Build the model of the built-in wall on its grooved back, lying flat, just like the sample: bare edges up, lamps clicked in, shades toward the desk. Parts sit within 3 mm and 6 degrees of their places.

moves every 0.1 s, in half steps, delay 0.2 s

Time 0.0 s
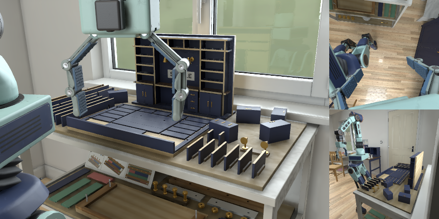C518 R482538362500600500598500479138e420415395

hold
B501499499
B502495495
B503490491
B505485486
B507480482
B509476478
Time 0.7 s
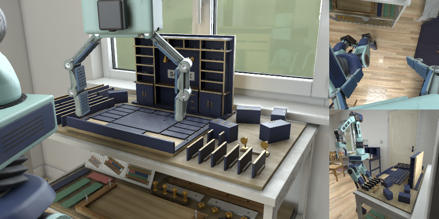C518 R484537362501600499598499478138e422415395

B510472475
B511469472
B511467470
B512465467
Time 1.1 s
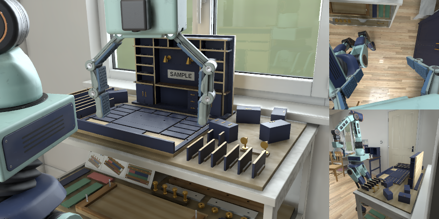C518 R493537358501600500596499472138e433415395

B512463466
B513462465
B513462465
B512464467
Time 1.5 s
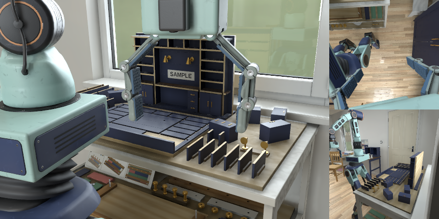C518 R507537351500600500592499461138e454415394

B512464468
B512466469
B511470472
B509473475
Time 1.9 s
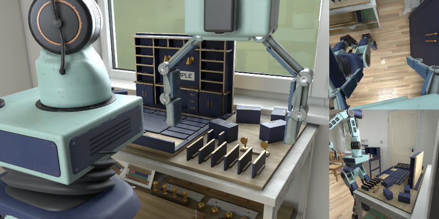C518 R519538342500600500588500452138e470415391

B508476478
B507481482
B505486486
B503490491
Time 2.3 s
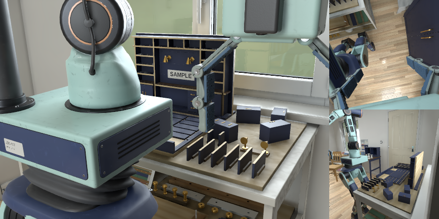C518 R527538336500600500584500446138e479415388

B502495496
hold
hold
hold
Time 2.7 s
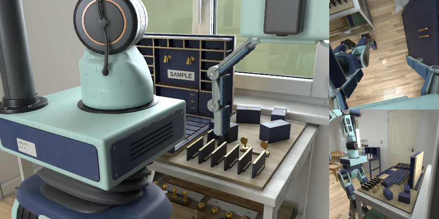C518 R530538333500600500583500444138e484415387

hold
hold
hold
R508500503500496500500
R526502513498490502500
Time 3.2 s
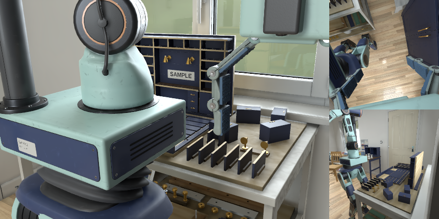C518 R530538334500600499583500444138e484415387

R550506527496480501500
R572510543495470503500
R590514566493462503500
R606518593493454503500
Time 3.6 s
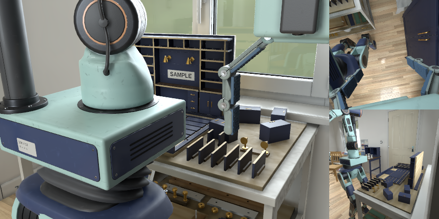C518 R536538336500600498587499451138e486415388

R613522621494446501500
R614530653496440499500
R600538685498434500500
R579542712500432500500
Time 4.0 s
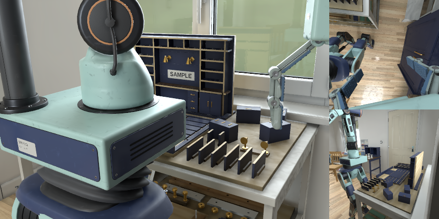C518 R558542356498600492599500483138e498417392

R550546728502434500500e542524574
R520550741504434499500e533526581
R488550739506436499500e523526579
R458546720510442502500e514524571
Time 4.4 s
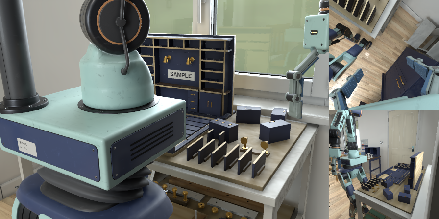C518 R576551400501600490595502532138e510422406

R437544700510448504500
R427538668510456504500
R426532634510464504500
R439522597508474503500
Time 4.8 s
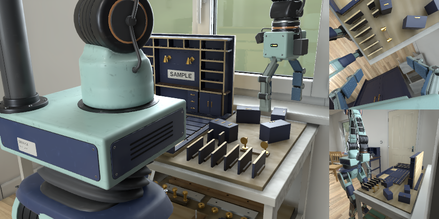C518 R568561449502600495572502569138e514428423

R457514562506484503500
R479506529504492503500
hold
hold
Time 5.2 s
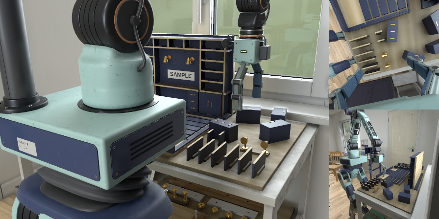C518 R555567471500600499556501583138e513431431

hold
hold
R507500497502500500460
R511504496502500498460
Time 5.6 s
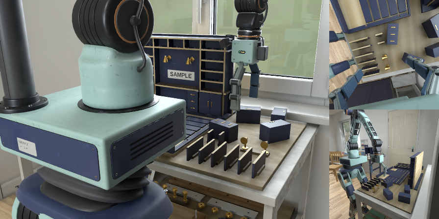C518 R554567472500600499555501584138e513431431

R509520497502500500460
R502536498500500500460
R500548500500500500460
R500552500500500500460
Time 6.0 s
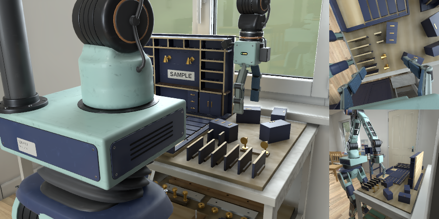C518 R556569472500600501555499584115e515432431

R500542500500500500460
R500528500500502500460
R500514500
R500506500500500498500
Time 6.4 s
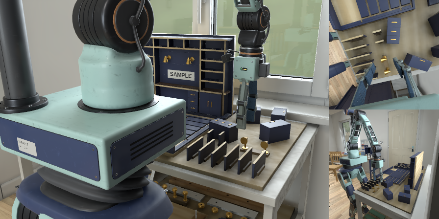C518 R556579472499600500555500584057e519438435

hold
R500500500
hold
hold
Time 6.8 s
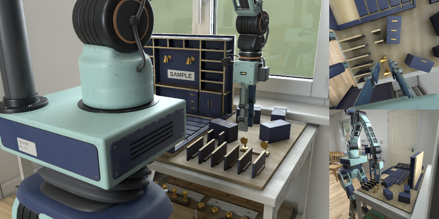C518 R556581472500600501555499583032e520439436

R500516500500492502506
R500534500500486502500
R502544498500490500500
R500542498
R498532500
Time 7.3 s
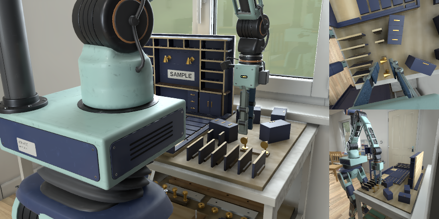C518 R556586472499600500550500587038e524442438

R500520500
hold
R500502500
R500500500500500500477
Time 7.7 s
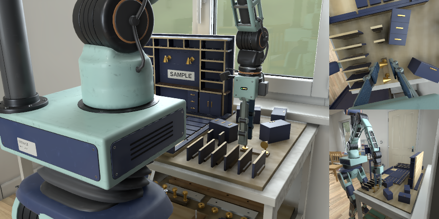C518 R556592472500600500549500587038e525445440

hold
hold
hold
hold
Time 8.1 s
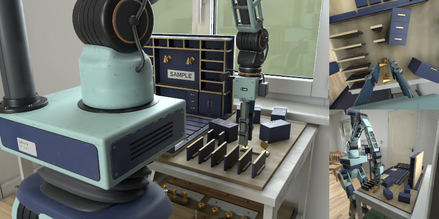C518 R556592472500600500549500587027e526446440

hold
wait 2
R500492500
R500480502
R495462505
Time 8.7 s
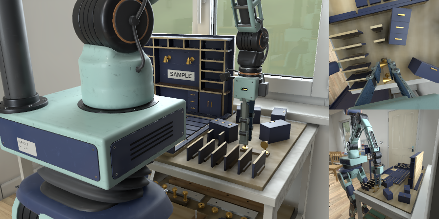C518 R556592471500600500549500587024e525446440

R488448510e467468488
R473448526e458470499
R456456543
R439472559498502500500
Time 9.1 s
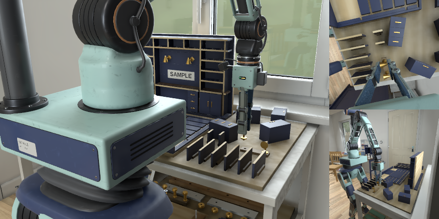C518 R554583473500600501550499587024e521441438

R429486569
R424496574500502502500
R424500574502502502500
R425500572502502500500
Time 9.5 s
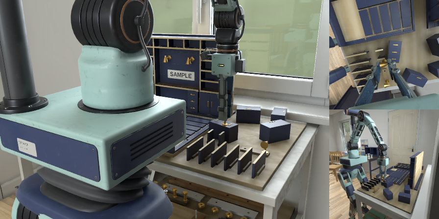C518 R541577487500600500550500586024e511437442

R427500573500504500500
R427500573
R423500572e453518539
R425500572502502500500
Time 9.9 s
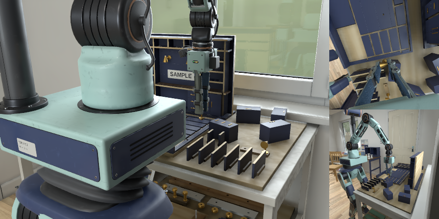C518 R524577503500600500553500585024e502439450

R427500573
R427504573500502500500
R429508569500504500500
R439522559
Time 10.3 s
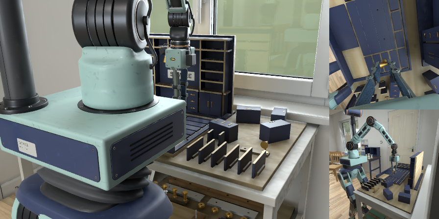C518 R508577519500600500554500584024e493444458

R454532545
R473532526
R490522510
R497514504
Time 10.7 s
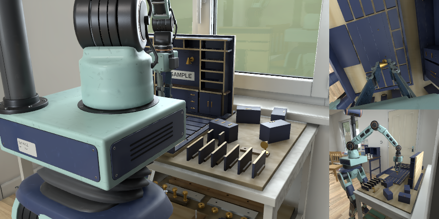C518 R496583530500600499555501584024e485452467

R500508500
R500504500
hold
R500502500
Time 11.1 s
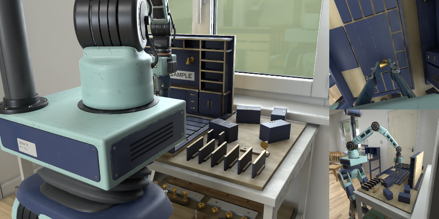C518 R495585531500600500555500584024e485455468

hold
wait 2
R504506503
R505510507
R503510505
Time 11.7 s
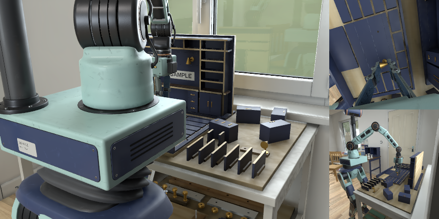C518 R495586531500600500555500584024e485455469

R500506502
R500504500
R500504500
R500504500
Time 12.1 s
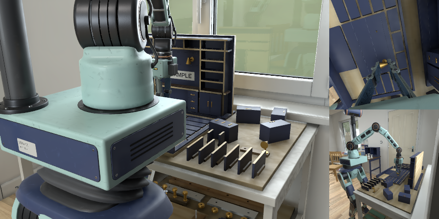C518 R496588532500600500555500584024e486456470

R500504500
R500504500
hold
hold
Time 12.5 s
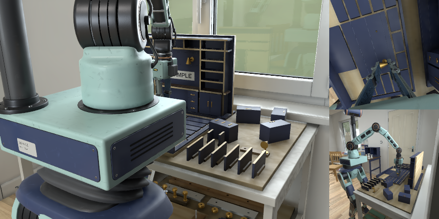C518 R496589532500600500555500584024e486457470

hold
R500506500
R500514500
R500518500
R500522500
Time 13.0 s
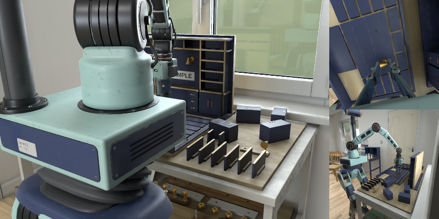C518 R496589532500600500555500584024e486457470

R500524500
R500524500
hold
hold
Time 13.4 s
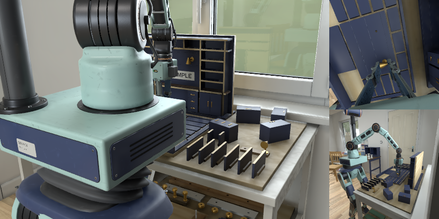C518 R496590532500600500555500584024e486458471

hold
R500512500
R500506500
R500502500
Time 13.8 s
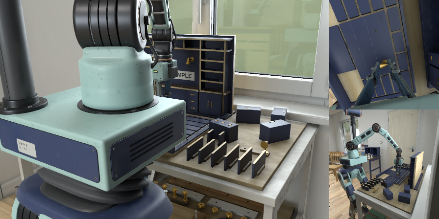C518 R496590532500600500555500584024e486458471

R500498500
hold
hold
hold
R500498500500500500514
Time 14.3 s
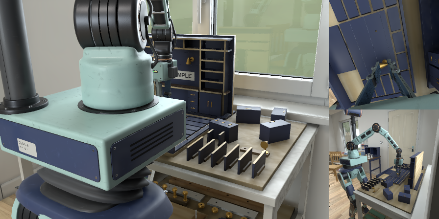C518 R496590532500600500555500584024e486458470

hold
hold
R500502500
hold
hold
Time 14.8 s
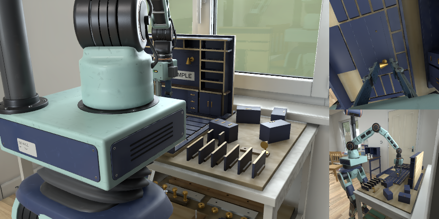C518 R496590532499600500555500584038e486458470

hold
hold
R500486500
R502468500500502500511
R506448499
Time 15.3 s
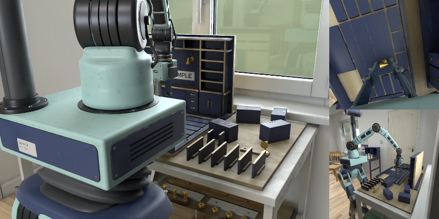C518 R496590532500600500555500584038e486458470

R517438497500506500524
R544452493502518502500
R571474488503528505500e527484484
R588492487503534505500e536494490
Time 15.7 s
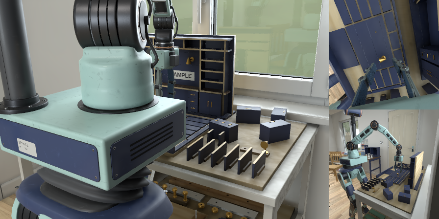C518 R498578532500600501558499581062e486452466

R589498489503536505500
R593502488504538503500
R593502488504538503500
R589500489504536503500
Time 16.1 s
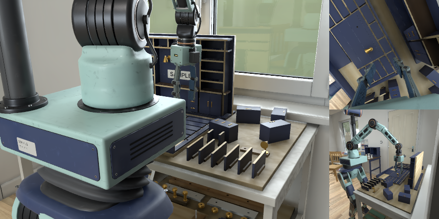C518 R517576529497600504577500563062e494450463

R591500489504536503500
R595500490506538501500
R593500491506538501500
R591500491506536501500
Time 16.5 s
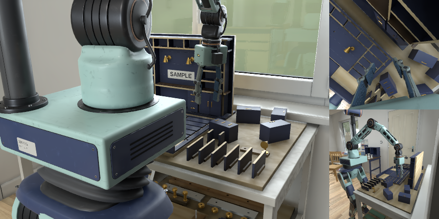C518 R537576526496600508592500539062e504452462

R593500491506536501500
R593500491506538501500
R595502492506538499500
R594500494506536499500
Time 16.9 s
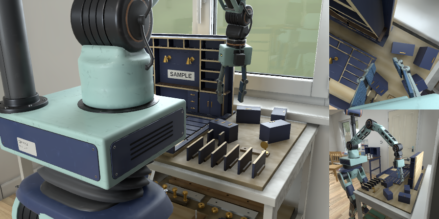C518 R558576524498599513599500512062e513455460

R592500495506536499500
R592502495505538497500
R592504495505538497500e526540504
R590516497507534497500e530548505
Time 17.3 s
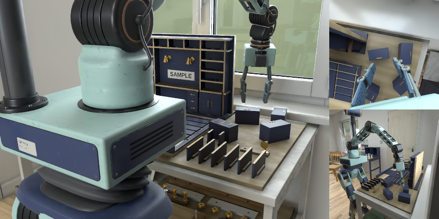C518 R581577523504598517598500480062e523464459

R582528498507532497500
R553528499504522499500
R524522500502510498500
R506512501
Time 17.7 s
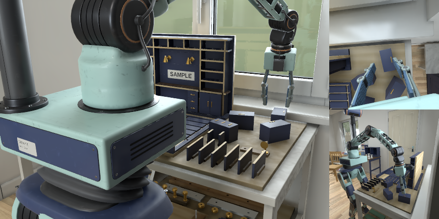C518 R596580522508598519592500460062e528472460

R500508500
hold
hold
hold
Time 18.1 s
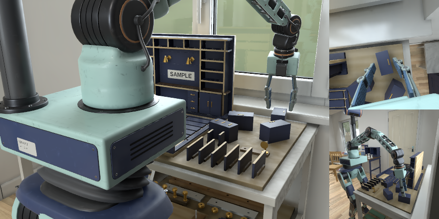C518 R598583522509598520591500458062e529476460

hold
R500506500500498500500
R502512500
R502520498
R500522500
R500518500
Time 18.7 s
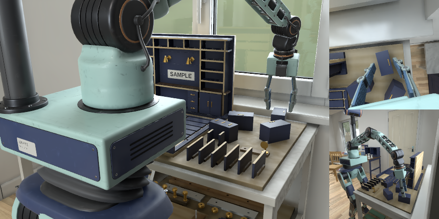C518 R598584522509598520591500458062e530476460

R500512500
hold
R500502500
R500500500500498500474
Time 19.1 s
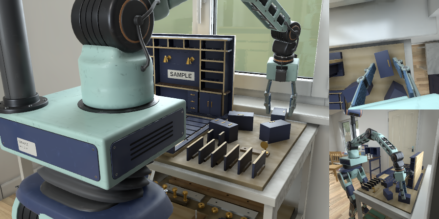C518 R598588522509598520591500459062e530479460

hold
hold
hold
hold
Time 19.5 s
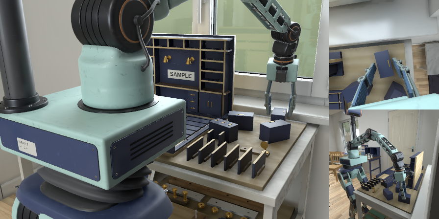C518 R598588522509598520591500459054e531479460

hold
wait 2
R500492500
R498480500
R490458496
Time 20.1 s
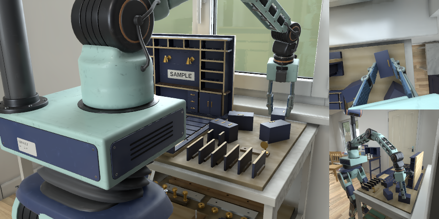C518 R598588522509598520591500459045e531479460

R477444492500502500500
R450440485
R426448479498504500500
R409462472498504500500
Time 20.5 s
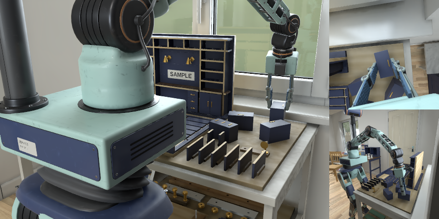C518 R595579521509597520591500458045e526467458

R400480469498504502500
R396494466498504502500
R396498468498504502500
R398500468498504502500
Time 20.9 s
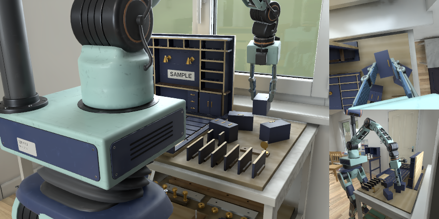C518 R575572515510597520590500456045e512449455

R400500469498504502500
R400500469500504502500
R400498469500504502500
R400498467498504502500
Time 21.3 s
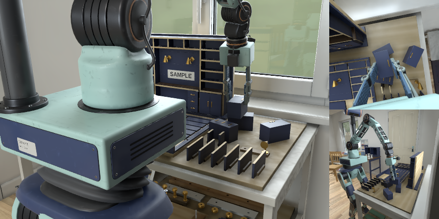C518 R555572509511597519588499453045e503441452

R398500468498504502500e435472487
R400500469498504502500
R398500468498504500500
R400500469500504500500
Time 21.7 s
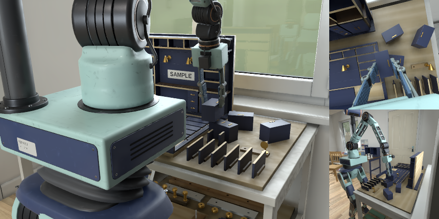C518 R533572502511598519587500450045e491434448

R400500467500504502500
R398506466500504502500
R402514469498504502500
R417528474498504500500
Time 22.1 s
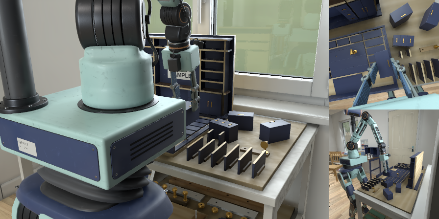C518 R511572495512597519585500447045e477429444

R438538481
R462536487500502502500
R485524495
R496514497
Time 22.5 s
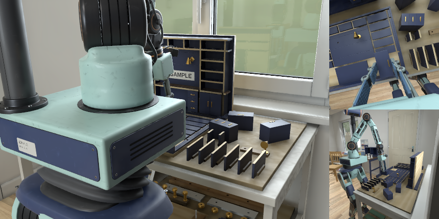C518 R493578489513597518584499445045e467430444

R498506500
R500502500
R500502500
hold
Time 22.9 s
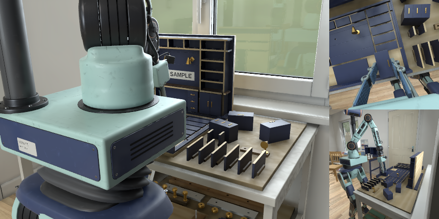C518 R491582489512598518583500445045e468432447

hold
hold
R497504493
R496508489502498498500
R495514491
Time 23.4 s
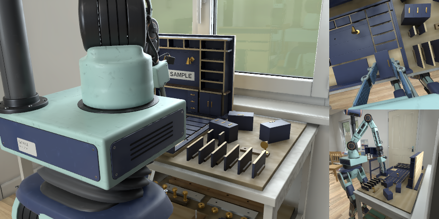C518 R491582489512598518583500445045e469432448

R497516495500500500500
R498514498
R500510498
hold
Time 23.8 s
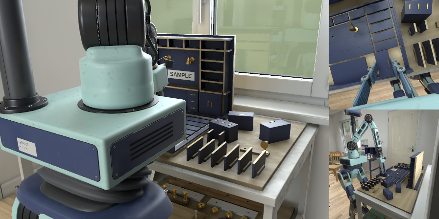C518 R490585487512597519584500445045e470433449

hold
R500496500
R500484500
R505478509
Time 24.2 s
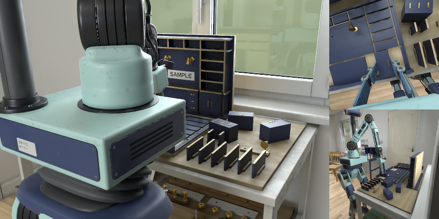C518 R490585487512597519584501445045e471433450

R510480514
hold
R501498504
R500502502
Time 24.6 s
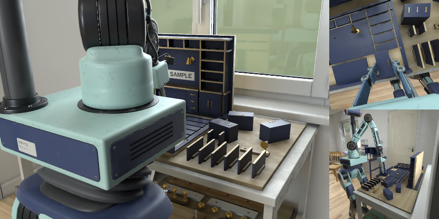C518 R491582488512598519584500445045e469432447

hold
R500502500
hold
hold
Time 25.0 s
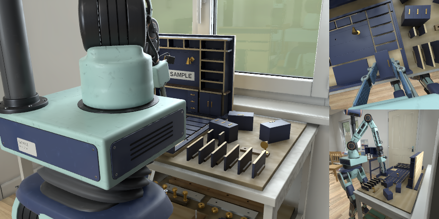C518 R491582489512597519584500445045e469432447

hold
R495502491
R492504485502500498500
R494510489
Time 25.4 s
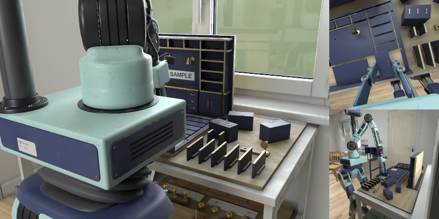C518 R491582489512597519584500445045e469432448

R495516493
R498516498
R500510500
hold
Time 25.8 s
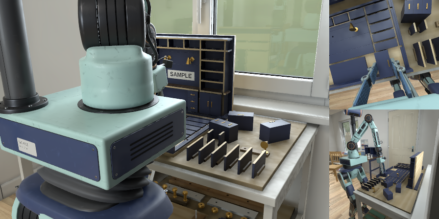C518 R490585487513597520584500445045e471433450

hold
R500506500500500500513
hold
hold
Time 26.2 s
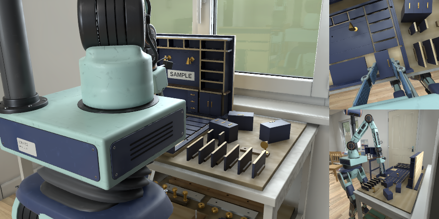C518 R490586487513597520583500445048e471433450

hold
hold
hold
R500484500
R500468500500500500515
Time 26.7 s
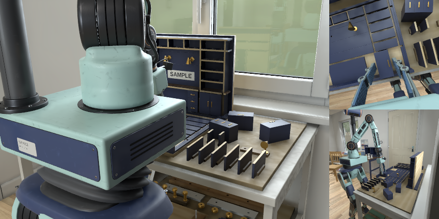C518 R490586487513597520584500445058e471434450

R506452501500500502500
R519448505498502502533
R547462510495506503500
R572484516491512505519
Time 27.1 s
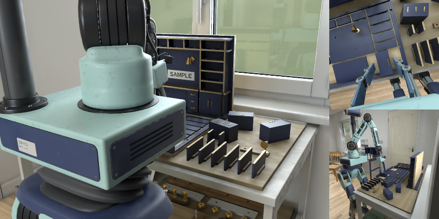C518 R490580487512597520583501445071e469430444

R596498520491514507500e533518530
R604500522491514507500e542526538
R606500522491516507500
R610502523491516507500
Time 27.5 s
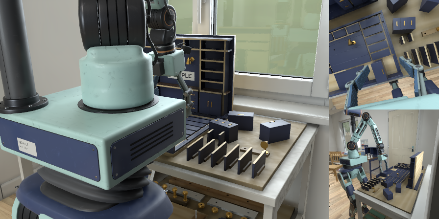C518 R505575490510599514579501439103e472430445

R610508523491516507500
R604516522493514507500
R588532519495512507500
R568542516495510505500
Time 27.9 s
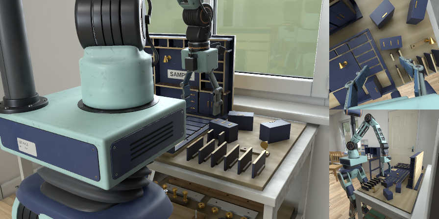C518 R528575495505600505571500430103e483437454

R541538509498506502500
R517526505
R504514501502502498500
R500506500
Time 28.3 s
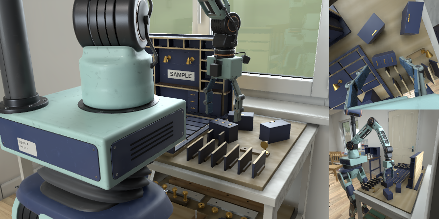C518 R544583498501600500566500425103e495448462

R500502500
hold
hold
R500508500
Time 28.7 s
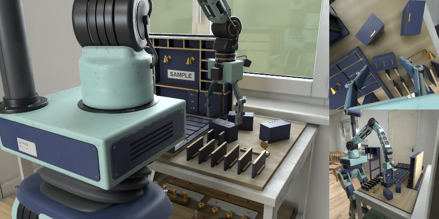C518 R544585498502600501565500424103e496450463

R500514498500502500500
R500518498
R500518500
R500514502
R500508500
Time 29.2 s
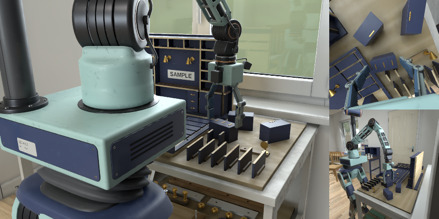C518 R545588498501600501565500424103e497452464

hold
hold
R500500500500500500474
hold
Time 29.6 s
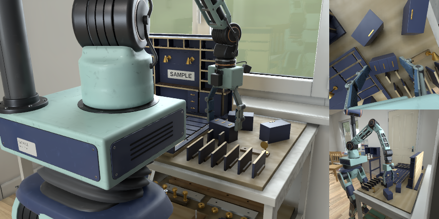C518 R545590498502600501565500424103e497452464

hold
hold
hold
hold
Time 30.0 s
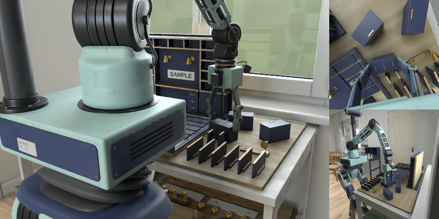C518 R545589498502600501565500424086e497452464

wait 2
R500492500
R498478500
R496456501500496500500
R490438500500492500500
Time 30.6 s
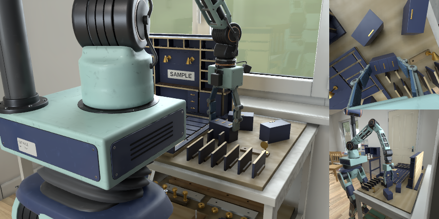C518 R545589498501600501565500424085e497452464

R478428500500482500500
R464428500498470500500
R456446499498464500500
R453464500498462500500
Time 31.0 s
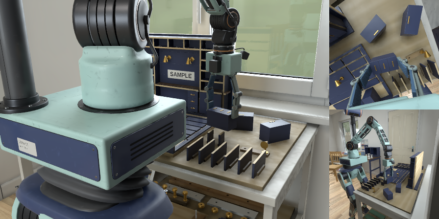C518 R541575498502600502572500431085e491441456

R454484498498462502500e478482484
R453492500500460502500
R454498498500462500500
R453498500500462500500
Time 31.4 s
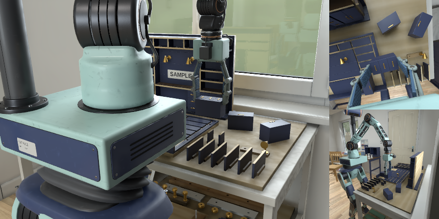C518 R532568498502600501587499451085e487437452

R451500500500462502500
R453500500500462502500
R456500499500462500500
R454500498500462500500
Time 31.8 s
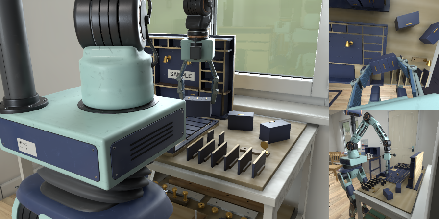C518 R522568497501600501598500478085e484434449

R451498500500462502500
R453498500500462500500
R453500500500462500500
R453500500500462500500
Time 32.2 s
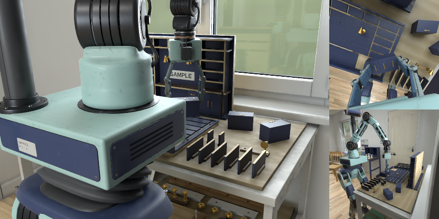C518 R512568497500600501600500508085e482432447

R454500498500462502500
R454500498500462502500
R456498499500462500500
R453498500500462500500
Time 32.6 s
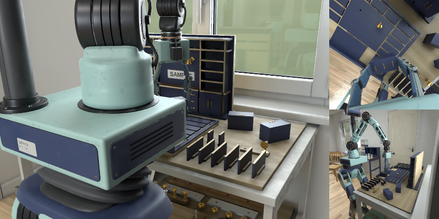C518 R501568497500600501593500536085e480430445

R451500500500462500500
R454500498500464500500
R454500498500462502500
R455502500502462502500e486500500
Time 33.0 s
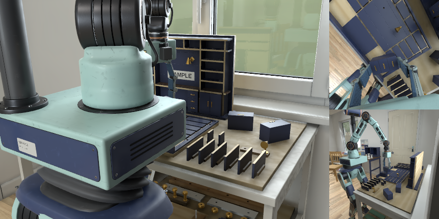C518 R491568497500600501579499561085e478429444

R464516500500470500500e486506510
R472532499500478500500e494514521
R486546500500488500500
R496552499
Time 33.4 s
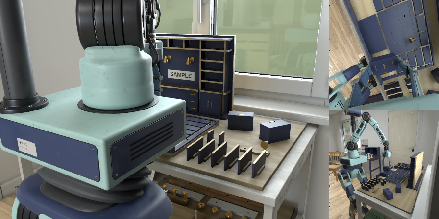C518 R482570497499600501560500580085e475429444

R500542500
R500526500
R500512500
R500508500
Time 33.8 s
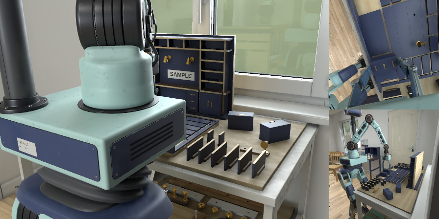C518 R480580497499600501555500583085e475435452

hold
R500502500
hold
hold
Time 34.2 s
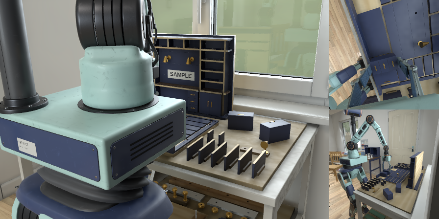C518 R480583497499600501555500583085e475436453

hold
R497502493
R496506487
R496512489
R497516495
R498514500
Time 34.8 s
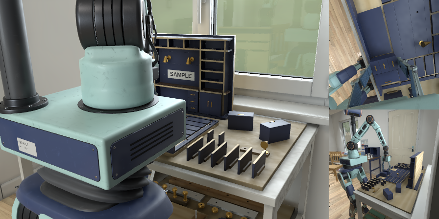C518 R479584496499600501555500583085e475436453

R498508502
R498504502
R500504500
R500502500
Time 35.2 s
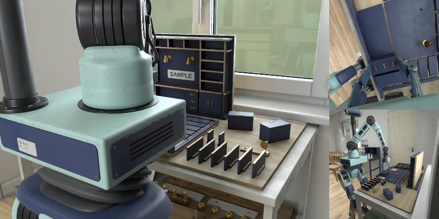C518 R479586495499600501555500583085e475438455

hold
hold
R500502500502500500513
hold
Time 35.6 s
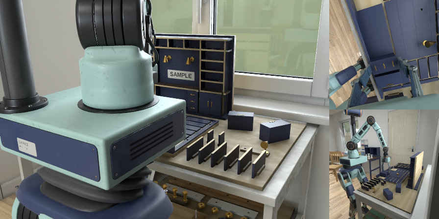C518 R479587495499600501555500583085e475438455

hold
hold
hold
hold
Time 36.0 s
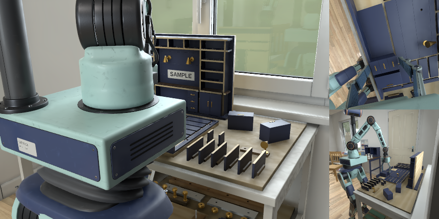C518 R479587495499600502555499583099e476438455

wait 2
R500484500
R502468500500500500504
R512456500500502500500
R529454499498504500500
R557470498498508500500
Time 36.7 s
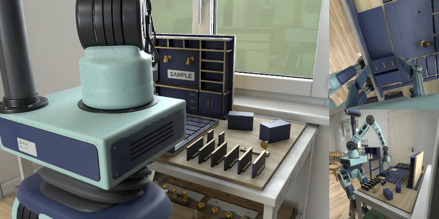C518 R479584495499600502555499583099e475436453

R584490498500512500500
R602498499500516502500
R608500498500516500500
R610500498500516500500
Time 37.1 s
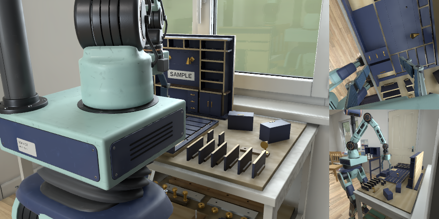C518 R490577495499600501560499580103e481432448

R608500498500516500500e546514504
R610502498500516498500
R612500499500516498500
R610500496500516500500
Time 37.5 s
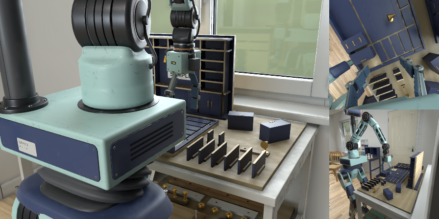C518 R514577495498600501570500572103e493435448

R610500498500516498500
R610500498500518498500
R608500498500516498500
R612500497500516498500
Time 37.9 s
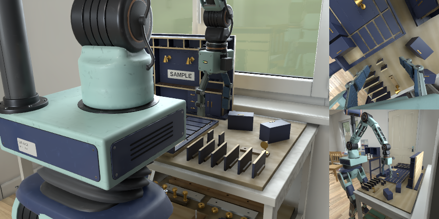C518 R539577494499600501578500563103e505439449

R610502498500516500500
R608504498500516500500
R608508496500516498500
R594522498500514498500
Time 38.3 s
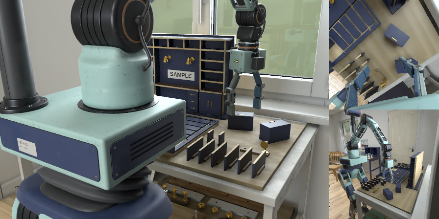C518 R562577493499600501585500553103e516446449

R573534498500512498500
R542534501
R518524501502502498500
R504514501
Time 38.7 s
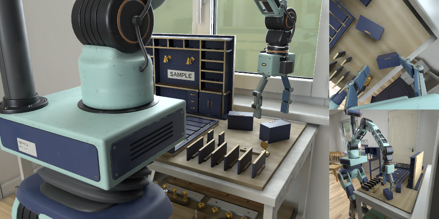C518 R583581493499600500590501543103e528458451

R502508500
Re493500507
hold
hold
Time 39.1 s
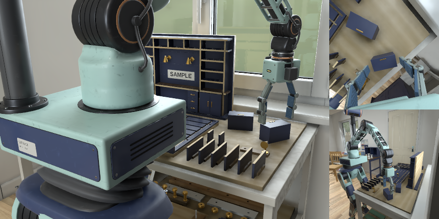C518 R585585493500600501590500543103e530461451

R500500500
hold
R498506502500502500500
R498514502
R498518500
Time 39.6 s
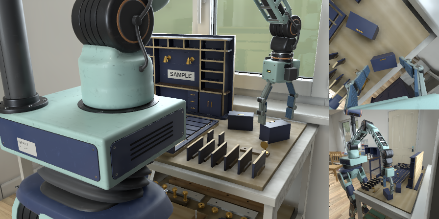C518 R585585493500600501590500543103e529461452

R500518500
R500514500
R500508500
hold
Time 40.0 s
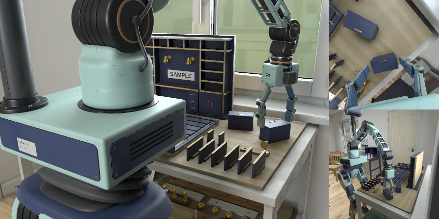C518 R585588493500600501591500542103e530463453

hold
R500500500500500500474
hold
hold
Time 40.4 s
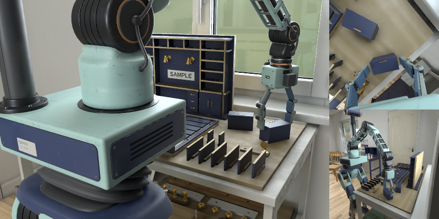C518 R585589493500600501591500542103e530463453

hold
hold
hold
hold
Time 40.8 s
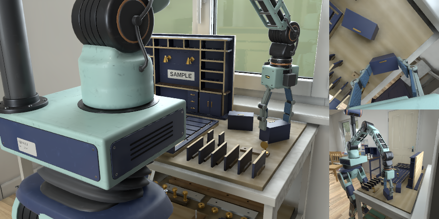C518 R585589493500600501591500542086e530463453

hold
R500492500
R498480500
R486458498500498500500
R468446495500494500500
R441450492500488500500
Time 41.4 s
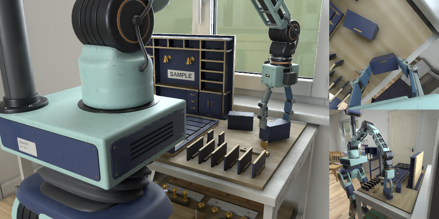C518 R585588493500600501591500542085e529462452

R415464489498482500500
R397480486498480500500
R391492485500480502500
R391500485500478502500
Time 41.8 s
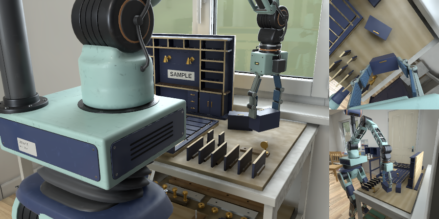C518 R573578491501600501587499549085e521449449

R391500485500478502500
R391498485500480502500
R391498483498480502500
R389500483498478502500
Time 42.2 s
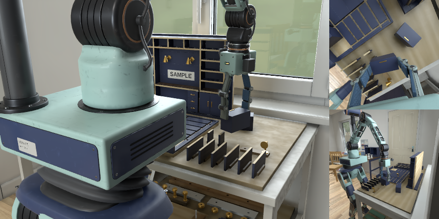C518 R548577488500600502578499563085e510439446

R391500485500478502500
R391500485500478502500e448478493
R393500486500480502500
R407508486500482502500
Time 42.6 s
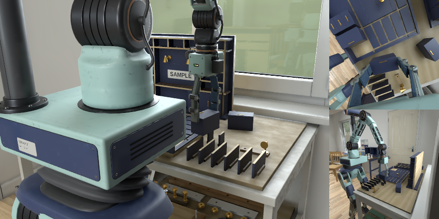C518 R525577485500600502567499574085e500433443

R429514490500486502500
R459520493500492502500
R480520497
R494514499500498500500
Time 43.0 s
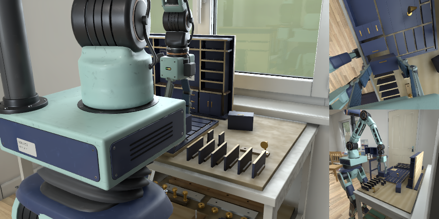C518 R503579482499600502555499583085e490431444

R500508500
R500504500500500500500
R500502502
hold
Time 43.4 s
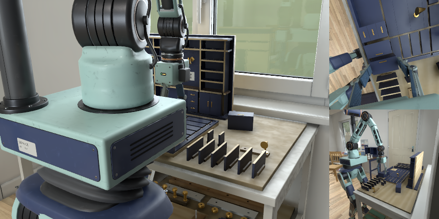C518 R502582482499600501554499584085e490432446

R500500500
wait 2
R490504498
R482508497
R487514496
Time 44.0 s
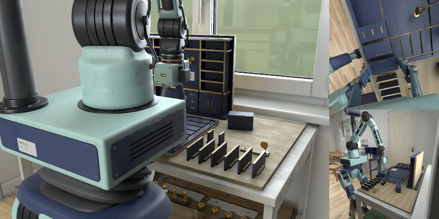C518 R502583482499600502555499584085e491433446

R494516497
R498514500
R498510500
hold
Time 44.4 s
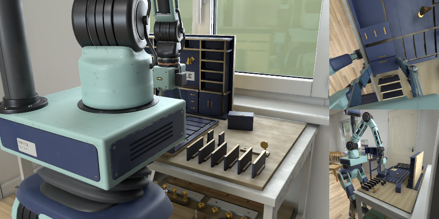C518 R499586481499600502555499584085e490435449

R500502500
hold
hold
R500502500500500500513
hold
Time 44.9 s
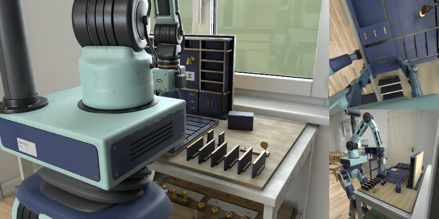C518 R499587481499600501555500584085e490435450

hold
hold
hold
hold
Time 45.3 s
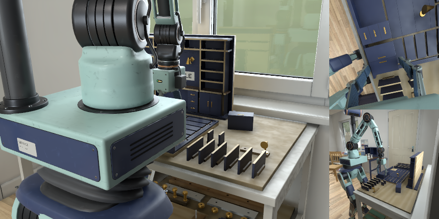C518 R499587481499600501555500584099e490435450

R500488500
R502472500500500500486
R507456497
R517452495500500500469
R538466490
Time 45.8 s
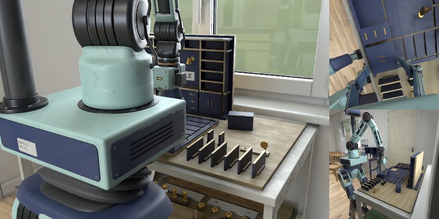C518 R500583481499600501555500584093e489431445

R562484484500500500473
R583496480
R593500477500500500471
R595500476e546508490
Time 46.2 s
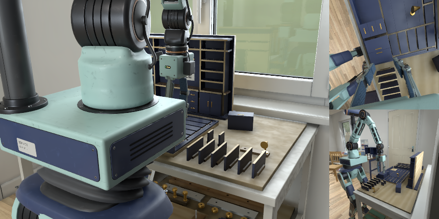C518 R510576479499600502555499584055e495429439

R598500474
R598500474
R598500474
R597500476
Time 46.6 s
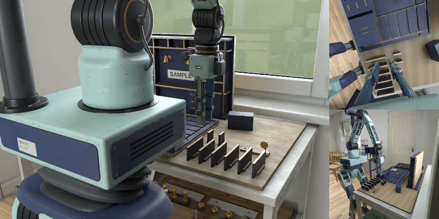C518 R528576474499600502555500584031e504430437

R595500476498500498500
R597504476
R593510475
R577524479
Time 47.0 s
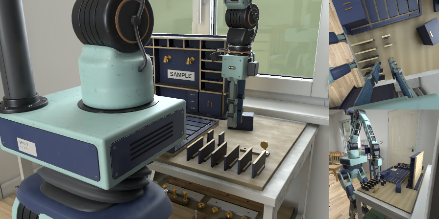C518 R550576468499600501555500584031e515434434

R557534485
R532530493
R514522498
R504512501
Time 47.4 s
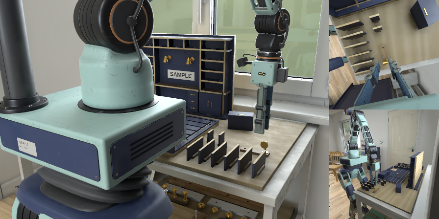C518 R567581463499600500555500584031e525440432

R500506500
hold
hold
hold
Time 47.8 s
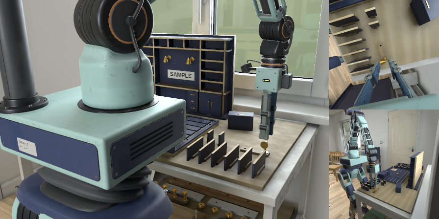C518 R568584463499600500555500584031e528442433

R500512500500496500507
R498524500500490498500
R500532500500492498500e508518515
R498530500
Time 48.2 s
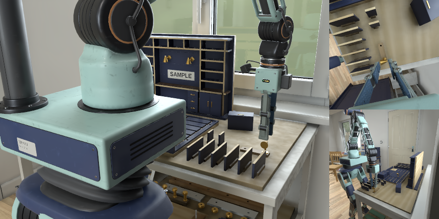C518 R568585463499600500554500584032e528443433

R500522500
R500514500
R500506500
hold
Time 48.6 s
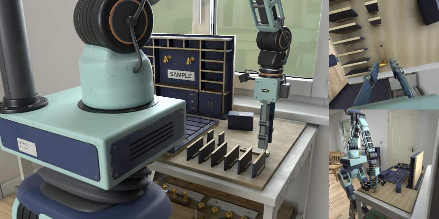C518 R568591463500600500551500586038e530447436

R500500500500500500477
hold
hold
hold
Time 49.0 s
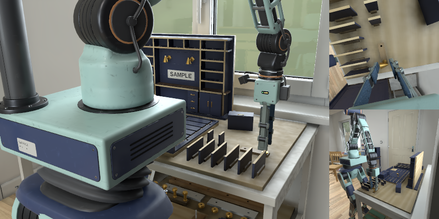C518 R568592463500600500551499586038e530447436

hold
hold
hold
hold
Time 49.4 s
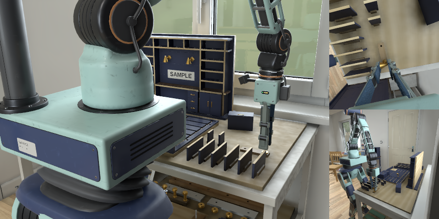C518 R568592463500600500551500586024e530447436

R500490500
R498478500
R495458505
R485442514
R466438531
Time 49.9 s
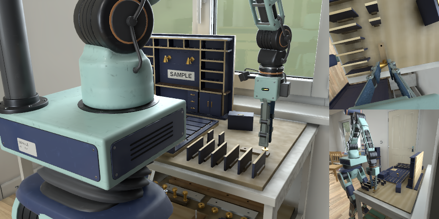C518 R568589463500600501551499586024e529446436

R446444545
R429462561
R419480571
R417494573500502502500
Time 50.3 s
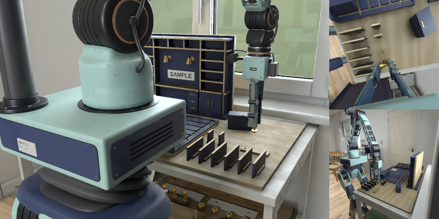C518 R559576471501600501551499586024e520438435

R417498573500502502500
R419500571
R419502573e452508541
R419502573500502500500
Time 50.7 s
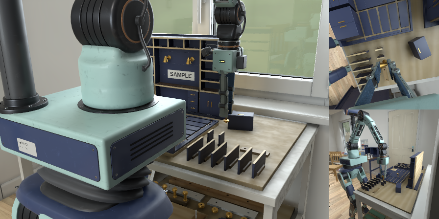C518 R539575489500600500552500586024e507436444

R419500573
R419500571502502500500
R419500571
R417500573
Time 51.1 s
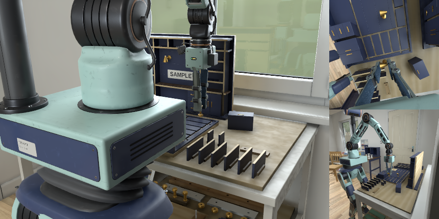C518 R521575505500600500553500585024e497439452

R417500573
R417500573502502502500
R419500573
R419500573e451532536
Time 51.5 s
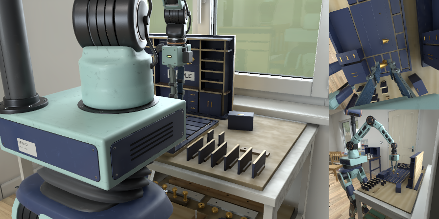C518 R503575521500600501553500585024e488444459

R419502573500502500500e447536536
R417508573
R421518570
R433534562
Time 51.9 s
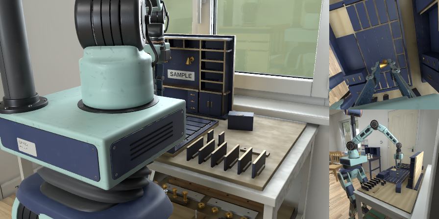C518 R487575535499600500555500584024e480449465

R447546548
R469542527504502501500
R486528512
R497514504
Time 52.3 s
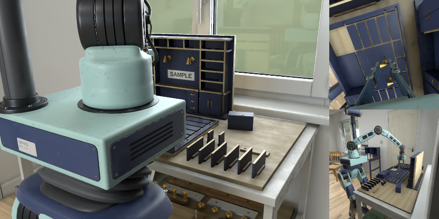C518 R473583547500600500555500584024e472462474

R500508500
R502504500
R502502500
hold
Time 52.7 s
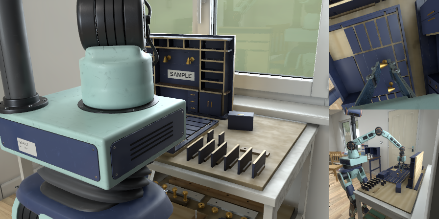C518 R472586548499600502555499583024e471465475

hold
R500500498
hold
R500500500498500500500
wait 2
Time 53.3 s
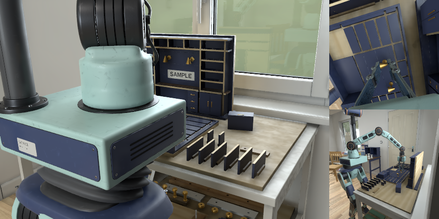C518 R473586548499600502555499583024e472465475

R500502500
R500506500
R500508500
R500506500
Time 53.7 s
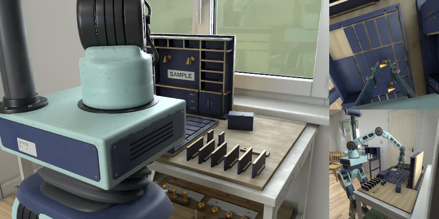C518 R473587548500600501555500583024e471466475

R500504500
R500504500
R500506500
hold
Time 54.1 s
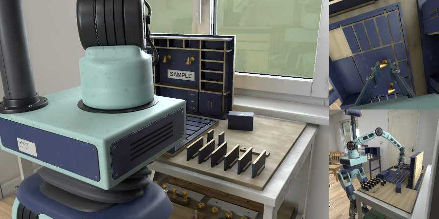C518 R473588548499600501555500583024e471467476

R500502500
hold
hold
R500508500
R500514500
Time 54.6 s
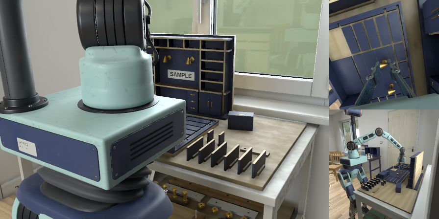C518 R473589548499600501555500583024e472467476

R500516500
R500520500
R500522500
R500522500
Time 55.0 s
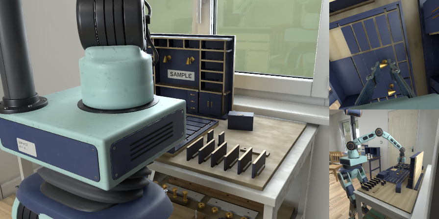C518 R473590548499600501555499583024e472468476

hold
hold
hold
R500514500
R500506500
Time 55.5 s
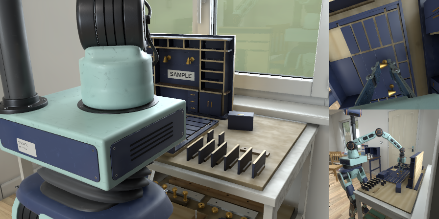C518 R472590548499600501555500583024e472468477

R500502500
R500500500
R500498500
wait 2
R500498500500498500514
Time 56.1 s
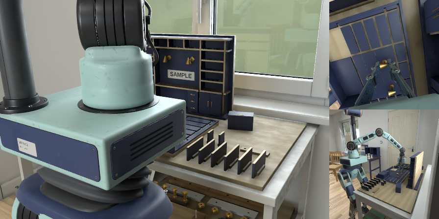C518 R472590548499600501555500583024e472468476

R500500500
hold
hold
hold
hold
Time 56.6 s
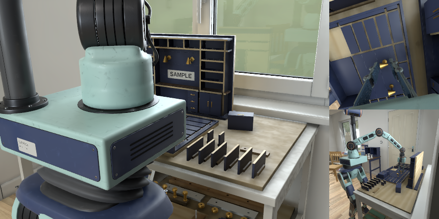C518 R472590548499600501555500584038e472468476

hold
R500486500
R502470500500502500510
R506448499
R515438494498506500529
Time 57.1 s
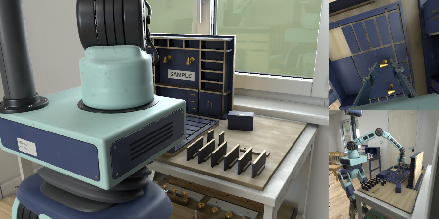C518 R472588548499600501555500584038e472467476

R541452487498516500500
R568474479500528500528
R586490474500534500500
R592496473500536500529
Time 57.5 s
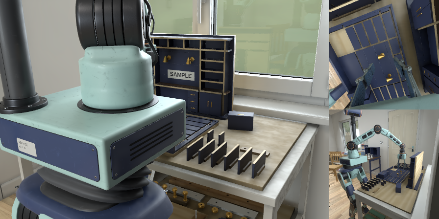C518 R479577546500600501562500578069e474460472

R592500471500538500500e530490493
R592502471498538500500
R592500471498536500500
R594500471500536500500
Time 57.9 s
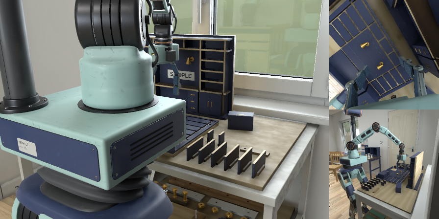C518 R501576539500600501583500555102e483455469

R592500473500536498500
R592500471500538498500
R590500471500538500500
R592500473500536500500
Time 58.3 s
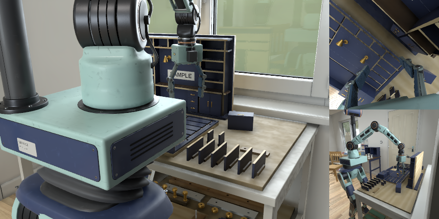C518 R519576534500600501594499533102e489455468

R594502471500536500500
R590502473500536500500
R594502473500538498500
R590510473500536498500e534524504
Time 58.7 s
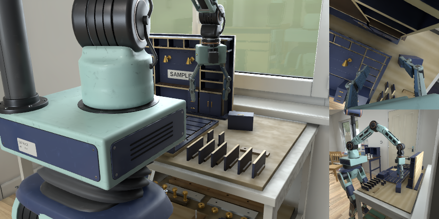C518 R539577527500600501600500506102e498456467

R590526473500536500500
R577536477500530500500
R551534484500520498500
R524522492500510498500
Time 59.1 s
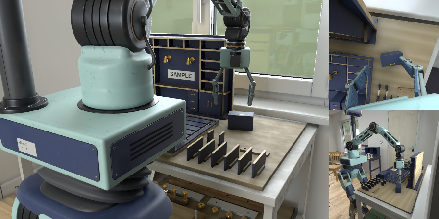C518 R559580521500600501598500479102e507461467

R506512499
R502506500
R500504500
hold
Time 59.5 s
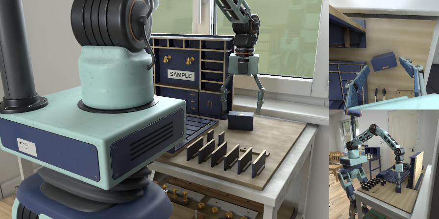C518 R564585520501600501596499472102e511466467

hold
hold
R500506500
R500514498
R500518498
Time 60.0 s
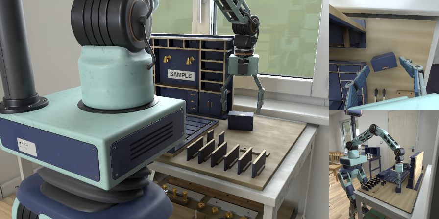C518 R564585520501600501596499472102e511467467

R500518500
R500514502
R500508500
R500504500
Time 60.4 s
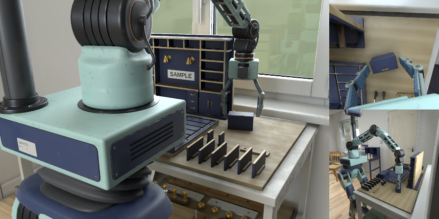C518 R564589520501600501596499472102e512468468

hold
hold
R500500500500500500474
hold
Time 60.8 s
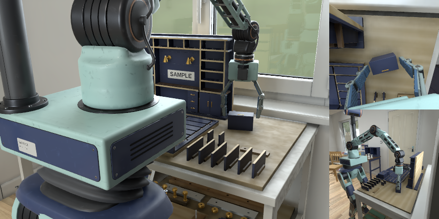C518 R564590520501600501596499472102e512469468

hold
hold
hold
hold
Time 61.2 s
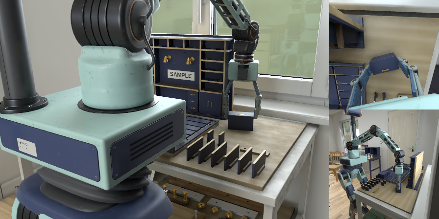C518 R564590520501600501596499472086e512469468

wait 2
R500490500
R498478500500498500500
R486458502500496500500
R469442503500492500500
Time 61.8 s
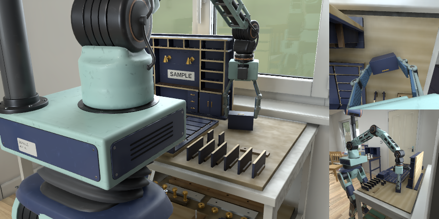C518 R564588520501600501596499472085e512469468

R444436507500486500500
R419444509500478500500
R401462511498474500500
R395480510498472500500
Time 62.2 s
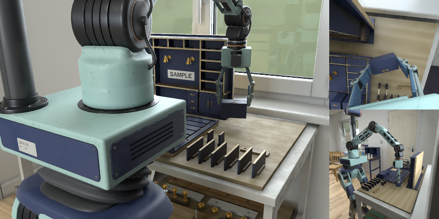C518 R555577520501600502598499480085e507459465

R392492512498472502500
R393496510500472502500e446478497
R390498512500472502500e445480499
R393498510500472500500
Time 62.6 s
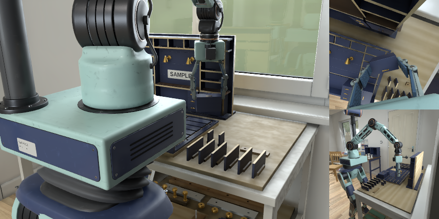C518 R532573523501600502600499501085e495450463

R390500512500472502500
R391500510498472502500
R390498512500472502500
R394498512500472500500
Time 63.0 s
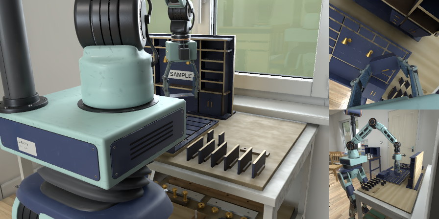C518 R508573525500600501598500522085e484446462

R395500510500472500500
R393500510500472500500
R391500510500472502500
R392500512500472502500
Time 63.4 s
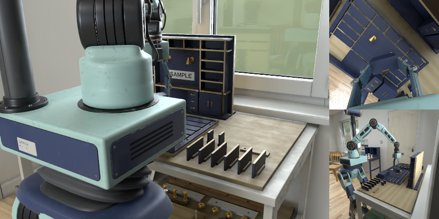C518 R485573528500600501590499543085e474445462

R392500512500472500500
R392498512502472500500e447512499
R391498510502472502500e449514501
R390500512500472502500e455518504
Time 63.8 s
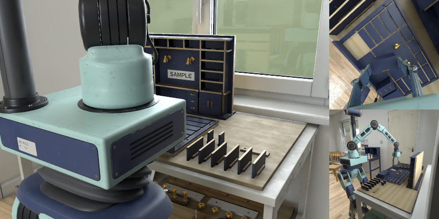C518 R461573531500600501579499561085e464446462

R394506512500472500500e458524509
R397514511502472500500
R411528509502476500500
R430538506502482502500
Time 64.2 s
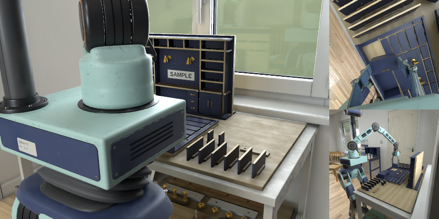C518 R437574533499600501565500576085e454450463

R461536505502490502500
R483524503
R496514499
R500506500500498500500
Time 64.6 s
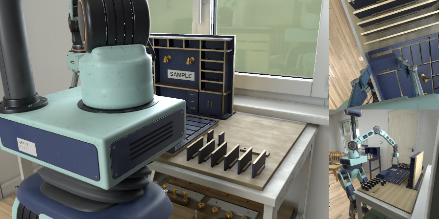C518 R425581534499600501555499583085e447459467

R500504500
hold
hold
hold
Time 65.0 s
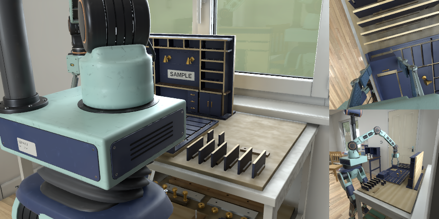C518 R424583534499600501555499584085e447459467

hold
R497504495
R494508489
R493514491
R497516495
R500516498
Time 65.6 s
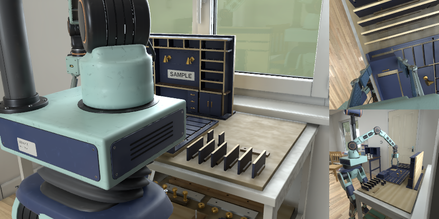C518 R424584533499600501555499584085e446459467

R500510498
hold
R500502500
hold
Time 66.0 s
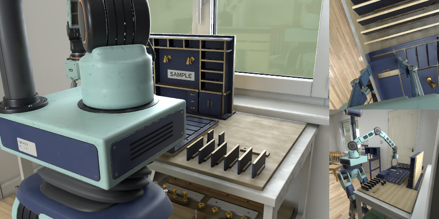C518 R423587533499600502555499584085e445461467

hold
R500502500500502500513
hold
hold
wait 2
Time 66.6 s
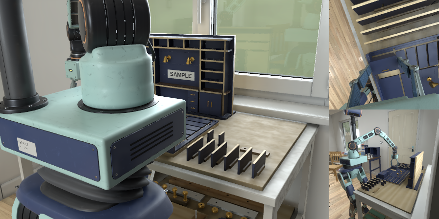C518 R423587533499600501555499583095e445461467

hold
R500496500
R500490500
R500480500
R500474500
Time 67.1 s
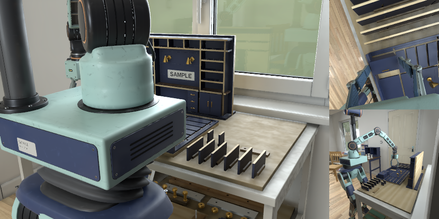C518 R423587533499600501555499583099e445461467

R500482500
hold
hold
hold
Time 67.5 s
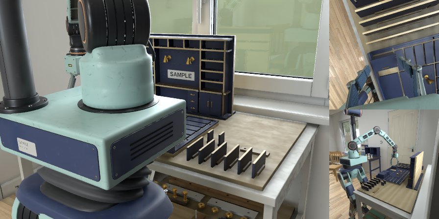C518 R423582533499600502555499583099e446458466

hold
B500501500
B500503500
B500507500
B500510500
B500513500
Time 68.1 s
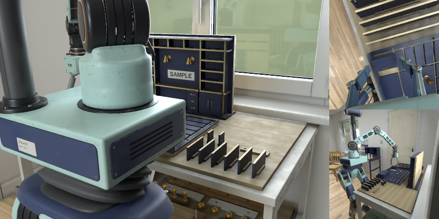C518 R423582533499600501555499583099e445458466

B500516500
B500520500
B500522500
B500525500
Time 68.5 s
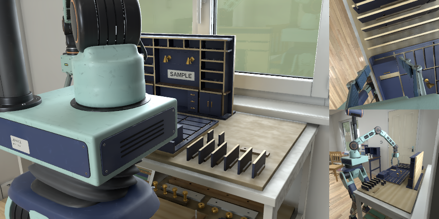C518 R418582536499600502555499583099e441458469

B500528500
B500530500
B500532500
B500534500
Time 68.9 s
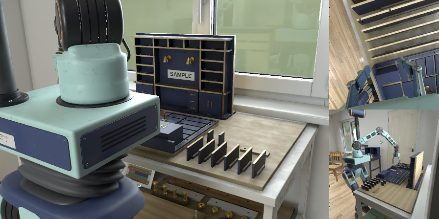C518 R409582542499600502555499583099e432458475

B500536500
B499536500
B499538500
B500539500
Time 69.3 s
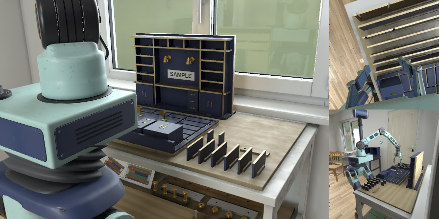C518 R397582550499600501555499583099e420458484

B500540500
B500539500
B500539501
B500538501
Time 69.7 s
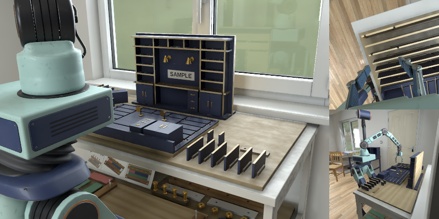C518 R383583560499600501555499583099e406458493

B500538500
B500537500
B500535500
B500534500
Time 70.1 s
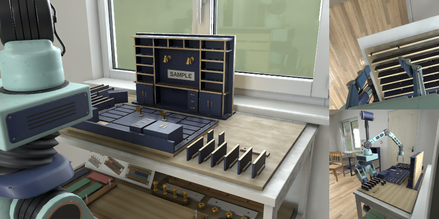C518 R369582569499600501555499583099e392458502

B500532500
B500530500
B500527500
B500525500
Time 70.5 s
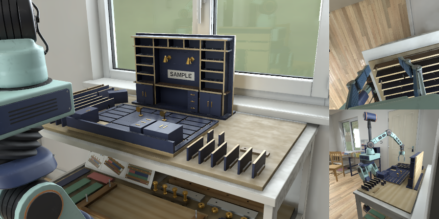C518 R357582577499600501555499583099e379458511

B500522500
B500519500
B500516500
B500513500
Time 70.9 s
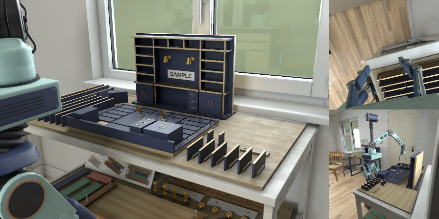C518 R347583584499600501555499583099e370458517

B500510500
B500507500
hold
hold
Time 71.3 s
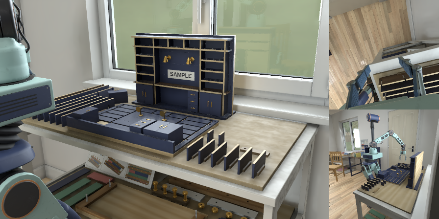C518 R342582587499600501555499583099e365458520

hold
R514486502500502500504
R529474507500506500500
R557472514500512500500
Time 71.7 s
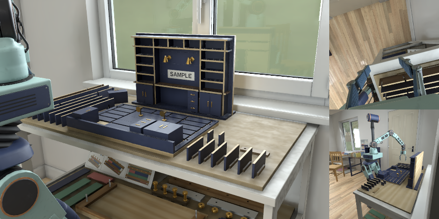C518 R342582587499600501555499583099e365458520

R580480520500516500500
R595490524500518500500
R601498525498518500500
R603502526498520500500
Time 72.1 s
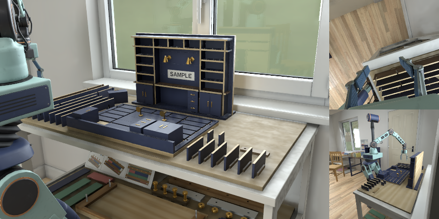C518 R353577590499600502562499579103e371455520

R603500526500520500500
R603498526500520500500
R603500526500520500500
R603502526500520500500
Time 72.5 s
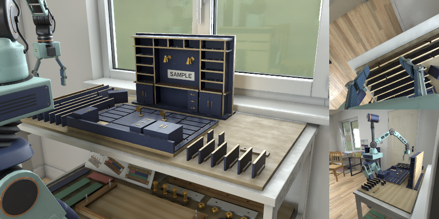C518 R376577596499600501573500569103e381456523

R605500526500520498500
R605500526502520498500
R601500525502520500500
R603500526500520500500
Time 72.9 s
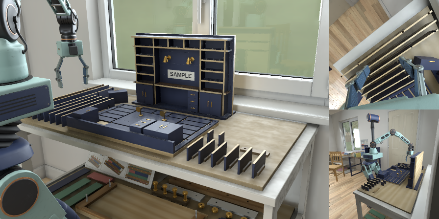C518 R399577601500600501582500557103e392459527

R605500526500520500500
R605504526500520500500
R601510525502518498500
R583524522502516498500
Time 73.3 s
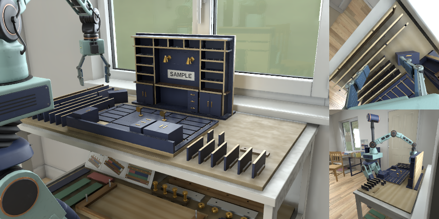C518 R421577606499600501590500544103e403466530

R564532517500512500500
R537532510500508500500
R517524505
R504514503
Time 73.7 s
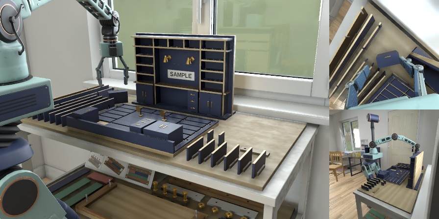C518 R439581611499600501594500533103e413479533

hold
R500504500
hold
hold
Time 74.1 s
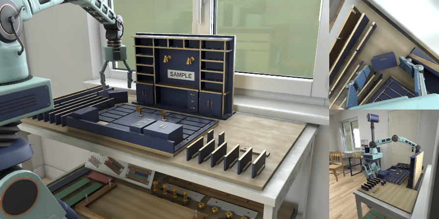C518 R442585612500600501595500531103e415483534

hold
R500506500
R500514500500498498500
R500518500
R500518500
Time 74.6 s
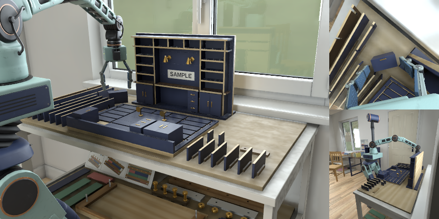C518 R442585612500600501595500531102e415483534

R500514500
R500508500
hold
R500500500500500500474
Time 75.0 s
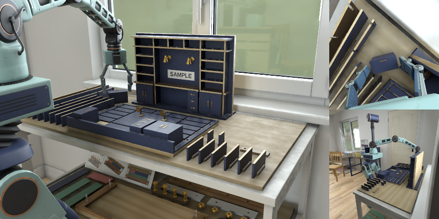C518 R442589612501600501595499532103e415485534

hold
hold
hold
hold
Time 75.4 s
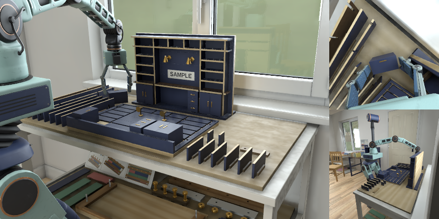C518 R442589612501600502595499532095e415485534

hold
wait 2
R500492500
R500480500
R500462498e493474495
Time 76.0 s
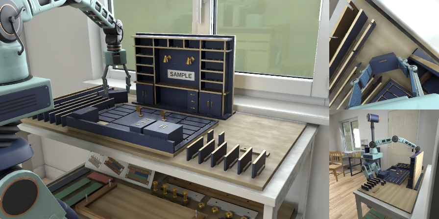C518 R442589612501600502595499532085e415485534

R498446489500498500500e490454490
R495432471500492500500e487424480
R493426448500488500500
R490438425500484502500
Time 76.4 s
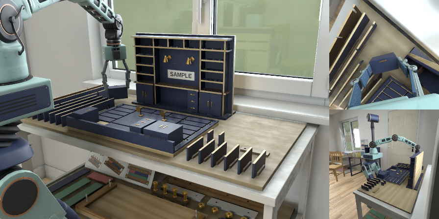C518 R442582611501600502595499532085e413479533

R487456409498480502500
R489476401498478500500
R487490396498478500500
R488498394496478501500
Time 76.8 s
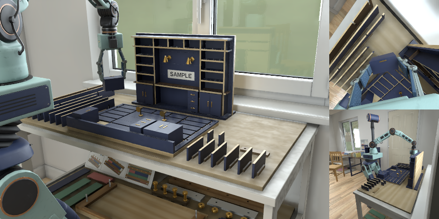C518 R440569596500600503590499543085e411456523

R492500395496476501500
R493500395498476500500
R493498397498478500500
R493498395498478502500
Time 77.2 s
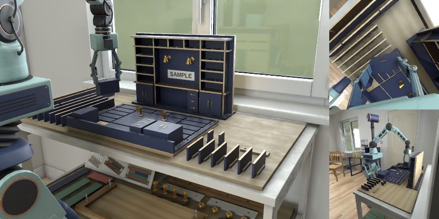C518 R437568571500600502580499560085e411438507

R495500398498478502500
R497500398498478500500
R497500398498478500500e499468449
R498502404498480502500e500474453
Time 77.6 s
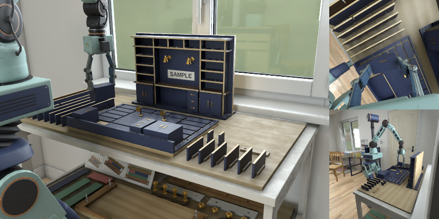C518 R436568551500600502570499571085e412431498

R500506417498482502500
R502520441498486500500
R502534466500492500500
R500546488
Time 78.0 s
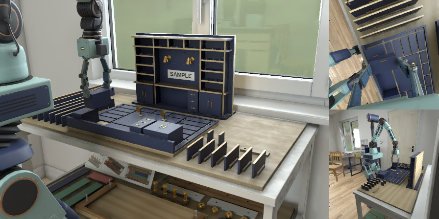C518 R436569530499600502558499581085e413425487

R501550496
R500540500
R500524500
R500512500
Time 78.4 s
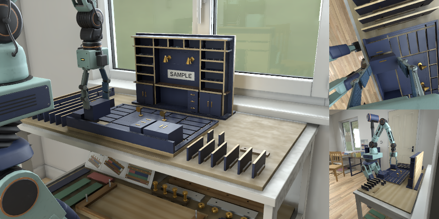C518 R436578526499600502555499583085e418429492

R500508500
hold
hold
R500500500
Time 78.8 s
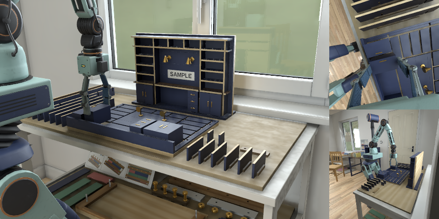C518 R436582526499600502555499583085e420431495

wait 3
R490504498
R482508497
R486512498
R492516499
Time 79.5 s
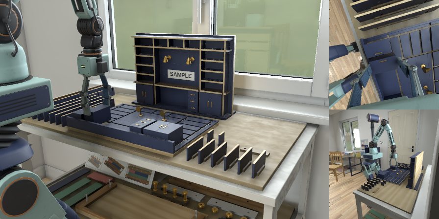C518 R435583526499600502555499583085e420432495

R498516500
R500510500
R500504500
hold
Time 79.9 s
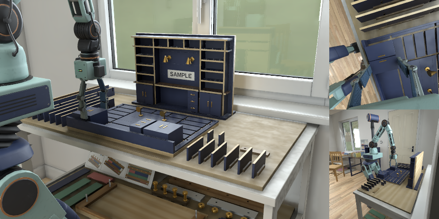C518 R433587525499600502555499583085e420434498

hold
R500504498500500500513
hold
R500502500
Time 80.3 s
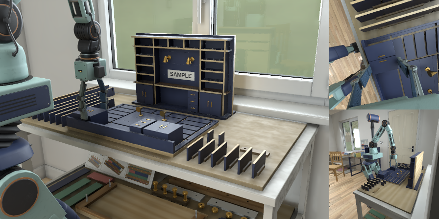C518 R433587525499600502555499583086e420434499

hold
hold
hold
R500486500
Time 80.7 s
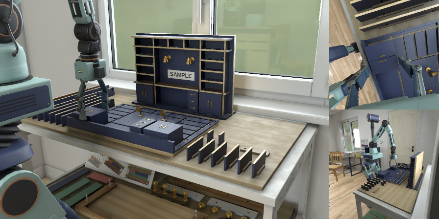C518 R433587525499600501555499583099e420434499

R500470502500500500483
R494458509500506500500
R486454524500514500465
R476468545500522500500
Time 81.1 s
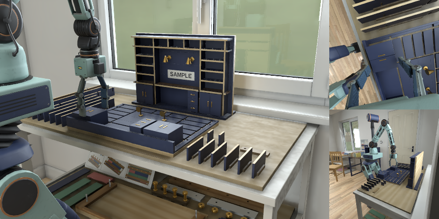C518 R433583526499600502556499583094e418432496

R468486559500530500468
R463498565498536500500
R462500567498538500471
R462500569500536500500
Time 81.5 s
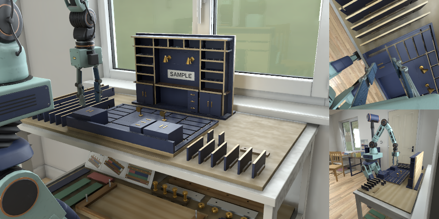C518 R427577536500600502570499571049e411429496

R464500567502536500480e460518534
R462500569502536500500e458520533
R462500567500536500500e460522532
R462500567500536500500e460526530
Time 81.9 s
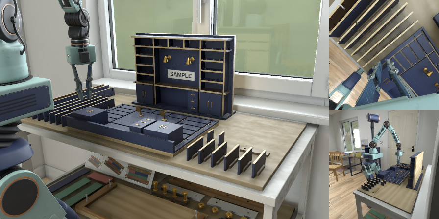C518 R418577552500600502589499546017e399434505

R464500569502536500500e460526530
R464500567502536500500
R462500567500536500500
R462500567500536500500
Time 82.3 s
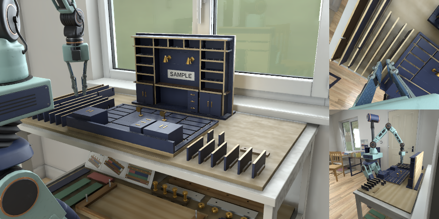C518 R411577565500600502597499523017e393439510

R464500567502536500500
R464500567502536500500
R462500569502536500500
R462502569502536500500
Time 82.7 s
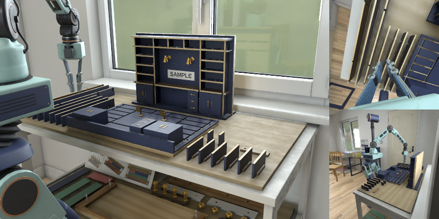C518 R402576582501600501600499492017e383448518

R464502567502536500500
R464504567502536500500
R464508567502536500500
R465522563500534500500
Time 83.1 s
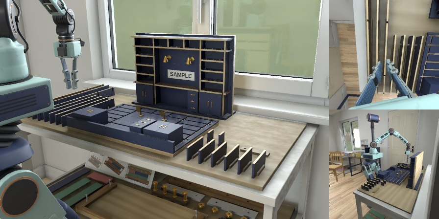C518 R395577595501600502595500469017e378455523

R470532558502532500500
R479532539502520500500
R491522517502508500500
R499512506
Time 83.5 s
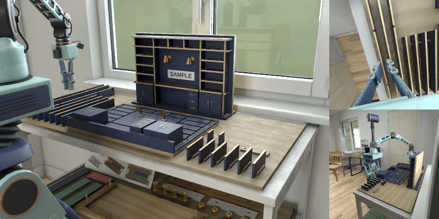C518 R388582608501600501585500447017e374469529

R500506502
hold
hold
R500500500
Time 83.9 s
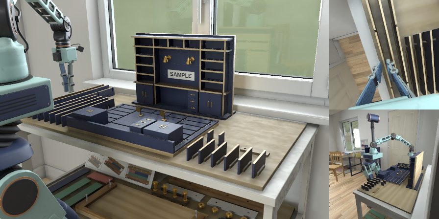C518 R387584609501600502584500445017e374473531

hold
R500502500
R500512500500500502500
R502522500
R502530500
R500530500502500500500
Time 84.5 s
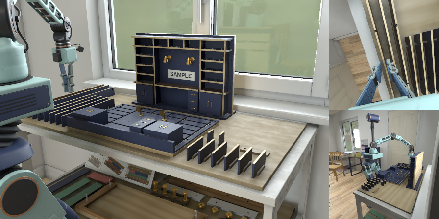C518 R387585609501600502584501445017e375473531

R500522500
R502512500
R500506500
hold
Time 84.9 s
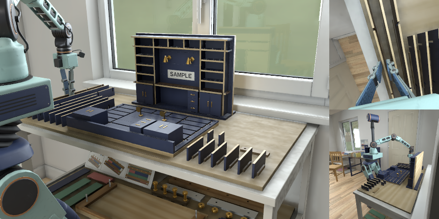C518 R387591609500600503584501445017e375476532

hold
R500500500500500500483
hold
hold
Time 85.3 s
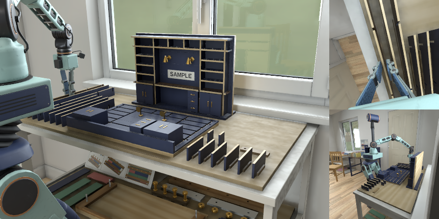C518 R387592609500600503584501445017e375477532

hold
hold
hold
hold
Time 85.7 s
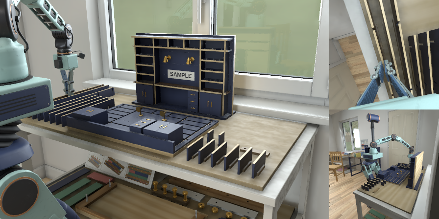C518 R387592609500600503584501445005e375477532

hold
R500490500
R500478500e493490495
R500458500500500500500
R501442494500502500500
R508432477498508500500
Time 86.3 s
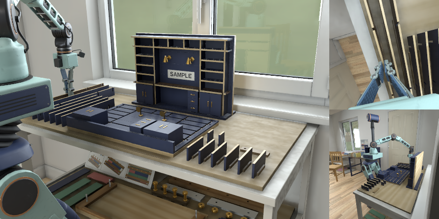C518 R387590609500600503584501445005e375476532

R517434458498516500500
R527450436498526500500
R539468415498534500500
R546484408498536500500
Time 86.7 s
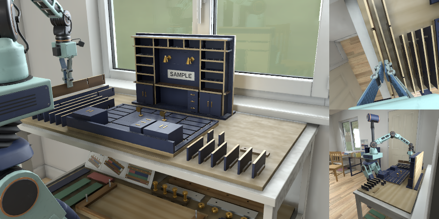C518 R389576604500600503580501440005e374464527

R552494409498536500500e500448464
R557500414498536500500e503460470
R559502415498538500500
R563500415498538500500
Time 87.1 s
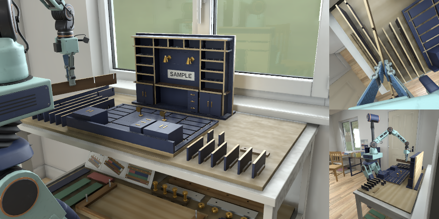C518 R399572585501600503562502421005e374449517

R566498420498538500500
R568500422498538500500
R572500425498536500500
R571500427498536500500
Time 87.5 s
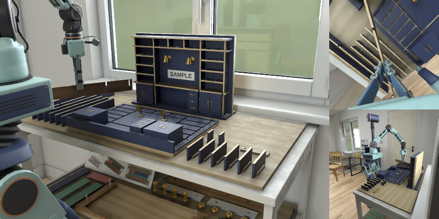C518 R413572567501600503536502407005e378441511

R575498430498538500500
R577500430498538500500e527494496
R579500430498536498500e529496499
R578500434498536498500
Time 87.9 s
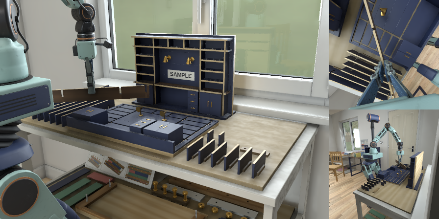C518 R429572551502600502509502400005e385437508

R582500435498538500500
R584500435498538500500
R584500437498538500500
R583500439498538498500
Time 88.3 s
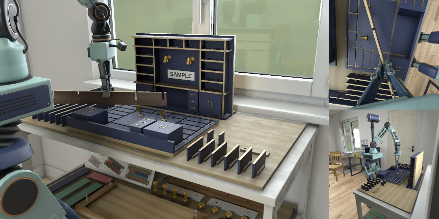C518 R446572536502600501481501402005e393436508

R581502443500536498500
R567510455500530498500e541518511
R550520466498522500500
R525534484
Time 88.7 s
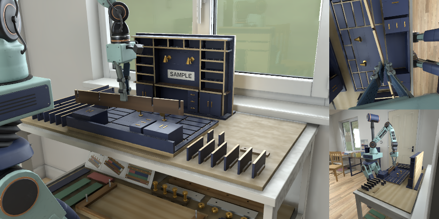C518 R464573523502600500454501411005e404438509

R509546493500504498500
R502540498
R500526500
R500514500
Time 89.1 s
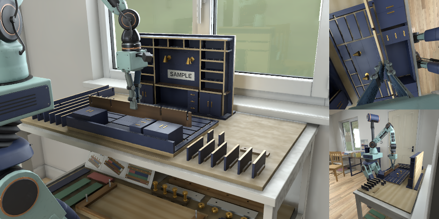C518 R471580518502600499445500416005e412443513

R500506500
R500502500
R500502500
hold
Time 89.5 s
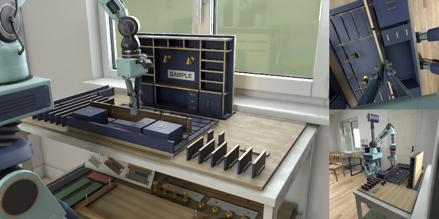C518 R471584518503600499445501417005e414445514

hold
hold
R493506493
R488510486
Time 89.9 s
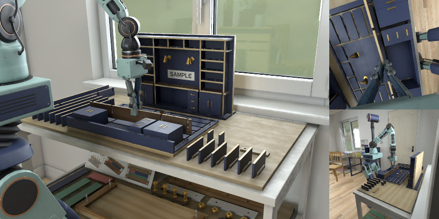C518 R471584518503600499445501417005e414445514

R490510486498500498500
R494508489
R495512495
R498512498
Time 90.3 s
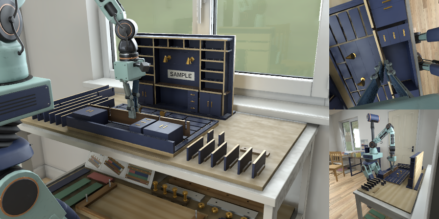C518 R469586515504600499445501416005e414445513

R498506502
R495502503
R496504501502500502500
R500508500
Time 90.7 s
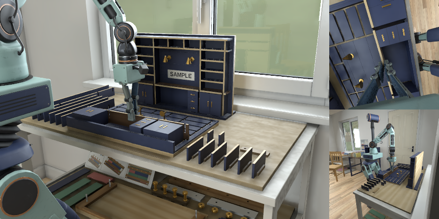C518 R468588515504600498445501417005e415446514

R502508498502500502500
R503506496
R502506498
hold
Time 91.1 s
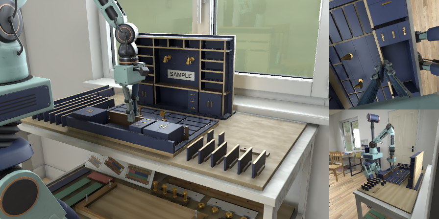C518 R468589515502600500445501417005e417446514

hold
R500506498500500500511
hold
hold
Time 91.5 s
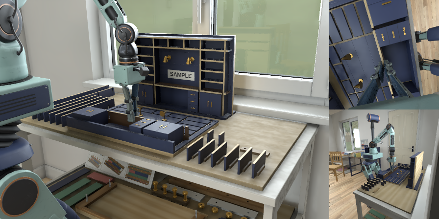C518 R468589515502600500445501417005e417447514

hold
hold
hold
R500486500
R500468502
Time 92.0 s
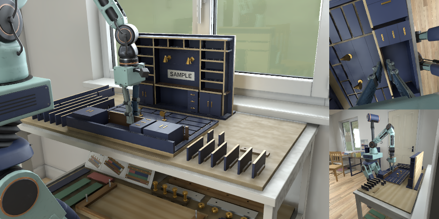C518 R469590515502600499445501417017e418447514

R497448506500498500500
R490438512500494500500
R474452532500482500500e451476490
R459474552500472500500
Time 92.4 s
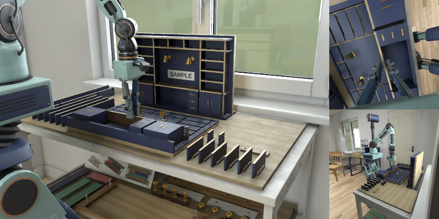C518 R468583516502600500445501416017e414443512

R448492566498464502500
R446498568498462502500
R444500568500462500500
R444500569500462500500
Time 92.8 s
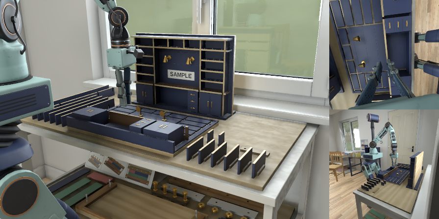C518 R460576526502600500462501407017e404439510

R444500569500464500500
R445502570500464500500
R445502570502462502500e470512511
R446500568502462502500
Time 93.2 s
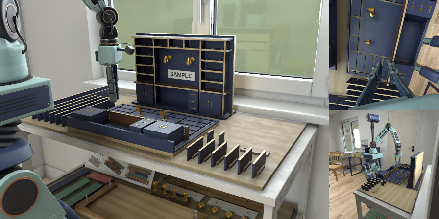C518 R448576541502600500489500401017e396440512

R444500569502462500500
R446500568500464500500
R445500570500462500500
R444500569502462500500
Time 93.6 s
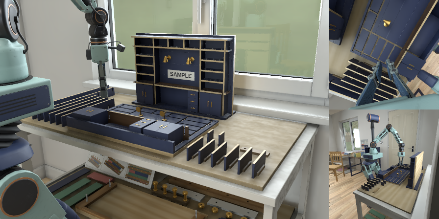C518 R436576556502600501518500402017e389443514

R446500568502464500500
R446500568502462500500
R445500570502462500500
R444502569500464502500
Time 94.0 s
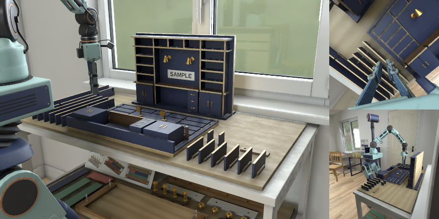C518 R424576571502600501545500411017e385447518

R445508570500464500500
R448518568502464500500e483540526
R446532566502464500500
R453542559502468500500
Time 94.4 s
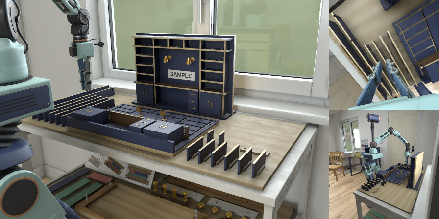C518 R412577586502600501568499427017e382453522

R471536538502478500500
R487524516
R497514506502498500500
hold
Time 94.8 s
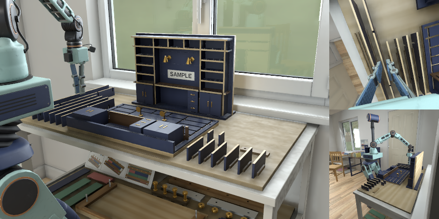C518 R402585598502600501583499445017e379465529

R500502500
hold
hold
hold
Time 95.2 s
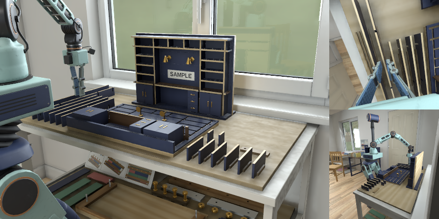C518 R402586599502600502584500445017e380466529

R500512498502500500500
R501524496504500501500
R501532496
R500530500
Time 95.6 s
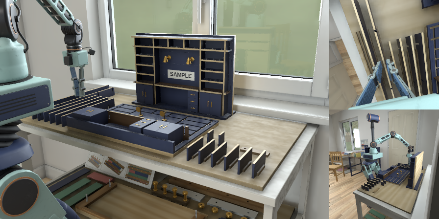C518 R402589599501600503584501445017e380466529

R500522500
R500512500
R500506500
hold
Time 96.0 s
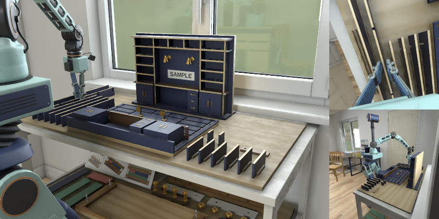C518 R402593599501600503584501445017e380469530

hold
R500500498500500498483
hold
R500500500500500500500
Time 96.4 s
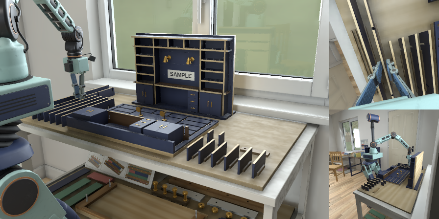C518 R402594598502600504584501445017e380469530

hold
hold
hold
hold
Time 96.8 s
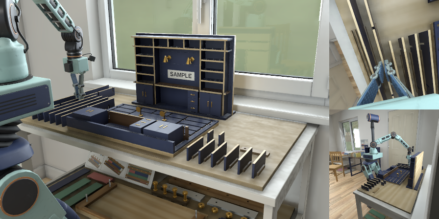C518 R402594599502600504583501445005e380469530

hold
R500490500
R500476498
R500456490500504500500
R500440476500508500500
R501434445500520500500
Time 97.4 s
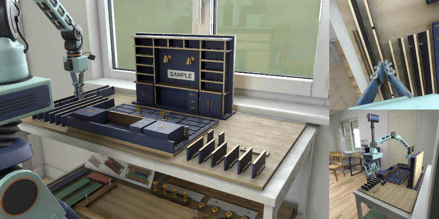C518 R402592598502600504583501445005e380467530

R506442418498532500500
R516460405498536500500e482434448
R529478403498538500500e489448456
R544490408498540500500
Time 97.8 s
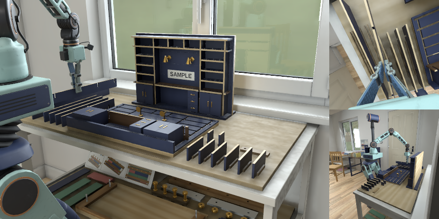C518 R402579587502600505574501433005e377453521

R555496416498538500500
R567502426496538501500
R576502436498538500500
R586500446498540500500
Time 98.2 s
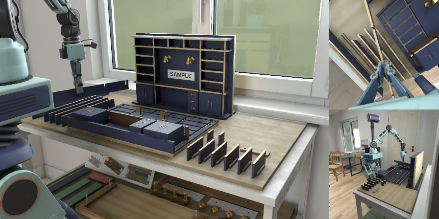C518 R413576565503600504549502413005e380442512

R591498455498540500500
R594500463498538500500
R596500470498538498500e536512514
R597500478500538498500e537518519
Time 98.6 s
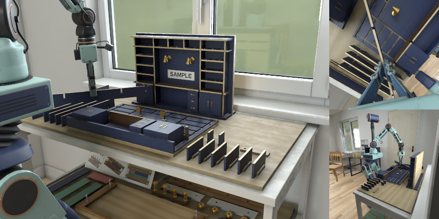C518 R429576555503600502525501403005e386440512

R600500483500538498500e541522521
R598500486500538498500e545526522
R599500491500538498500e547530522
R600500495500538498500e549536523
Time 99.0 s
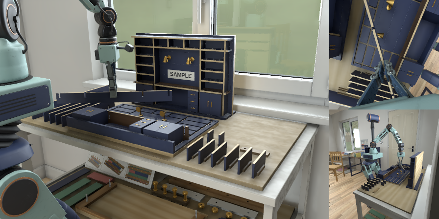C518 R450576550504600500496500400005e395444516

R600502497500538498500e551540523
R599504501500538498500e555546522
R595512502502536498500e557550520
R581528502502530498500
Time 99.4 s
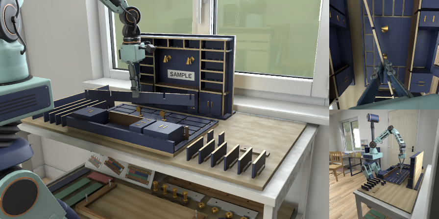C518 R475576548504600498464500407005e410454522

R556540504500522498500
R528536503500512498500
R508524501
R500514500
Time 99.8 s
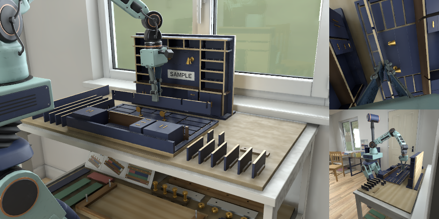C518 R490583548504600497445500416005e419465526

R498508500
R498504500
R500502500
hold
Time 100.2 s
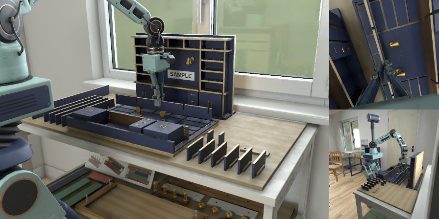C518 R491586549505600498445501417005e419466526

R500500500
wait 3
R500506500
R498510500
R498512500498500498500
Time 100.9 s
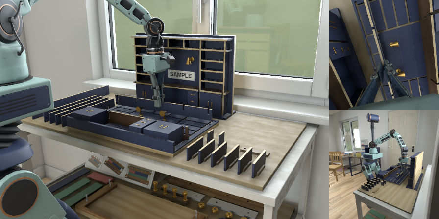C518 R491586549505600498445501416005e419466526

R498510500
R500510500
R500510500
R498508502
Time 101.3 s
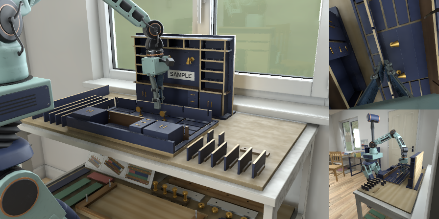C518 R490589549506600498445501416005e419467527

R493504503
R495506503500500500500
R500508500502500502500
R502510500
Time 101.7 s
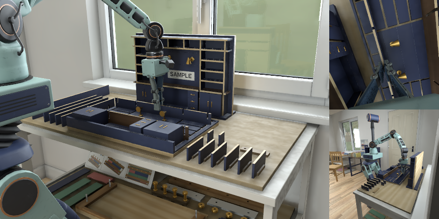C518 R490590549505600498445501416005e419468527

R502510498
R500508498
R500504498502500502500
R498504500
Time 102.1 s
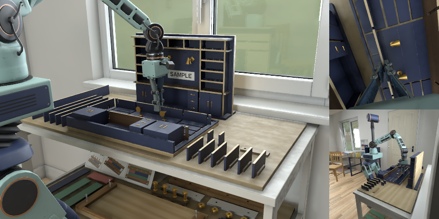C518 R490591549505600498445501417005e420469527

hold
hold
R500504500500500502511
hold
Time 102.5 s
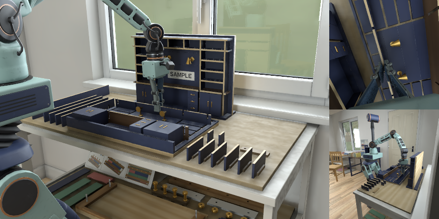C518 R490591549504600499445501417005e421468527

hold
R500498498502500500500
hold
R500500500
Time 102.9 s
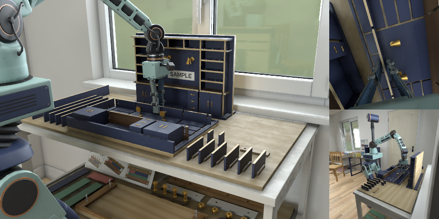C518 R490592549504600498445501417017e421469527

hold
hold
hold
R500484500
R500468500
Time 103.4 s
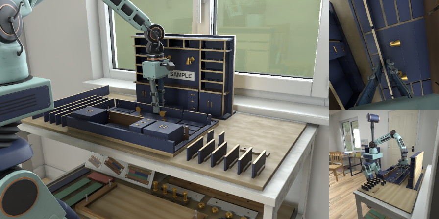C518 R490592549504600499445501417017e421469527

R496448501500498500500
R489438502500494500500
R473450505500482500500
R456476509500472502500e466472494
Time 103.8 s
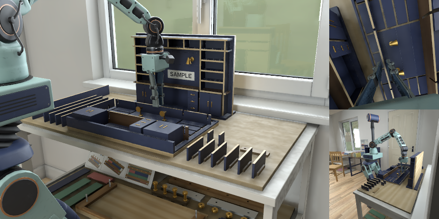C518 R490583549504600499446502416017e420464525

R447492513498464502500e466478496
R445498513498464500500e468478495
R441500510500464500500
R441500512500462502500
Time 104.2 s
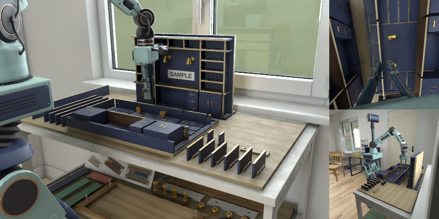C518 R480578551504600500466501406017e413457523

R443500513500462502500
R443500513500462502500
R441500510500464502500
R443500513500464500500
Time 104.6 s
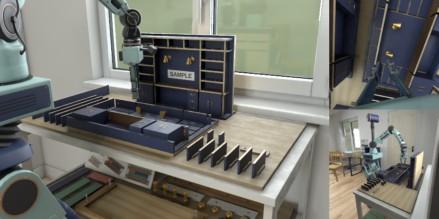C518 R467578554503600501493501400017e407452521

R443500513500462500500
R443500513500462500500
R441500512500464502500
R441500510498464502500
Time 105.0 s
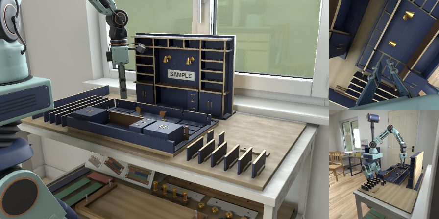C518 R455578556503600501522501402017e402448518

R443500513500462500500
R443500513500464500500e475490494
R441500512500462502500e475492494
R443500513500462500500
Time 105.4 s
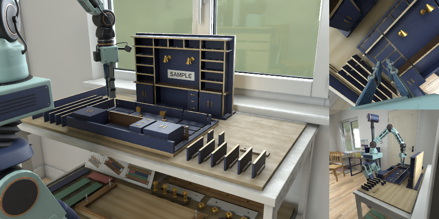C518 R442578559502600502548500412017e397445516

R443504511500464500500
R443508511500464500500
R445522513500464502500
R451534512500468500500
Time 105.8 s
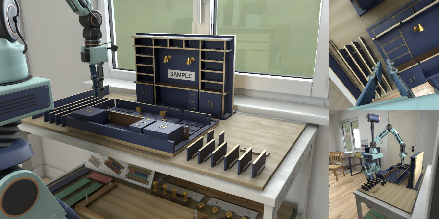C518 R429579562502600502571500429017e392443515

R468534507500480500500
R483524503500490500500
R496514499
R500506500
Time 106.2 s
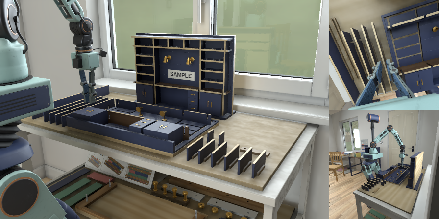C518 R421585564502600502583500444017e390445517

hold
hold
R500512500
R500524498500500502500
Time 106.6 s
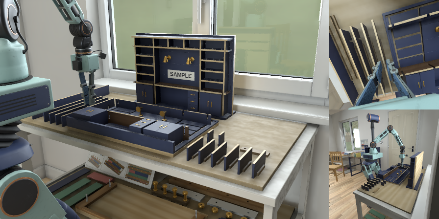C518 R420586564502600502584500445017e390446518

R500530498
R500528498
R500520500
R500514500
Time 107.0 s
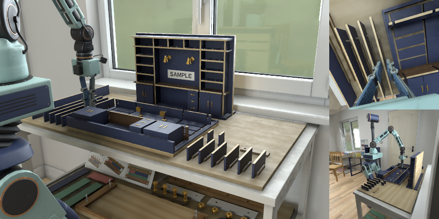C518 R420592563501600502584500445017e392450520

hold
hold
R500500500502500500483
hold
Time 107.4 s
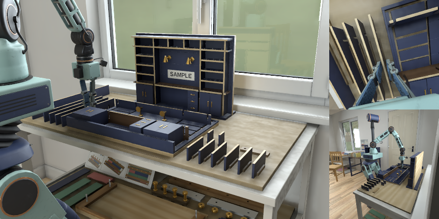C518 R420594563501600502584500445017e393451521

R500500500
hold
hold
hold
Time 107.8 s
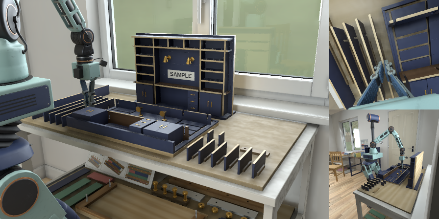C518 R420594563501600503584501445005e393451521

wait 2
R500490500
R500478498
R505460497
R511444494
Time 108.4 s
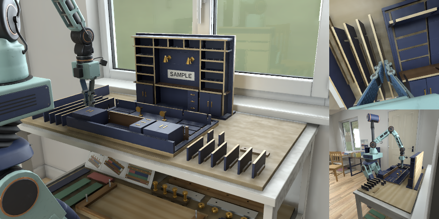C518 R420592563501600503584501445005e393449520

R532428481
R550424468498500500500
R568436457e519460459
R579454451
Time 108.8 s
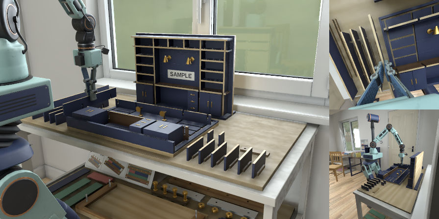C518 R425579560501600503584501445005e393442514

R584474447
R589488444
R575504452500502498500
R557514465
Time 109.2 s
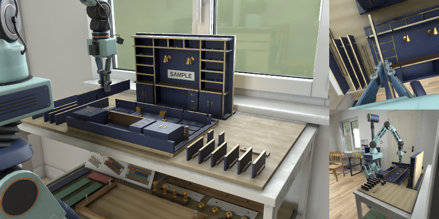C518 R443571549501600502584501445005e400435506

R534520479
R514520490
R503516496
R500508500
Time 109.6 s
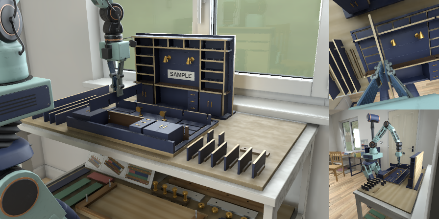C518 R453574542501600502583500444005e409436505

R500504500
hold
R500502500
hold
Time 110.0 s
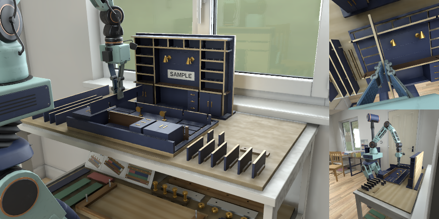C518 R453575542502600502583500444005e409437506

hold
hold
R500504500
R500510500
R500512500
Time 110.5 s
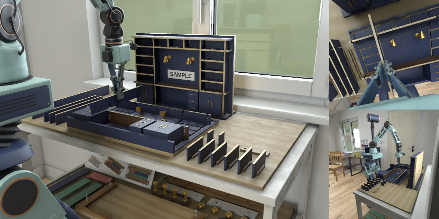C518 R453576542502600502583500444005e410437506

R500512500
R498512500
R498514502
hold
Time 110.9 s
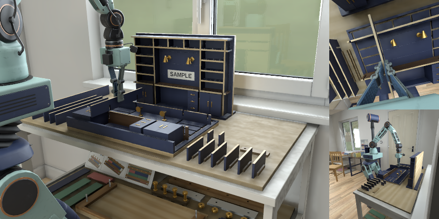C518 R453578542502600502583500444005e410438507

hold
hold
R500512500
R500524500
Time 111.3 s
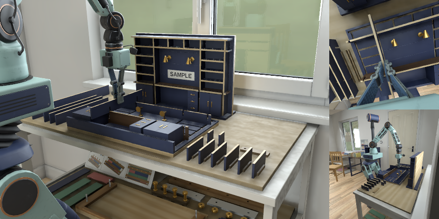C518 R453580542502600502583500444005e411439508

R500524500
R498520498
R498524498
R500526500
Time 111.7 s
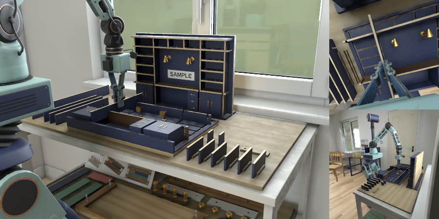C518 R453585542502600502583500445005e413442511

R500524500
R500520500
R500516500
R500512500
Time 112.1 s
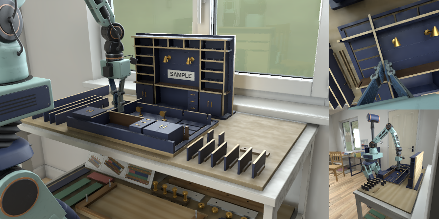C518 R453590542502600502583500444005e415444512

R500508500
hold
hold
R500506500498500500511
hold
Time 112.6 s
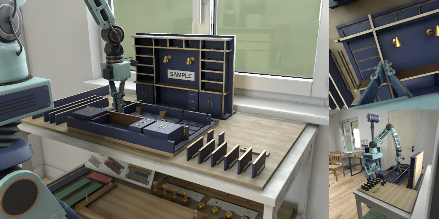C518 R453591542502600502583500445005e416446513

hold
hold
hold
hold
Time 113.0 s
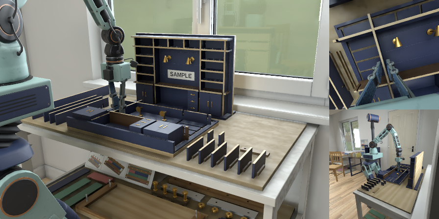C518 R453592542502600501583499444017e416446514

hold
R500486500
R500470500
R498450502
R493438505e464464476
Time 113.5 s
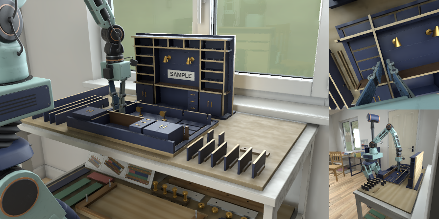C518 R453589542502600502583499445017e414444513

R477450514500500500500e458474485
R457470527
R438490540
R422498552
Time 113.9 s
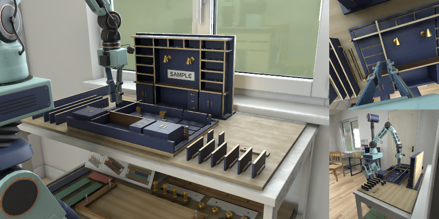C518 R449579544502600502583500444017e409439509

R415500557
R413502556
R413506556
R418510555
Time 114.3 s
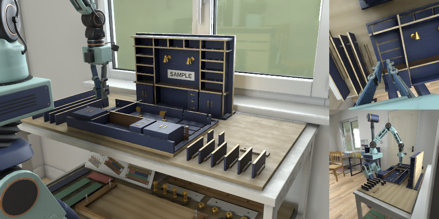C518 R433578556502600502583499445017e398439511

R429524547
R445536535502498502500e471532526
R470532519
R488522508
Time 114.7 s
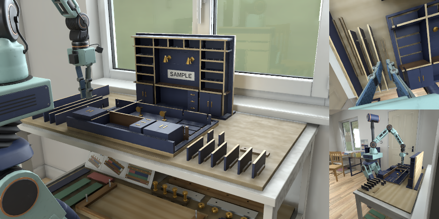C518 R416582567502600501583499445017e387444515

R498512502
R500506500
R500502500
hold
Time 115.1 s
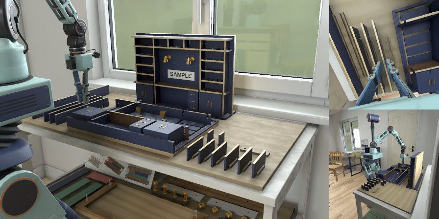C518 R413586568501600502584500445017e385448518

hold
R500512500
R498524500
R498530500
R500528500
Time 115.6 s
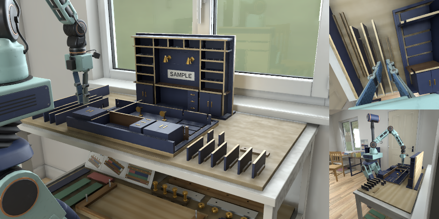C518 R413587568501600502584500445017e385449519

R500522500
R500514500
hold
hold
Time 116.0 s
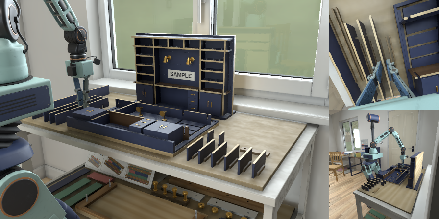C518 R413593568501600502584500445017e386452522

R500500500500500500483
hold
hold
hold
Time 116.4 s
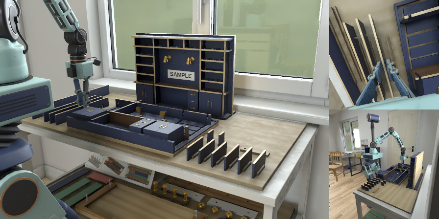C518 R413594568501600502584500445014e386453522

hold
hold
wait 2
R500492500
R500482500
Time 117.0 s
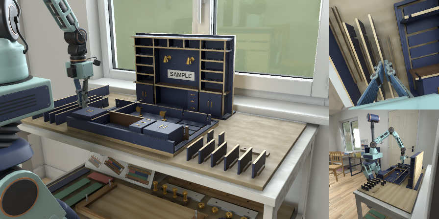C518 R413594568501600502584500445005e386453522

R502464498
R507450495
R522434488
R541428476
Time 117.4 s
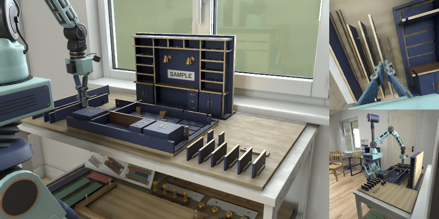C518 R413588568501600503584500445005e386450520

R559434465
R568450459
R561476464
R547496472
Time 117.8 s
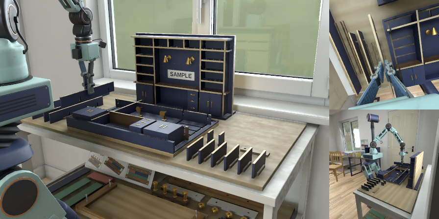C518 R423574562501600503584501445005e389440512

R527510484
R512516492
R502514498500502498500
R500508500
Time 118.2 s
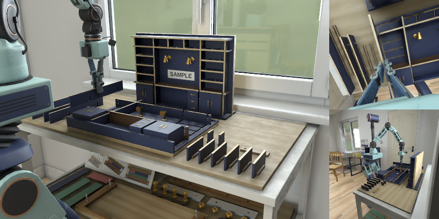C518 R432574557501600502584500445005e396437509

R500504500
hold
hold
hold
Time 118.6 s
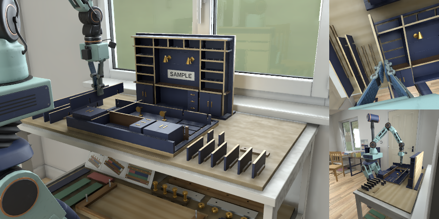C518 R432575557502600502583500444005e396439510

hold
R498506500
R496510499
R498512500
R500512500
R502514500
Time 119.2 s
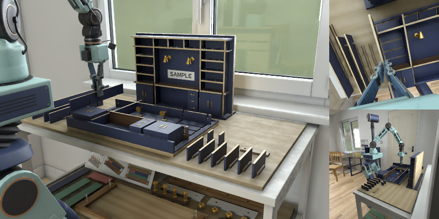C518 R432577557502600502583500445005e396439511

R502514498
hold
hold
hold
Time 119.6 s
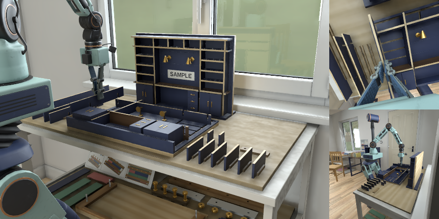C518 R432580557502600502583500445005e397441512

R500500500
R500502500
R502512500e496510511
R502522500e499514516
R500524498
R498522498
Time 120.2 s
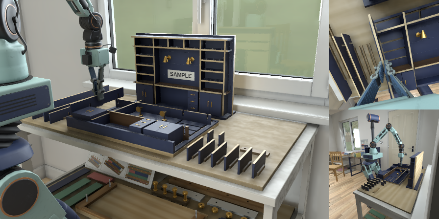C518 R432581557502600502583500444005e396441513

R498522498
R500524500
R500524500
R500522500
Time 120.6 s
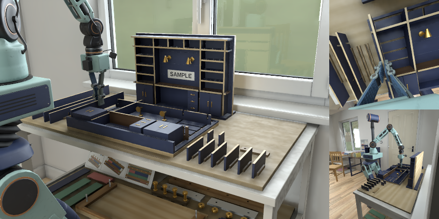C518 R432586556502600502583500445005e398444516

R500518500
R500514500
hold
hold
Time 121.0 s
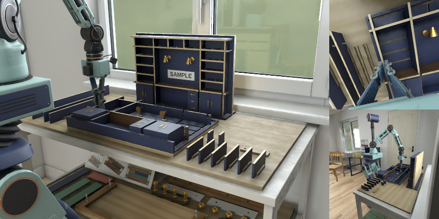C518 R432591556502600502583500445005e399447518

R498506498500500500511
hold
hold
R502500500
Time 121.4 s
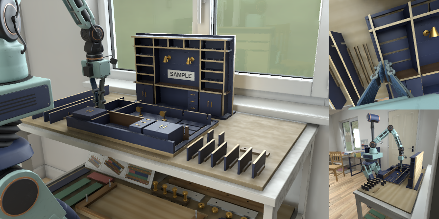C518 R432591556502600502583500445005e399447519

hold
hold
hold
hold
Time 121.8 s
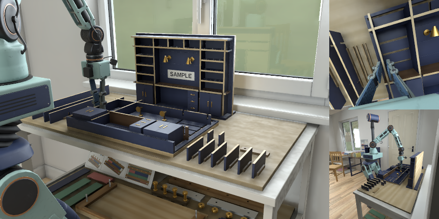C518 R432592556502600502583500445017e400448519

R500488500
R500474500
R498454500
R493442503
R482450513
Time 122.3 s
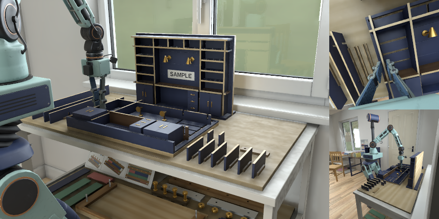C518 R432589556502600502583500445017e399446517

R466468523
R447486538498500500500
R431498545
R425506550
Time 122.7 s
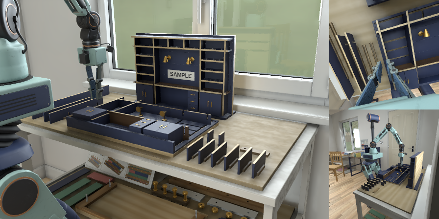C518 R427578560501600503583500444017e391441513

R427512548
R438526540e462530520
R452534530e474532522
R475530518e489524516
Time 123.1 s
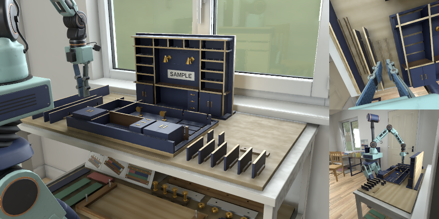C518 R411580570502600502583499445017e382446517

R491520507e498514510
R498512502e501506504
R500506500e504502503
Re502500500
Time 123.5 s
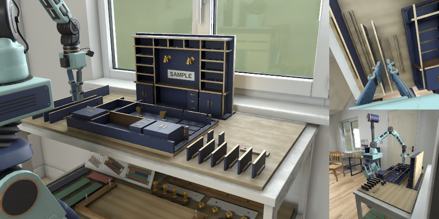C518 R406586574502600502583499445017e380450519

hold
R500500500
hold
R500502500
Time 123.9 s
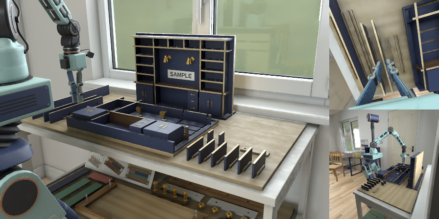C518 R406586574502600502583500445017e380450519

R500512500
R500522500
R500528500
R500528500
R500522500
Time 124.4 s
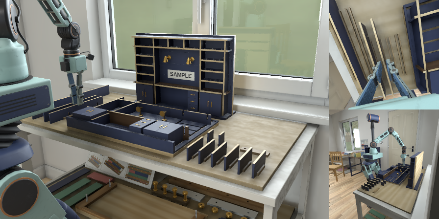C518 R406590574502600502583500445017e380452521

R500514500
hold
R500502500
hold
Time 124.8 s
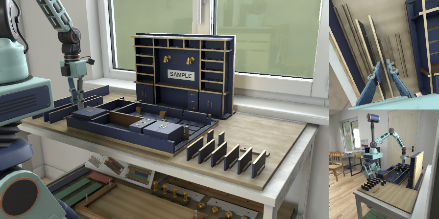C518 R406594574502600502583500445017e381455523

R500500500500500502483
hold
hold
hold
hold
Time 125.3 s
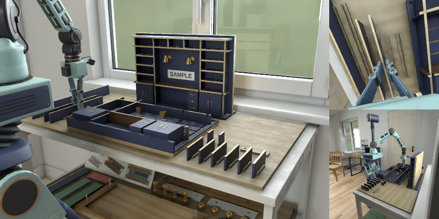C518 R406594574501600502583500445007e382455523

hold
hold
hold
R500490500
R502478500
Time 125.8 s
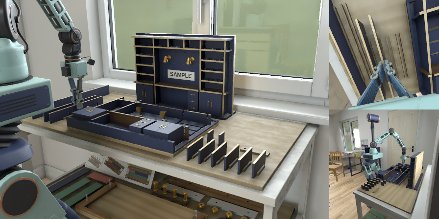C518 R406594574501600502583500445005e382455523

R505458497
R512440492
R532428479
R552426466
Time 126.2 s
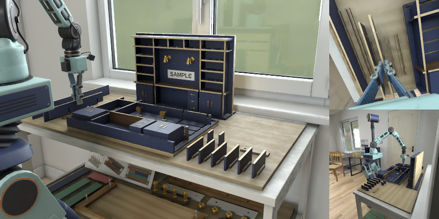C518 R407587573501600502583501445005e382452521

R571436453e527452460
R578452446
R585472443
R591486441
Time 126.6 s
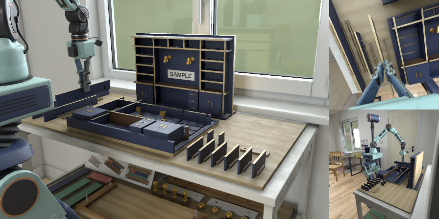C518 R419573565501600503583501445005e386440512

R591496441
R591500441
R591500441
R592500439
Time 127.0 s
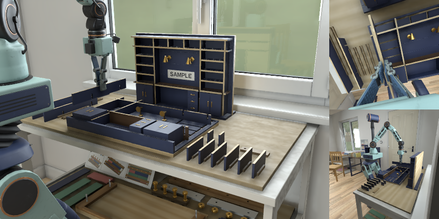C518 R438570552500600502583501445005e397435507

R589500440
R589500440e546502490
R589500442
R589500440
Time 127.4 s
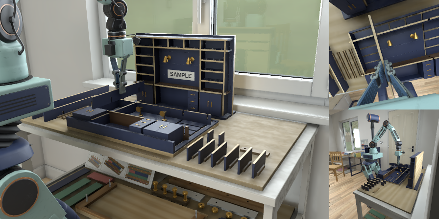C518 R458570538500600502583501445005e409434503

R591500441498500498500
R589500440
R591500441
R587502442
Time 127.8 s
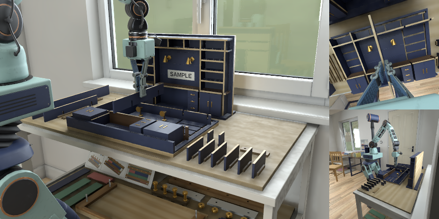C518 R478570525501600501583500445005e421436500

R576508448
R557516461
R536520478e526520504
R515520492
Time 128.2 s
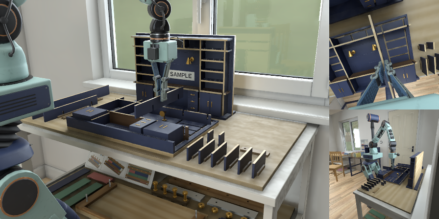C518 R497572512501600501583500445005e435440496

R502514498
R500508500
R500504500
R500502500
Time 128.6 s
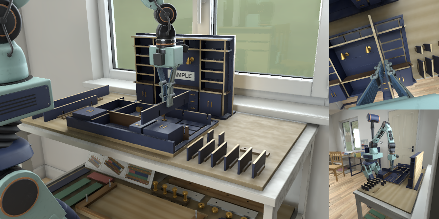C518 R499575511501600501583499445005e437443498

hold
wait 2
R500506502
R502510502
R502512500
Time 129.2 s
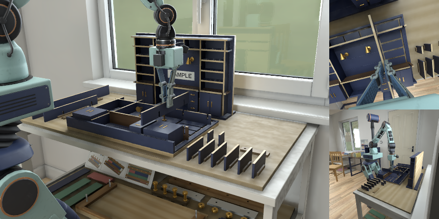C518 R499575511501600501583499445005e437443498

R500512500
R500514500
R500514500
hold
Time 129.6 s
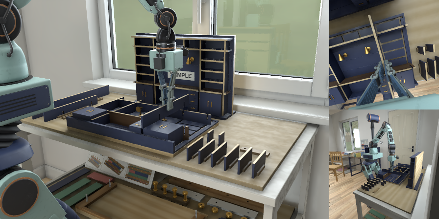C518 R499578512501600501583499445005e439444498

hold
hold
R500512500
R500524500
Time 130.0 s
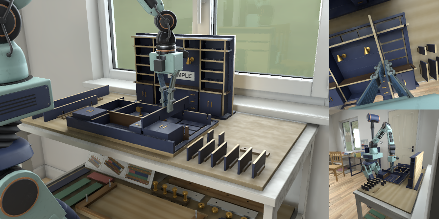C518 R499580512501600501583499445005e440445499

R500526500
R500522500
R498522498
R498524498
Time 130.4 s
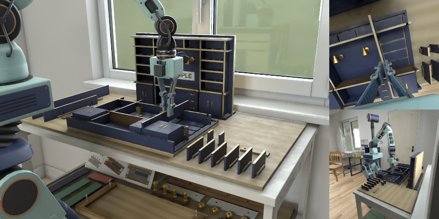C518 R499584512501600500583499445005e441447500

R500524500
R500522500
R500518500
R500512500
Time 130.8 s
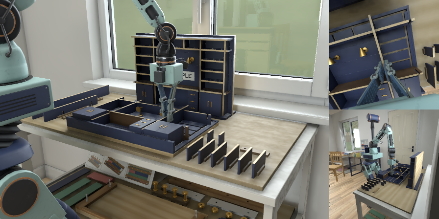C518 R499589511501600500583499445005e444450500

R500506500
R500506500
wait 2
R500506500500500500511
hold
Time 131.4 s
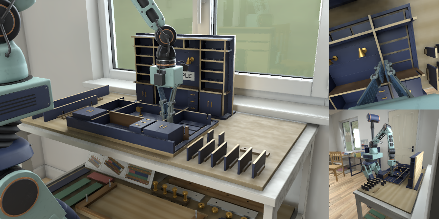C518 R499591511501600501583499445005e445452501

hold
hold
hold
hold
R500486500
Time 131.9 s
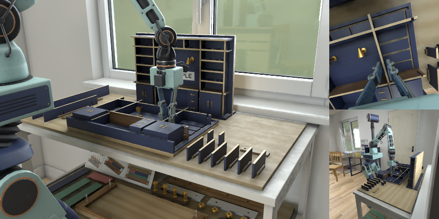C518 R499592511501600501583499445017e445452501

R500470500
R498450502
R491438507
R472452520
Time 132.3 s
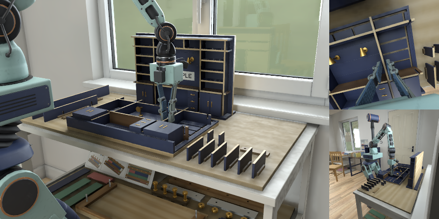C518 R499585511502600501583499445017e442448500

R454474531
R431490545e448482521
R418498555e441486526
R411500560e441488524
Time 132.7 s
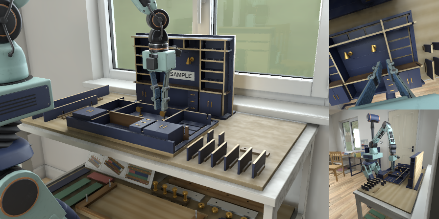C518 R491578516502600501583499445017e436443499

R413500558e444490521
R411500558e442492520
R411500560e442494520
R411500558e442496519
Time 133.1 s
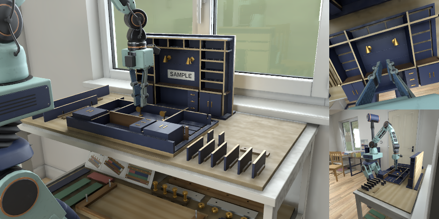C518 R472578529502600501583499445017e423440505

R411500560
R411502558
R411502560
R413500558
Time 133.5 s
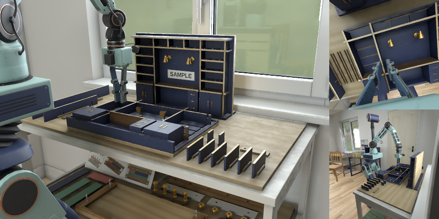C518 R453578542502600501583499445017e410439509

R411500558
R411500560
R413500558e443512513
R413500558e443516513
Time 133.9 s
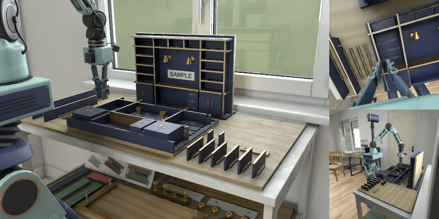C518 R433578555502600501583499445017e397440512

R413502560e445518511
R413504560e447522511
R415508557e453524514
R429522547e462530518
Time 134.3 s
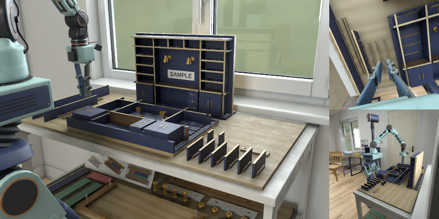C518 R411579570502600501583499445017e381445516

R445534535e472532520
R468532521e485526516
R486522510e496514510
R497514504e501506504
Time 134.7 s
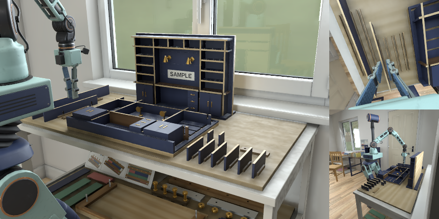C518 R399584578502600501583499445017e374452520

R500508502502500500500e502502502
Re502498500
hold
hold
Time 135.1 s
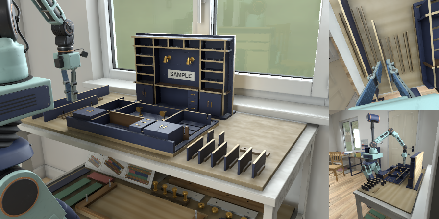C518 R398586579501600502583500445017e375453521

hold
R500510500
R500522498
R500530498
R500530500
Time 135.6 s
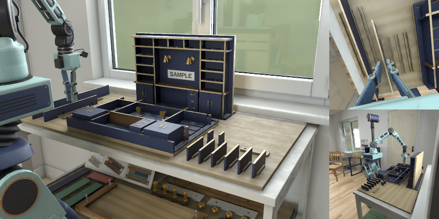C518 R398587579501600502583500445017e375454521

R500522502502498502500
R500514500
R502506498500500500500
R500502500
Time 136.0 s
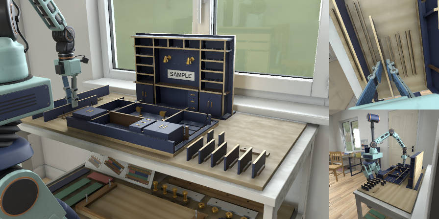C518 R398593579501600502584500445017e376457523

hold
R500498500500500500483
hold
R500500500
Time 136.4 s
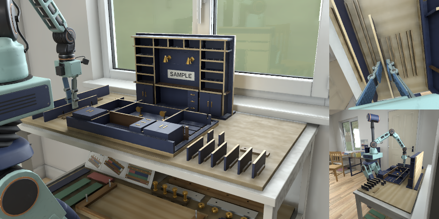C518 R399594579501600502584500445017e376457524

hold
hold
hold
hold
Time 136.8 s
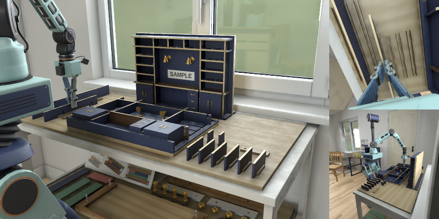C518 R399594578501600502584500445005e376457524

hold
R500492500
R500480500
R505458497
R512442492
R530428481e506452465
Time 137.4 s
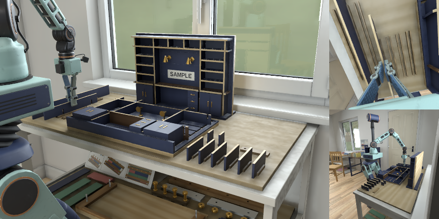C518 R399591578501600502584500445005e376456523

R548424466
R567436455
R582452447
R587472442
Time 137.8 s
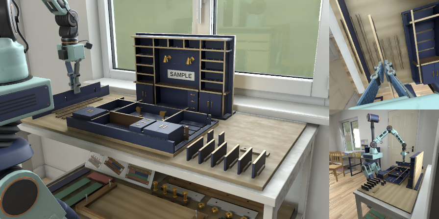C518 R407575573501600503584501445005e378446515

R589486440
R591494441
R589498442
R587500442e542492491
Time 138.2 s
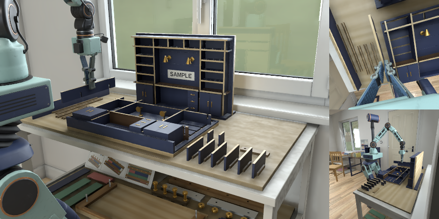C518 R426570560500600502584501445005e389437509

R589500440
R589500440
R592500439
R591500441
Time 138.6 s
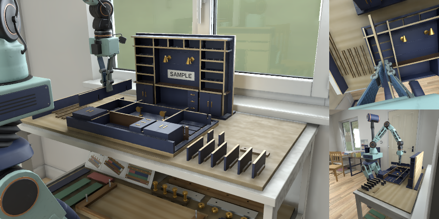C518 R448570545501600502584501445005e403435505

R589500440
R589500440
R591500441
R589500442e548512490
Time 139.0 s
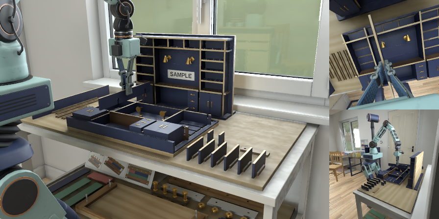C518 R465570534500600502584500445005e412435503

R587500440
R589500440
R591500441
R589500440
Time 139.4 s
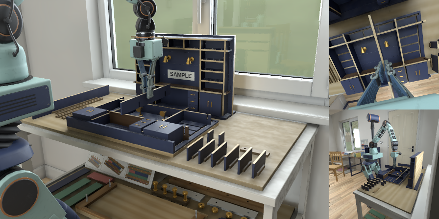C518 R484570521501600501584500445005e424437500

R589500440
R589500440
R587502442498502498500
R575508452e546528490
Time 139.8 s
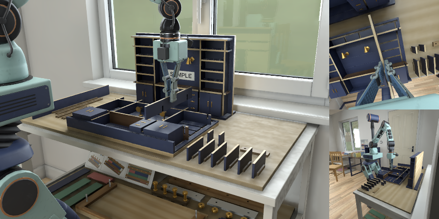C518 R504570507500600501584500445005e437441496

R557516463500500498500e540528493
R534520477
R514520490
R502514498
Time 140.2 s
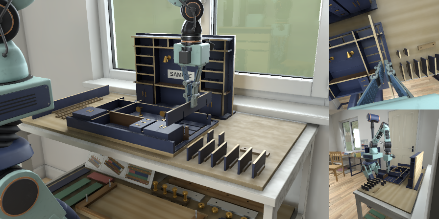C518 R519572498501600501583500445005e448447493

R500508500
R500504500
R500502500
hold
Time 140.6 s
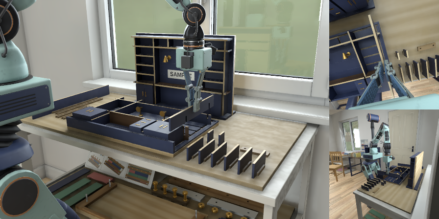C518 R520575497501600501583499445005e451450493

hold
R500500500
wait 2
R500504500
R502510500
R502512500
R500512500
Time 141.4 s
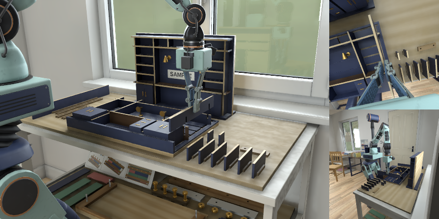C518 R520576497501600501583499445005e451450493

R498512502
R498514502
hold
R500504500500500498500
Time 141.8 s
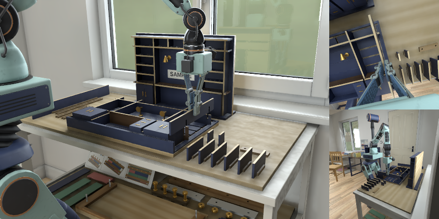C518 R520578497501600501583499445005e452452493

hold
hold
R500512500
R498522500
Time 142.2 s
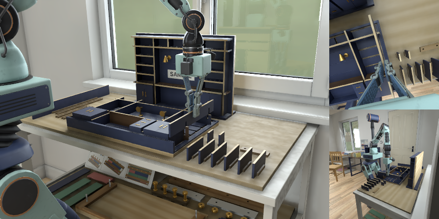C518 R520580497502600501583499445005e452452493

R498526500
R500522500
R500524500
R498526498
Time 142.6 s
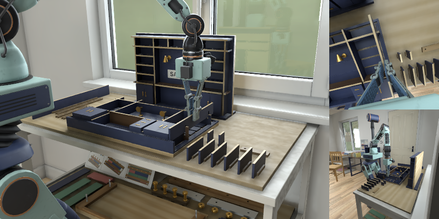C518 R519584497502600501583499445005e454454494

R500524500
R500520500
R500518500
R500514500
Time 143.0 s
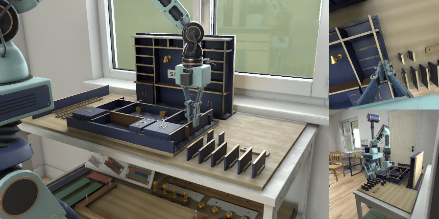C518 R519589497502600501583499445005e456457494

hold
hold
R500506500500500500511
hold
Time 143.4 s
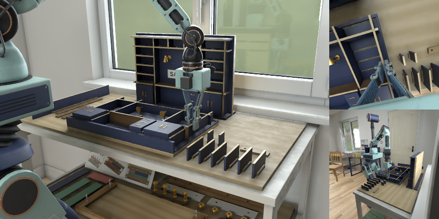C518 R519591497502600501583499445005e457458494

hold
hold
hold
hold
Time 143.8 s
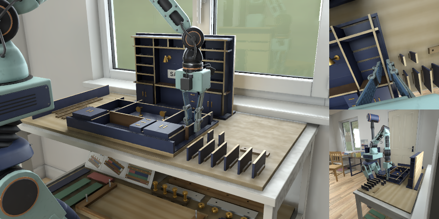C518 R519592497502600501583499445017e457459494

R500486500
R500470500
R498450502
R493440507e469466503
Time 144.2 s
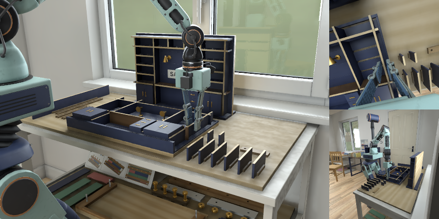C518 R519589497502600501583499445017e456457494

R476450520
R457472535
R441490551
R428498563
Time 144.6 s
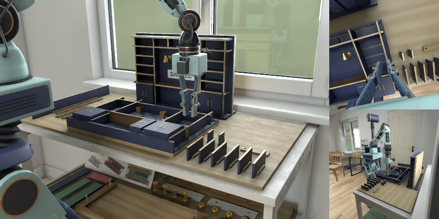C518 R516579500502600501583499445017e450451494

R420500567
R420500567
R419500569
R420500567e444492531
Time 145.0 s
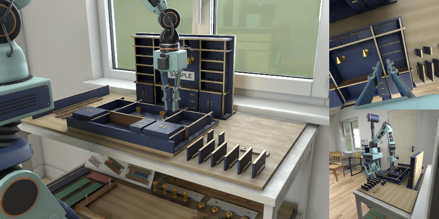C518 R498578516502600501583499445017e437445501

R421500568e444494531
R420500567e445494527
R420500567e447496523
R420500567e445500523
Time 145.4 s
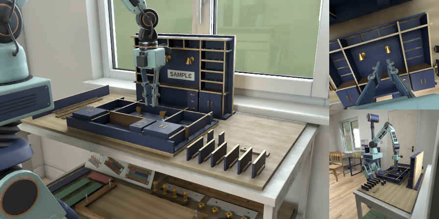C518 R480578530502600501583499445017e424443507

R419500569e447502523
R419500569e448504521
R420500567e448506520
R420502567e448508520
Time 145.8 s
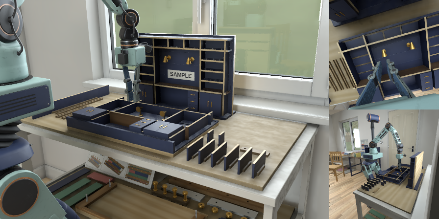C518 R465578544502600501583499445017e415443511

R421500568e450510520
R421500568e450512518
R420500565502498502500e450516518
R422500566
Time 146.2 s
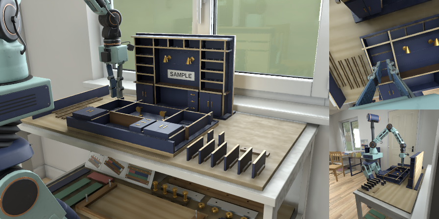C518 R447578559502600501583499445017e403444515

R421500568
R421502568
R419500569
R421500570
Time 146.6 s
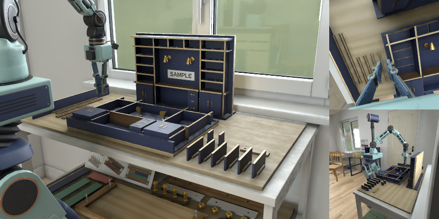C518 R430578573501600502584500445017e392448519

R421500568
R421500568
R420502567e459540517
R424504564
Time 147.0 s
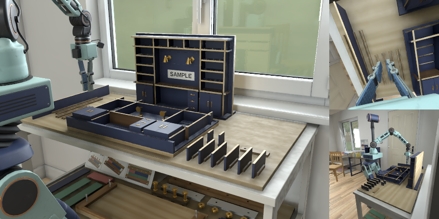C518 R410578591501600502584500445017e381457524

R436514554
R452524543
R471526526
R486522512
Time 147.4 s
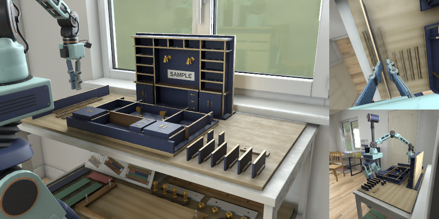C518 R397580601502600501584499445017e375464527

R497512504
R502506500
hold
hold
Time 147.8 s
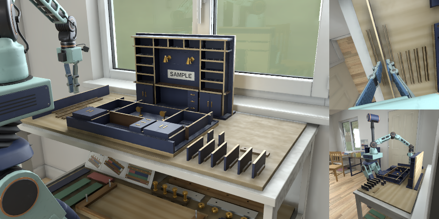C518 R394584604501600502584500445017e374469529

R500500500
hold
R500502500
R500512500
R500522500
R500528500
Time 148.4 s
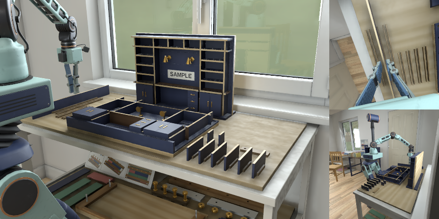C518 R394584604501600502584500445017e374469529

R500528500
R500522500
R500514500
hold
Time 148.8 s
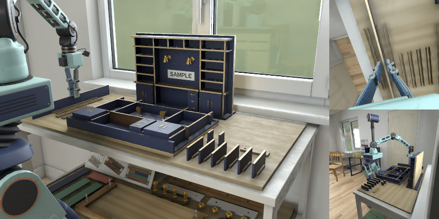C518 R394590604501600502584500446017e375472531

R502502500
R502500500500502500483
R500500500
hold
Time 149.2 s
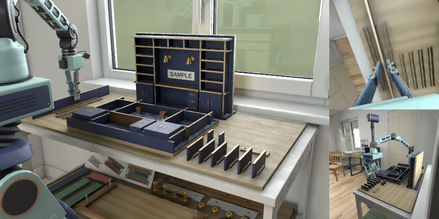C518 R394592604501600502584500445017e375474531

hold
hold
hold
hold
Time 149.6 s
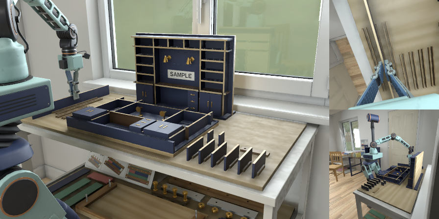C518 R394592604501600502583500445005e375474531

hold
R500492500
R500482500
R501464496
R501448492500504500500
R506432479500516500500
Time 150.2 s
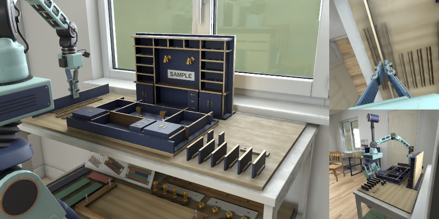C518 R394589604501600502583500445005e375473531

R510424463500526500500e484438465
R512428453500532500500e482438460
R515442450498534500500e486446463
R519462450496534499500e489458470
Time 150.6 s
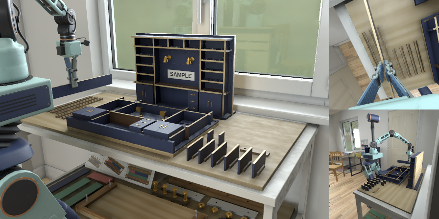C518 R396573597501600503573502431005e372458523

R520478453498534502500e492468474
R522490455498534500500e494476479
R526496456498536500500e497480483
R533500461498536500500e500486490
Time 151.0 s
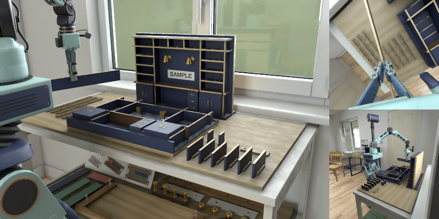C518 R400567588501600503555502417005e371451518

R538502470500534500500
R539510484500530500500
R539518495498528500500
R526522502498518500500
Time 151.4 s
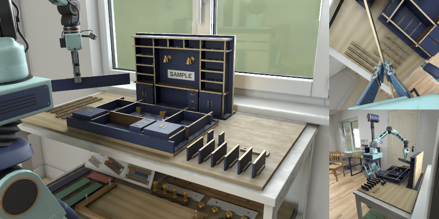C518 R407567580502600502531501405005e371447515

R514516502500508498500
R517494497502506498500
R532476493500508500500
R559472486500516502500
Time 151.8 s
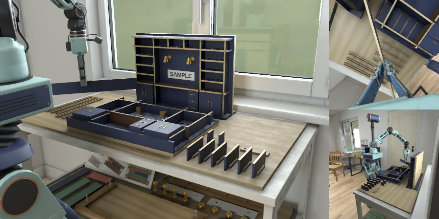C518 R413571580502600501520501402005e373451518

R584480482500522500500
R601490477500526500500
R606498475500528500500e546512516
R606500475500528500500
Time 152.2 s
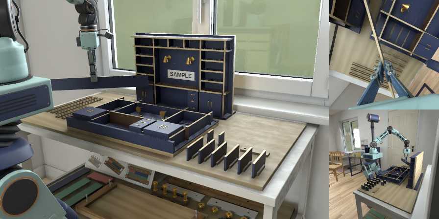C518 R430566576502600501504501400005e381448518

R608500474500528498500
R610500474500528498500
R608500474500528498500
R606498475500528498500
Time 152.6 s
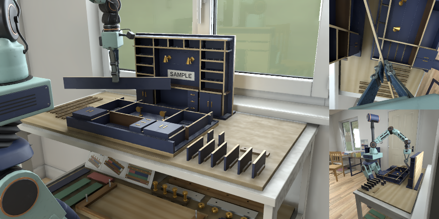C518 R454566570502600500482501402005e393452522

R606500475500528498500e560530514
R610506476500528498500e564538515
R606514475500528500500e569540512
R599530476500526500500
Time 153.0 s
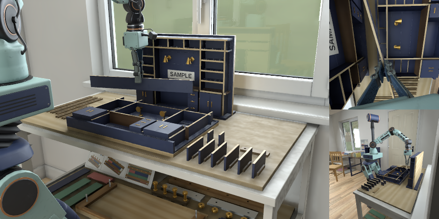C518 R474566565503600500464501407005e403456524

R589546479500522498500
R565558485500516498500
R540560491502510498500
R519546497503506496500
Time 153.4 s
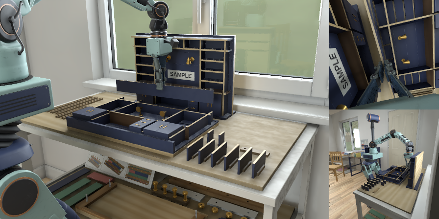C518 R495574560502600498448500415005e419467527

R504528499500502498500
R498514500
R498508500
R500504500
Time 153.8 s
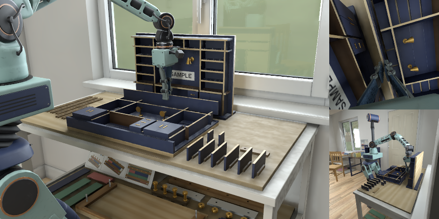C518 R499583559503600499445501417005e424474528

R500502500
hold
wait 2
R495506493
R490510486
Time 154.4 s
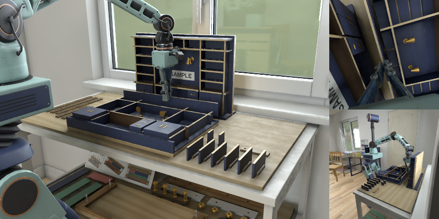C518 R498584559503600499445501417005e425474528

R490512486498500498500
R493508491
R497510495
R498510498
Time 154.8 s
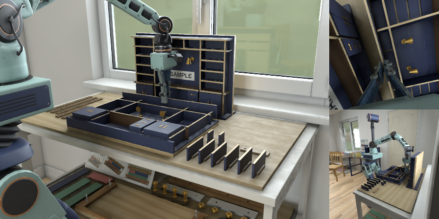C518 R497586557504600499445501417005e423474528

R496508501
R493504505
R495504503502500502500
R500508500
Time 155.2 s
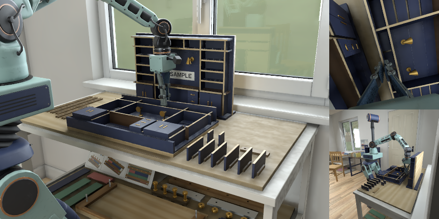C518 R496588557504600498445501417005e423474528

R502508498502500502500
R502506498
hold
R500504500
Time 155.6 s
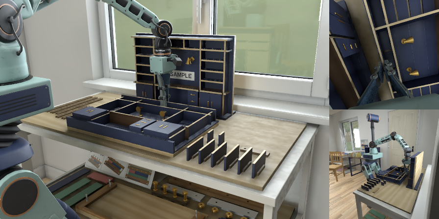C518 R496589557502600499445501417005e424475528

hold
hold
R500506500500500500511
hold
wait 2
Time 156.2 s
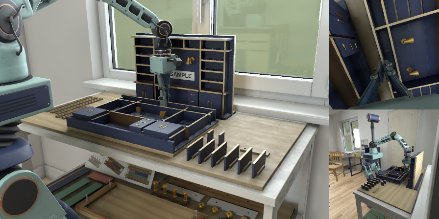C518 R496589557502600499445501417007e425475528

hold
hold
R500484500e494494501
R500468498e490484498
R501448496500498500500e489472492
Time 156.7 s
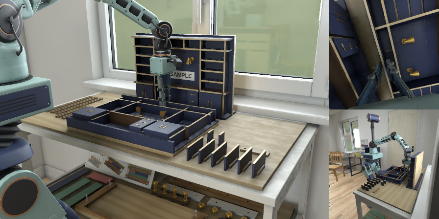C518 R496589557502600499445501417017e424475528

R506438491500494500500e492464486
R513452474500482500500e505464483
R522474457500470502500e518472481
R529492446500466502500
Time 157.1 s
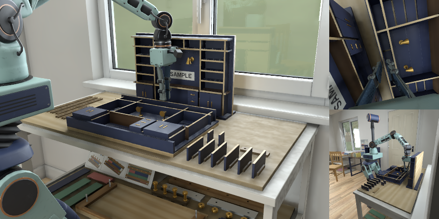C518 R497579556503600500446501416017e422469526

R530498444500464500500
R530500442500462500500
R530500444500462500500
R530500442498464500500
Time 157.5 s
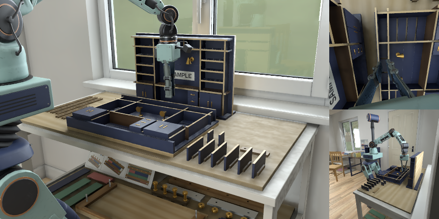C518 R503576543502600500472501404017e429463520

R530500442498464500500
R528500444500462500500
R530500442500462500500
R530500442500464500500
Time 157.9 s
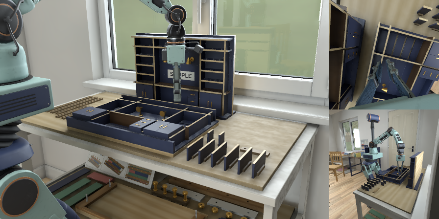C518 R510576531502600500500500400017e436459514

R530500442500464500500
R530500444500462500500
R530498444500462500500e529496471
R530498442500462500500
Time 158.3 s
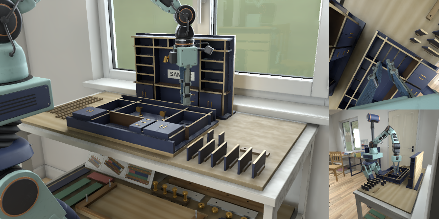C518 R516576518502600500528500404017e444457507

R530500442500464500500
R530500442500464500500
R530502442500462500500
R530508442500462500500
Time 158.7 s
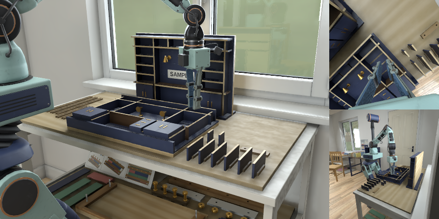C518 R522576507501600501551500414017e449456501

R528518442500464500500
R527532446500464498500
R526542452500468498500
R518536469500480500500
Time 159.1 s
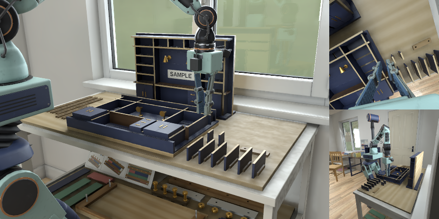C518 R528578495501600501573500432017e456457493

R507526483500490500500
R503512496
R500508500
hold
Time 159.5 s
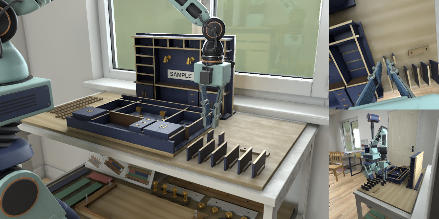C518 R532585487501600501584500445017e462461488

hold
hold
hold
R500510500498500500500
R500520500
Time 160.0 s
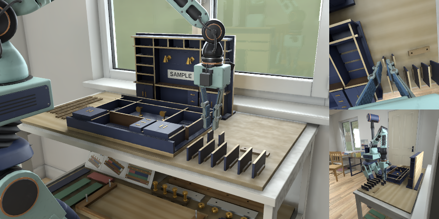C518 R532586487501600501584500445017e463462488

R500526502
R500526500500500498500
R498520500
R498512500
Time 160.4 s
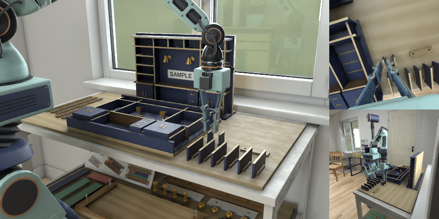C518 R532590487501600500584499445017e464464489

R502504500
R502502500
hold
R500500500500500500483
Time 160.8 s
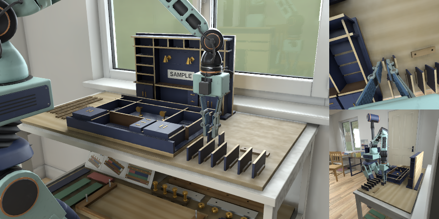C518 R532593487502600500584499445017e464465489

hold
hold
hold
hold
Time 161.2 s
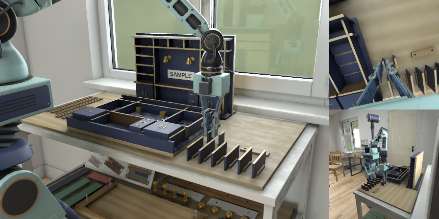C518 R532593487502600500584499445007e465466489

hold
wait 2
R500492500
R498482500e491490507
R497464504
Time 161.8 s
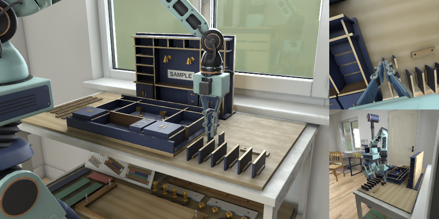C518 R532593487502600500584499445005e465466489

R496450510
R486438524
R476434543
R465444563
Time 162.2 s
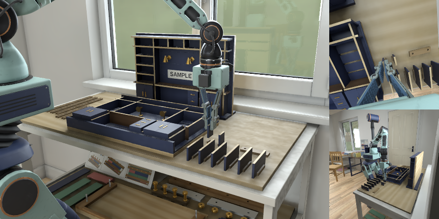C518 R532586488502600501584499445005e461461490

R459460576
R453478585
R453490587
R452498589e460500542
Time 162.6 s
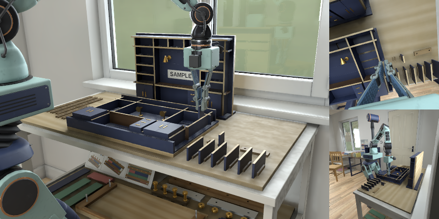C518 R525574501502600501584498445005e452453494

R453500587e463504540
R453500587e465504537
R453500587502500502500e466506535
R453500587
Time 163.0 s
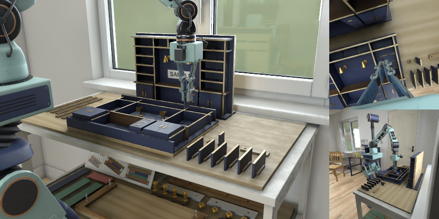C518 R515572520502600500583498445005e443452503

R455502586502500500500
R462510569
R473518550
R485522530
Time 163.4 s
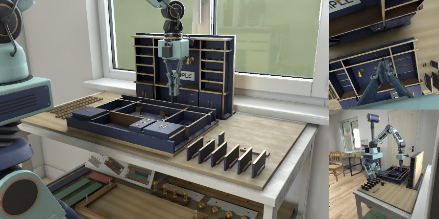C518 R503573541502600501584499445005e434455512

R494518513
R498512502
R500508498
hold
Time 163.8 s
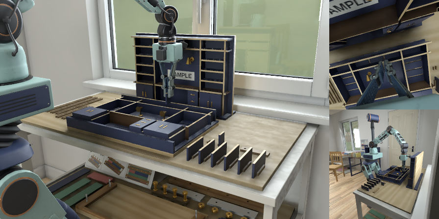C518 R500577547502600501584499445005e434457514

R500502500
hold
hold
hold
R505502507
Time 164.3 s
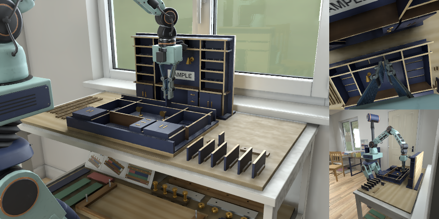C518 R500578546502600501584500445005e434457514

R508506512
R505510509
R502514502
R500518500
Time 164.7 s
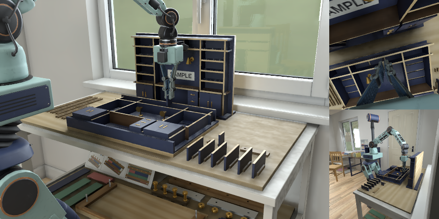C518 R501579548501600501584499445005e435459515

R500524500
R500530498
R500532498
R500528498
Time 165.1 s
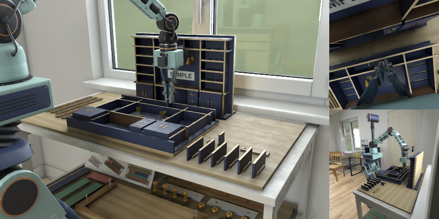C518 R501583548501600501584500445005e436461515

R500522500
R498520500
R498516500
R500508502
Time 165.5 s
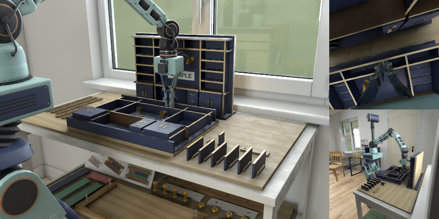C518 R501589548502600501584499445005e438464516

hold
hold
R500504500500500500511
hold
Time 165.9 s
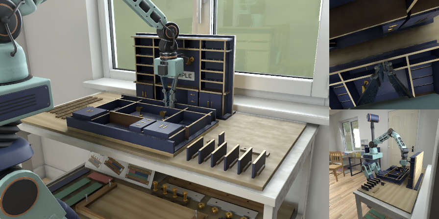C518 R501590548502600501584499445005e438466517

hold
hold
hold
hold
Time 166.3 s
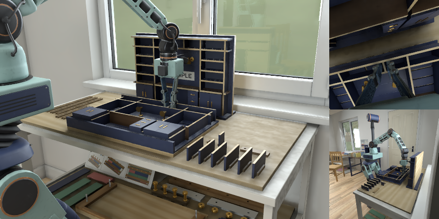C518 R501591548501600501584499445017e438466517

R500484502
R500466500
R500444498e483470493
R504432490e482462487
R517444474e495466481
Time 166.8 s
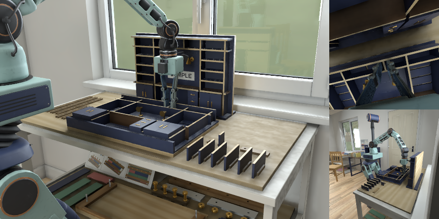C518 R501587548502600501584499445017e437464516

R530470452e515478474
R545490428e529488471
R554498412e537492464
R555500404e541494462
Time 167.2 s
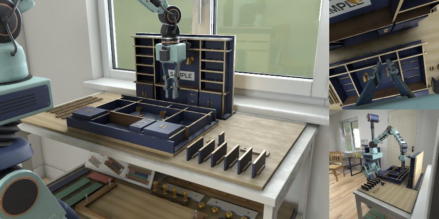C518 R504576542502600501584499445017e436457512

R555500404
R557500406
R557500406
R557500404
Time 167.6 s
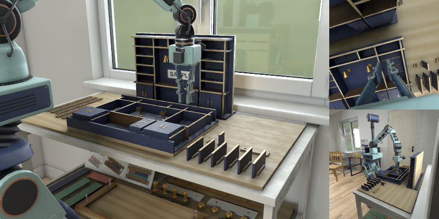C518 R516576522501600501584500445017e445455504

R557502404
R557508406
R556518408e545528461
R548532423
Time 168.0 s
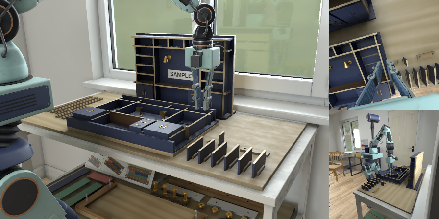C518 R530576499501600501584500445017e458458491

R535544439
R521540463
R511528482
R505514495
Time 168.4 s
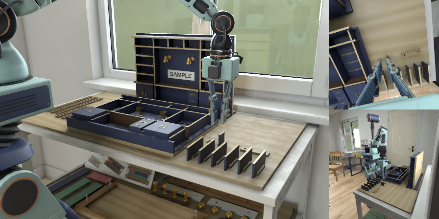C518 R539582484501600501584500445017e465464486

R500506500
hold
hold
hold
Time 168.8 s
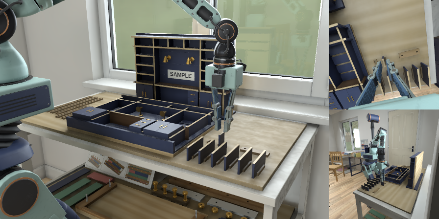C518 R540586482501600501584499445017e467466485

hold
R500510500
R500522500
R500528502498500500500
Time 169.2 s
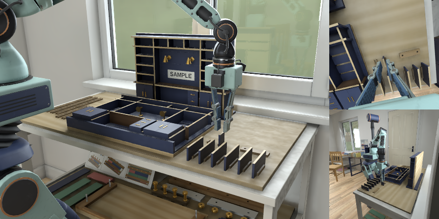C518 R540587482501600501584499445017e467467485

R502524502
R500518502
R500514498
hold
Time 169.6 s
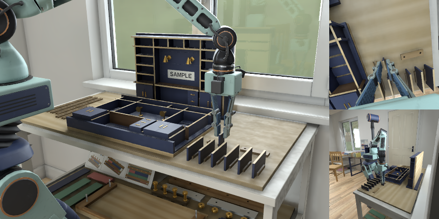C518 R540592482501600500584499445017e468469486

hold
R500500502500500500483
hold
hold
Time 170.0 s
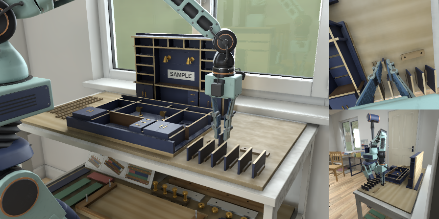C518 R540593482501600500584499445017e469471486

hold
hold
hold
hold
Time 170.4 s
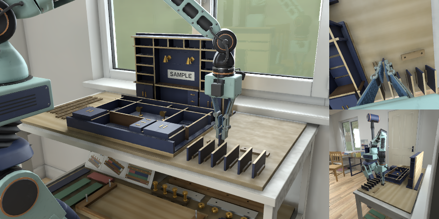C518 R540593482501600500584499445005e469471486

hold
R500490500
R498480500
R498462502
R492448509
R481436525
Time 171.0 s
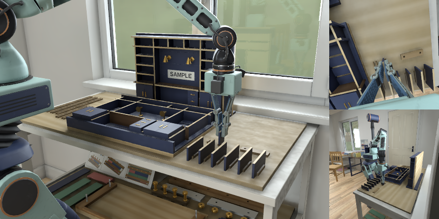C518 R540589482502600500584499445005e467468486

R468434543
R455444563e449454536
R445462574e448464542
R441480581e451474540
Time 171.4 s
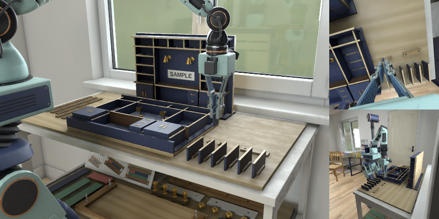C518 R535576489502600500583498445005e461459488

R440492581e455482537
R440500581e457488537
R439500583e455490537
R439500583e458492533
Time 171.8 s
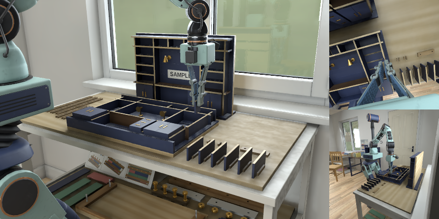C518 R520573509502600500583498445005e448452499

R437500585502500502500e456494533
R440500581
R440500581
R439500585
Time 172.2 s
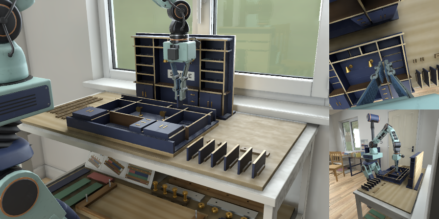C518 R507573527501600500583499445005e438451506

R439500583
R439500583
R442502577
R452510565e467514529
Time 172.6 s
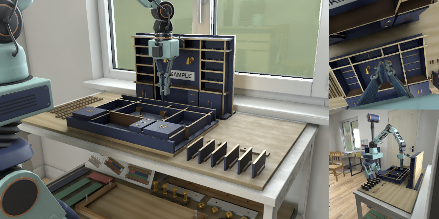C518 R495573543501600500583499445005e431451511

R463518549502500500500
R481520529
R492520511
R497514504
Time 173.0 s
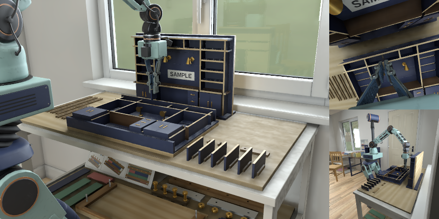C518 R485576557501600501583499445005e424455518

R500508500
hold
R500502498
R500502500
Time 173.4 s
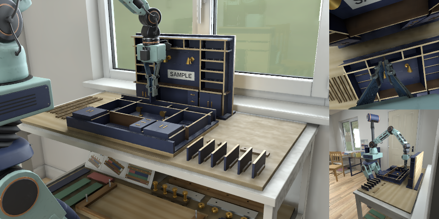C518 R485578557501600501583500445005e424456518

hold
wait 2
R503502505
R506504511
R507510509
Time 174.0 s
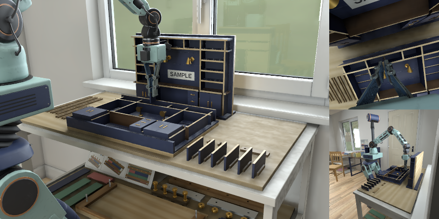C518 R485578557501600501583500445005e425456518

R503512505500500498500
R500518500
R498524500
R500530500
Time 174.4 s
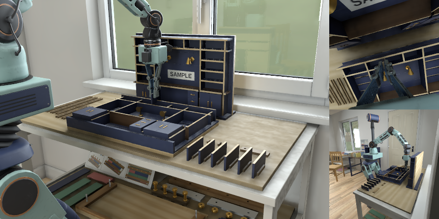C518 R486580559501600501583499445005e425458519

R500532500
R498528500
R500524500
R500518500
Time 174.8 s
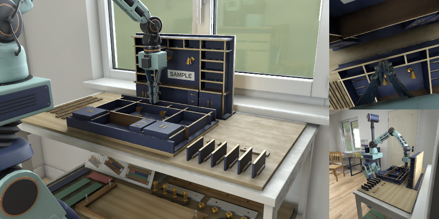C518 R486586559502600501583499445005e427461521

R500514500
R500508500
R500504500
hold
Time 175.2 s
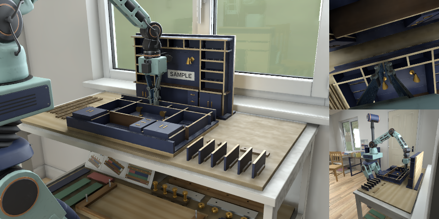C518 R486590559502600501583499445005e428464522

hold
R500504500500500500511
hold
hold
hold
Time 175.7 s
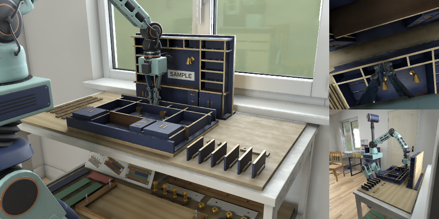C518 R486590559502600501583499445008e428464522

hold
hold
R500484500
R500468500
R500444498
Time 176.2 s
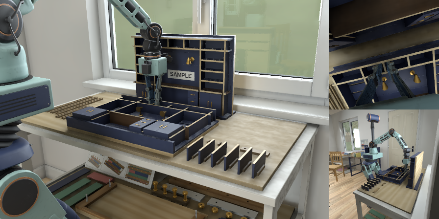C518 R486591559502600501583499445017e428463521

R501434492
R509444473
R517468450e501472480
R529488426
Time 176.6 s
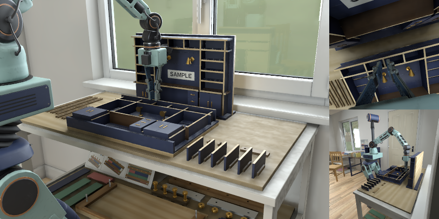C518 R486580558502600502583499445017e426457519

R534498410
R536500399
R536500399
R536500399
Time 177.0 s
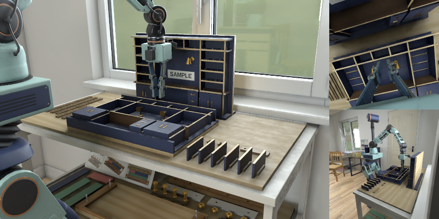C518 R493576540502600502583499445017e430449510

R536500397
R536500399
R535500401e531492463
R536500399e533494463
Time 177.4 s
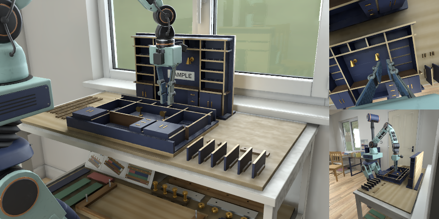C518 R499576520502600501583499445017e436446503

R536500399e535496459
R538500397e536498455
R536502397e536502453
R535508401e540506456
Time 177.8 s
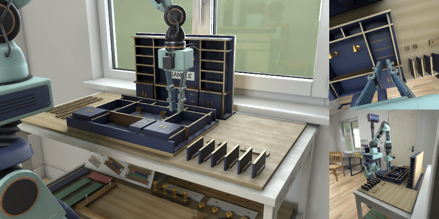C518 R507576498501600501583499445017e444444494

R535516402
R531532416
R523544437
R513538462
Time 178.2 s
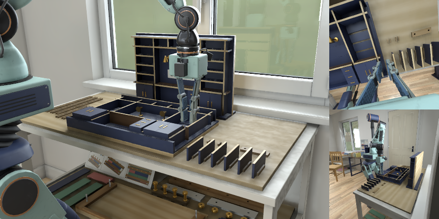C518 R515578476501600501583500445017e453445483

R505526483
R501512496
R500506500
hold
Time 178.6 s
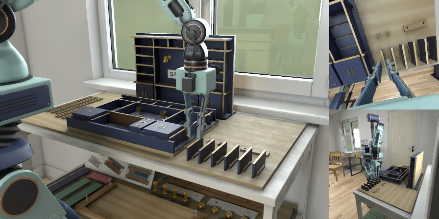C518 R518586466501600501583500445017e460450479

hold
hold
R500512500
R500524500
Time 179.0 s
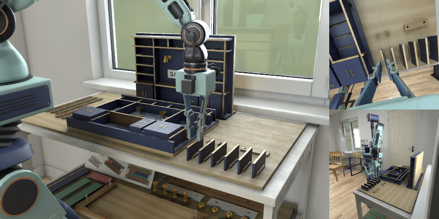C518 R518586466501600501583499445017e460451479

R500530500
R500528500
R500522500
R500514500
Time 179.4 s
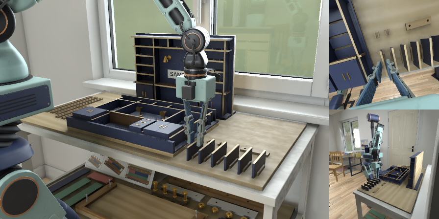C518 R518591466501600501584499445017e462453479

R500506500
hold
hold
R498500500500498500483
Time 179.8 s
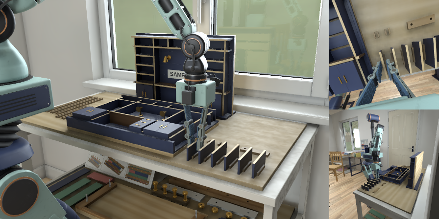C518 R518594466501600501583499445017e464455478

hold
R500500500500500500500
hold
hold
hold
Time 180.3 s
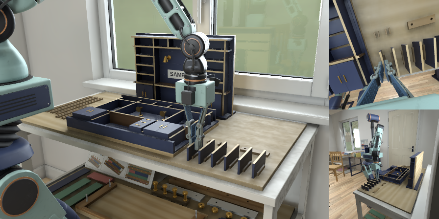C518 R518594466501600501584499445006e464455478

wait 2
R500490500
R500478500
R495460503500498500500
R490444510500496500500
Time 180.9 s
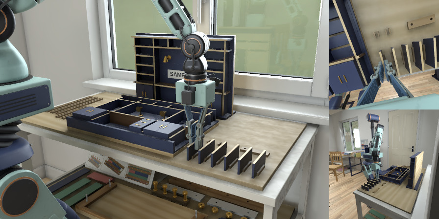C518 R518593466501600501584499445005e463455478

R475432528500488500500e450452518
R456432545500480502500e437448522
R441446561498474502500
R429462571498468502500
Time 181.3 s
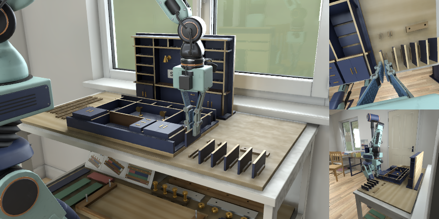C518 R515582469502600501586499449005e456447479

R426482577500466502500
R426494577500466502500
R426500577500466502500
R424500578502466500500
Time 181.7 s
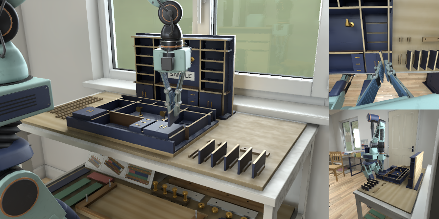C518 R501573484502600500595499470005e442437483

R424500578502466500500
R424500578500466502500e457488525
R424500578500466502500e457492527
R426500577502468502500e459494524
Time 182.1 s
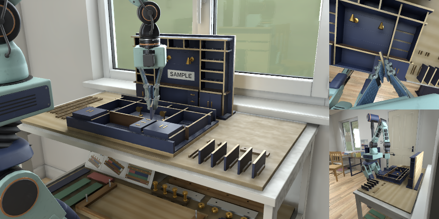C518 R485573501501600501600499495005e432433487

R424500576502466500500e460496520
R426500577500466500500
R426500577500466500500
R424500578502466502500
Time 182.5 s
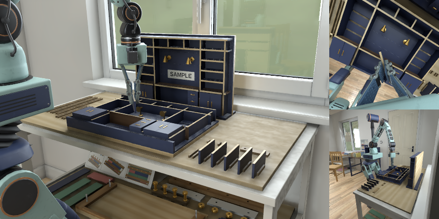C518 R468573518501600501598499521005e423431493

R426500577502468502500
R429500573502468500500
R439508563502472500500
R451518548502478500500
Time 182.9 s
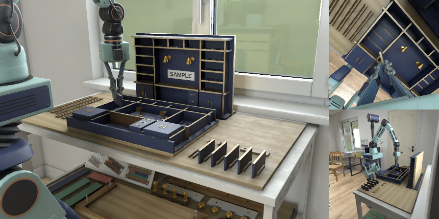C518 R452573535500600501589500545005e415432498

R471522529502488502500
R488520512500496502500
R497514504502498500500
R500508500
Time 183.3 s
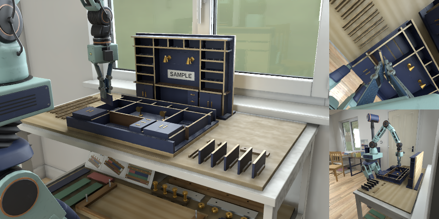C518 R441576546500600501581499559005e412435503

R500504500
hold
hold
hold
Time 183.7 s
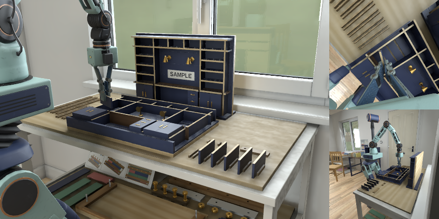C518 R440578547500600502580499560005e413436504

hold
R502508498498498500500
R500516498498494500500
R500522500500486500500
R500522500502478498500
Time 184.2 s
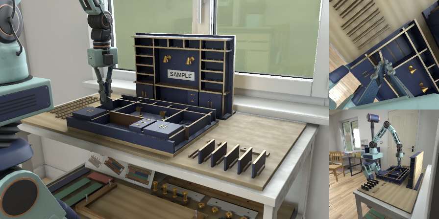C518 R441580546500600501579500561005e413437505

R502524500502470498500e512512512
R500524500500468500500
R500524500500470500500
R500522500500476500500
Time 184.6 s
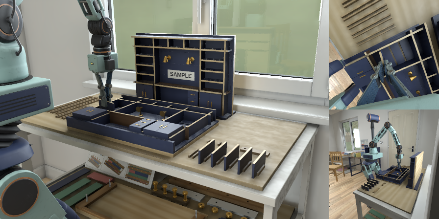C518 R441585546500600502565499576005e416440508

R500518500502486500500
R500518500
R500516500500498500500
R500512500
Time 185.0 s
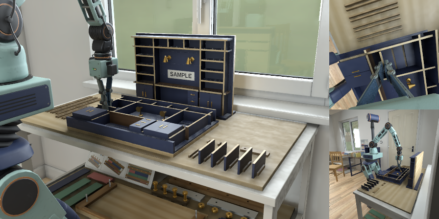C518 R441589546499600502556499583005e419442509

R500508500
hold
hold
R500504500500500500511
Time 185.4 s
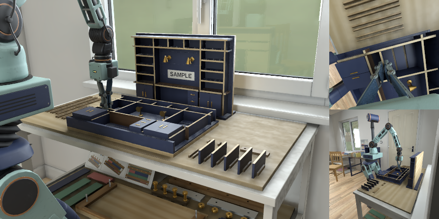C518 R441591546500600502555499583005e419444510

hold
hold
hold
hold
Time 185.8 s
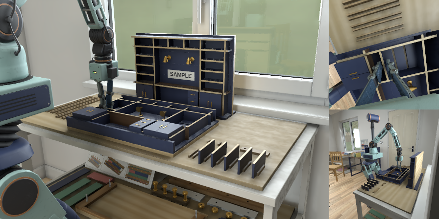C518 R441592547500600502555499584017e420444511

hold
R500486500
R500468498
R505448495500502500500
R512438490500506500500
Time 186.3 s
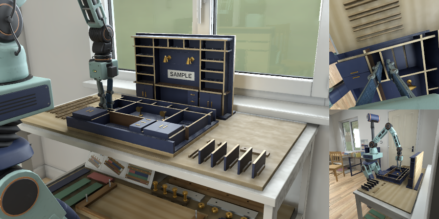C518 R441590547500600502555499583017e419443510

R532452469500518500500
R554474446498530500500
R568492433498534502500
R571498431498536502500
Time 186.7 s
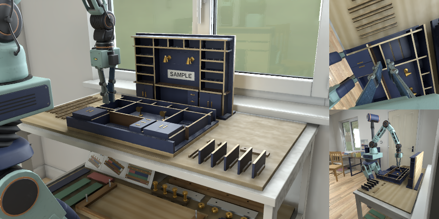C518 R445579541500600502563498578017e417435502

R571500431500538500500e528498478
R571500431500538500500
R571500429498538500500
R571500429498538500500
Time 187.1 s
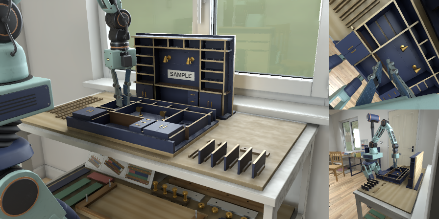C518 R461578526500600502582499558017e424434496

R571500429498536500500
R571500429498536500500
R571500431500538498500
R573500431500538498500
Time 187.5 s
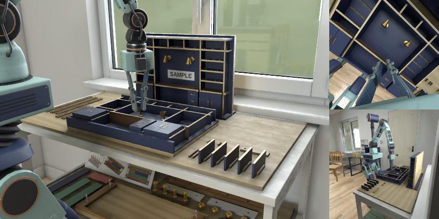C518 R476578511500600501594500533017e432434491

R571500431500536500500
R569502431498536500500e535516488
R571500429498538500500e535520488
R573500429500538500500e537520484
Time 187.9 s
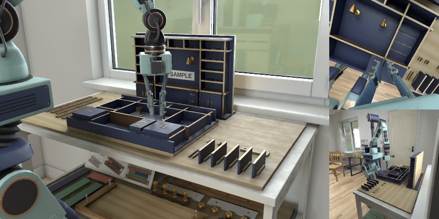C518 R492578495500600501600500505017e440436485

R573500429500538498500
R571500431500536498500
R569504431500536500500
R571510429500538500500
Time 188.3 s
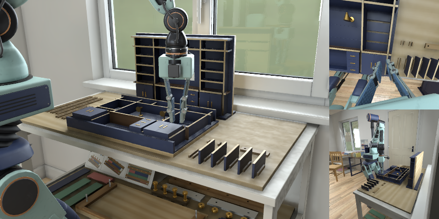C518 R509578478501600501596500473017e451442480

R568524433498536500500
R561534439498532498500
R539534462500520498500
R519524481500510498500
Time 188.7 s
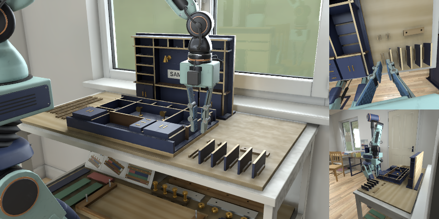C518 R524583463500600500586500449017e462451476

R505512497
R500506500
hold
hold
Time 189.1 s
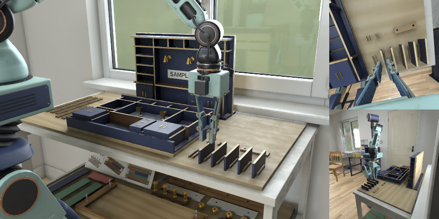C518 R526586461501600501583500445017e464454475

R500500502
hold
hold
hold
R500512500
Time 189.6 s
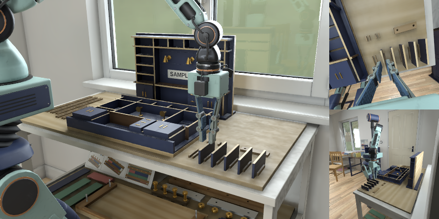C518 R526586461501600501584499445017e464454475

R500524500
R500530500
R500528500
R500522500
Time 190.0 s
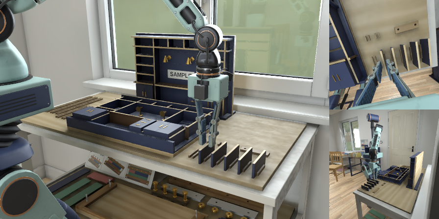C518 R526590461501600500584499445017e465456475

R500514500
hold
hold
R500500500500500500483
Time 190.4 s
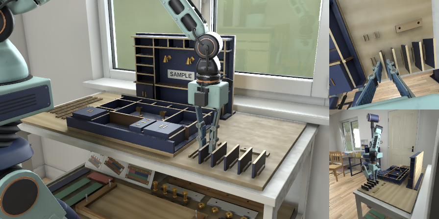C518 R526594461501600500584499445017e467459474

hold
hold
hold
hold
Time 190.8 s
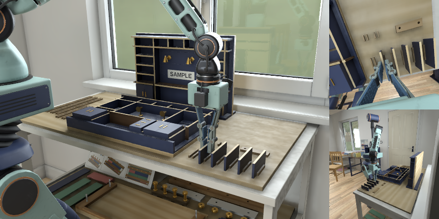C518 R526594461501600500584499445006e467459474

hold
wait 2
R500490500
R500478502e490490509
R497458506500498500500
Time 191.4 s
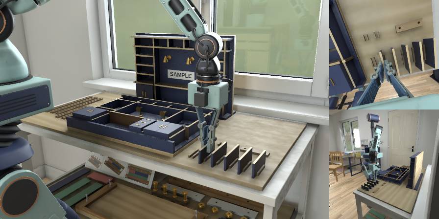C518 R526594461501600500584499445005e467459474

R492442511500496500500
R475432528500488502500
R457432548500482502500
R444444566498476500500
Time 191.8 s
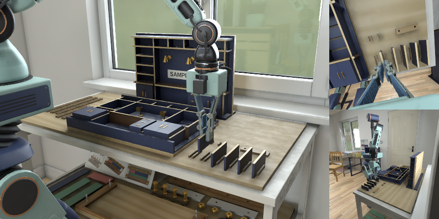C518 R525584463502600501585499447005e463454476

R434462576500472502500
R432482580500470502500
R429494581500468502500
R429500583500468502500e454482531
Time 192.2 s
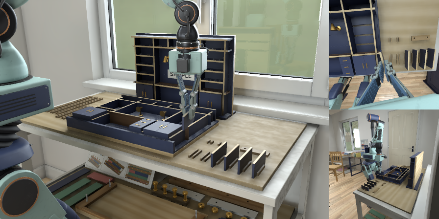C518 R512573477501600501593499464005e451442480

R429500583500470502500e456484531
R429500581500470500500e457484527
R429500581502470500500e459486524
R431500582502470502500
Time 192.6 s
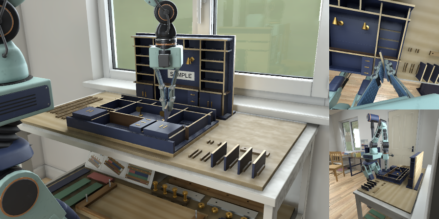C518 R495573498501600500599499490005e438436487

R429500581500468502500
R429500581500468500500
R429500581502470500500
R429500583502470500500
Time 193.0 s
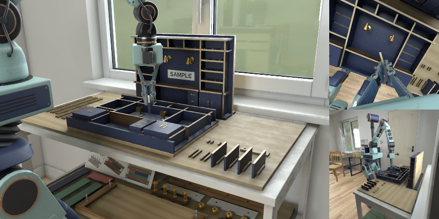C518 R481573514501600500599499511005e431434491

R431500582502470500500
R431500582502470502500
R429500581500470502500e462508532
R429500581500470500500
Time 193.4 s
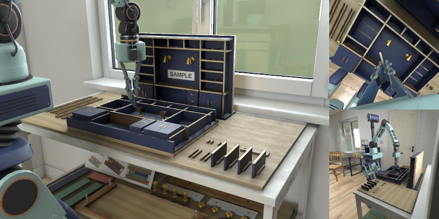C518 R466573532500600501594499533005e423434496

R432500580502470500500
R444508568502474500500
R456518553502480500500
R472522532502488500500
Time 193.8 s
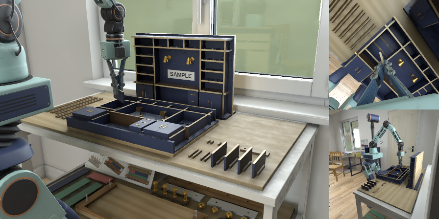C518 R451573549500600501585500553005e416436503

R488520512
R498514502
R500508500
R500504500
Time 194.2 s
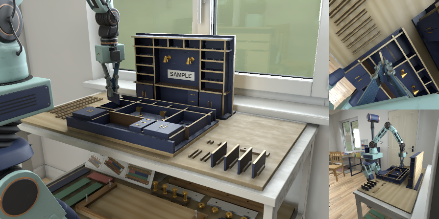C518 R446577555500600502580499559005e414439508

R500502500
hold
hold
hold
R500508500500498500500
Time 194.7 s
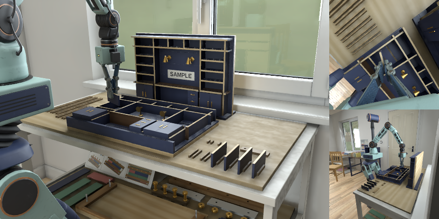C518 R446578555500600502581499559005e415440508

R500516500500494500500
R500522500500484500500
R500522500500476500500
R500524500500470498500
R500524500500468498500
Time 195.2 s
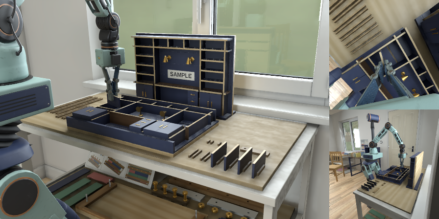C518 R446582555500600502575499566005e417442510

R500524498500470500500
R500522500502478500500
R500520500502486500500
R498518500500494500500
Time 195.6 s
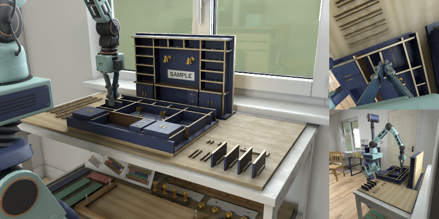C518 R446587555500600501561499580005e420445511

R500516500
R500512500
R500508500
hold
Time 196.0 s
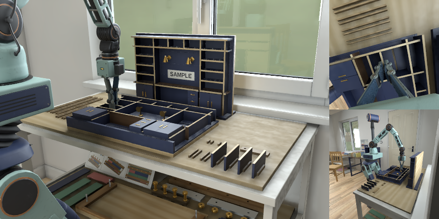C518 R446591555500600502555499583005e422447512

hold
R500504500500500500511
hold
hold
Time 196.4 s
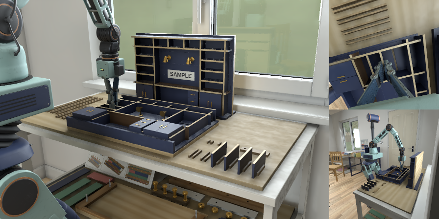C518 R446591555500600502555499583005e422447513

hold
hold
hold
R500486500
R500468498
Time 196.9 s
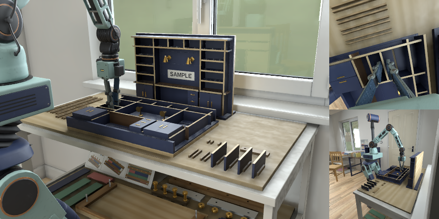C518 R446592555500600502555499583017e422448513

R503448496
R508438491500504500500e481464470
R522452475498512500500
R537476460498518500500
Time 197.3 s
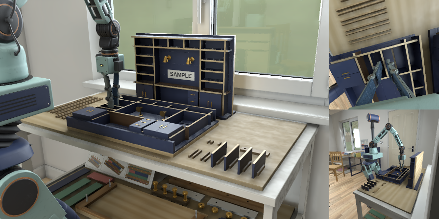C518 R446585555500600502555498583017e420443510

R557490441500528502500
R565498426500534502500
R570500421500536500500
R570500421498536500500
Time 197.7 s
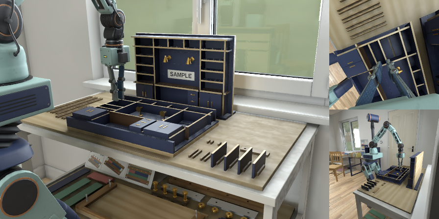C518 R454578546500600502566499575017e421438503

R571500419498536500500
R572500421498536500500
R573500419500538500500e532502477
R572500421500536500500
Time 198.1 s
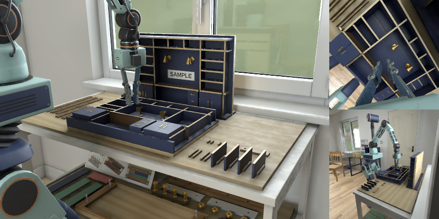C518 R469578529500600501584499554017e429436496

R570500421498536500500
R570500421498536500500
R570500423500536500500
R572500421500536500500
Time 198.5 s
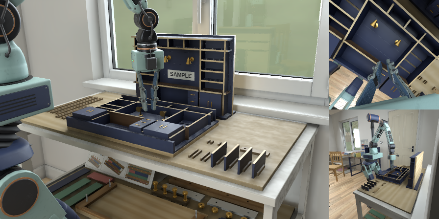C518 R485578511500600501596499529017e437437490

R572502421498536500500
R570502421498536500500
R570500423500536498500
R572500421500536498500e538522478
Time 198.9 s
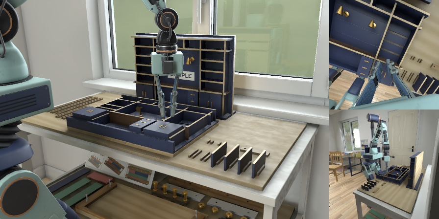C518 R501578493500600501600500502017e446440484

R571500419500536500500e540528480
R572502421500536500500
R572504421498536498500
R568508424498534498500
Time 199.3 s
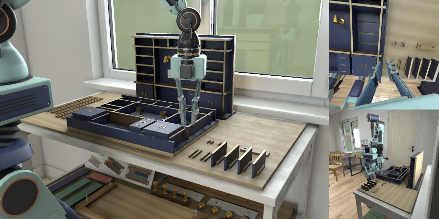C518 R516578476500600501597500474017e455445479

R558522435500530498500
R545534449500524500500
R525534470500514500500
R512524490500506498500
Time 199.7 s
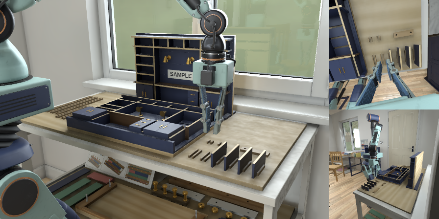C518 R530580460501600501587500451017e464454473

R502512498
R500506500
R500504500
hold
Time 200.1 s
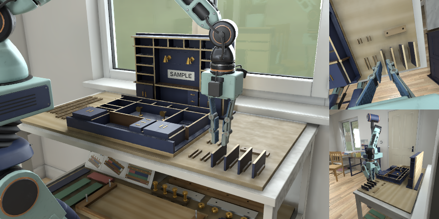C518 R534586456501600501583500445017e469459471

hold
hold
R500510500
R500524500
R500530500
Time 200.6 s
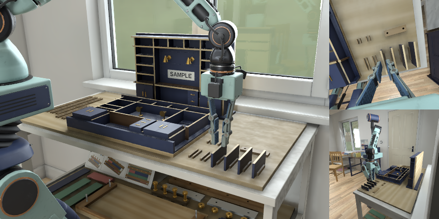C518 R534586456501600501584500445017e469459471

R500528500
R498522500
R500514500
hold
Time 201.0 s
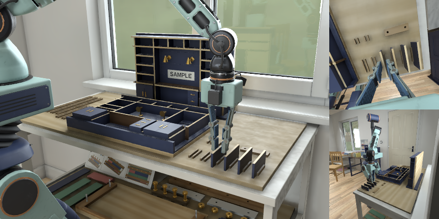C518 R534592456501600501584500445017e471463471

hold
R500500500500500500483
hold
hold
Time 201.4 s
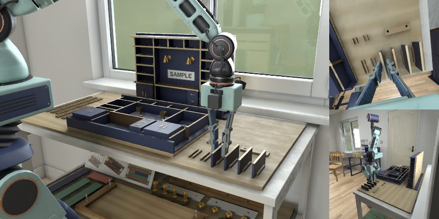C518 R534594456501600501584500445017e471464471

hold
hold
hold
hold
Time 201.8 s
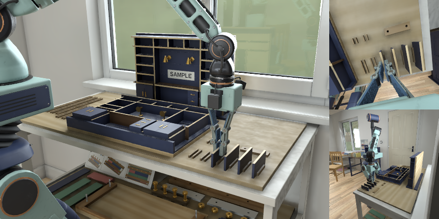C518 R534594456501600501584500445005e471464470

hold
R500490500
R500478502
R497460506500498500500
R492442511500496500500
R477432529500490500500e460450522
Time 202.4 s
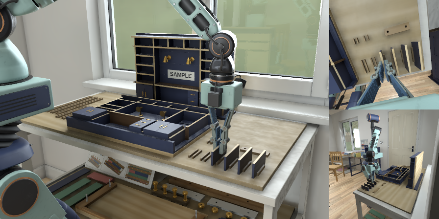C518 R534592456501600501584500445005e470462471

R461432550500482502500
R447444570498478502500
R438462579498474502500
R433482584500472502500
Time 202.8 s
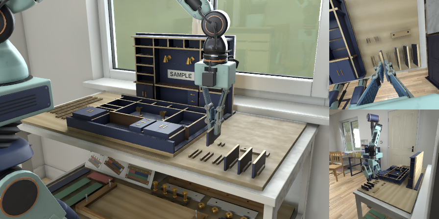C518 R529578462501600501588499452005e462452474

R435494584500472502500
R435500586500472502500
R435500584500472500500
R433500586502472500500
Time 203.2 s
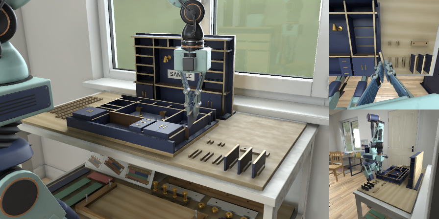C518 R514573482501600500596499473005e449441482

R433500584502472502500e460486532
R435500586502472502500
R434500588500472502500
R435500586500472500500
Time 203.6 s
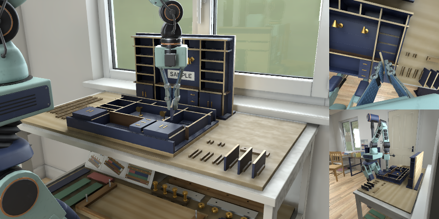C518 R501573499501600501600499491005e442438487

R435500584502472500500
R433500586502472500500
R433500584500474500500
R435500584500474500500
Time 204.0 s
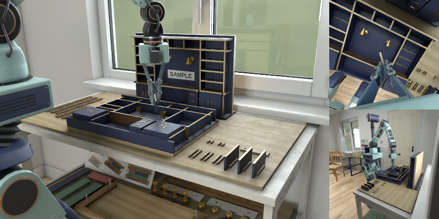C518 R487573518500600501599499513005e433437493

R435500584502472500500
R435500586502472500500e464508532
R435500586502472500500
R433500586500472500500
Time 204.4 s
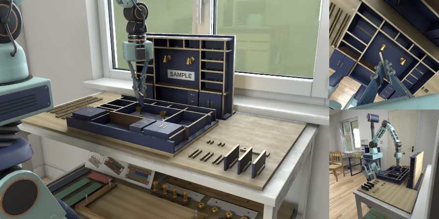C518 R470573539500600501594499535005e424438501

R437500583500472500500
R445508570502476500500
R458518556502482500500
R476520532502490500500
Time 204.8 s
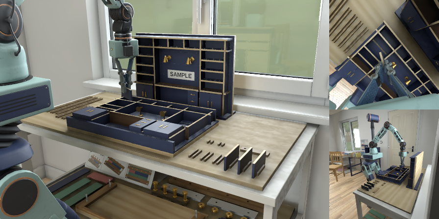C518 R458573555500600501586499552005e419440507

R489520514
R497514504
R500510500
hold
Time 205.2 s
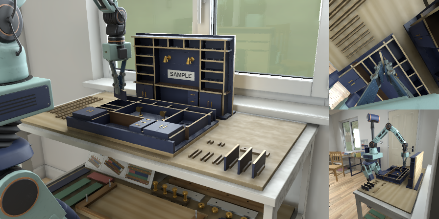C518 R452577563500600502580499559005e417444511

R500502500
hold
hold
hold
R500508500500498500500
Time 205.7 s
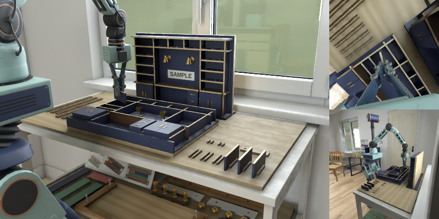C518 R452578563500600502581499559005e418445512

R500516500500494500500
R500520500500484500500
R500522500500476500500
R500524500500470500500
R500524500500468498500
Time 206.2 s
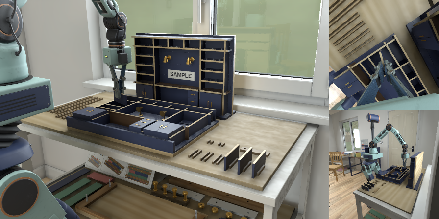C518 R452581563500600502577499564005e419446513

R500524500502470498500
R500524498502476500500
R500520498500486500500
R500518500500494500500
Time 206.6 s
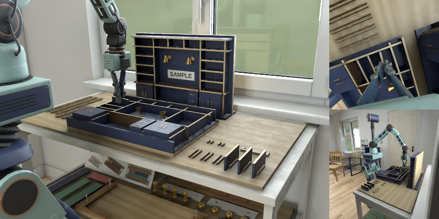C518 R452587563500600502559498581005e423450514

R500516500
R500512500
R500506500
R500504500
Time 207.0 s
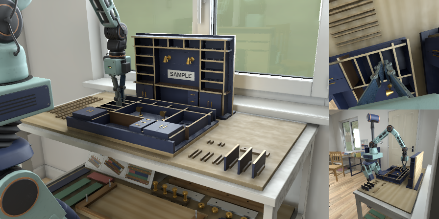C518 R452591563500600502555499583005e424452515

hold
hold
R500504500500500500511
hold
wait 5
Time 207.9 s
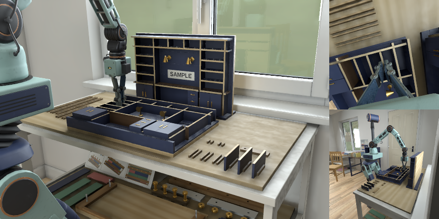C518 R452591563500600502555498583007e424452515

hold
hold
hold
R500486500
R500468500e487482492
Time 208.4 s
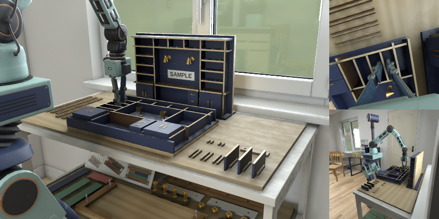C518 R452592563500600502555498583017e424452515

R503448496
R506440491500504500500
R520452475500510500500
R536474457498518502500
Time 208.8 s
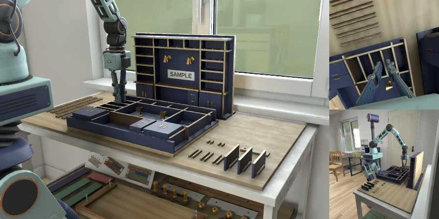C518 R452583563500600502555498583017e422448513

R551490438498526502500
R564498424500530500500
R567500416500532500500
R567500416498534500500
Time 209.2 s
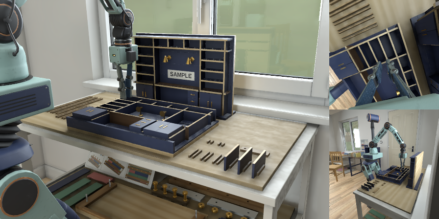C518 R463578550500600502570498572017e426441504

R567500416498534500500e527494474
R567500418500534500500e529496474
R567500416500534500500
R567500416498532500500
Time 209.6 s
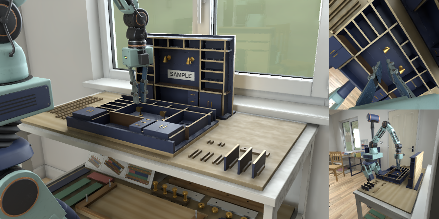C518 R475578533500600502584499554017e431440499

R567500416498534500500
R567500418500534500500
R567500416500534500500
R567500418498532500500
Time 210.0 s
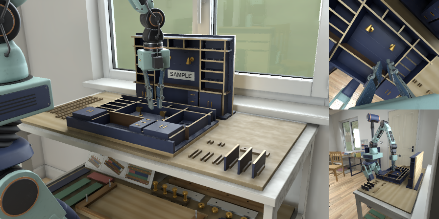C518 R490578515501600501595499531017e438439493

R567500418498532500500
R567500416500534500500e534516477
R569502416500534500500e536520478
R569500418500534500500
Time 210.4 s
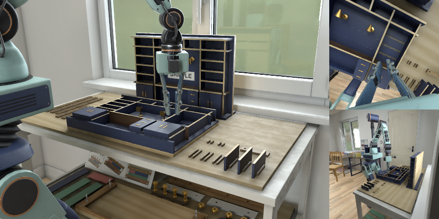C518 R505578497501600501600499507017e447441486

R567500416498534500500
R567500414498534498500
R567502416500532498500
R569500416500532500500
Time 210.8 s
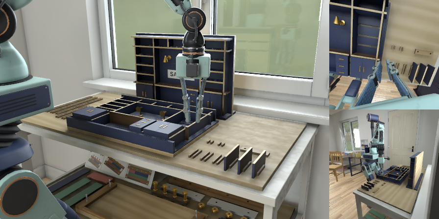C518 R519578479500600500598500481017e455446480

R567504416500534500500
R564510422500532498500
R556524431500528498500
R544534447500522500500
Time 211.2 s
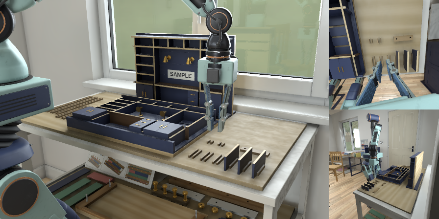C518 R534579460500600500590500457017e464453472

R523534470500512500500e523538494
R510524488498504498500e510520504
R502512498498502498500
R502506500
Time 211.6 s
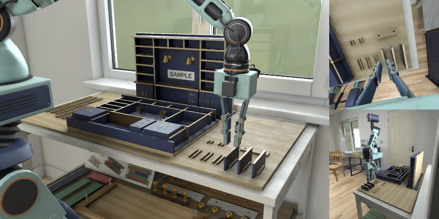C518 R542586450500600501584500445017e472464467

hold
hold
hold
hold
hold
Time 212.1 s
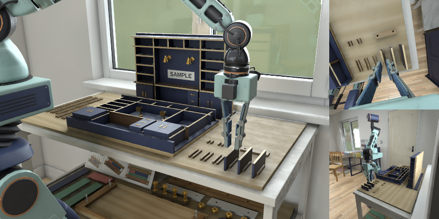C518 R542586450501600500583500445017e473464467

R500512500
R498524500
R498530500500498500500
R500528500
R500522498
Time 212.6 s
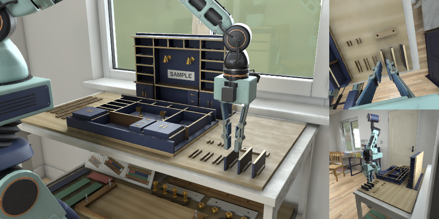C518 R542589450501600500583500445017e473466467

R500514498
hold
hold
R500500500500500500483
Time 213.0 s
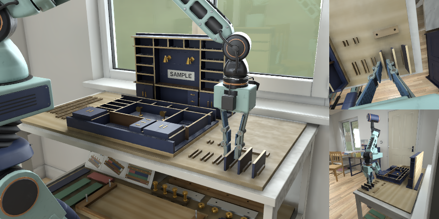C518 R542594450501600500584500446017e475469467

hold
hold
hold
hold
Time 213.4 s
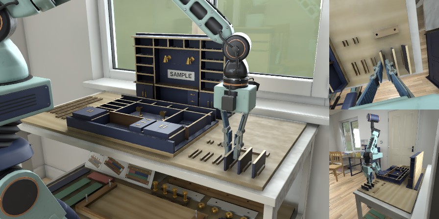C518 R542594450501600500584500446006e475469467

hold
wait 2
R500492500
R500482502
R497462504500502500500
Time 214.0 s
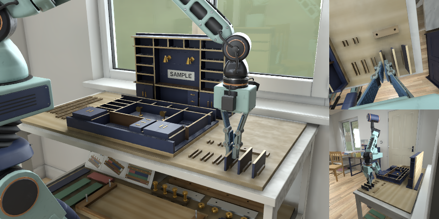C518 R542594450501600500584500446005e475469467

R494446511500508500500
R487434528500518500500
R478434545500526502500
R472444556500532502500
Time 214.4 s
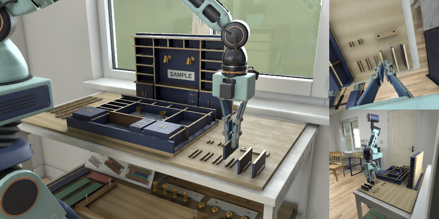C518 R541584452501600500581499442005e472463468

R471458560500536500500
R471478560500536502500e467482549
R471490560500534502500e471492550
R471500560500534502500
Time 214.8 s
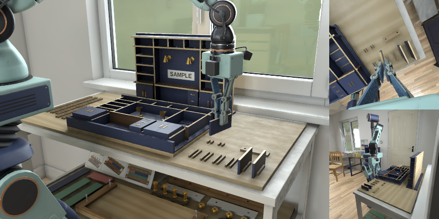C518 R534573466502600500562499421005e462453479

R472500558500536500500
R470500558500536500500
R470500560500536500500
R471500560500534500500
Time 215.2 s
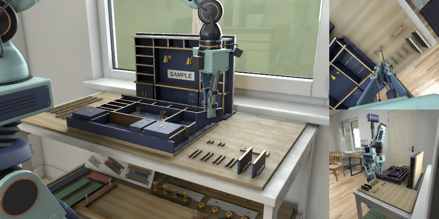C518 R529573477502600500542499409005e457452486

R472500558500534502500
R469500562500536502500
R470500560500536500500
R470500560500536500500
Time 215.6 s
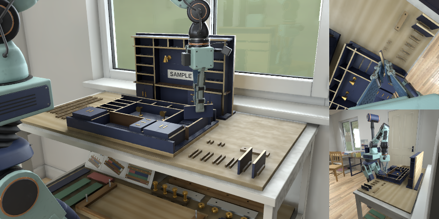C518 R522573490501600500516499401005e451451494

R472502558500536500500
R472510556500534500500e469512541
R475518551500530500500
R484522532500518500500
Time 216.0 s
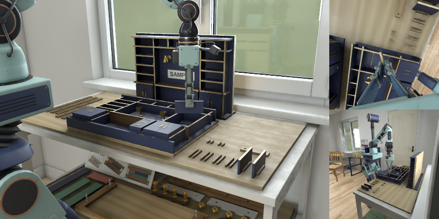C518 R516573503502600499489500401005e444452502

R494520513502508500500
R497512504
R500508500
hold
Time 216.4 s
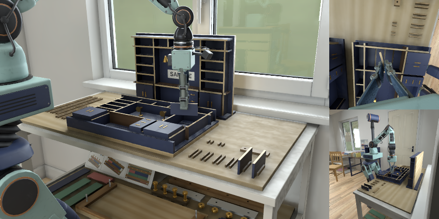C518 R513577509502600500477500403005e441455508

R500504500
hold
hold
hold
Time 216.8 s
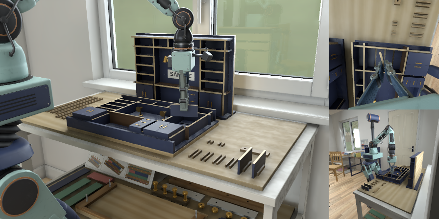C518 R513578509502600500477500403005e441456508

R500508500498502500500
R500516500498506498500
R500522500500514498500
R498522500502524500500
R500524500502530500500
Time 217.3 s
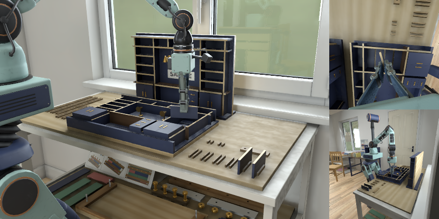C518 R513580509502600499475500403005e441457509

R500524500500532500500
R500522500500530500500
R500522500500524500500
R500520500500514500500
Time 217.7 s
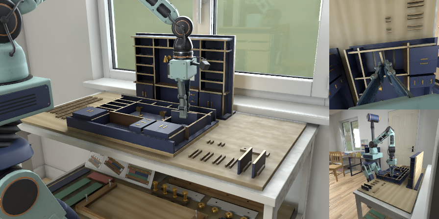C518 R513586509502600499453500412005e443462511

R500518500500506500500
R500516500
R500514500
hold
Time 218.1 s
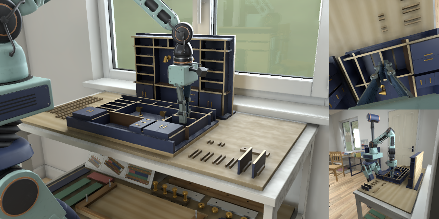C518 R513590509502600499445500416005e443464512

R500506500
hold
hold
R500506500500500500511
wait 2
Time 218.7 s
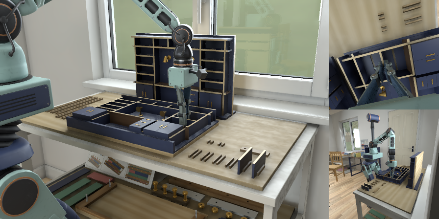C518 R513591509502600500445501416005e444465512

hold
hold
hold
R500486500
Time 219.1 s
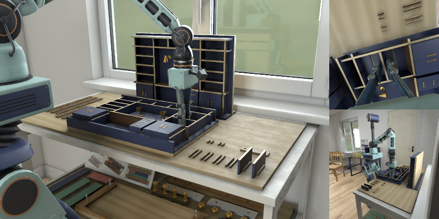C518 R513591509502600500445501416017e444465512

R500468500
R503448496500498500500e480474497
R506438491500494500500
R514452476500482500500
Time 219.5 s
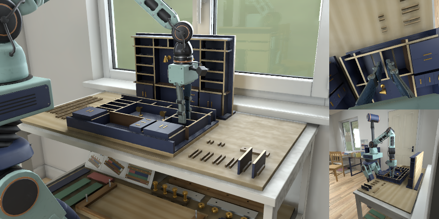C518 R513585509502600500446501416017e442461512

R523474459500470500500
R531492450500466502500
R531498450500464502500
R531500448498462500500
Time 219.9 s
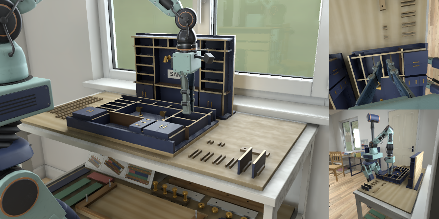C518 R517578503502600500459501409017e443457508

R529500448500464500500
R529500446500464500500
R532500445500462500500
R531500448500462500500
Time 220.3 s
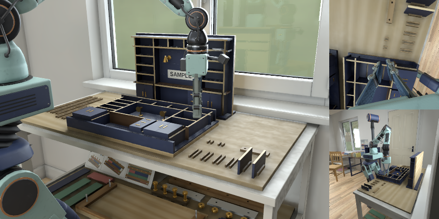C518 R523578491501600500486500401017e450457500

R531500448500464498500
R529500446500464498500
R529500448500464500500e526508466
R531500448500462500500e528512468
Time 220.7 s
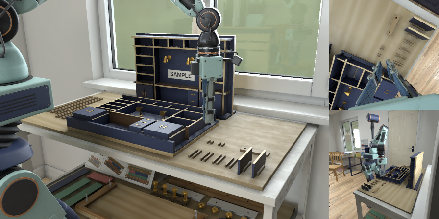C518 R530578479502600500515500401017e457457491

R531500447500462500500e527510462
R530500444500462500500
R529502448500464500500
R531500448500464498500
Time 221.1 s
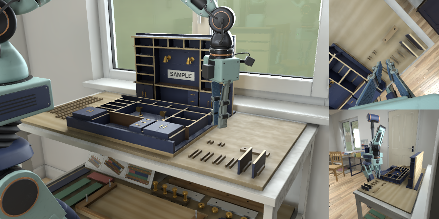C518 R537578466501600500545500411017e465459481

R531500448500464498500
R531502447500464500500
R529510448500464500500
R529524450500464498500
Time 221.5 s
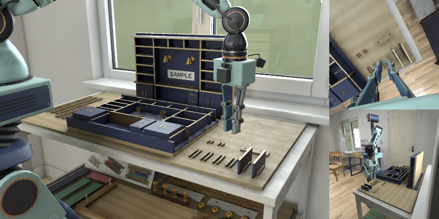C518 R543578456501600500566500425017e469461474

R526534456500468498500
R517532470500480498500
R509524485500490500500
R503512496
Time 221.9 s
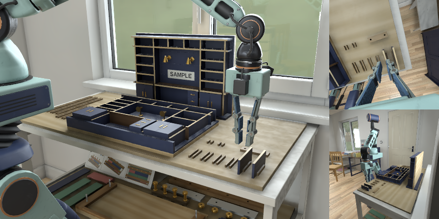C518 R549584446501600501583500444017e475469463

R500506500
R500502500
hold
hold
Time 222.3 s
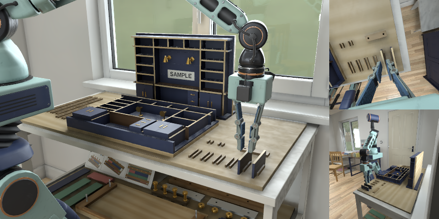C518 R550586445500600501584500445017e476471462

R500512500
R498524500
R498532500
R500530500
R502522498
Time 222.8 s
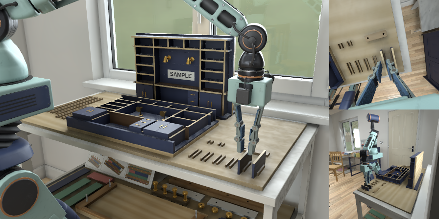C518 R550589445500600501584500445017e477472462

R500512498
R500506500
hold
hold
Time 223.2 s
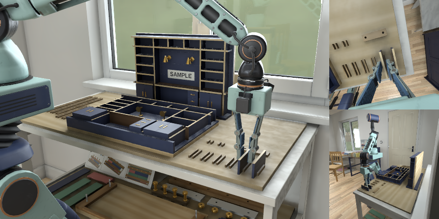C518 R550594445500600501584500445017e478475462

R500498500500500500483
hold
R500500500
hold
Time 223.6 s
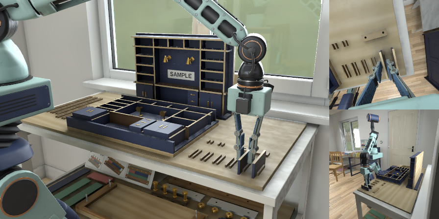C518 R550594445500600501584500445011e478475462

hold
hold
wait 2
R500492500
R500482502
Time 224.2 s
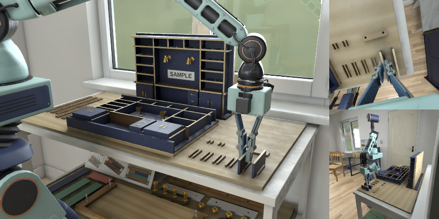C518 R550594445500600501584500445005e478475462

R497464504500502500500
R490448509500506500500
R480434525500516500500e472448532
R468430543498528500500
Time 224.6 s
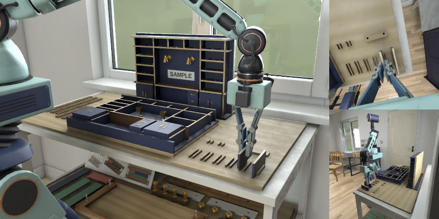C518 R549588446501600501583500444005e477472462

R460442554498534502500
R458458558500536502500
R456478557500534502500
R456490557500534502500
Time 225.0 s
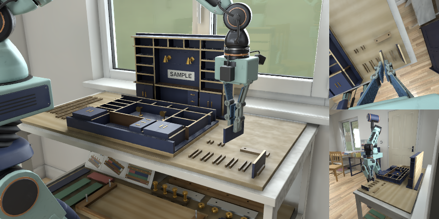C518 R542575455502600500569499428005e469460471

R456498557500536502500
R458500556500536500500
R458500556500536500500
R458500556500536502500
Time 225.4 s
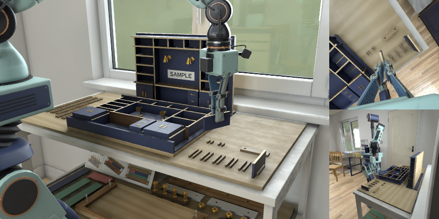C518 R532573468502600500548499412005e461453480

R456500557502536502500
R456500555500534500500e462492544
R456500555500534500500
R458500558500534500500
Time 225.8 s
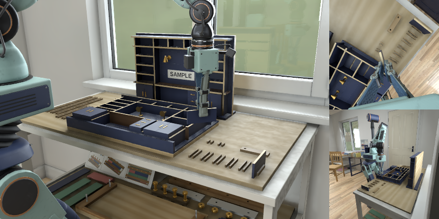C518 R523573480502600500522500402005e454450489

R458500558500536502500
R456502555500536502500
R458510556500534500500
R464518547500528500500
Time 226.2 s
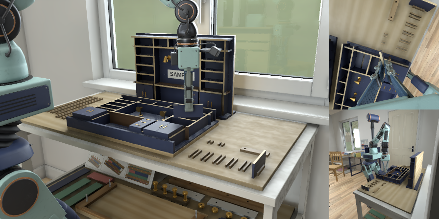C518 R512573494502600500492500400005e443448500

R477522530500518500500
R490520512502510500500
R497514504
R500508500
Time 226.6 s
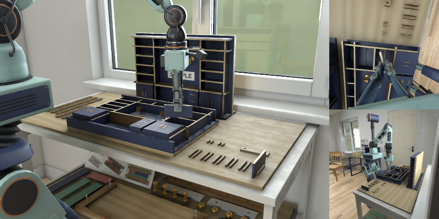C518 R507577501502600499477500403005e439450505

R500504500
R500502500
hold
hold
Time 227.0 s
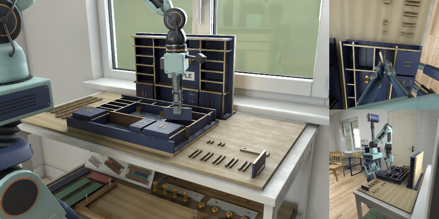C518 R507578501502600500477501403005e439450504

hold
R500508500498502500500
R500516498498506500500
R500522500500514500500
R500522500502522500500
R500524500502530498500e501522516
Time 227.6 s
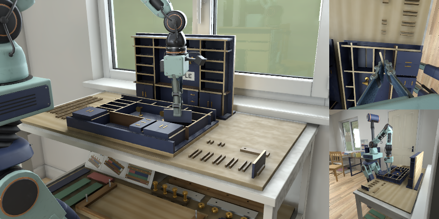C518 R507581501502600499472500404005e440452506

R500524500500532498500e501524518
R500524500500530500500
R500522500500524500500
R500520500500514500500
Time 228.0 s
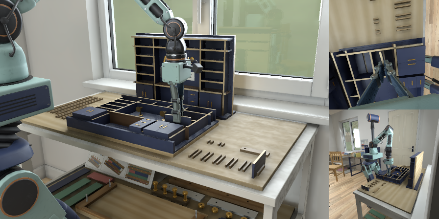C518 R507586501502600500453501412005e441456508

R498518500500506500500
R500516500
R500512500
R500508500
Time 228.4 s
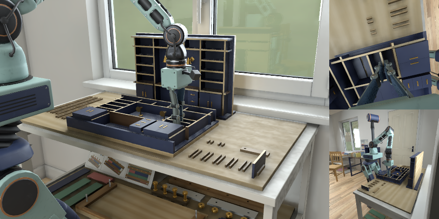C518 R507590501502600499445501417005e442459510

hold
hold
R500506500500500500511
hold
hold
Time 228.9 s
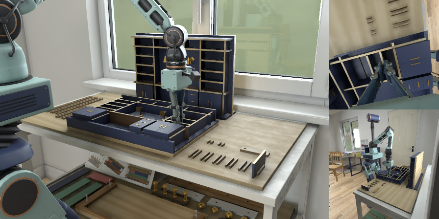C518 R507591501502600500445501417005e443460510

hold
hold
hold
R500484500
R500468500
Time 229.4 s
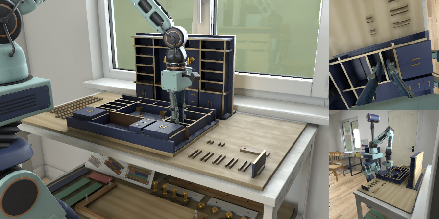C518 R507592501502600500445501417017e443460510

R503448496500498500500
R508438491500494500500
R520450477500482502500
R533474461500470502500
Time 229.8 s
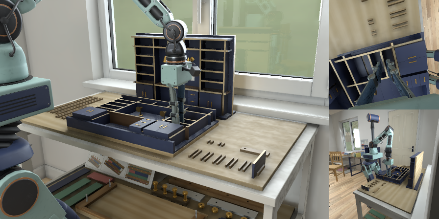C518 R507583500503600500446501416017e440454508

R540492454500466502500
R541498452500464500500
R541500450500462500500e537508472
R541502450500462500500
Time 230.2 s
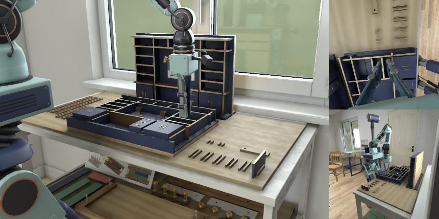C518 R515578492502600500466500406017e447453500

R543502449498464500500
R543500449500464498500
R541500450500462498500
R541500448500462500500
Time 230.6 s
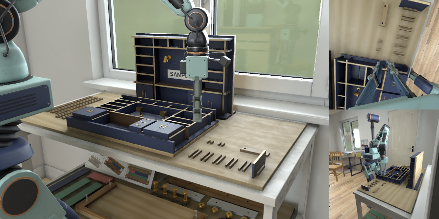C518 R523578482501600499490499401017e453455495

R541500450500462500500
R541500450500464500500
R543498449500464498500
R543500451500464498500
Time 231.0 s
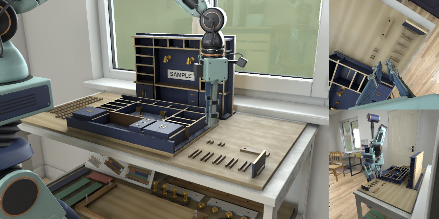C518 R531578471501600500518500402017e461457486

R541500450500462500500
R541500448500462500500
R541500450500464498500
R543500451500464498500
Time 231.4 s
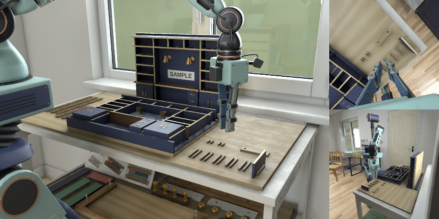C518 R541578460501600500545499411017e468461477

R543504451500462498500e527534460
R541510450500464500500
R539524452500466500500
R536534455500468498500
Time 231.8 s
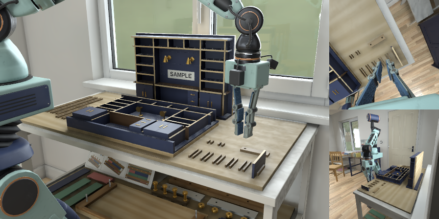C518 R550578449501600500568500427017e474467467

R523534470500478498500
R512524488500490498500
R505514497
hold
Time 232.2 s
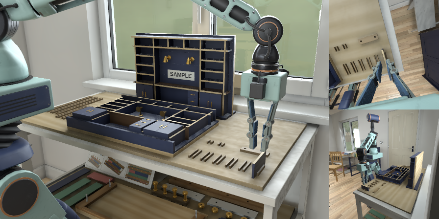C518 R557584440500600500583500444017e479477459

R500502500
hold
hold
hold
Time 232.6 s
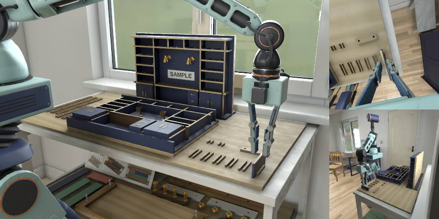C518 R557586440501600500583500445017e480478458

R500510500
R500524500
R500532500
R500530500
R500522500
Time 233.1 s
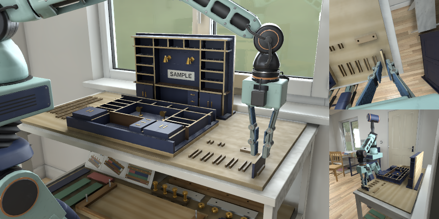C518 R557590440501600500583500445017e480481458

R500514500
hold
hold
R500500500500500500483
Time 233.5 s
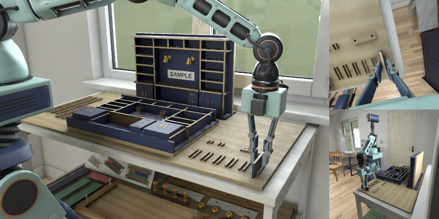C518 R557594440501600500583500445017e481483458

hold
hold
hold
hold
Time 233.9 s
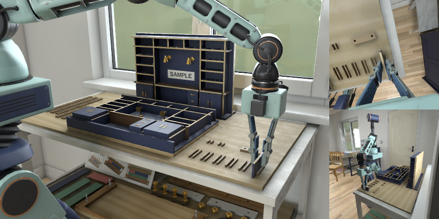C518 R557594440501600500583500445006e481483458

hold
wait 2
R500492500
R500480500
R497462504500502500500
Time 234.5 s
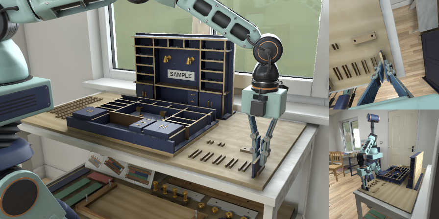C518 R557594440501600500583500445005e481483458

R494448513500506500500
R484436536500516500500
R472432558500524502500
R464444571500530502500
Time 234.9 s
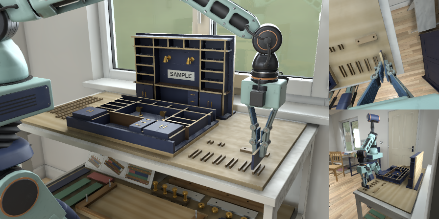C518 R557587441501600500582499443005e479477459

R460458578500536502500e462452567
R460476580500536502500
R460490580500536502500
R460498578500536502500
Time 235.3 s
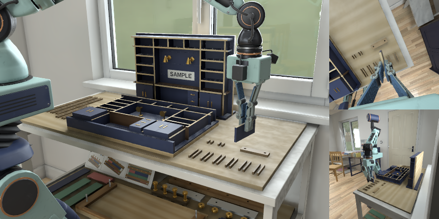C518 R549574455502600500567499426005e472464470

R460498578500536500500
R460500578500534500500
R460500578500534502500
R460500578500536502500
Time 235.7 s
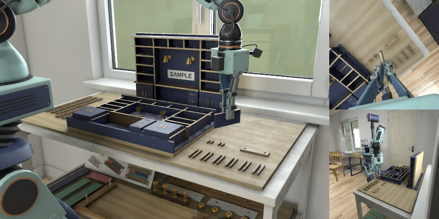C518 R540573475502600500542499409005e462458486

R460500580500536500500
R460500580500536500500e458498554
R460500578500536500500e459502552
R461500576500534500500e460502546
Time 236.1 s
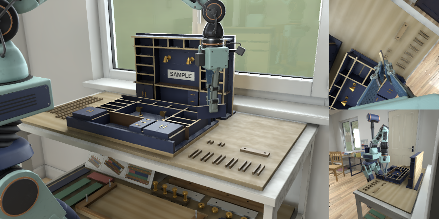C518 R532573490502600500519499402005e456457494

R460502578502534500500e460504544
R463510575502534500500e465510541
R467518565500530500500
R479520541500520500500
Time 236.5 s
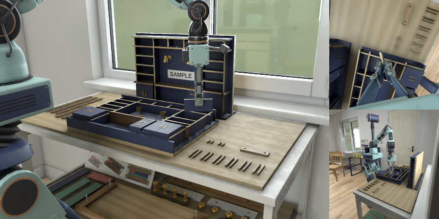C518 R523573508502600500493500400005e447457504

R490518521
R499514506502502500500
R500510502
R500506500
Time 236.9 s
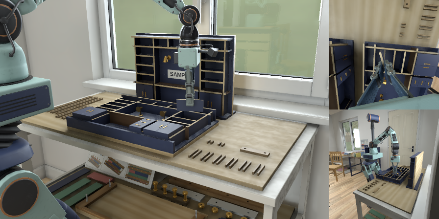C518 R518577518503600500477500403005e442460510

hold
hold
hold
hold
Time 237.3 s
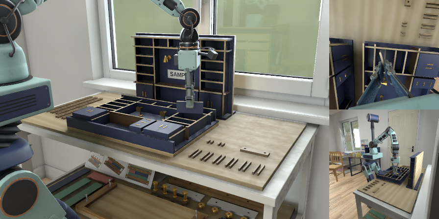C518 R519578518502600500477501403005e443461510

R498508500500502500500
R498516500500506500500
R500522498500516500500
R500522498500524500500
R500522500500530500500
R500524500500532500500
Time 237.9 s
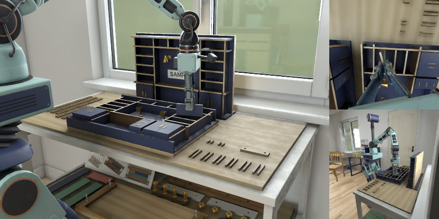C518 R518581518502600500471501404005e444463511

R500524500500528500500
R500524500500524498500
R500520502500514498500
R500518500500506500500
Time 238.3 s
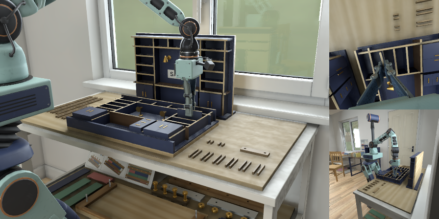C518 R518586517502600500451501413005e444467513

R500516500
R500512500
R500506500
R500504500
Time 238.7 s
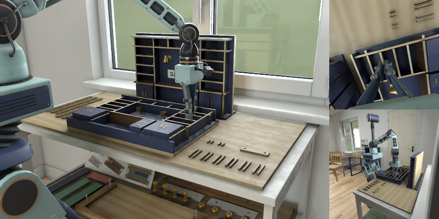C518 R518591517502600500445501417005e445470514

hold
hold
R500504500500500500511
hold
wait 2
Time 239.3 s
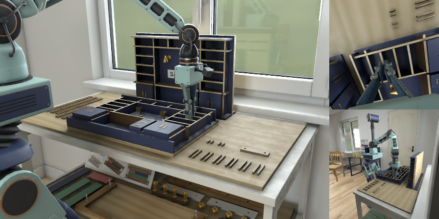C518 R518591517503600500445501417005e445470514

hold
hold
R500488500
R500472500500500500511
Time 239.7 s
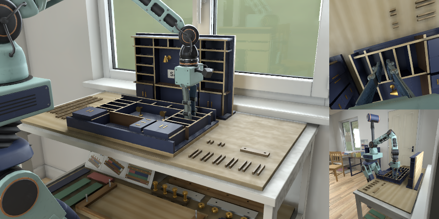C518 R518591517503600500445501417017e445470514

R498448500
R494428497500500500537
R482418489e465446492
R467416480500500502523e455438490
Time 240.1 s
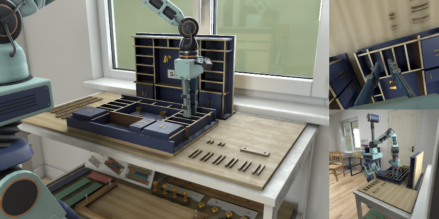C518 R518583518503600500445501417032e443466513

R450420471e448432483
R443428464
R437432463
R437436465
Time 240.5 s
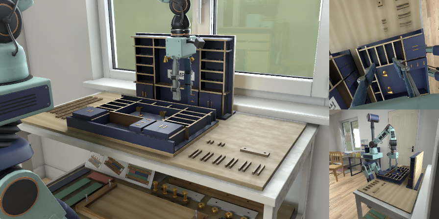C518 R510566512503600500445502417061e434452510

R445452466
R456472472
R472494483
R489506494
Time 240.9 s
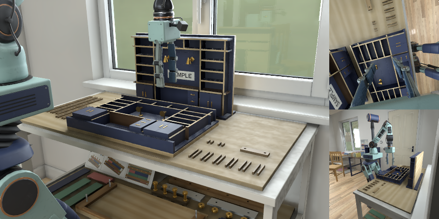C518 R496553504503600501445502417061e420436501

R498508498
hold
hold
hold
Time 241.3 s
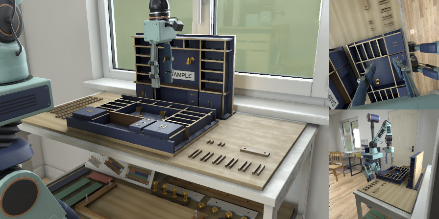C518 R495554503502600500445501417061e420436501

hold
hold
hold
hold
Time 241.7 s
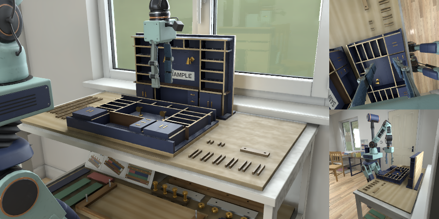C518 R495554503502600500445501417061e420436501

hold
hold
hold
hold
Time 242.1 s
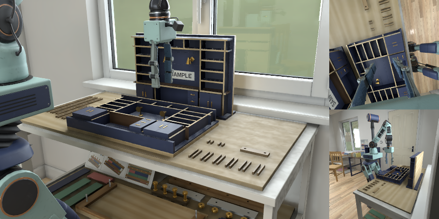C518 R495554503502600500445501417061e420436501

done
